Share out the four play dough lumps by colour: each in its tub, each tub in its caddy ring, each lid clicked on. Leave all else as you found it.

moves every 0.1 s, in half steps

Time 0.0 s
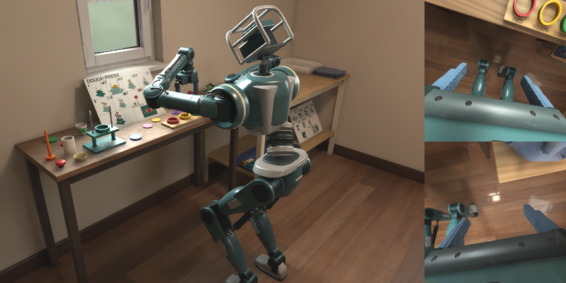C525 R591662754500600500565500576110e531628715 L471635666500600500565500576110e442613605

hold
B503499496
B511496487
B523493473
B535489460
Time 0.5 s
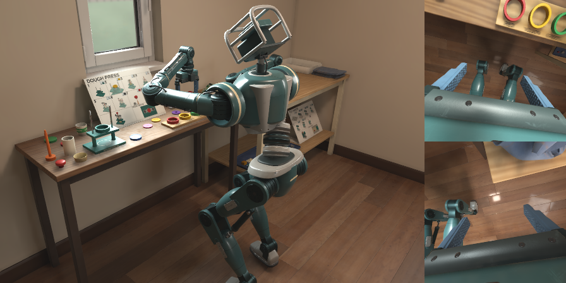C525 R596661758500600500569500572110e533628720 L471635676500600501569500572110e439613614

B545485449
B553481439
B557479432
B561477428
B562477427
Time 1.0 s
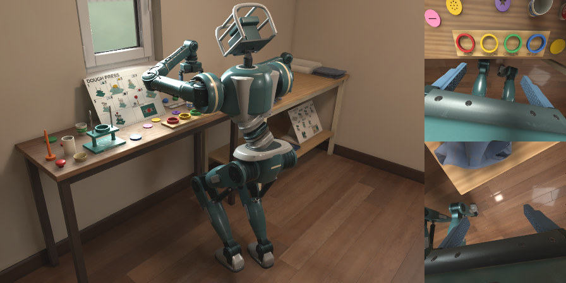C525 R613662772500600500583500556110e545628750 L474635719500600500583500556110e429613668

B561477428
B558478431
B553480437
B545484446
B536488457
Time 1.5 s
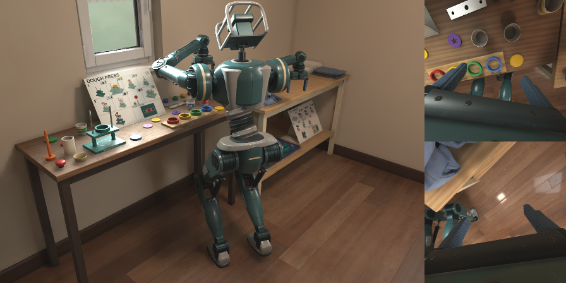C525 R638662784499600500594501533110e565628778 L490635768500600500594500533110e433613726

B526492469
B515495482
hold
hold
hold
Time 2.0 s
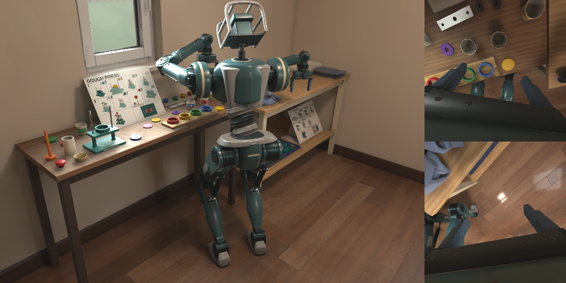C525 R642661785500600500596500529110e571628784 L494635775500600500596500529110e436613740

hold
hold
hold
L471516507506498502460e476488479
L439532516509496505460e448482456
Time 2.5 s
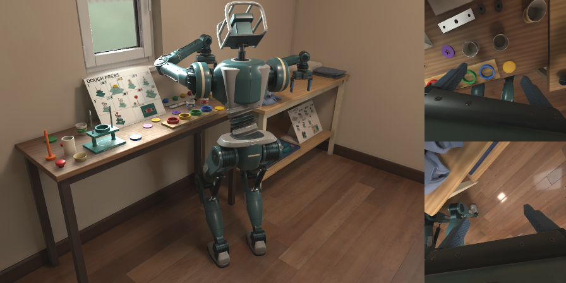C525 R642662785500600500596501529110e570629784 L490637777499600503595500530104e434612739

L414542524513494506460e436478440
L407548526516492506460e438482434
L401552526516492506465
L400550525516492506500
L400550525515492507500
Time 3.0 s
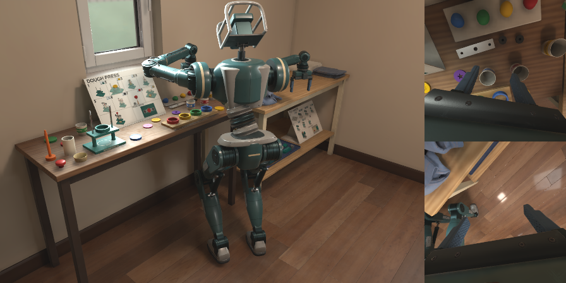C525 R642662785500600500596500529110e571628784 L464650784493598516593500537059e419611723

L399550527516492509500
L403550528518492507500
L401550526518492507500
L399550527518492507500
L401548526515492507500
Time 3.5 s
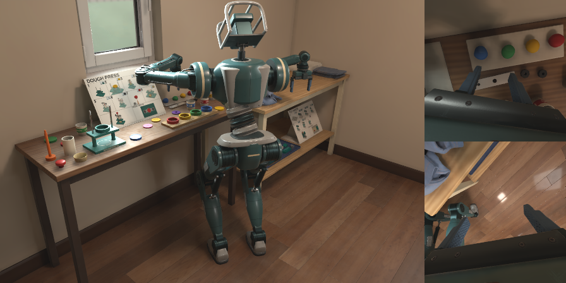C525 R642662785500600500596501529110e571628784 L438663791485594530590500543056e411619710

L411546524515494507500
L428536520513496506500
L458520509507496504500
L486506504
hold
hold
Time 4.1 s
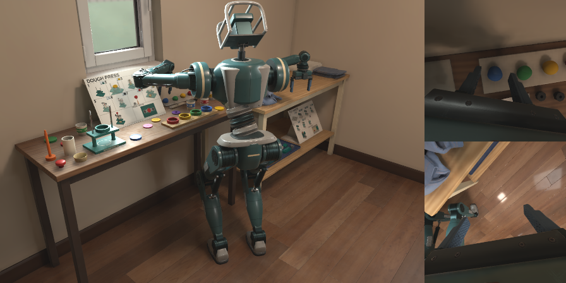C525 R642662785500600500596501529110e571628784 L425669794481591536589500546056e409622704

L504514498
L510530498
L510538498
L507536498
L501538498501500498500
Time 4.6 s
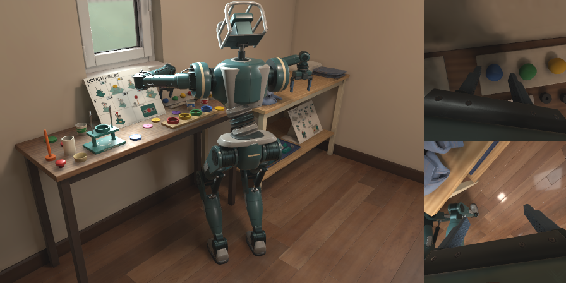C525 R642662785500600500596500529110e571628784 L427676794481591536589501546056e410625704

L501538498
L500524500
hold
hold
hold
hold
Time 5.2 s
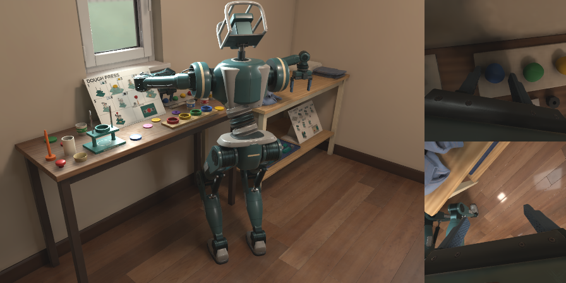C525 R642662785500600500596500529110e571628784 L427681794481591536589500546056e410627704

L500472500
L500444500
L501432496
L503442490e497476497
L502466491e498482499
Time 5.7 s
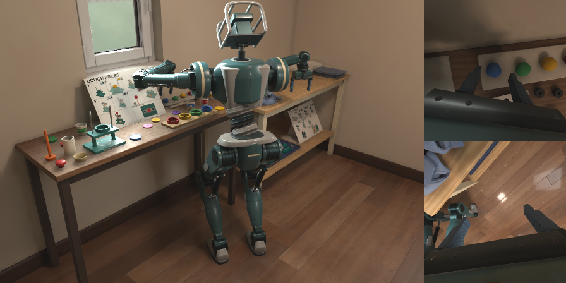C525 R642662785500600500596500529110e570628784 L427668792481591536589500546056e409622703

Le498488499
hold
L500500500
L500502500
L499516504
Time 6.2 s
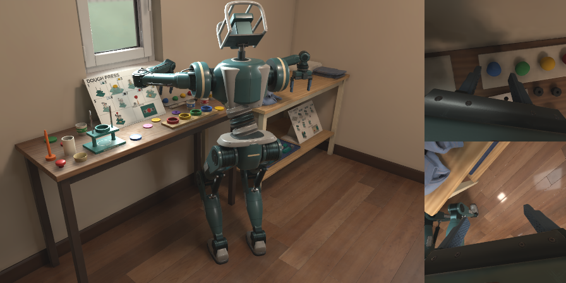C525 R642662785500600500596500529110e570628784 L427668792481591536589500546056e409621703

L496534507499500502500
L498544506
L499544504
L499544502
L500540500
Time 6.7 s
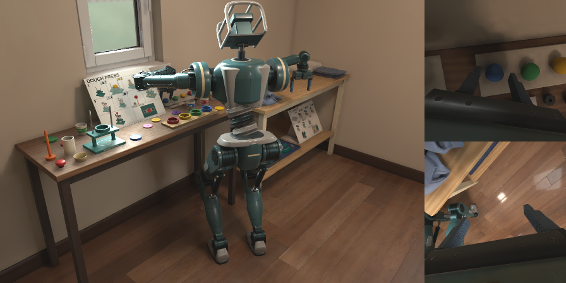C525 R642662785500600500596500529110e570628784 L427679794481591536589501546056e410625704

L500524500
L500508500
hold
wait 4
L498498499
hold
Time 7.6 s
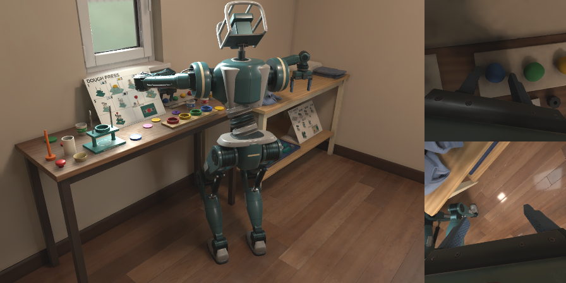C525 R642662785500600500596500529110e570628784 L427681793481591536589500546056e410626704

hold
hold
L500472500
L500446500
L503434497
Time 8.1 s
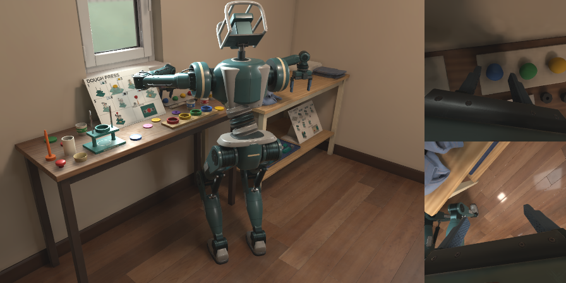C525 R642662785500600500596500529110e570628784 L427674793481591536589500546056e410624704

L505442491
L502464494
hold
hold
L500500500
L500502500
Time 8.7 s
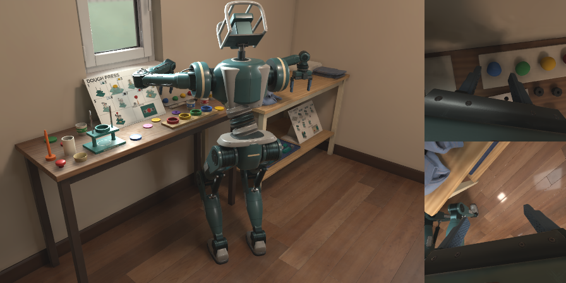C525 R642662785500600500596500529110e570628784 L427668792481591536589500546056e409622703

L497518503
L496534507
L498544506
L499544504501500498500
L499542502
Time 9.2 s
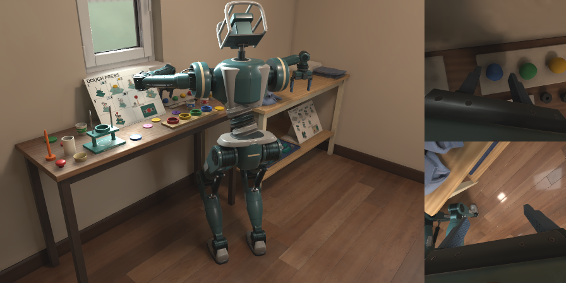C525 R642662785500600500596500529110e570628784 L427677794481591536589500546056e410625704

L500540500e502506501
L500526500
hold
hold
hold
L500472500
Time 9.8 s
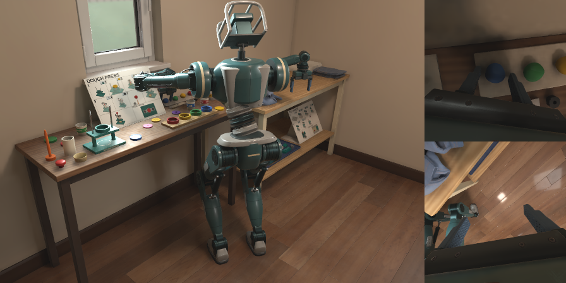C525 R642662785500600500596500529110e570628784 L427681794481591536589500546056e410626704

L501444498
L502432494
L505442491
L502464494
hold
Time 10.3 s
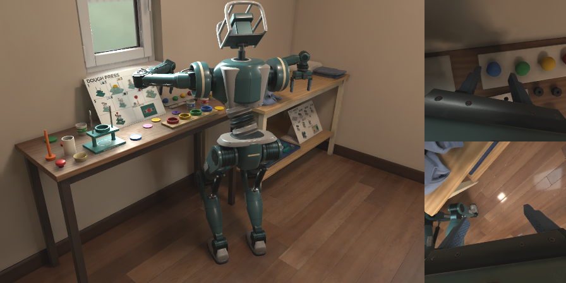C525 R642662785500600500596500529110e570628784 L427668792482591536589499546056e409622703

hold
hold
hold
L499518504499500502500
L496536507
L498544506
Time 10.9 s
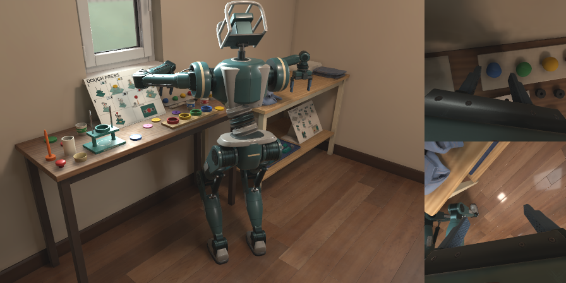C525 R642662785500600500596500529110e570628784 L427671793481591536589500546056e409623704

L497544503
L499542502
L500540500
L500524500
hold
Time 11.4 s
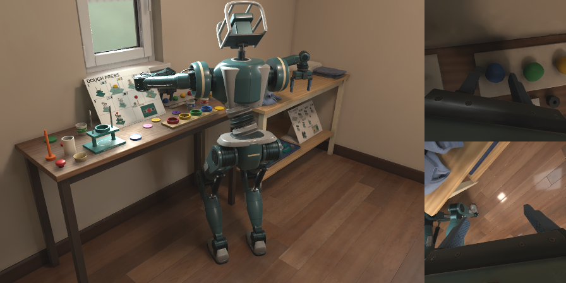C525 R642662785500600500596500529110e570628784 L427681793481591536589501546056e410627704

hold
L500500500
L500496500
L500472500
L500446500e496472499
L502434494e495472496
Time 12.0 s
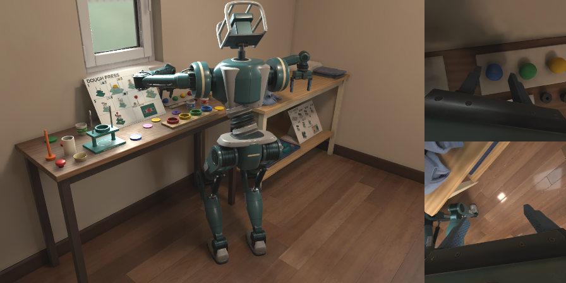C525 R642662785500600500596500529110e570628784 L427674793481591536589500546056e410624704

L505442491e495478493
L504464493
hold
hold
hold
hold
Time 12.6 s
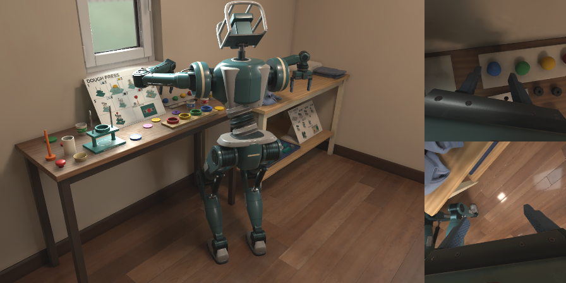C525 R642662785500600500596500529110e570628784 L428668792481591536589500546056e409621703

L497518503
L496536507
L496546507
L498542506501500498500
L499542502
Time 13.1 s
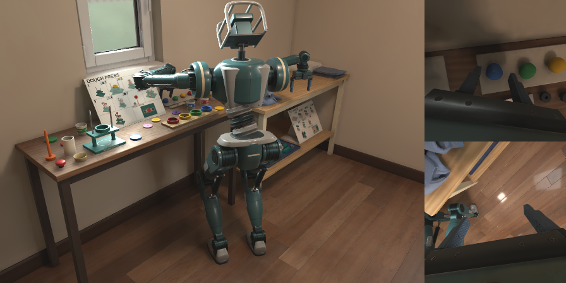C525 R642662785500600500596500529110e570628784 L427676794481591536589500546056e410624704

L500540500
L500526500
hold
hold
hold
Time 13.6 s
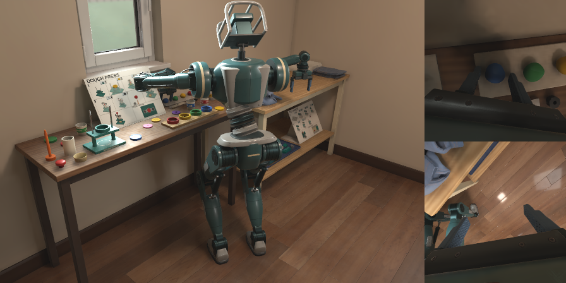C525 R642662785500600500596500529110e570628784 L427681794481591536589500546056e410626704

L500472500
L500444497
L502432494
L504440493
L502464494
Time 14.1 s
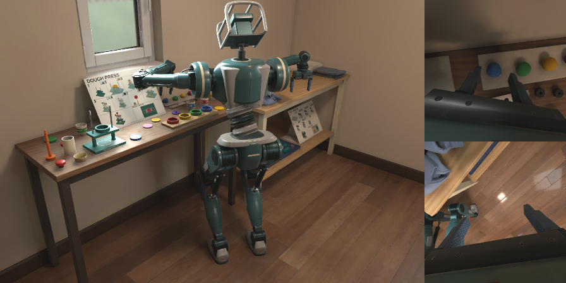C525 R642662785500600500596500529110e570628784 L427669793481591536589500546056e409623703

hold
L500500500
hold
L500502500
L499518504
L496534507
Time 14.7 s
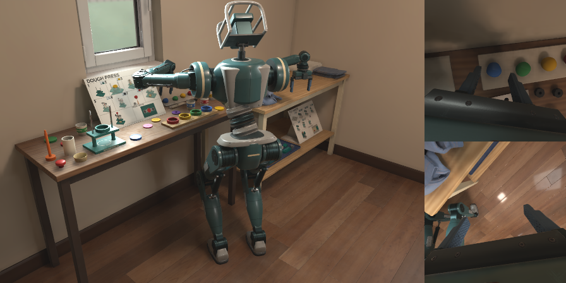C525 R642662785500600500596500529110e570628784 L427670793481591536589500546056e409623703

L498544506e503510505
L497544503e503510505
L499542502e503510505
L500540500
L500524500500500500500
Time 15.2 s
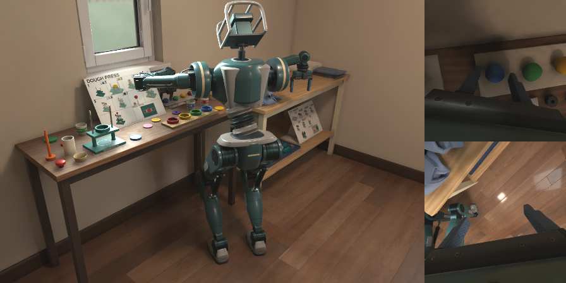C525 R642662785500600500596500529110e570628784 L427681794481591536589500546056e410626704

hold
hold
hold
L500472500
L500446500
L501432496
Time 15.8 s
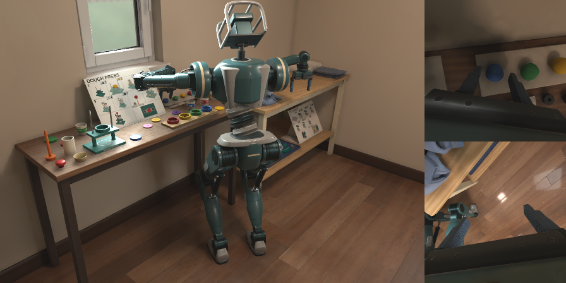C525 R642662785500600500596500529110e570628784 L427676794481591536589500546056e410624704

L505442491
L504464493
hold
L500498500
hold
L499502502
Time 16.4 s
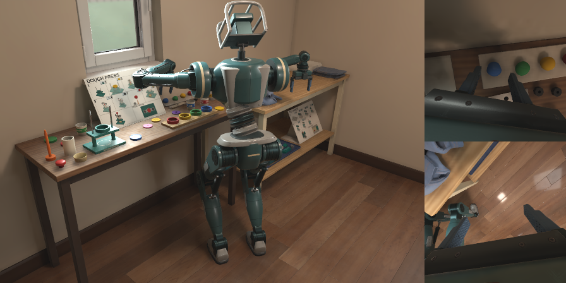C525 R642662785500600500596500529110e570628784 L427668792481591536589500546056e409622703

L498520506
L495538509
L495546509
L496548505
L499546502
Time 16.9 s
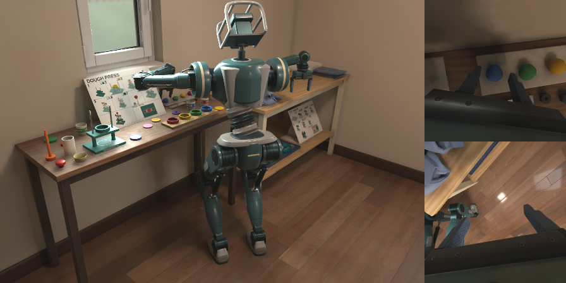C525 R642662785500600500596500529110e570628784 L426676794481591536589500546056e410625704

L500540500e502508501
L500524500
hold
hold
hold
L500500500500500500472
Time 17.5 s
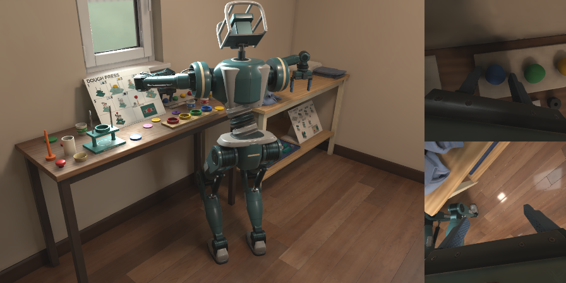C525 R642662785500600500596500529110e570628784 L426682794481591536589500546056e410626704

hold
hold
hold
hold
hold
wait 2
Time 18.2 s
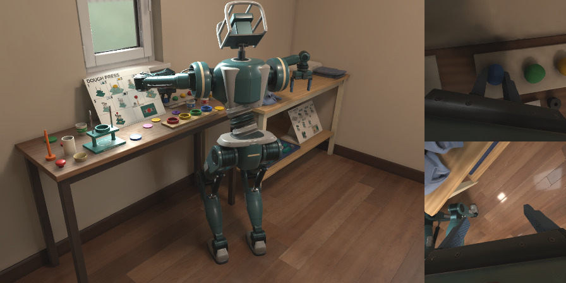C525 R642662785500600500596500529110e570628784 L426682794481591536589500546028e410626704

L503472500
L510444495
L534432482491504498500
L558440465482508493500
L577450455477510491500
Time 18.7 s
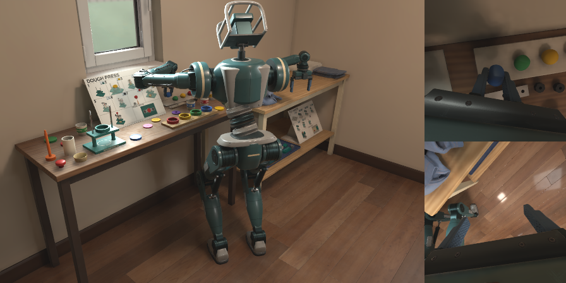C525 R642662785500600500596500529110e570628784 L433670790484594531590500544028e410622705

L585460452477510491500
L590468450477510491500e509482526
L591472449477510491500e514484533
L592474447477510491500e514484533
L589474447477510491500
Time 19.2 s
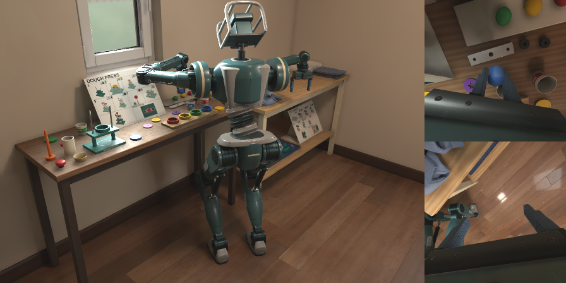C525 R642662785500600500596500529110e570628784 L456661777494599512594501535028e413618712

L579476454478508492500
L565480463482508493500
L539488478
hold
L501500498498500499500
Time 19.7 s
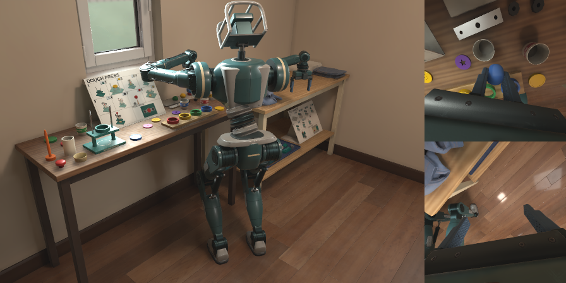C525 R642662785500600500596500529110e570628784 L470657769499600501595501530028e416616719

hold
L497500500
L480500504
L463500510
L451498514
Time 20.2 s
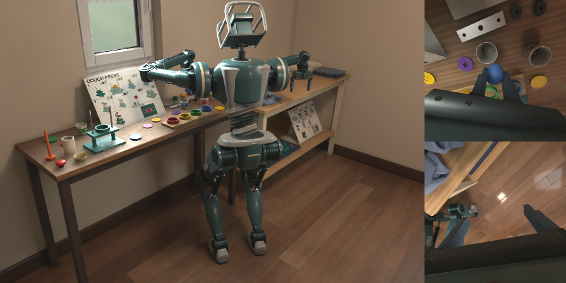C525 R642662785500600500596500529110e570628784 L466657770500600500595500530028e415617717

L453498512498500499500
L471498507
hold
hold
hold
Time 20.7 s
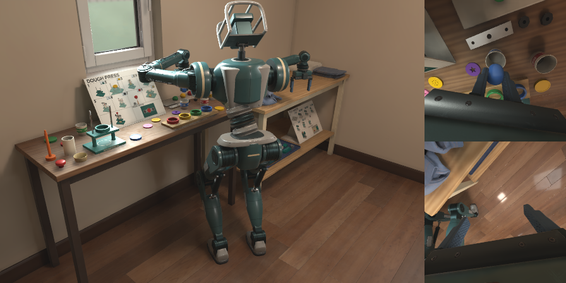C525 R642662785500600500596500529110e570628784 L459656772500600500595500530028e414617714

L500538503
L500574503
L499578502
L500552500
L500528500
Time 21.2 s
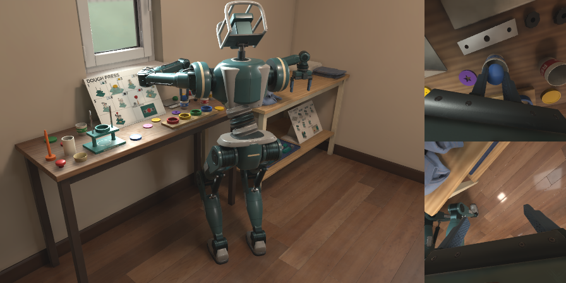C525 R642662785500600500596500529110e570628784 L459671772500600499595500530028e414623713

hold
hold
hold
L500498500502498501540
L500500500502498501540
L500500500500500500540
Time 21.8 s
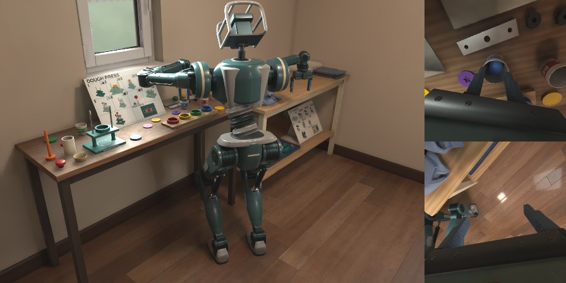C525 R642662785500600500596500529110e570628784 L459671772500600500595500531044e413623713

L500500500498500499533
hold
L500500500
hold
hold
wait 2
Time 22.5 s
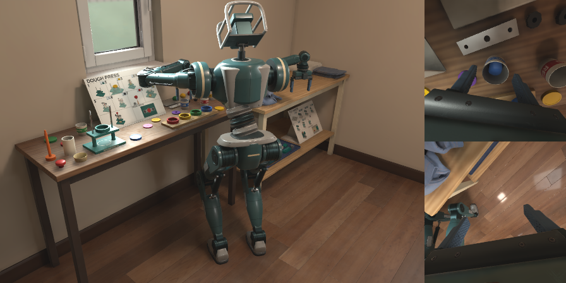C525 R642662785500600500596500529110e570628784 L459671772500600500595500531072e414623713

L501520498
L501536496502502501500
L501530496
hold
hold
hold
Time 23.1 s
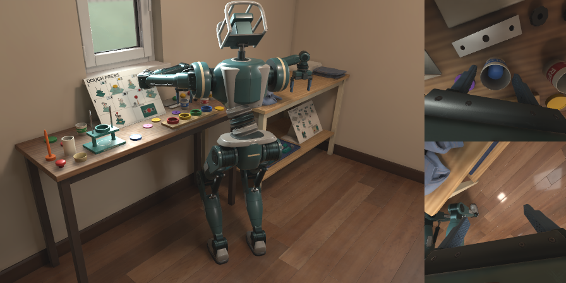C525 R642662785500600500596500529110e570628784 L459677772499600500595500530072e413625713

L500500500500500500476
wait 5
L500500500500500500494
hold
hold
hold
hold
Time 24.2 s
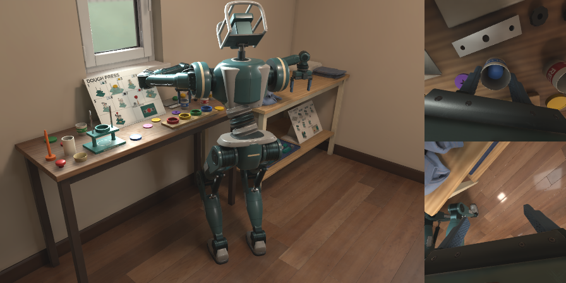C525 R642662785500600500596500529110e570628784 L459677772499600500595500530054e413625713

L501470498e499482502
L510442495e497470503
L535432483
L564444468
L580454458
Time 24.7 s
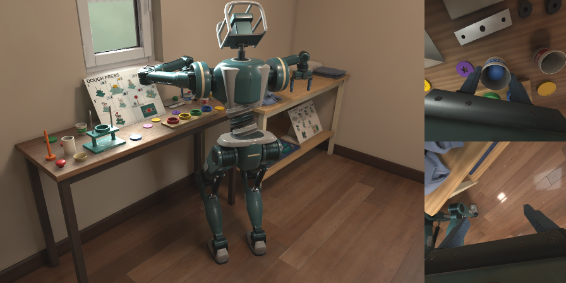C525 R642662785500600500596500529110e570628784 L467664768499600501595500530054e414620715

L589466454498500499500
L589474454500498497500
L589478454
L580482458
L565486466
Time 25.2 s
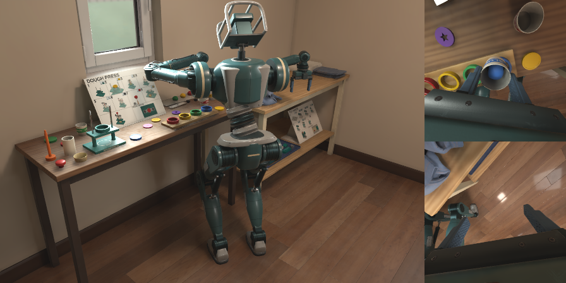C525 R642662785500600500596500529110e570628784 L489657756500600501595500531054e422617727

L540492481
hold
hold
hold
L500532497
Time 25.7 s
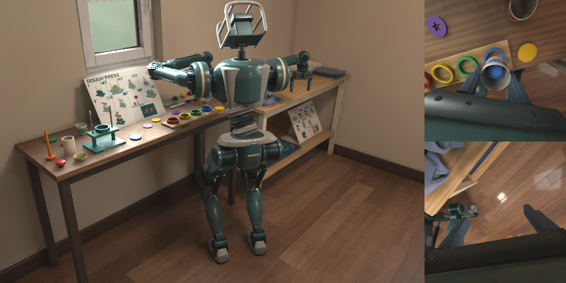C525 R642662785500600500596500529110e570628784 L494656754500600500595500531054e425617730

L500562494e498526493
L500564494
L500546497
L500536500502502501500
L500526500
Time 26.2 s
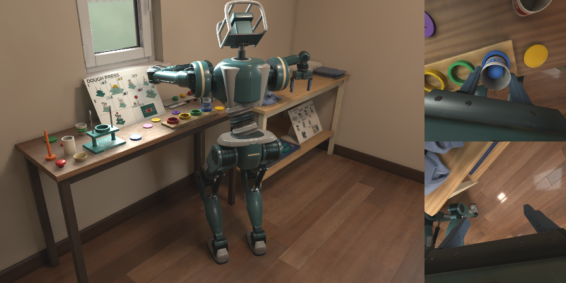C525 R642662785500600500596500529110e570628784 L494670753500600500595500530054e424623728

L501514498500500500500
hold
hold
L500500500
L500500500500500500518
hold
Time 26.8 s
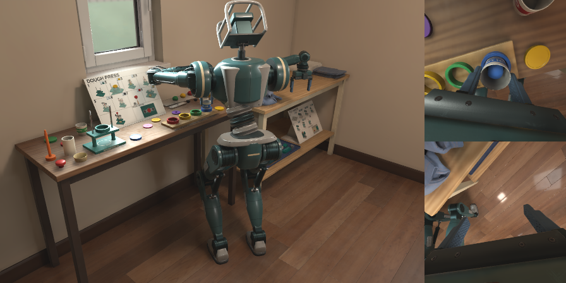C525 R642662785500600500596500529110e570628784 L494672753500600501595500530055e424624728

hold
hold
hold
hold
L496468507
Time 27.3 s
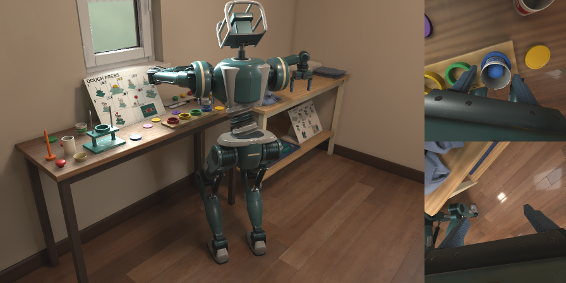C525 R642662785500600500596500529110e570628784 L494672753500600501595500530072e424624728

L492440522502500501500
L479446556507498504500
L466472589512494505500
L459492610513492506500
L458504614515492507500
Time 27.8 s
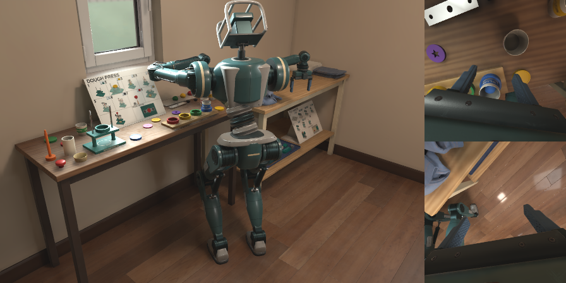C525 R642662785500600500596500529110e570628784 L487662773496600508594501534072e425619730

L458510611518494507500e514496514
L458512611518494507500e515498516
L458514611516494506500e519500518
L460516613516494506500e523502522
L460514613518494507500e528500526
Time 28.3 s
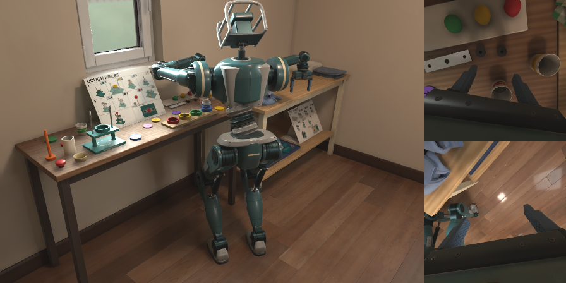C525 R642662785500600500596500529110e570628784 L476665802490597522592501540072e430618735

L458514614518492507500
L458514614518492507500
L459514610516494506500
L463514600515496507500
L469512583513496506500
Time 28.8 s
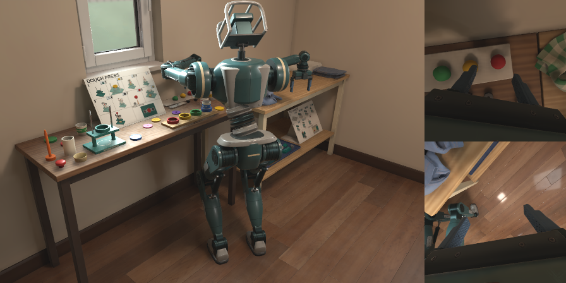C525 R642662785500600500596500529110e570628784 L465668830482593533589501545072e441620743

L483506548
hold
L500500503
hold
L502508501502500501484
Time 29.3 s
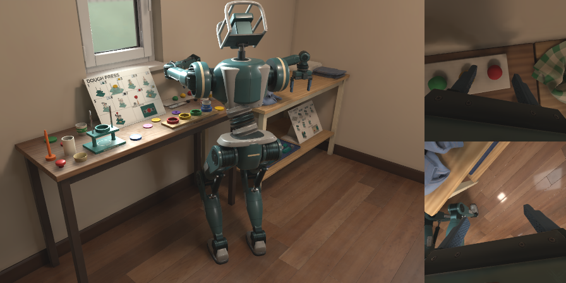C525 R642662785500600500596500529110e570628784 L463669834481592536589500546072e444621746

L502538504
L504568508e512526502
L502568507
L500548503501498498500
L500524500
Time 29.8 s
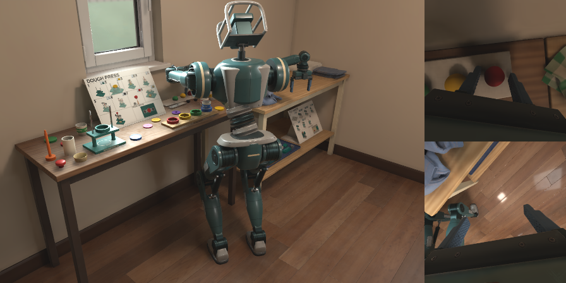C525 R642662785500600500596500529110e570628784 L464681836481591536589500546056e447626746

hold
hold
L500500500
L500500500500500500472
hold
hold
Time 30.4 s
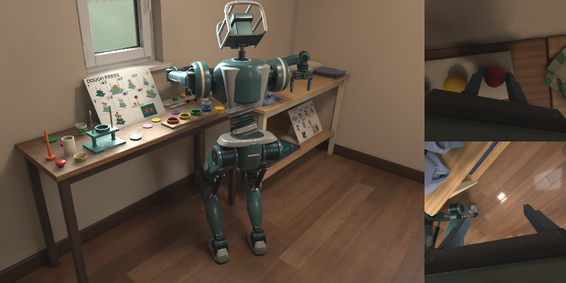C525 R642662785500600500596500529110e570628784 L464682836481591536588500547040e447627746

hold
hold
hold
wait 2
L503470497
L508440488498498499500
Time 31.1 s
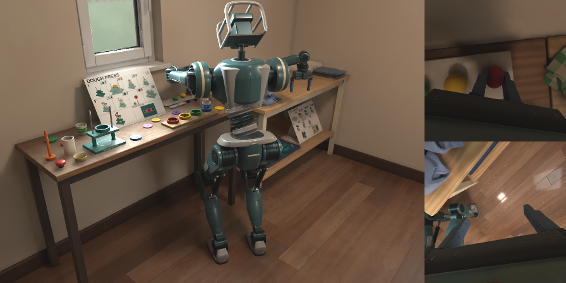C525 R642662785500600500596500529110e570628784 L464681835481591536588500547028e446626746

L520430462492488494500
L534440432485476487500
L546450415482470484500e478472489
L548462410482470484500
L552468405482470484500
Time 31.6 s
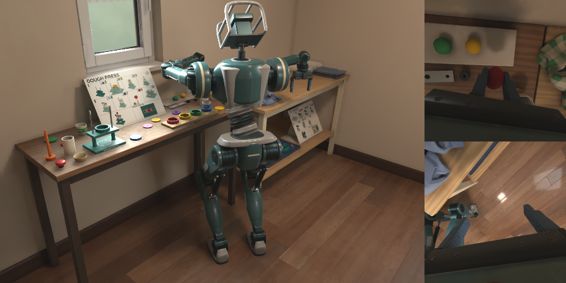C525 R642662785500600500596501529110e570628784 L473666818486596522578497563028e440619743

L553472403482470484500
L555474405480472483500
L553476403480472483500e487496491
L547478414483474486500
L540480429485478487500e490490494
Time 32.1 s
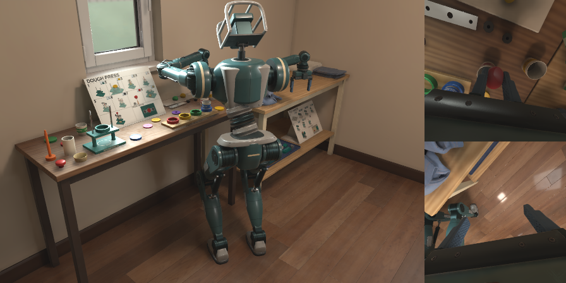C525 R642662785500600500596501529110e570628784 L487659794496600505559498581028e436618740

L525490458489486491500
hold
L503498497
hold
L501508498
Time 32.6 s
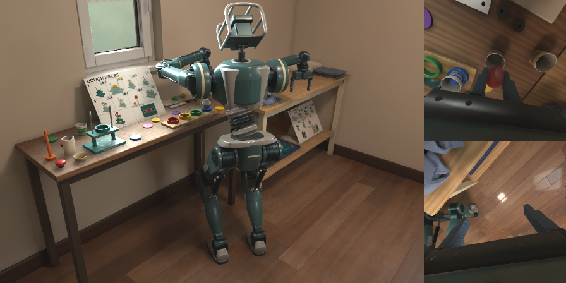C525 R642662785500600500596501529110e571629785 L490657788500600500554500584028e435618740

L501536498
L502566494e495528493
L502568494e497526495
L501554498
L500530500
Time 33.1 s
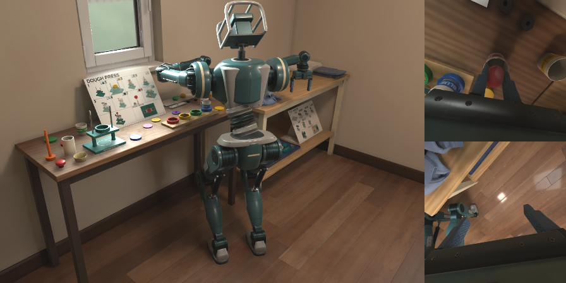C525 R642662785500600500596500529110e570629784 L491669787500600500554500584028e434623739

hold
hold
hold
L502498501500500500540
L500498500500500500540
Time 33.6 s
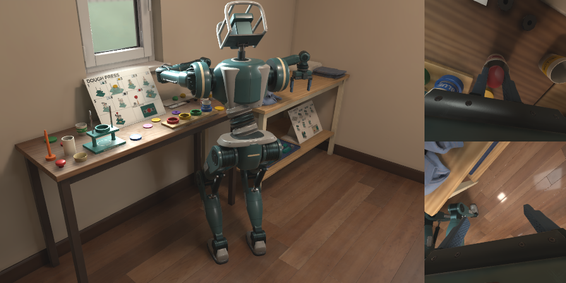C525 R642662785500600500596500529110e570628784 L491671788500600500554500584032e434624738

L500500500500500500540
L500500500500500500535
hold
hold
hold
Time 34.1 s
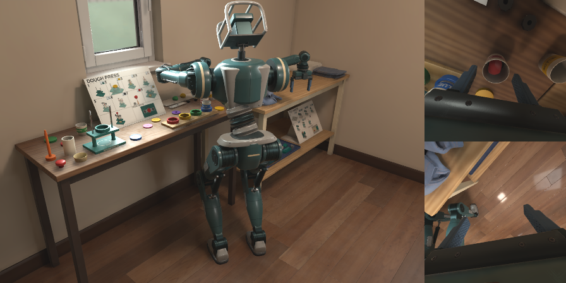C525 R642662785500600500596500529110e571628784 L491671788500600500554500584072e434624738

hold
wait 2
L499520502
L497536503
L499530502
hold
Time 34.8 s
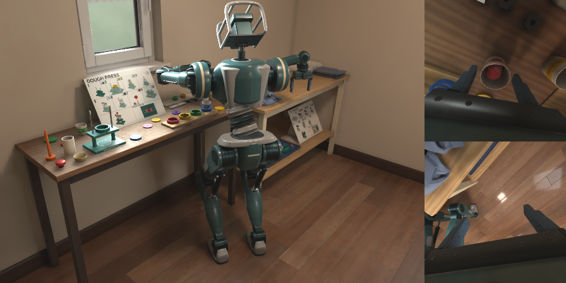C525 R642662785500600500596500529110e571628784 L490676788500600500554500584072e434626738

hold
hold
L500500500500500500476
hold
hold
hold
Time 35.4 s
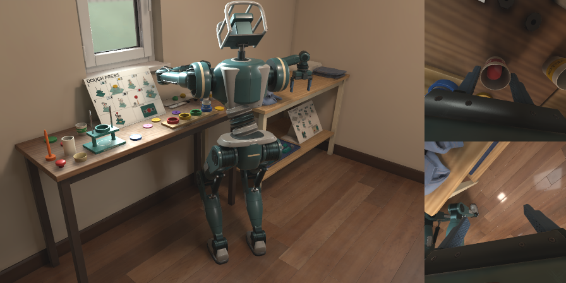C525 R642662785500600500596500529110e570628784 L490677788500600500554500584054e434627738

hold
hold
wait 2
L495468496500498500500
L486436488
L466432463500492500500
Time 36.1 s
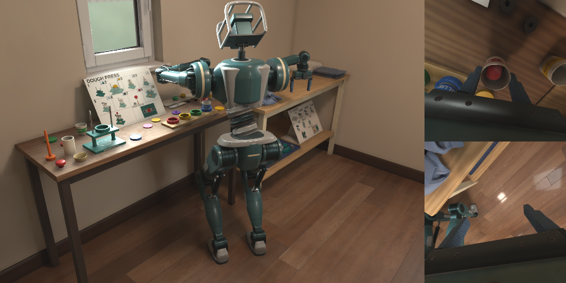C525 R642662785500600500596501529110e571628784 L489670787500600500553500585053e433624738

L442446438499484502500
L428462424500480500500e432482429
L425472418500480500500e429484416
L424480417497480500500e436486412
L424484417497482500500
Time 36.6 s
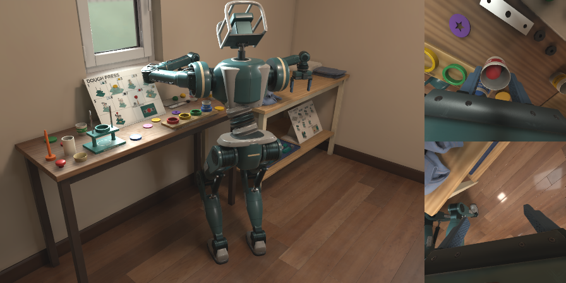C525 R642662785500600500596501529110e570628784 L472660768500600501539499592053e416619719

L422482416497482500500
L425486415499480502500
L432488426499482502500
L442490438497486500500
L467492464498492499500
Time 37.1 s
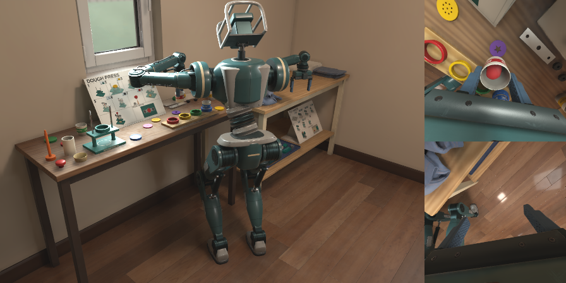C525 R642662785500600500596501529110e570628784 L454656748500600500524500597053e406617692

L489498485
L498500499
hold
hold
hold
B495501505
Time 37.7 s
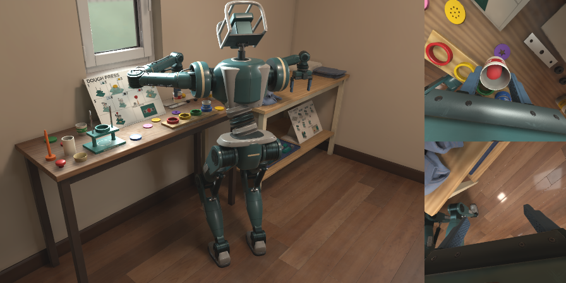C525 R642662785500600500596500529110e570628784 L452656746500600500522500597053e405617689

B483502518
B467503534
B455504547
B451505551
B457504546
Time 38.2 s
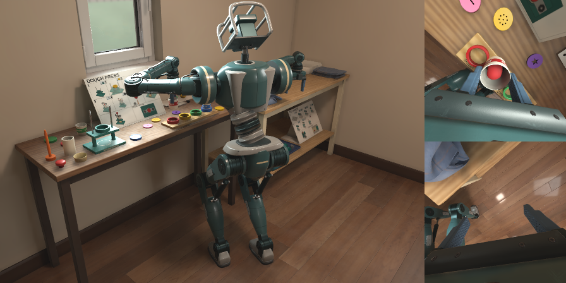C525 R632661780500600500591500540110e561628771 L448656717500600500510500599053e409617655

B469503532
B486501515
hold
hold
hold
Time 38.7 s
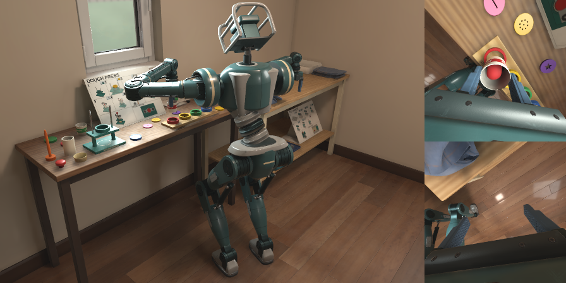C525 R628662778500600500589500546110e558628764 L448656705500600500504500600053e413617640

hold
hold
hold
L501534498
L503564497
L503564497
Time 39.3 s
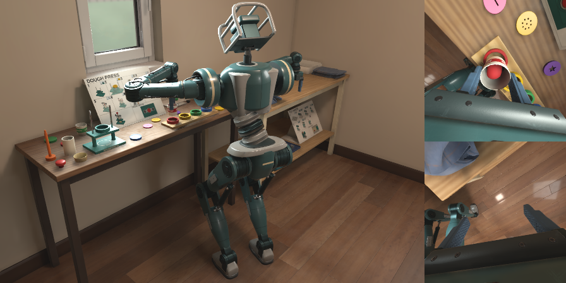C525 R628662778500600500589500546110e558628764 L448663704500600500504500600053e413619639

L501546498
L501534498
L500526500
L500516500
hold
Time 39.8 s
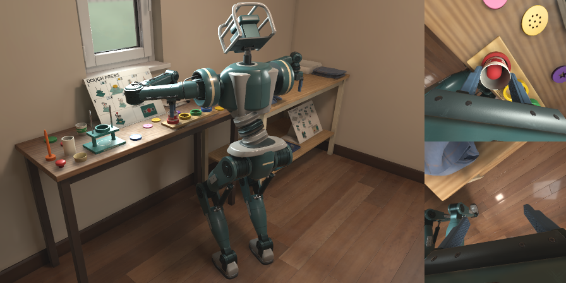C525 R628662778500600500589500546110e558628764 L449672704500600500504500600053e413622638

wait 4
L500500503
hold
hold
hold
L500500500500500500519
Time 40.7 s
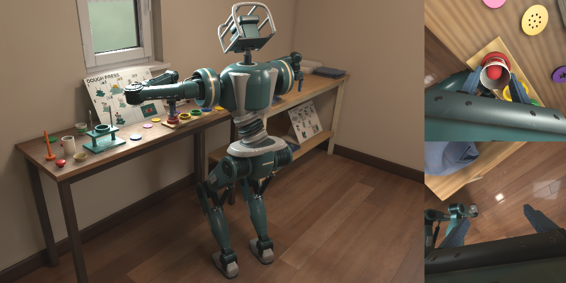C525 R628662778500600500589500546110e558628764 L449672704500600500504500600053e413622638

hold
hold
hold
hold
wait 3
L497470497
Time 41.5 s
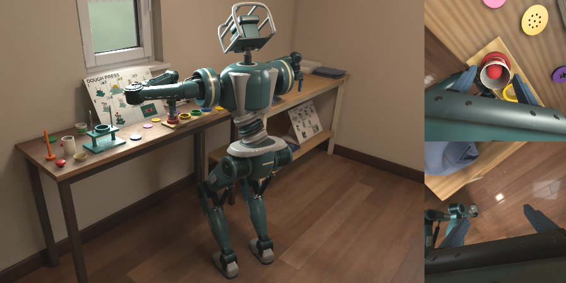C525 R628662778500600500589500546110e558628764 L449672704500600500504500600072e413622638

L491442489
L467444464
L442464438
L428482424
L427496422
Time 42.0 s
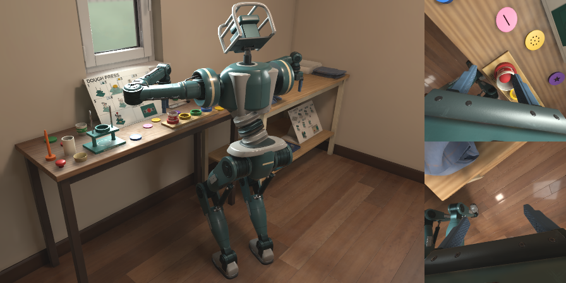C525 R628662778500600500589501546110e558628764 L438661693500600500504500600072e416616622

L427504422
L427508422499500502500
L425510421
L425512421e547484429
L427516422e546492437
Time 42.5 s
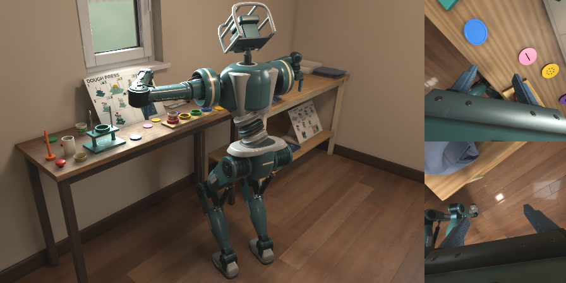C525 R628662778500600500589501546110e558628764 L418663672500600500504500600072e427611598

L430524425
L444536439
L461544456
L480532478
hold
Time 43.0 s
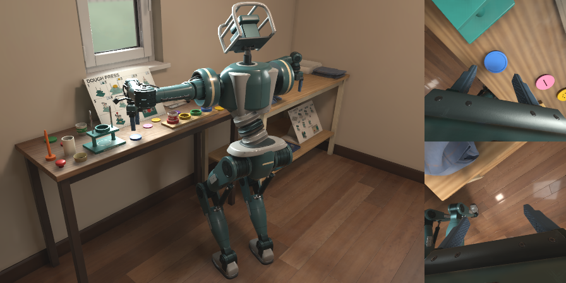C525 R628662778500600500589500546110e558628764 L406672658500600500504500600072e435609589

hold
L500498500
L500506500
L499536502498500499500
L497566503
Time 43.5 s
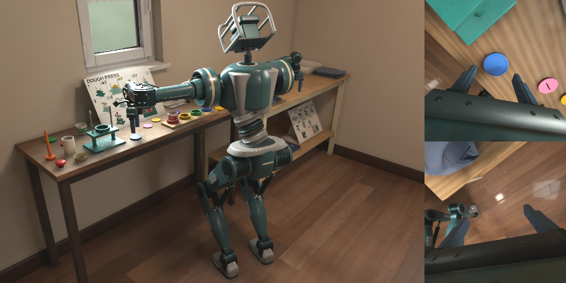C525 R628662778500600500589500546110e558628764 L405677658500600500504500600072e434609590

L497566503
L499548502
L500524500
L500508500
hold
hold
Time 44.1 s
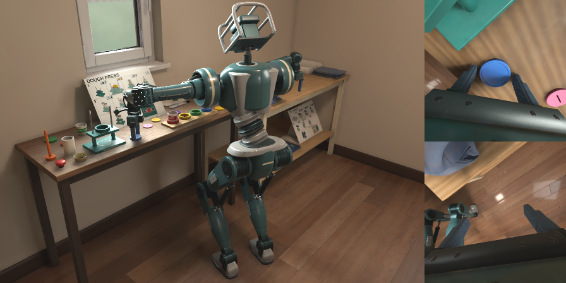C525 R628662778500600500589500546110e558628764 L405685659500600500504500600072e432609592

L500500500500502500477
hold
L500500500500500500500
hold
hold
hold
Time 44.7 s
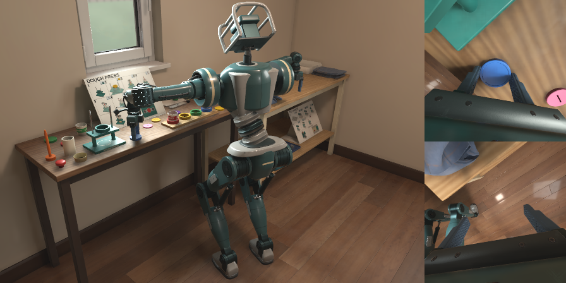C525 R628662778500600500589500546110e558628764 L405685659500600500505500600059e432609592

L502468501
L503434505e509504489
L519418521e504508493
L536418538
L553434555500500500500
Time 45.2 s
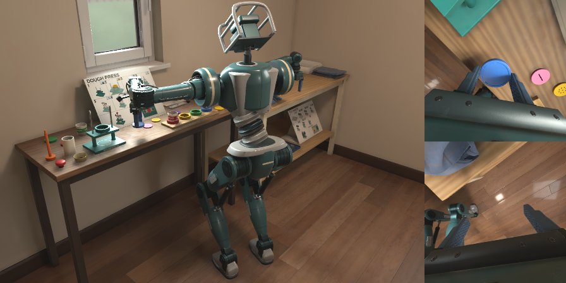C525 R628662778500600500589500546110e558628764 L410668664500600500505500600059e432610592

L564456567
L573472578
L572482579
L575486582
L576488580
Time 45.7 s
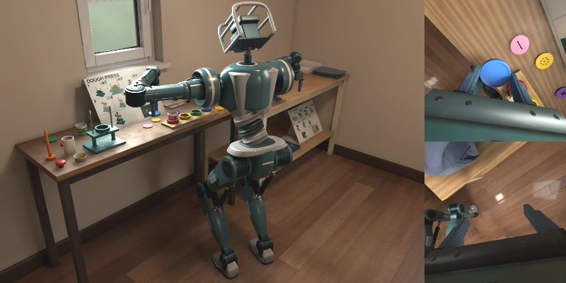C525 R628662778500600500589500546110e557628764 L429661685500600499505501600059e421613608

L576490580
L575490579
L575490579503500500500
L575488582e484508620
L573488581e495504624
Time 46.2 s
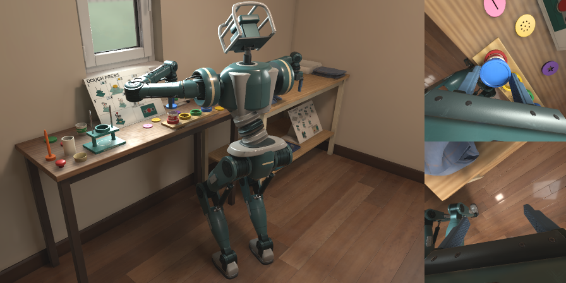C525 R628662778500600500589500546110e557628764 L447659704500600500505500600059e413618639

L575490579e506498623
L575490579e516502621
L576488580e525496619
L575490579
L575488579501500498500e540480605
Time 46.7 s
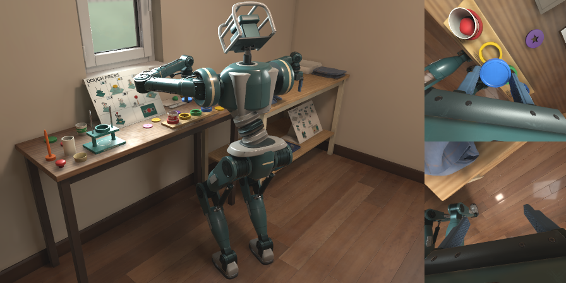C525 R628662778500600500589500546110e557628764 L469655727500600499505501600059e418617671

L575488579e546468594
L575488579
L575488579
L573490578
L564490570
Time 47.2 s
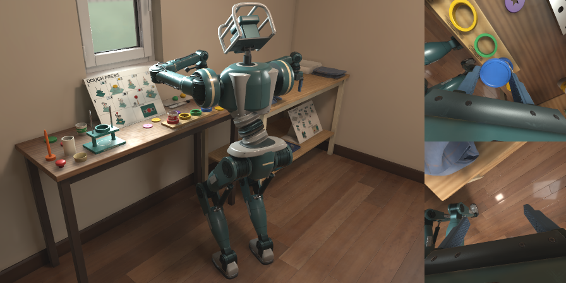C525 R628662778500600500589500546110e558628764 L489652748500600499505501600059e433612695

L553492558
L531496534
L511498512
hold
hold
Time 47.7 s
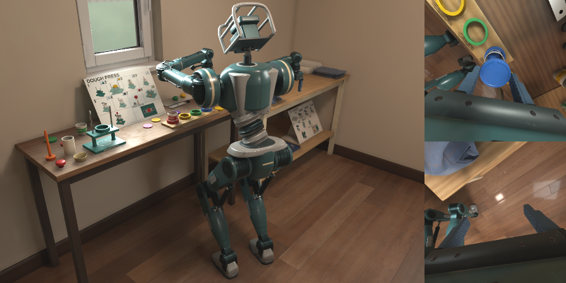C525 R628662778500600500589500546110e558629764 L494651754500600500505500600059e441611703

hold
hold
L500524497
L500546497
L500558497
L500554497
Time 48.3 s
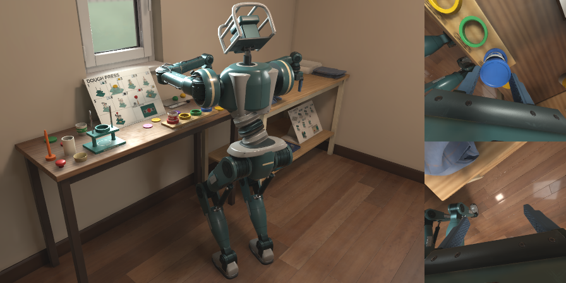C525 R628662778500600500589500546110e558628764 L494661753500600500505500600059e440615702

L500544497e498514499
L501534498
L500526500
L500522500
L500518500
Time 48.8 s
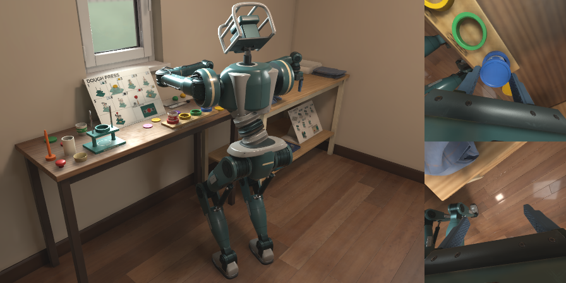C525 R628662778500600500589500546110e558628764 L494668753500600500505500600059e440619702

L500514500
L500512500
hold
hold
L500506500498500499515
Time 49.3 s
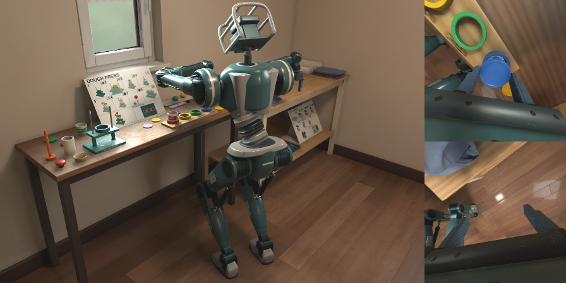C525 R628662778500600500589500546110e558628764 L494669753500600500505500600059e440619702

L500502500
L500498500500500500500
hold
hold
hold
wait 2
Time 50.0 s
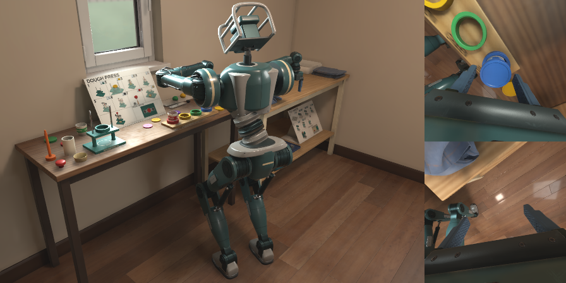C525 R628662778500600500589500546110e558628764 L494669753500600500505500600074e440619702

L482478500
L460460498
L429466494
L407484495
L395496494
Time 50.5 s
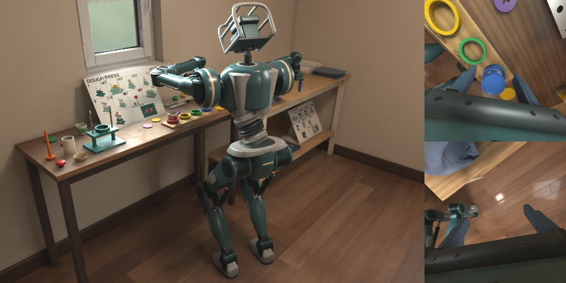C525 R628662778500600500589501546110e558628764 L481663752500600500505500600074e433617695

L396500493
L396502493e463496450
L395500494e466490450
L406500493e474492460
L423502495e482498469
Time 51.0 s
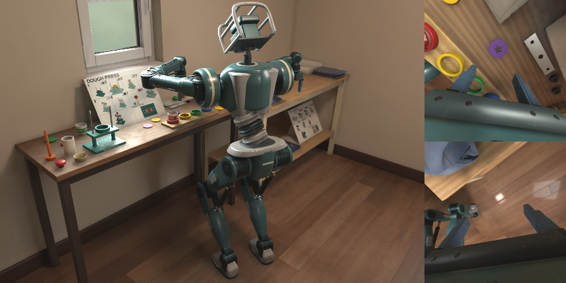C525 R628662778500600500589501546110e558628764 L454663751501600500505500600074e423616682

L457500498e492502485
L484500500
hold
hold
B501500499
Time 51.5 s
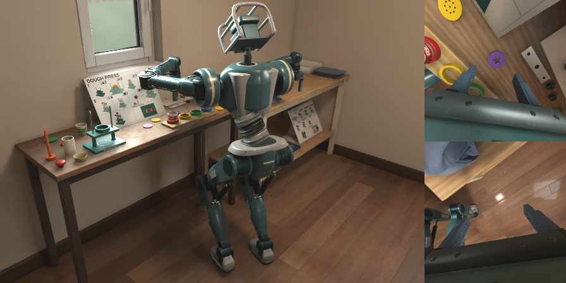C525 R628662778500600500589500546110e558628764 L448663750500600500505500600074e422616680

B502501492
B504503479
B507505464
B510507450
L500500500 B513508440
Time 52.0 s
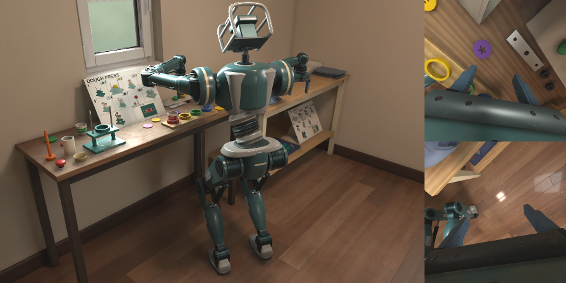C525 R636662771500600500593500537110e565628764 L454663761500600500514500599074e422616694

B514509432
B515510427
B516510426
B515510428
B514509433
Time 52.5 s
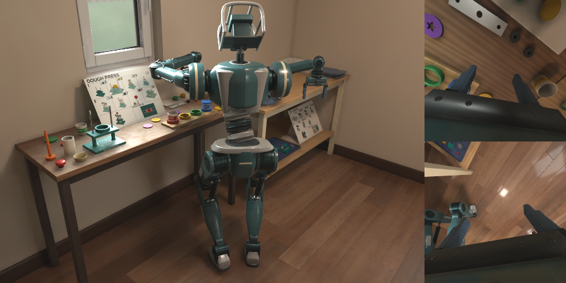C525 R656662747499600500600501509110e584628761 L479663789500600500542500591074e428616730

B512508441
B510506453
B507505466
B504503480
hold
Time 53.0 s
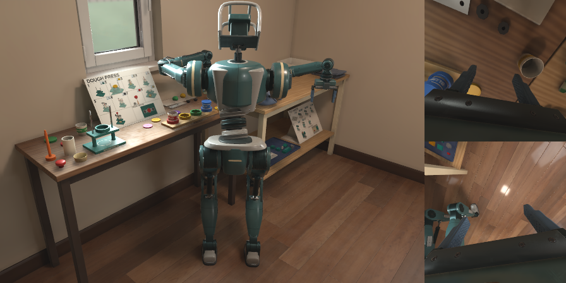C525 R663662734499600500600501496110e595628757 L493663799500600500554500584074e436616751

hold
hold
hold
hold
L477504512
L450508525
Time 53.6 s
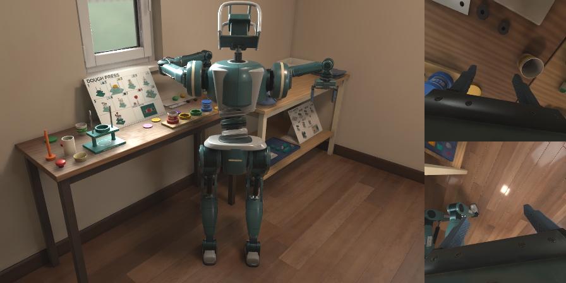C525 R663662734499600500600501496110e595628757 L491663800500600500554500584074e435616751

L428512536
L418512541
L413514544
L413514544
L414514542
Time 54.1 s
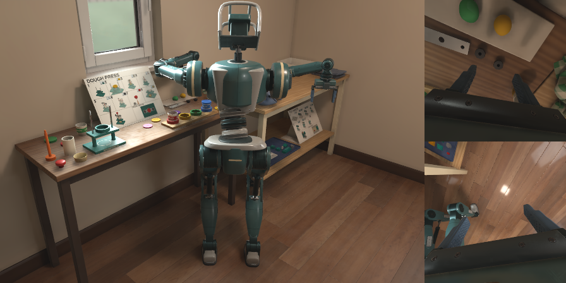C525 R663662734500600500600500496110e595628757 L470666811501600500554500584074e430618747

L417514542e499496502
L424512537
L439508532
L466506518
L489502507499500502500
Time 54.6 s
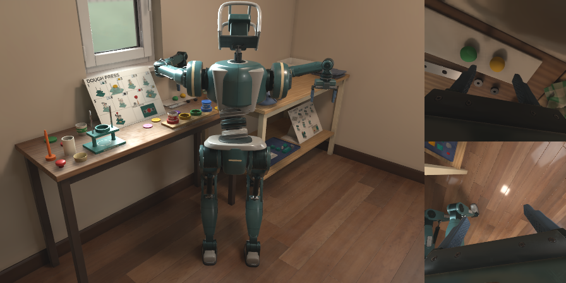C525 R663662734500600500600500496110e595628757 L453669820501600500554499584074e431618748

hold
hold
hold
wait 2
L498500499
hold
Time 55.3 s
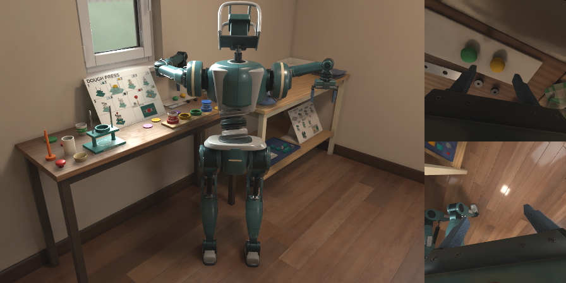C525 R663662734500600500600500496110e595628757 L452669819500600500554500584074e431618748

hold
hold
L502536504500500500482
L505570507
L503572505
L502548501
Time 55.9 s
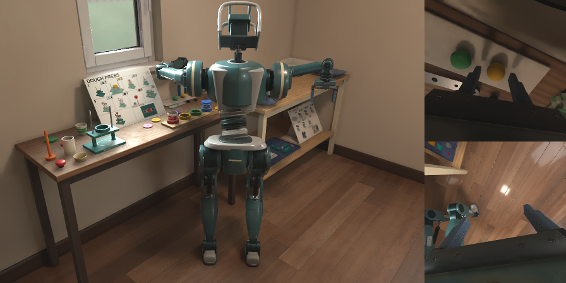C525 R663662734500600500600500496110e595628757 L453680821500600499554501584056e432623749

L500524500
hold
hold
hold
L498500499500500500472
hold
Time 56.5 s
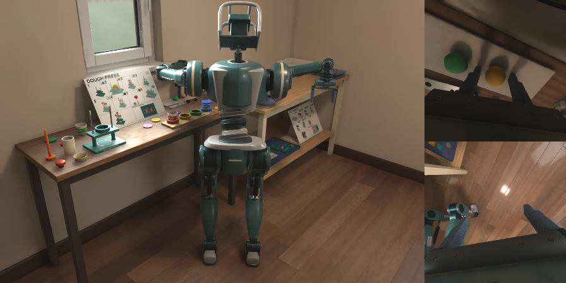C525 R663662734500600500600500496110e595628757 L453683820500600500554500584052e432624749

hold
hold
hold
hold
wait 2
L504470501
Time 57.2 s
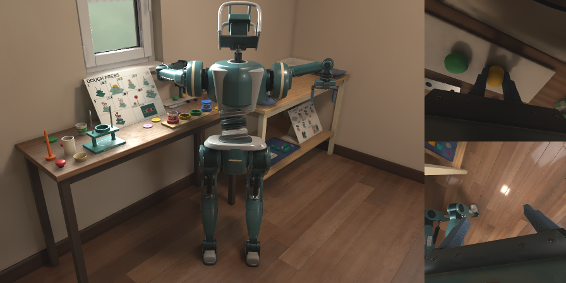C525 R663662734500600500600500496110e595628757 L453683820500600500554500584029e432624748

L512442502
L538430501e508466506
L568440500e521468515
L589448500
L598460499500500500500
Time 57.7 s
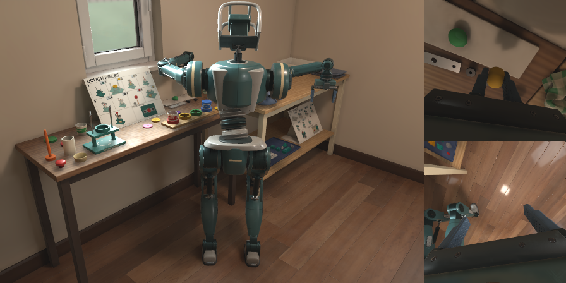C525 R663662734500600500600500496110e595629757 L466668820500600500554500584028e436617752

L599468500
L599472500
L602472500
L599472500e562482523
L587476500e557482519
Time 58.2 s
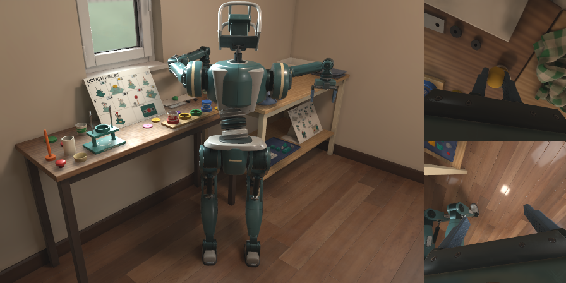C525 R663662734500600500600500496110e595628757 L490660820500600500554500584028e451614759

L571482500503500500500e546486513
L543492499
hold
hold
hold
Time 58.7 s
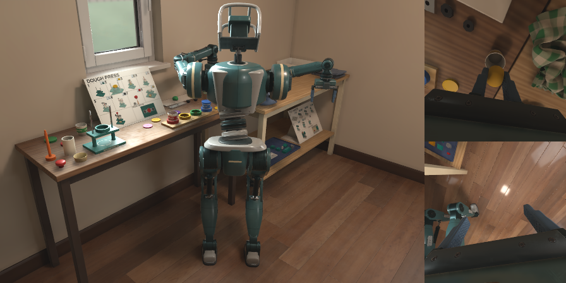C525 R663661734500600500600500496110e595629757 L502657820500600501553499584028e457612760

hold
hold
L498534499e497510503
L498566499497500500500e496524499
L498572499
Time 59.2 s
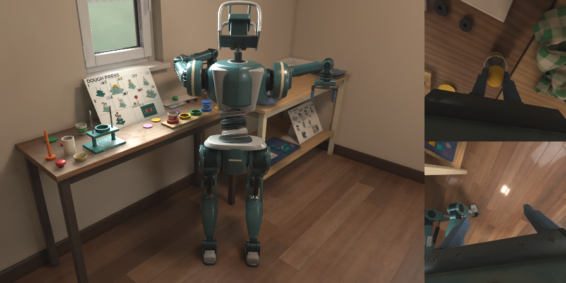C525 R663662734500600500600500496110e595628757 L502666820500600500553500585028e457614760

L500556500
L500528500
hold
hold
hold
L500498500501500498540
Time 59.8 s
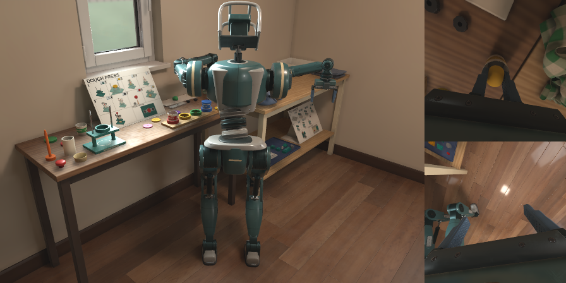C525 R663662734500600500600500496110e595628757 L502671820500600500554500584028e457618760

L500498500501500498540
L500500500500500500540
hold
hold
hold
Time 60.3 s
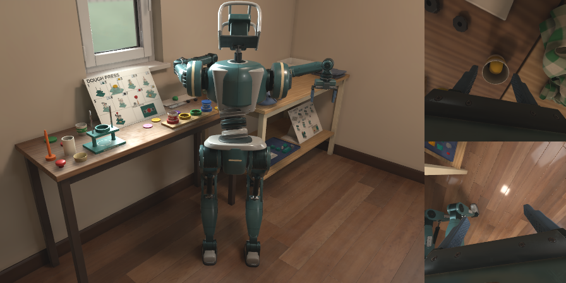C525 R663662734500600500600500496110e595628757 L502671820500600500554500584072e457618760

hold
hold
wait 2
L501518498
L501534498
L500528500
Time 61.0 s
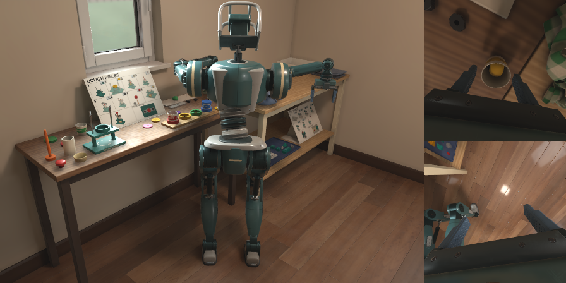C525 R663662734500600500600500496110e595628757 L502676820500600500554500584072e457620760

hold
hold
L500500500
L500500500500500500476
hold
hold
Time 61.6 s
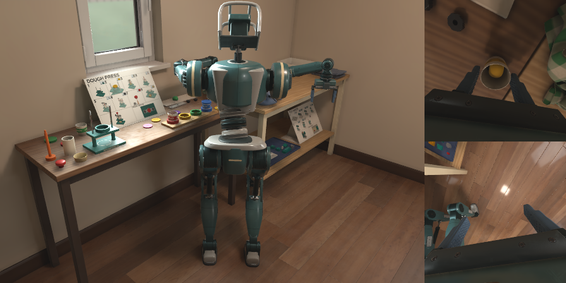C525 R663662734500600500600500496110e595628757 L502676820500600500554500584056e457621760

hold
hold
hold
L500500500500500500494
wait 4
L501468496
L500438484
L499428455
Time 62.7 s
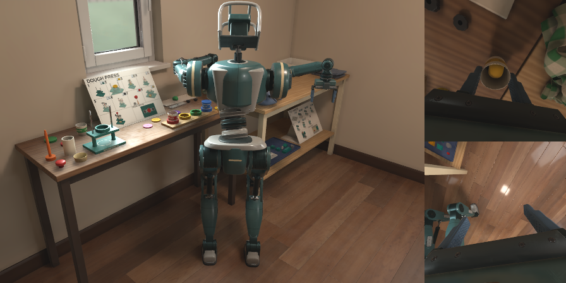C525 R663662734499600500600500496110e595628757 L502670819500600500554500584053e455618760

Re500500500 L499440423500500500500e440470481
L501452403
L501462393
L501470391
L500474392
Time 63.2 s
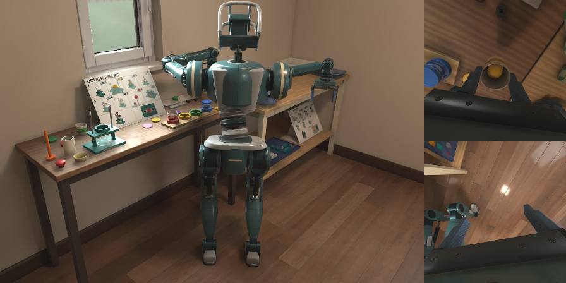C525 R663662734499600500600501496110e595628757 L502658795500600501554499584053e440613754

L499474389e457484474
L501474388e463486476
L502474389500498500500e468486478
L503476392
L502478402
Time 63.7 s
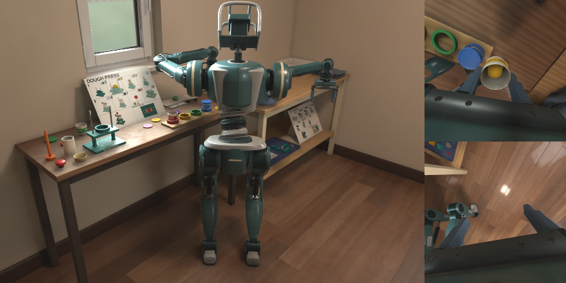C525 R663662734499600500600501496110e595628757 L502651768500600502553499585053e431610748

L499482421
L499490455
L500496482
hold
hold
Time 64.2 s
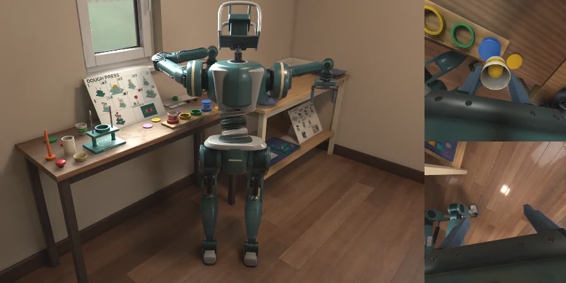C525 R663662734500600500600500496110e595628757 L502648755500600501553499585053e429608746

hold
B496504504
B488511511
L498500499 B480519518
B473525523
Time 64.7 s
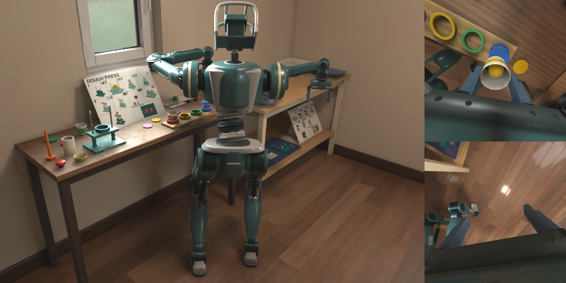C525 R655662733499600500600501499110e588628754 L494649748500600500550500587053e423608739

B469529527
B466532530
B466532531
B469529528
B473525524
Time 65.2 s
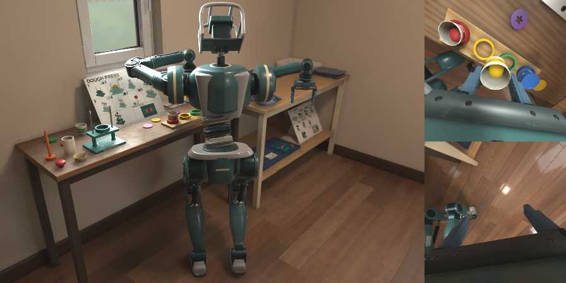C525 R633661729500600500600500509110e563628743 L471649728500600501541499591053e400608710

B479519518
B487512512
B495505505
hold
hold
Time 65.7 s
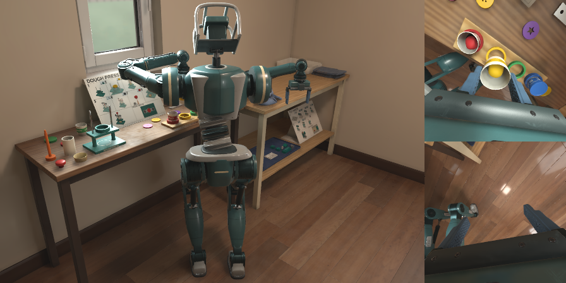C525 R625662727500600500599500513110e554628738 L463649720500600500538500593053e392608699

hold
hold
L500504500
L503530500
L503560500
L503574500
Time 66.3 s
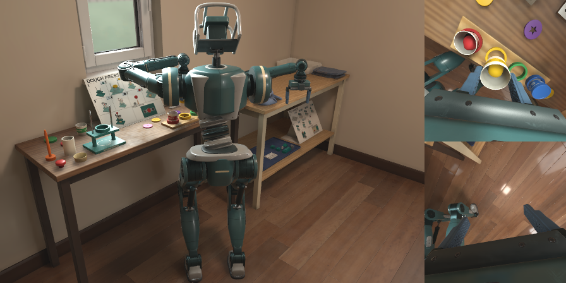C525 R625662727500600500599500513110e554628738 L463653720500600500538500593053e392611700

L503572500500502500500
L503558500
L500544500
L500534500
L500528497
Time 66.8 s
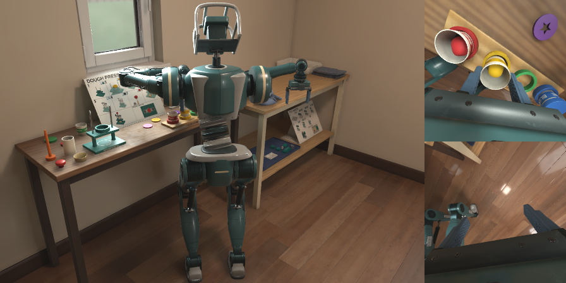C525 R625662727500600500599500513110e554628738 L464669720500600500538500592053e392619699

L501516498
hold
L498500499
L498500499498500499500
hold
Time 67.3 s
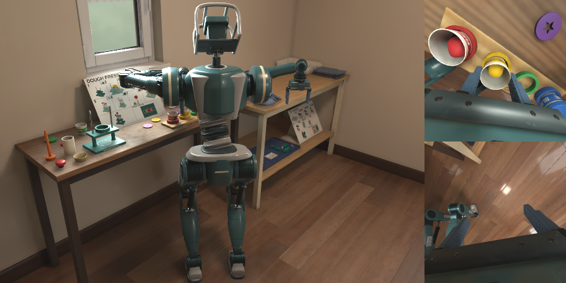C525 R625662727500600500599500513110e554628738 L464672720500600501538499592053e392620699

L498500499500500500519
hold
hold
hold
hold
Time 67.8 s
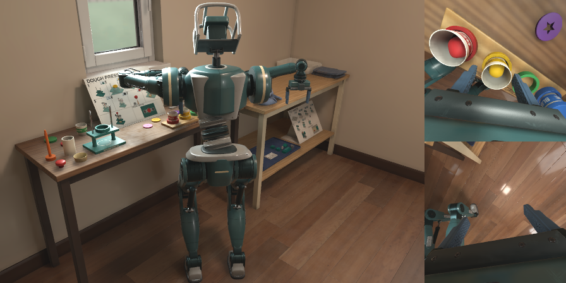C525 R625662727500600500599500513110e554628738 L464672720500600501538499592072e392620699

hold
hold
hold
L503500503
hold
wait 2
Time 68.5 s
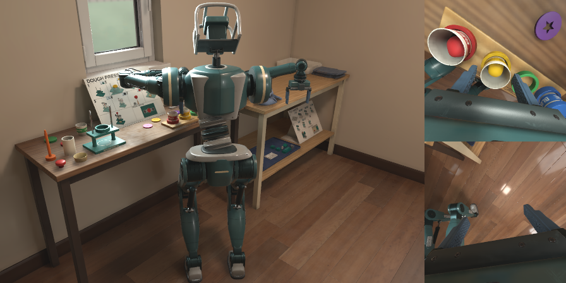C525 R625662727500600500599500513110e554628738 L464672720500600501538499592072e392620699

L497470503
L496444515499502502500
L488448548503512505500
L478468581508524509500e512474513
L473486600511530509500
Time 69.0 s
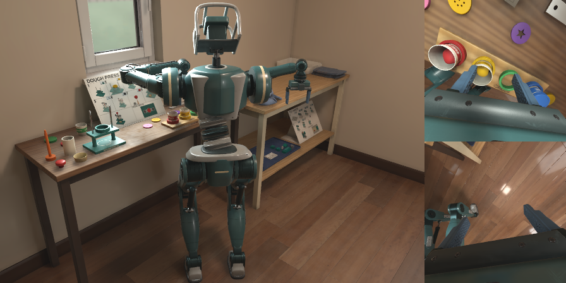C525 R625662727500600500599500513110e554628738 L461662730497600503546499589072e394615701

L472498604512530510500
L472508604512530510500
L473512606512530510500
L473514606512530510500
L473514606512530510500e526496522
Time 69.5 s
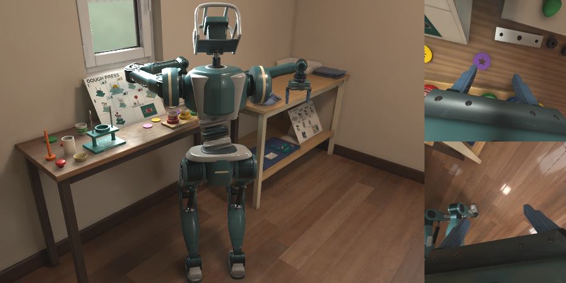C525 R625662727500600500599500513110e554628738 L454663757491598515569496572072e398615706

L473514606512530510500
L473514609512532510500
L475514607512532510500
L474514604514530512500
L474514604514530512500e538502527
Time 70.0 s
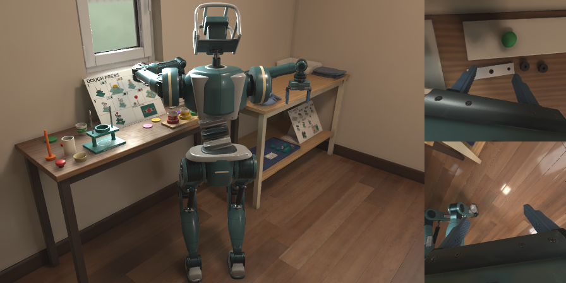C525 R625662727500600500599500513110e554628738 L446666788487595529588497548072e407616712

L476514606512530510500
L478510594511528509500
L483510575510522506500
L491506545507512504500
hold
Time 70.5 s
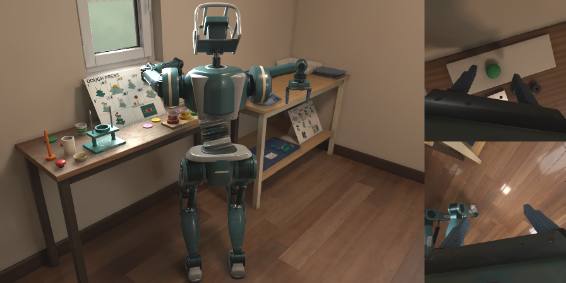C525 R625662727500600500599500513110e554628738 L442668807487592538595500531072e417617718

L500502503502502501500
hold
hold
hold
hold
L499536502500500500484
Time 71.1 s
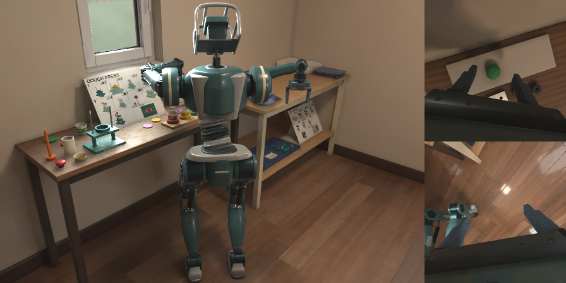C525 R625662727500600500599500513110e554628738 L442669807487591539595500530071e417617718

L497568503
L499572502
L500548500501500498500
L501524498
hold
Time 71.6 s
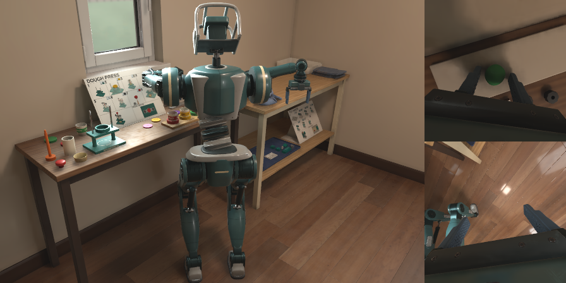C525 R625662727500600500599500513110e554628738 L441682807488591539595500530056e418625717

hold
L500500500500500500472
hold
hold
hold
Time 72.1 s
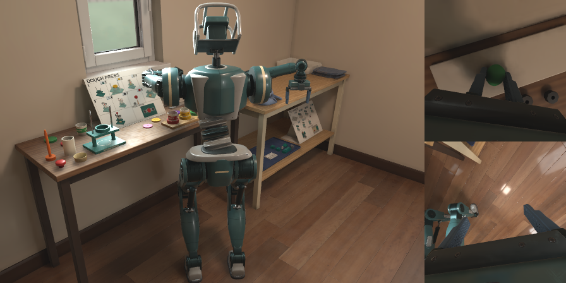C525 R625662727500600500599500513110e554628738 L441682807488591539595500530030e418625717

hold
hold
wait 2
L498468496e493478502
L496438486e478462495
L492428457498500499500
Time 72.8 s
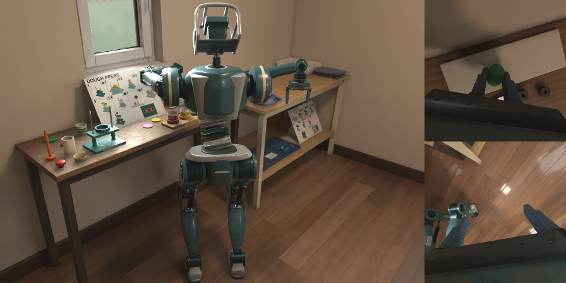C525 R625662727500600500599501513110e554628738 L441674805488591539595500530029e416621717

L489442423494500498500
L485454403493500499500
L486464396493500499500
Re500500500 L485472391491500498500e431480442
L484476392e437482441
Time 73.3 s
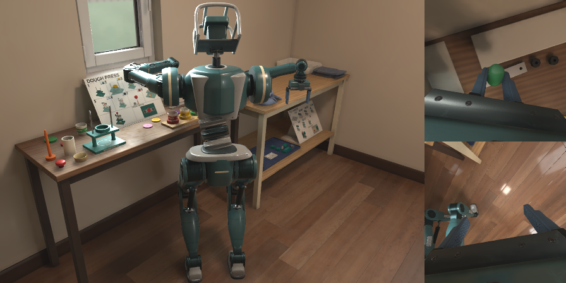C525 R625662727499600500599501513110e554628738 L437663779489593534595500530028e397614704

Re500496500 L480476391494500498500e439486435
L476478393491500498500e445488432
L467476393491498498500
L462474397491498498500
L454474403491500498500
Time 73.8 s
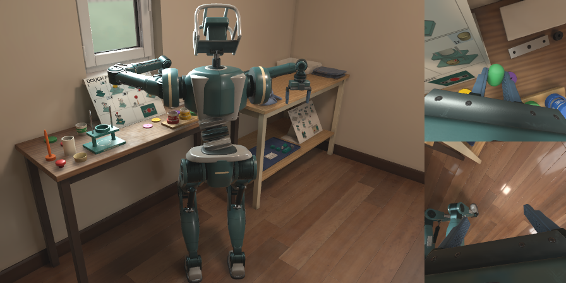C525 R625661727500600500599500513110e554629738 L429657751491595529595500531028e382612685

L446474407491500498500
L437474410491500498500
L432474413493500499500
L425474421493500499500e476500396
L420474427491500498500
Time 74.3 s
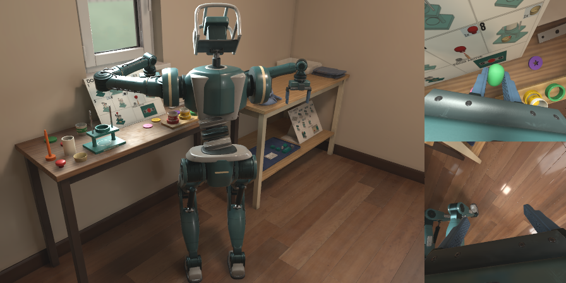C525 R625662727499600500599501513110e554628738 L414651730492597524595500530028e373612659

L415474430491500498500
L414476432493500499500
L412474433493500499500
L414474435493500499500
L412474436491498498500
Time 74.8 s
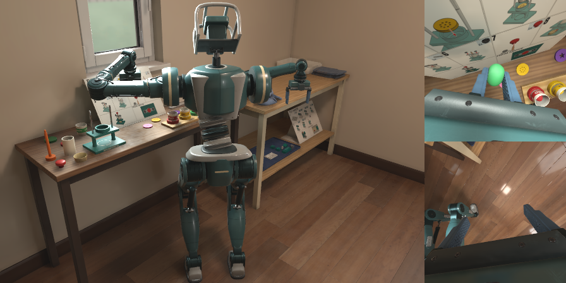C525 R625662727499600500599501513110e554628738 L389644711494598517595500530028e373614635

L412474436e512514442
L414474437493500499500e513516454
L414474435493500499500e512514458
L415474436491500498500e510500464
L415474436e511486465
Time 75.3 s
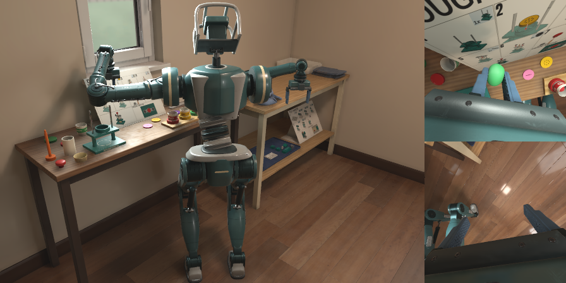C525 R625662727500600500599501513110e554628738 L366637693497599512595499530028e376617622

Re500498500 L414474437493500499500e512474468
L412476436493498499500e513466472
L414482435491500498500e512462476
L415490436493500499500e514454478
L417516440493500499500e517450477
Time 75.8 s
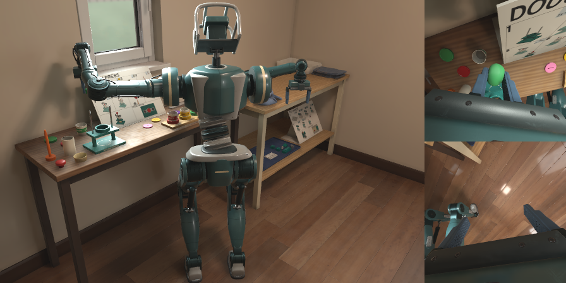C525 R625662727500600500599500513110e554628738 L346632678499600507595499530028e379608614

L425542447493500499500e517454480
L446572459494500500500e510476485
L465594473494500500500e506496490
L483596489496500499500
L494580495496500499500
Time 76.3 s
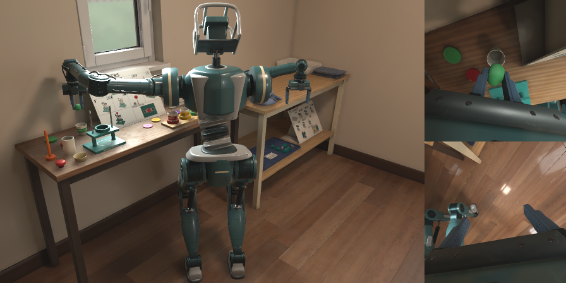C525 R625662727500600500599500513110e554628738 L333653668500600501595500530028e382603611

L500546497497500500500
L501516498
hold
hold
L500538503
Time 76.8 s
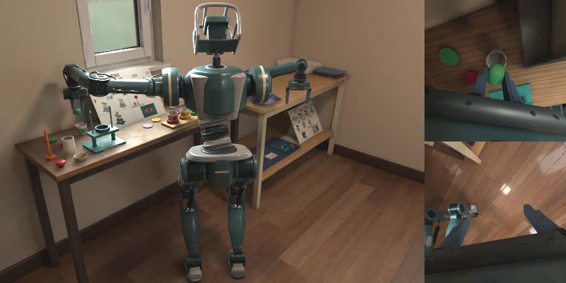C525 R625662727500600500599500513110e554628738 L333657668500600500595500531028e382603611

L502574504
L502576504
L502554501
L500528500
L500508500
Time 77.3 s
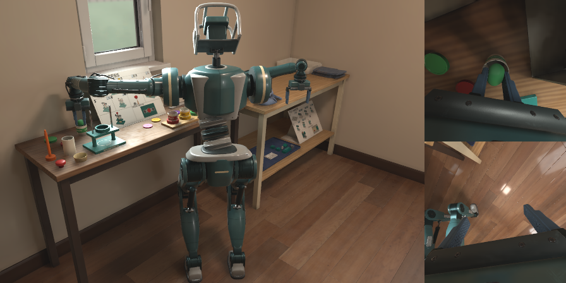C525 R625662727500600500599500513110e554628738 L333672668500600500595500531028e381605612

hold
hold
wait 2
L500500500500500500540
L500500500500500500540
L500500500500500500540
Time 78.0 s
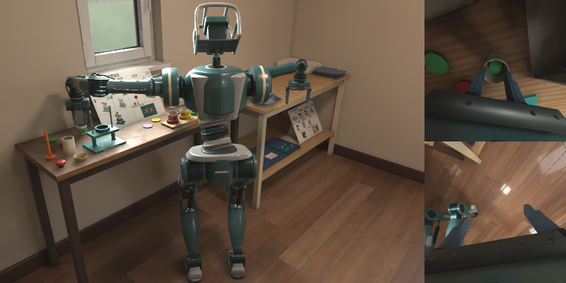C525 R625662727500600500599500513110e554628738 L333672668500600500595500531042e381605612

L500500500500500500534
hold
hold
hold
hold
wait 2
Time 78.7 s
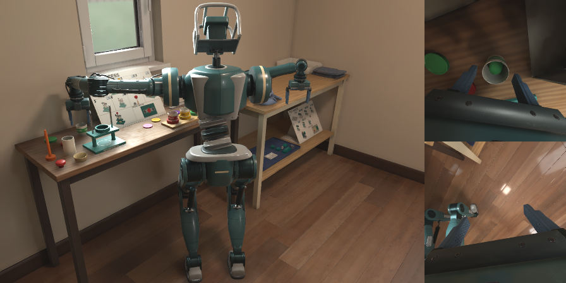C525 R625662727500600500599500513110e554628738 L333672668500600500595500531072e381605612

L501520498
L503536497
L501530498
hold
hold
hold
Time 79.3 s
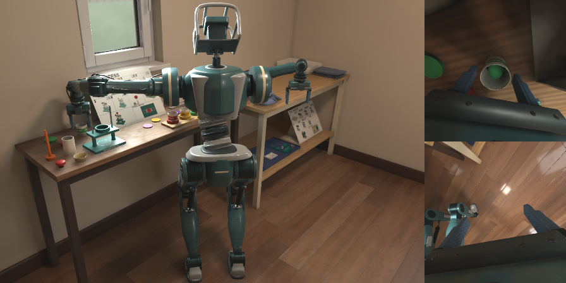C525 R625662727500600500599500513110e554628738 L333677668500600500595500531072e381605613

L501500498500500500476
hold
hold
hold
hold
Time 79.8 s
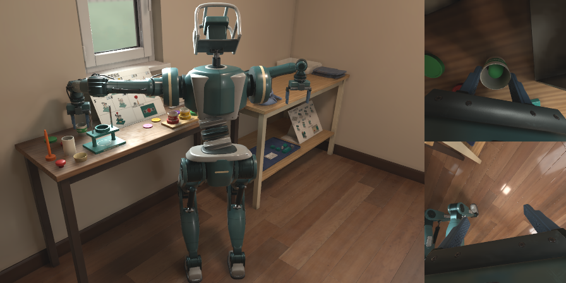C525 R625662727500600500599500513110e554628738 L333677668500600500595500531054e381605612

hold
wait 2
L499466502
L502430501
L507402501
L516394503e506494490
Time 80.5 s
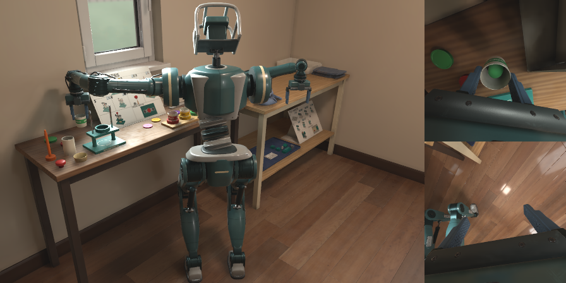C525 R625662727500600500599500513110e554628738 L334661668500600500595500530054e382603611

L530394507
L549402510
L572420514
L589440518e517480480
L601466520e520472480
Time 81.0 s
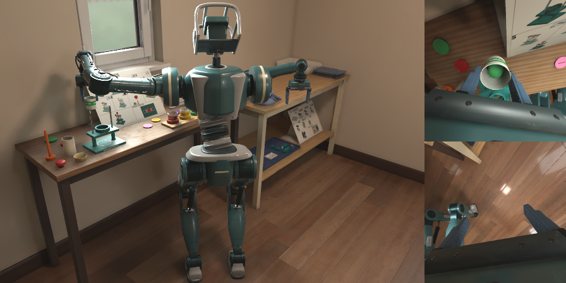C525 R625662727500600500599500513110e554628738 L349641671499600500595501530054e385600607

L610484522
L613496525
L612500529
L611502534
L610502538501500498500
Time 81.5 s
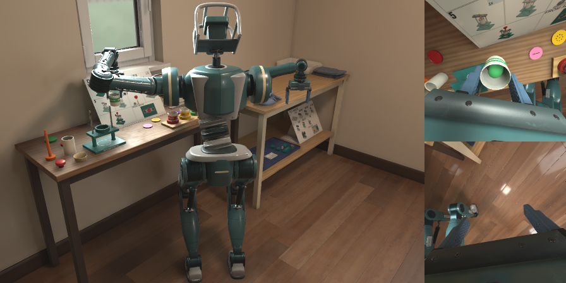C525 R625662727500600500599500513110e554628738 L381639679499600500595501530054e387597605

L607502544
L609502548
L605502552e451530589
L602502555e442560621
L597502556e448580648
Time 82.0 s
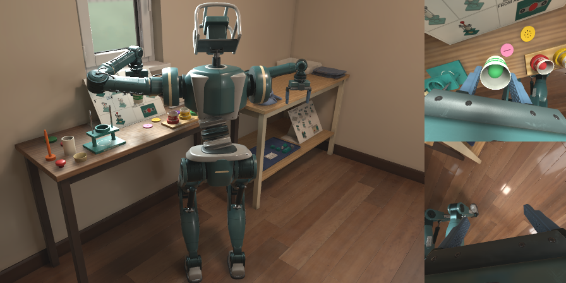C525 R625662727500600500599500513110e554628738 L408639692499600500595501530054e376603625

L590500555503500497500e467592666
L579500552e487570654
L572500548e504536632
L566498543e515506609
L573500547e523496609
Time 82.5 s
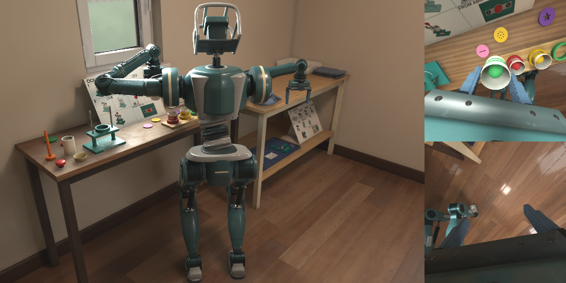C525 R625662727500600500599500513110e554628738 L426639703500600500595500530054e373618662

L587500555e535478616
Re497496500 L596500560e543464610
L597498562e552454602
L597500562e559448592
L597500562e563440580
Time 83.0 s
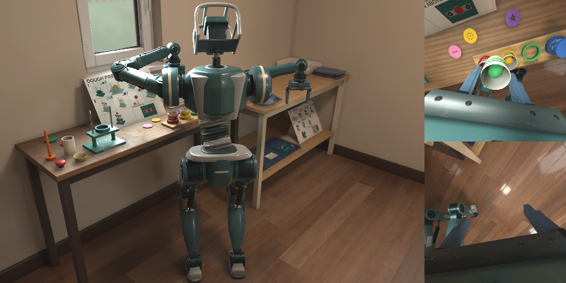C525 R625662727500600500599500513110e554628738 L453638720499600499595501530054e386608691

L594504562e569462577
L594512562e577482576
L590532558e575506569
L582552551e567518557
L561568539
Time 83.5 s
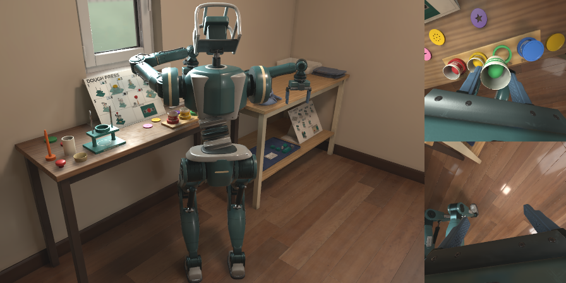C525 R625662727500600500599500513110e554628738 L476646735499600500595501531054e405604710

L534576521
L513556509
L503526503
L502504501501502498500
hold
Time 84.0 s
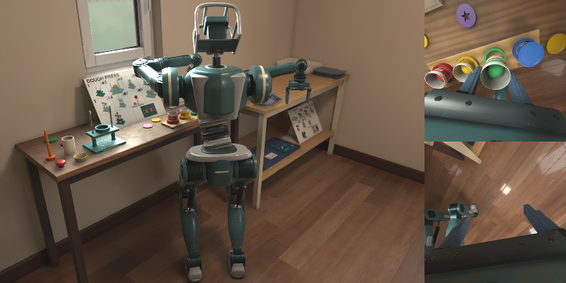C525 R625662727500600500599500513110e554628738 L479656737500600500595500530054e409609713

hold
L500526497
L500560494
L498570496
L498552499
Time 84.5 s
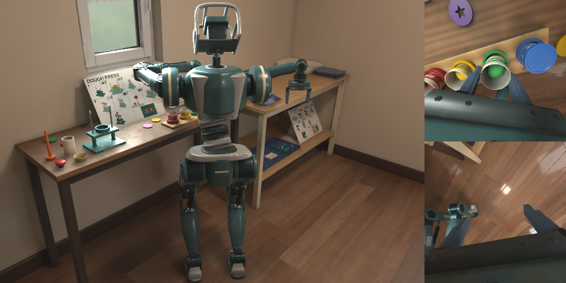C525 R625662727500600500599500513110e554628738 L479667737500600500595500530054e408615713

L500536500
L501528498
L500520500
hold
L500500500
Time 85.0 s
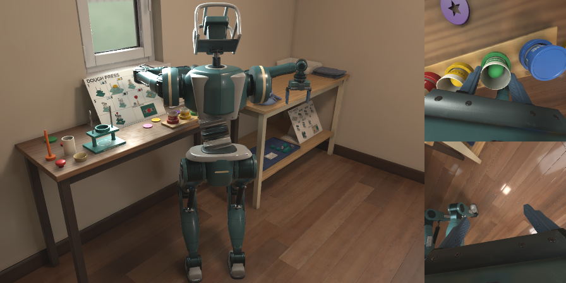C525 R625662727500600500599500513110e554628738 L479672737500600500595500530054e408618713

hold
L500500500500500500518
L500500500
hold
hold
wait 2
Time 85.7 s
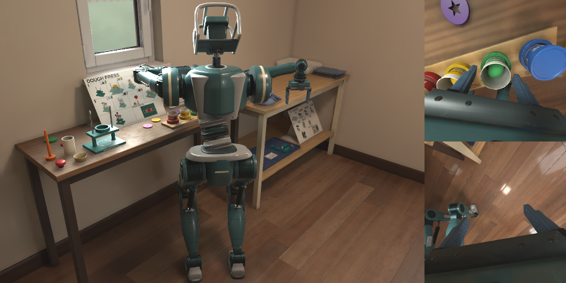C525 R625662727500600500599500513110e554628738 L479672737500600500595500530072e408618713

L505468504
L512438513
L537434534500500500503
L561450557e570464535
L577466570499500502500e590472539
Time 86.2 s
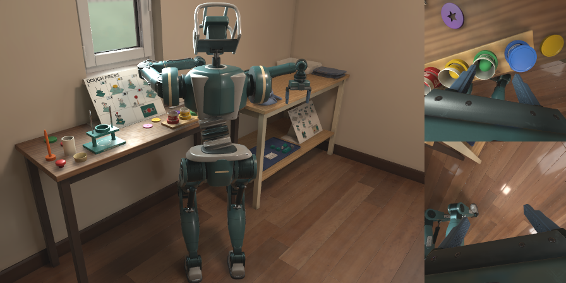C525 R625662727500600500599500513110e554628738 L486660743500600500595500530075e416612717

L581476577
L583490576
L583502576
L577528570
L568552563
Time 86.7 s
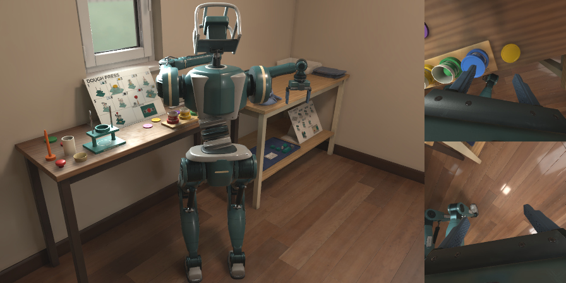C525 R625662727500600500599500513110e554628738 L508658763499600499595501530075e444610724

L546570544
L525572524501500498500
L509548511
hold
L500504500
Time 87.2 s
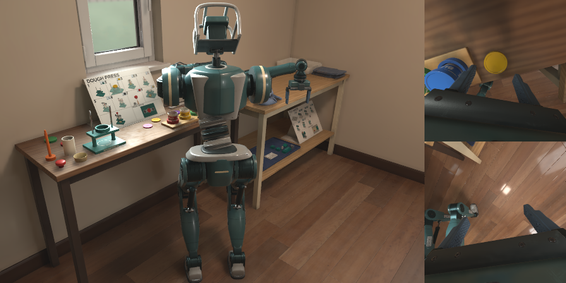C525 R625662727500600500599500513110e554628738 L514671770500600500595500530075e454617725

hold
hold
hold
L499534502e504512501
Re501506498 L497566503e504526501
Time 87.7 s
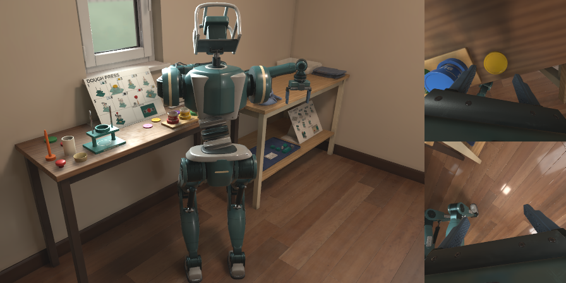C525 R625662727500600500599501513110e554627738 L514674770500600500595500530075e454618725

L499570502
L500550500500498500500
L501524498
L500508500
hold
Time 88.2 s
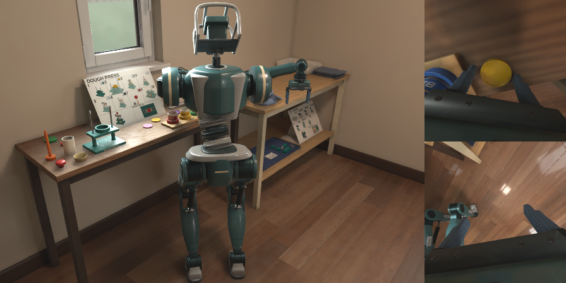C525 R625662727500600500599500513110e554628738 L514685770500600500595500531075e455624724

hold
L500500500500500500474
hold
hold
hold
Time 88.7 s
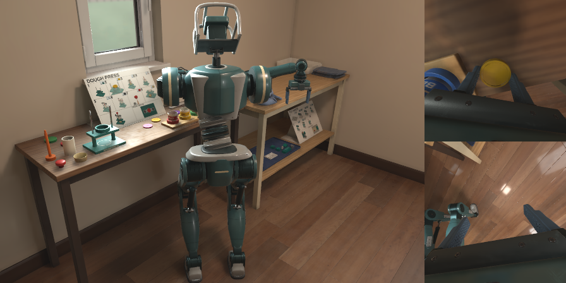C525 R625662727500600500599500513110e554628738 L514685770500600500595500531059e455624724

hold
hold
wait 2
L500470500
L500440500
L497416495
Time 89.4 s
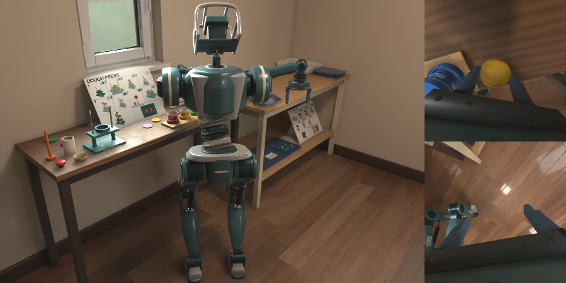C525 R625662727500600500599500513110e554628738 L514677770500600500595500531058e454621724

L492410485500502500500
L482412466500508500500e457450501
L473422448500514500500
L466434435500516500500
L461442425499516502500
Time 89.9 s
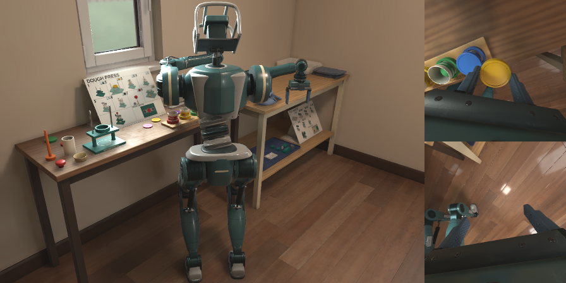C525 R625662727499600500599501513110e554628738 L508656758500600501598500521058e442610724

L459446421499514502500
L461448425497514500500
L465454433e452474485
L471462444
L485478469
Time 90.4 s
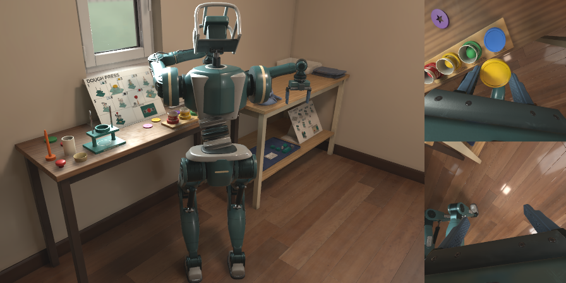C525 R625662727500600500599500513110e554628738 L499644740500600500599500514058e428603721

L495494488
hold
hold
L502500501
hold
B499502502
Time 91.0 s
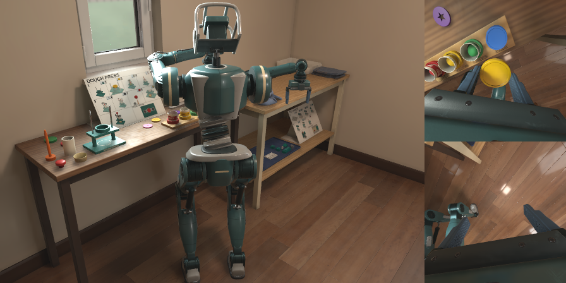C525 R625662727500600500599500513110e554628738 L499644740500600500599500514058e428603721

B496507509
B492516518
B487524527
B484529533
B482530536
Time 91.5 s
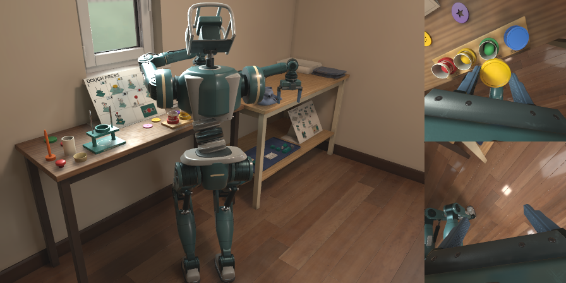C525 R610662729499600500598501520110e539628735 L484644733500600500598500521058e414603709

B483530535
L500500500 B485527531
B489520524
B493512515
hold
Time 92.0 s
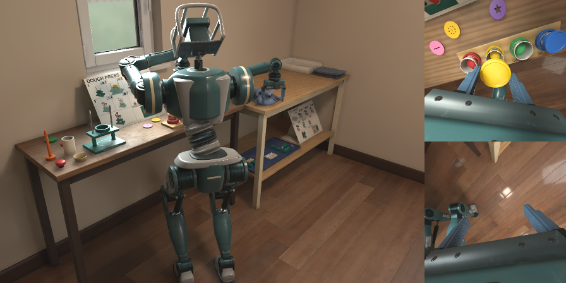C525 R590661730500600500596500529110e518628729 L464644721500600500595500530058e396603690

hold
hold
hold
hold
hold
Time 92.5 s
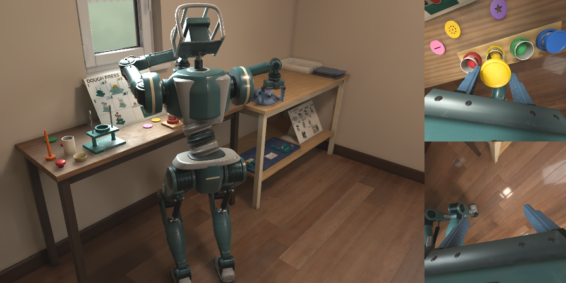C525 R590662730500600500595500530110e518628729 L463644721500600500595500531058e397603690

L500538497
L501576493
L501594493
L501590496
L500566497
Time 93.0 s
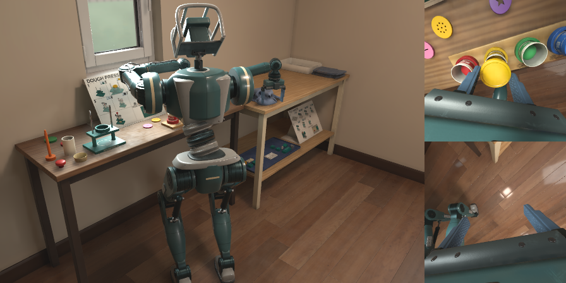C525 R590662730500600500595500530110e518628729 L464661720500600499595500531058e395613690

L501540498
L500526500
L500520500
L498520499
L498520499
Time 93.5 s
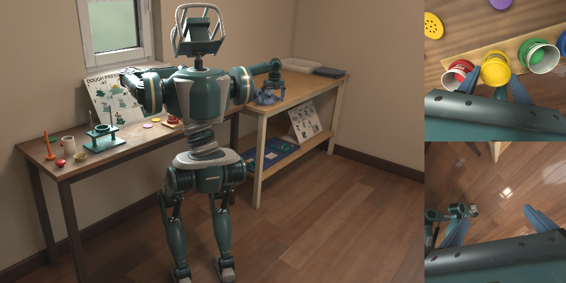C525 R590662730500600500595500530110e518628729 L464668720500600500595500531058e395617690

L500512500
hold
hold
L498506499500502500516
L498500499
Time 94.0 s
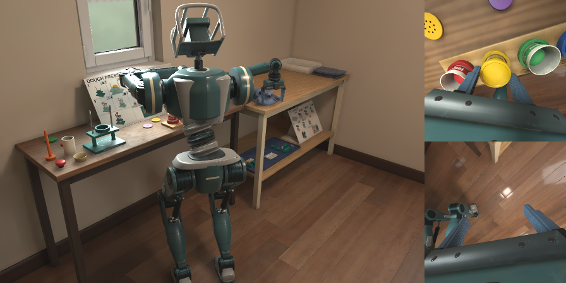C525 R590662730500600500595500530110e518628729 L464669720500600500595500531058e395617690

hold
hold
hold
hold
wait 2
Re500500500 L494468498e497476497
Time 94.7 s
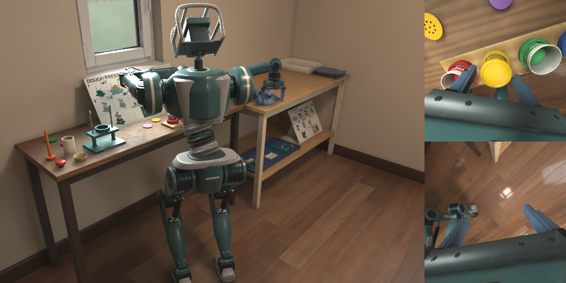C525 R590662730500600500595500530110e518628729 L463669720500600500595500530074e395617690

L483438496
L447440489
L410462479499500502500
L393484475
L391496473
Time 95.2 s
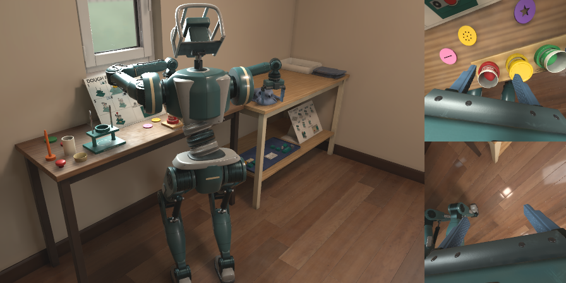C525 R590662730500600500595501530110e518628729 L444658715500600500595500530074e381611681

L387502472
L388504471e426500414
L392506466
L395506460
L395504453
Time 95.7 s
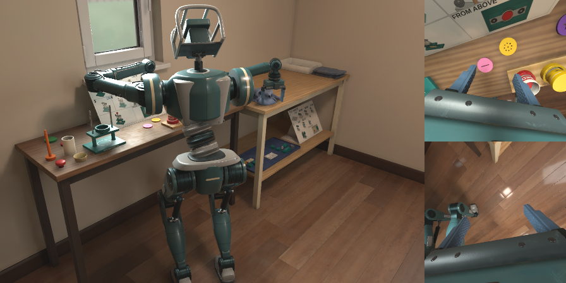C525 R590662730500600500595501530110e518629729 L415659706500600500595500530074e362613658

L398506450
L399506446499498502500e464504394
L401506440e472500387
L407504437e482498388
L409506434
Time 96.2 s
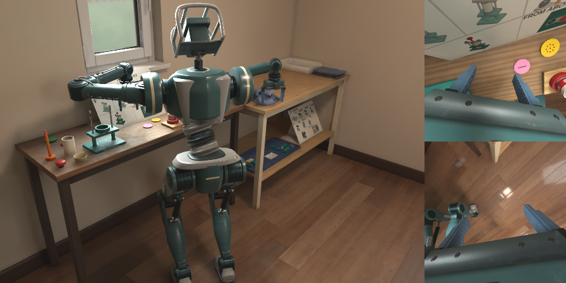C525 R590662730500600500595501530110e518628729 L392660692500600500595500531074e354614628

L409504431
L411506429
L412506428
L412504428
L412504428
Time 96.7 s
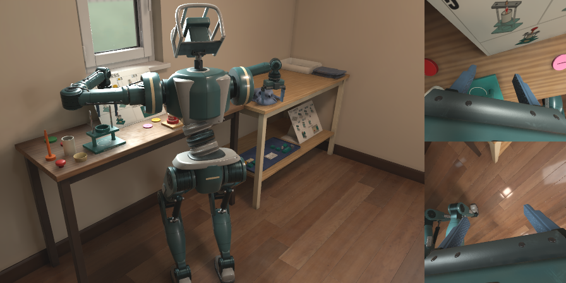C525 R590662730500600500595501530110e518628729 L366662672500600500595500531074e356614600

L412504428
L412506428e527500434
L412506428e527504444
L410506426e526504451
L413506429497500500500
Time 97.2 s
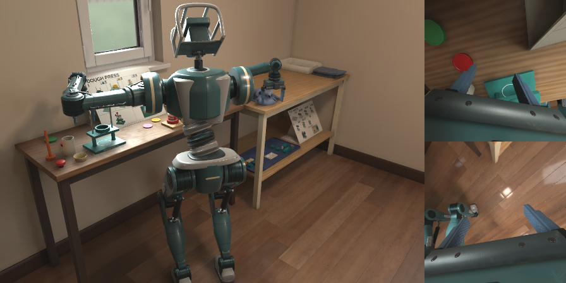C525 R590662730500600500595501530110e518628729 L342663652500600501595500531074e364614582

L413512429
L416520432
L433536443
L451544461
L473530480
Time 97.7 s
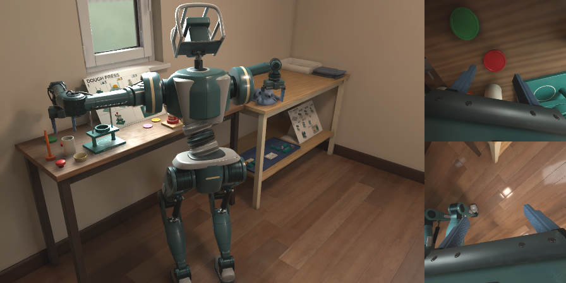C525 R590662730500600500595501530110e518628729 L324671638500600500595500531074e367613577

L492512494
hold
L502500501
L499502502
L500518506
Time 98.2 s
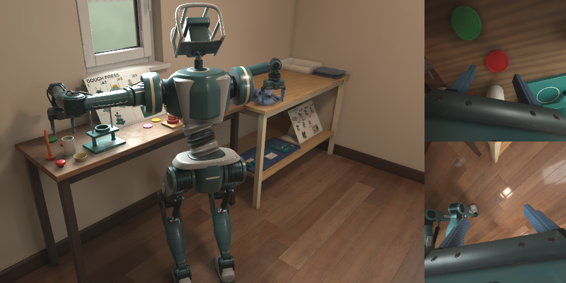C525 R590662730500600500595500530110e518628729 L324672637500600500595500531074e367613576

L501536508e495506506
L502544507e496508505
L502544504
L502542501
L500540500
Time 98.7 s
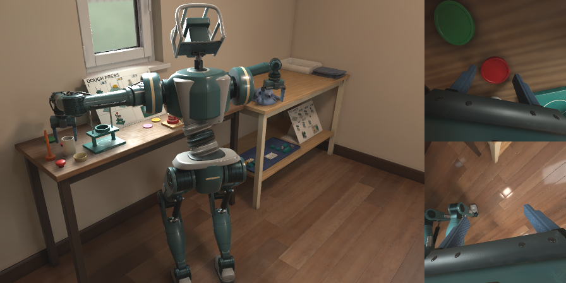C525 R590662730500600500595500530110e518628729 L324684639500600499595500531074e366614578

L500524500503502500500
hold
L498500499500500500500
hold
L499500502500500500475
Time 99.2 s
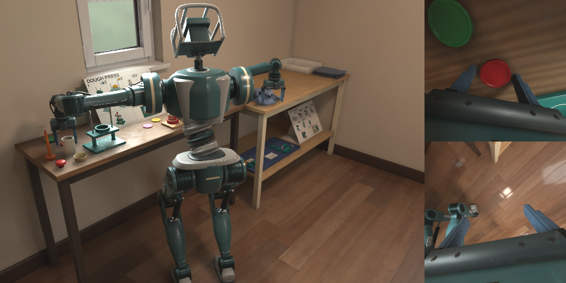C525 R590662730500600500595500530110e518628729 L324686639500600500595500530074e366614579

hold
hold
hold
hold
hold
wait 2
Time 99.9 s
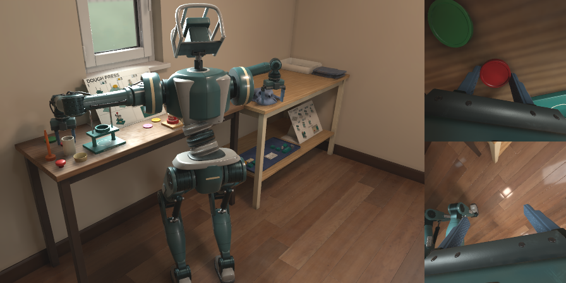C525 R590662730500600500595500530110e518628729 L324686639500600500595500530059e366614579

L502468501
L506436502
L525418511
L546420523e504506493
L567434536
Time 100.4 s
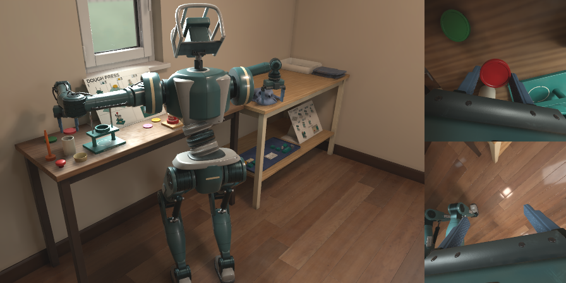C525 R590662730500600500595500530110e518628729 L329670641500600500595500530059e367614576

L583454544
L592474549
L594484551
L596488550
L596490550500500500500
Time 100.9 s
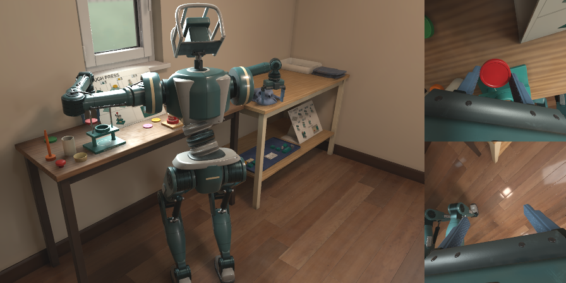C525 R590662730500600500595500530110e518628729 L353662654500600500595500530059e365614580

L596492550
L595490552
L595490552
L596490550
L596490550
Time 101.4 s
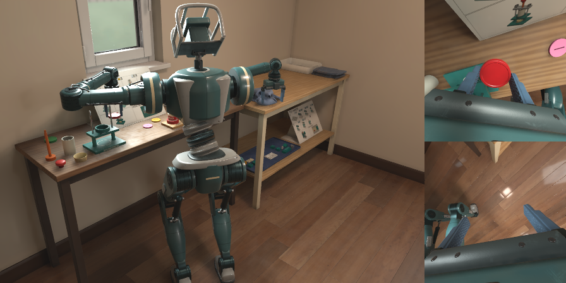C525 R590662730500600500595500530110e518628729 L381659669499600500595501530059e357614596

L596490550
Re500502500 L595490552501500498500e481496609
L594490551
L594490551
L596492550
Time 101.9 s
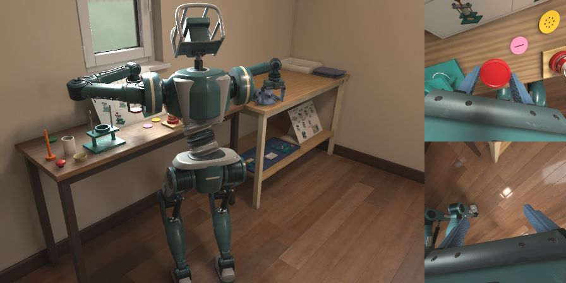C525 R590662730500600500595500530110e518628729 L406657682499600499595501530059e353613627

L598490552
L598488552
L596488550e544484618
L595490552e553482611
L595490552501500498500e564480604
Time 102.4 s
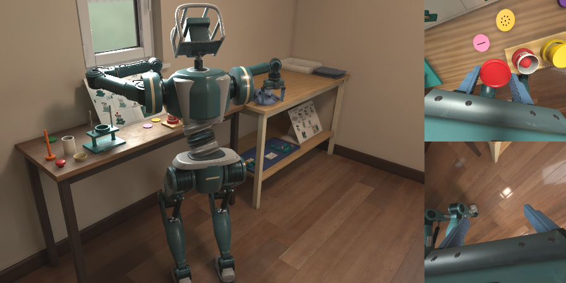C525 R590662730500600500595500530110e518628729 L432654696499600499595501530059e364610660

L592490549
L586490544
L570492535
L540496521
hold
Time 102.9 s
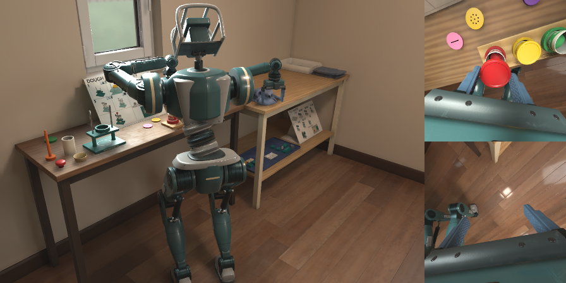C525 R590662731500600500595500530110e518629729 L449652704499600499595501530059e379607679

hold
hold
hold
L500500500
L500512500
L498534499
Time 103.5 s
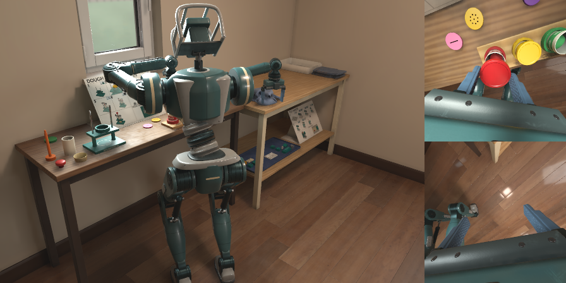C525 R590662730500600500595500530110e518629729 L449654704500600500595500530059e379607678

L497550497
L497554497503500500500
L501550498
L501538498
L500528500
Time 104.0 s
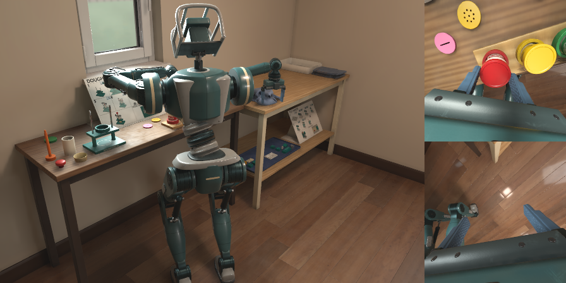C525 R590662730500600500595500530110e518629729 L448666704500600501595500530059e378614678

L500524500
L500520500
L498520499
L500514500
hold
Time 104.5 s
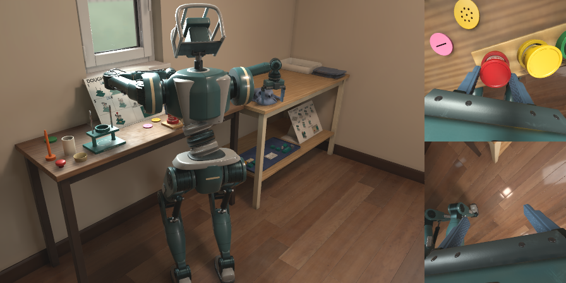C525 R590662730500600500595500530110e518629729 L448669704500600501595500530059e378616678

hold
L498506499498500499515
L498502499
hold
hold
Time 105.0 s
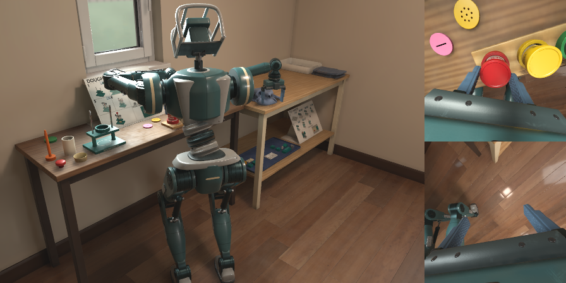C525 R590662730500600500595500530110e518629729 L448669704500600501595500530059e378616678

hold
L500500500
L500498500
hold
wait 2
L496470499
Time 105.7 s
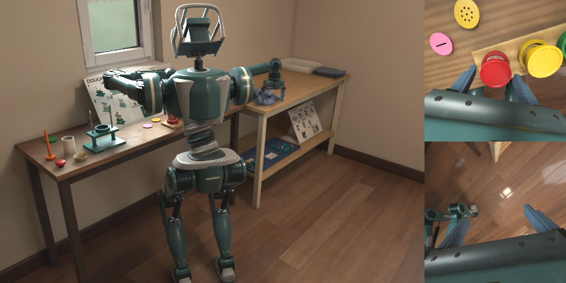C525 R590662730500600500595500530110e518629729 L448669704500600501595500530074e378616678

L484442494
L452440483
L418462470e442478430
L400482463e431486408
L399494461499500502500e435498400
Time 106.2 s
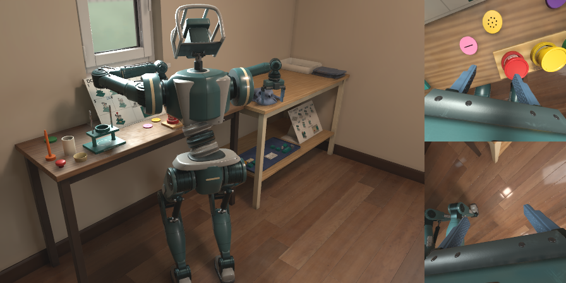C525 R590662730500600500595501530110e518629729 L433658698500600501595499530074e366611664

L397500460
L395506460
L395506460
L396506462
L397506460
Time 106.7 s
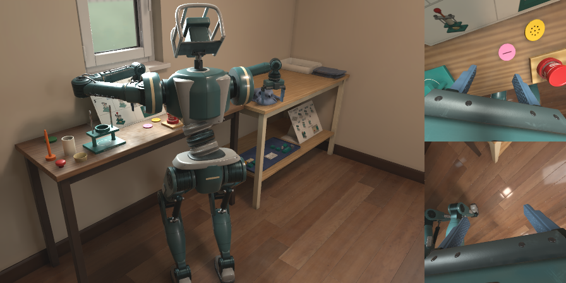C525 R590662730500600500595501530110e518628729 L406659688500600501595499530074e354613634

L397506460
L398504463
L396504462
L399506461499500502500
L399506461
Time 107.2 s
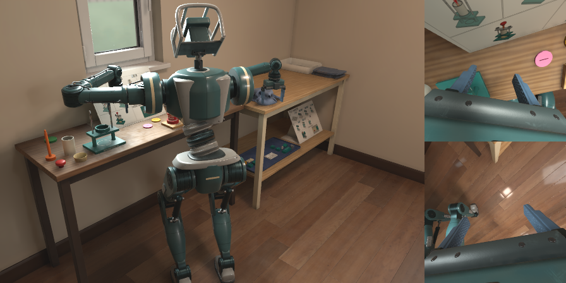C525 R590662730500600500595501530110e518628729 L378660678500600501595499530074e355614606

L396506462
L395504460
L398504463499500502500
L396504462
L398506463e507504477
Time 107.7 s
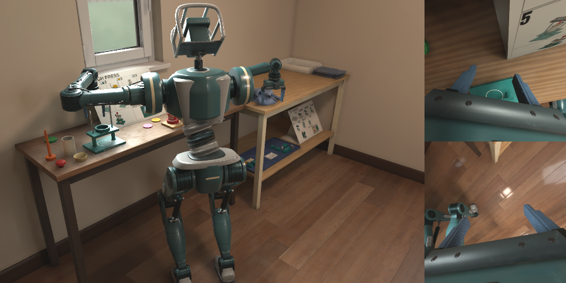C525 R590662730500600500595501530110e518628729 L351662667500600500595500530074e359614593

L399506461e506506484
L398506463e501502493
L396504462e499500502
L396506462499500502500
L398508463
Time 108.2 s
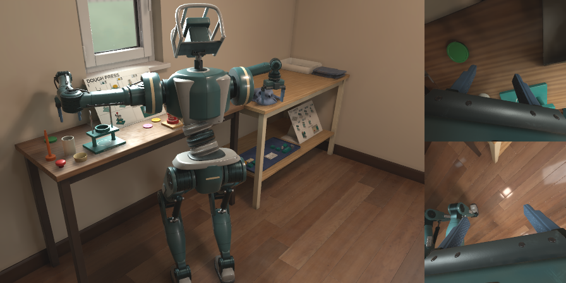C525 R590662730500600500595501530110e518629729 L323663657500600500595500530074e359614591

L399514464
L404522465500500500500
L420536471
L443544481
L471532491
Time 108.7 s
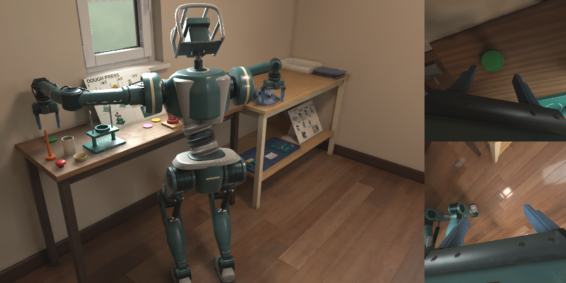C525 R590662730500600500595501530110e518629729 L302669649501600500595499530074e357615598

L490512499
hold
hold
L502536504
L505568504
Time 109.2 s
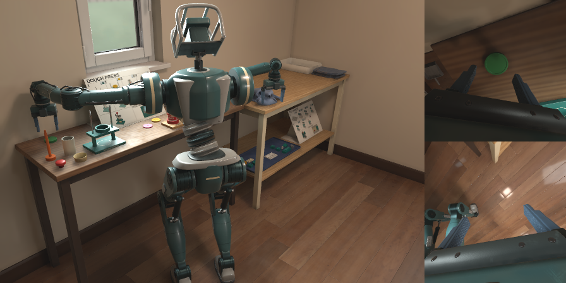C525 R590662730500600500595501530110e518629729 L299674648500600500595500530074e356615599

L503572503
L502550501
L500526500500500500500
hold
hold
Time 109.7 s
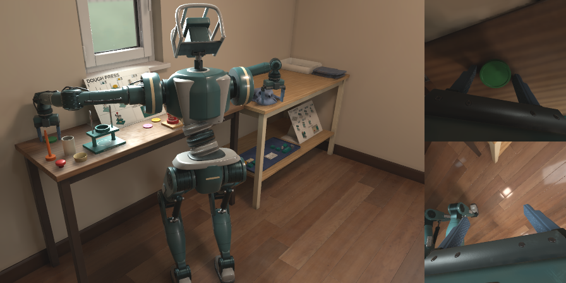C525 R590662730500600500595500530110e518629729 L300686648500600500595500530074e356616601

hold
L500498500500500500475
hold
hold
hold
hold
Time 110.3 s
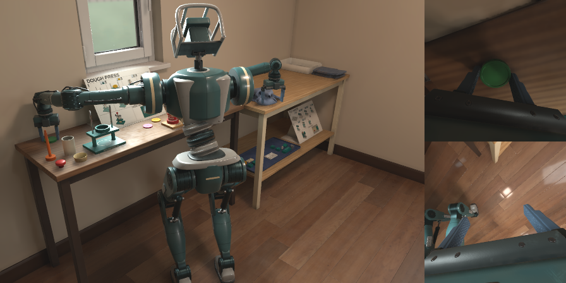C525 R590662730500600500595500530110e518629729 L300685648500600500595500530059e356616601

hold
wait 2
L502468501
L506436502
L528418508
L552420513
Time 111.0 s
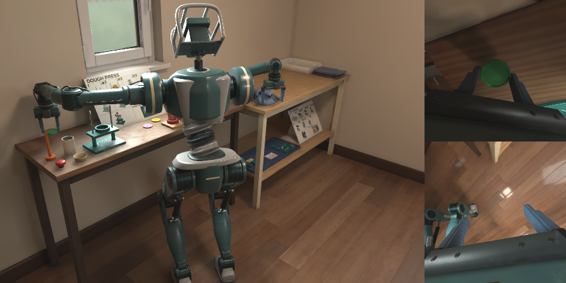C525 R590662730500600500595500530110e518629729 L304672650500600500595500530059e357615598

L578436519
L594458522e514502462
L601476526e512504468
L606486527e509502474
L609492529e508500481
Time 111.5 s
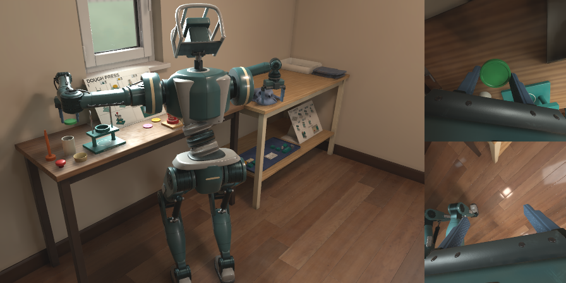C525 R590661730500600500595500530110e518628729 L329663656499600500595501530059e360614589

L612496529e505502488
L608496531
L608494534501500498500
L605494537
L604494538
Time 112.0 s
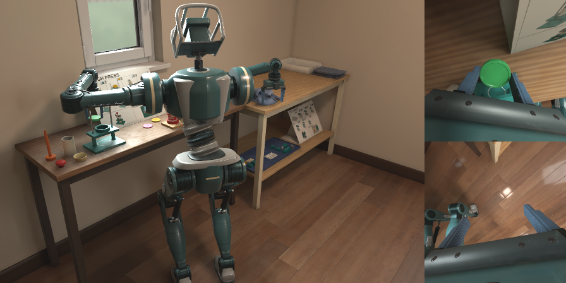C525 R590662730500600500595500530110e518629729 L357661664499600500595501530059e360614589

L604494544
L603494546
L600494549
L596494550
L597494553e482498598
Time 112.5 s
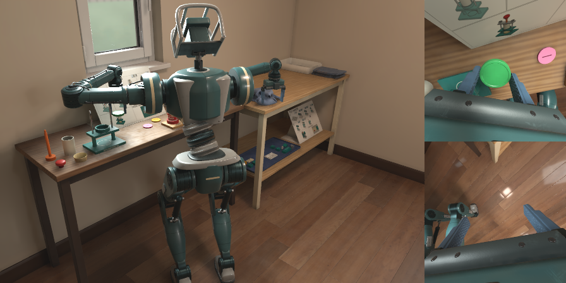C525 R590662730500600500595500530110e518629729 L384659677500600500595501530059e355615607

Re497496500 L595494555e489492606
L596494557
L591492559
L591492559
L594494559
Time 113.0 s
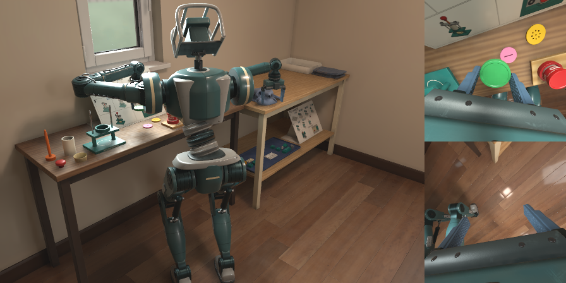C525 R590662730500600500595500530110e518628729 L406658691500600499595501530059e355613638

L593494558503500500500
L593492558
L591492559501500498500e554488603
L591492559e562486597
L593494558e568484589
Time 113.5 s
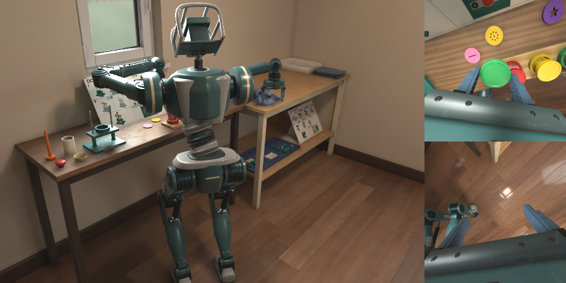C525 R590662730500600500595500530110e518628729 L433655708500600499595501530059e368610667

L593494558
L594492559
L591492559
L591492559
L591492559
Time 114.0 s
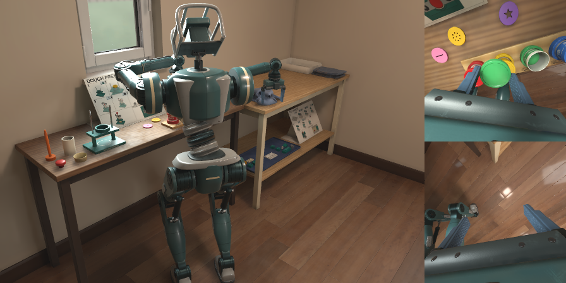C525 R590662730500600500595500530110e518628729 L458653723500600499595501531059e390608687

L594492559
L590492558
L579494552
L566496543e574490518
L538498527
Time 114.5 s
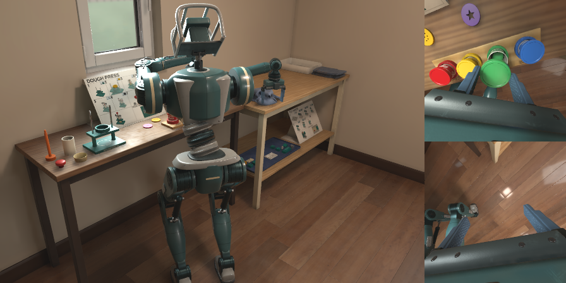C525 R590662730500600500595500530110e518628729 L478652736499600499595501531059e415606697

L512498510
hold
hold
hold
hold
L497524500
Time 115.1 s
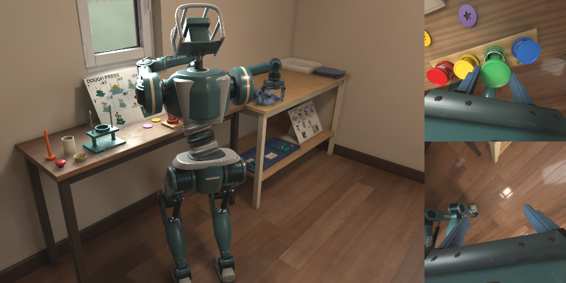C525 R590662730500600500595500530110e518628729 L479652737500600500595500530059e417606697

L496546499
L496558499
L497554500
L498544499
L500532500
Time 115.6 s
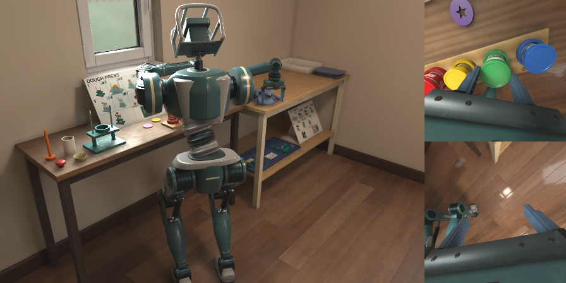C525 R590662730500600500595500530110e518628729 L479665737500600500595500530059e415613697

L500526500
L500522500
L501518498
L500514500
L500514500
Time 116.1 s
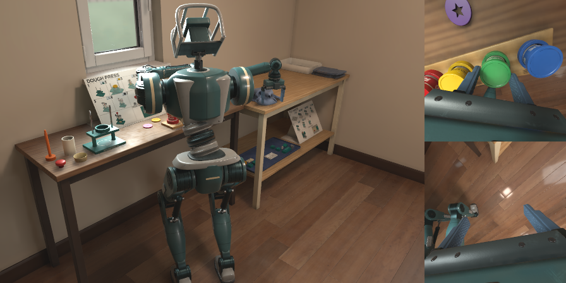C525 R590661730500600500595500530110e518628729 L479669737500600500595500530059e415615697

hold
hold
L498506499500500500515
L498500499
hold
hold
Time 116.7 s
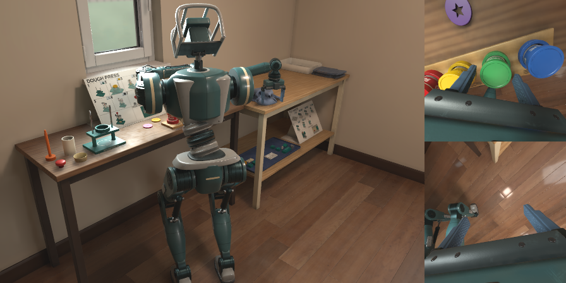C525 R590662730500600500595500530110e518628729 L478669737500600500595500531074e415616697

hold
hold
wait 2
Re500498500 L500472500e503478500
L500442500
L500418500
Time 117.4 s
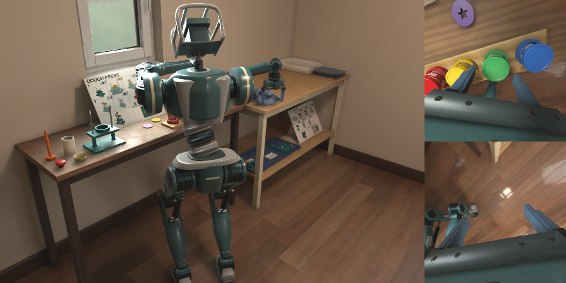C525 R590662730500600500595501530110e518628729 L478661737500600501595500531074e415611697

L500410500
L500414503
L502432501
L500460500
hold
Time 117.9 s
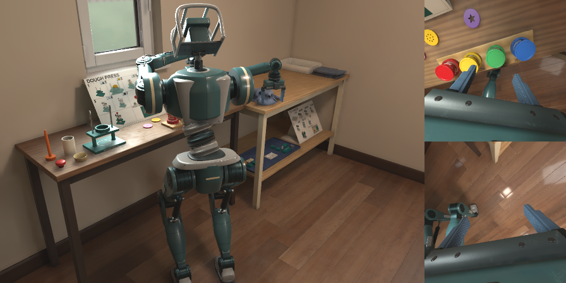C525 R590662730500600500595500530110e518628729 L479644737500600501595500530074e417602697

hold
hold
L500500500
hold
hold
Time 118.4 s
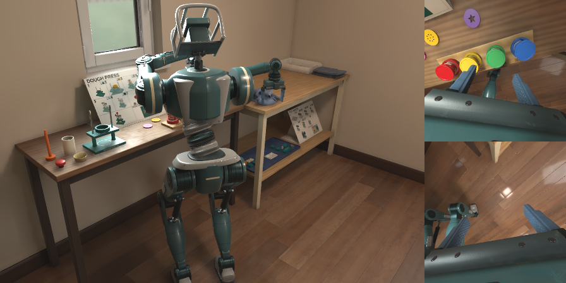C525 R590662730500600500595500530110e518628729 L479644737500600500595500530074e417602696

hold
hold
hold
hold
hold
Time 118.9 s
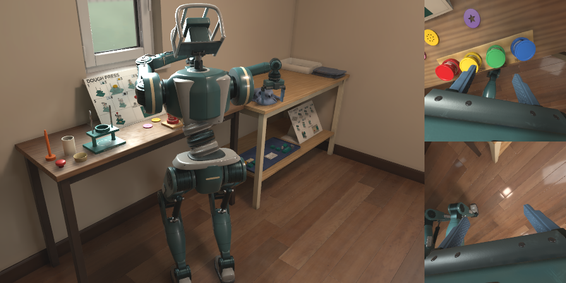C525 R590662730500600500595500530110e518628729 L479644737500600500595500530074e417602696

done
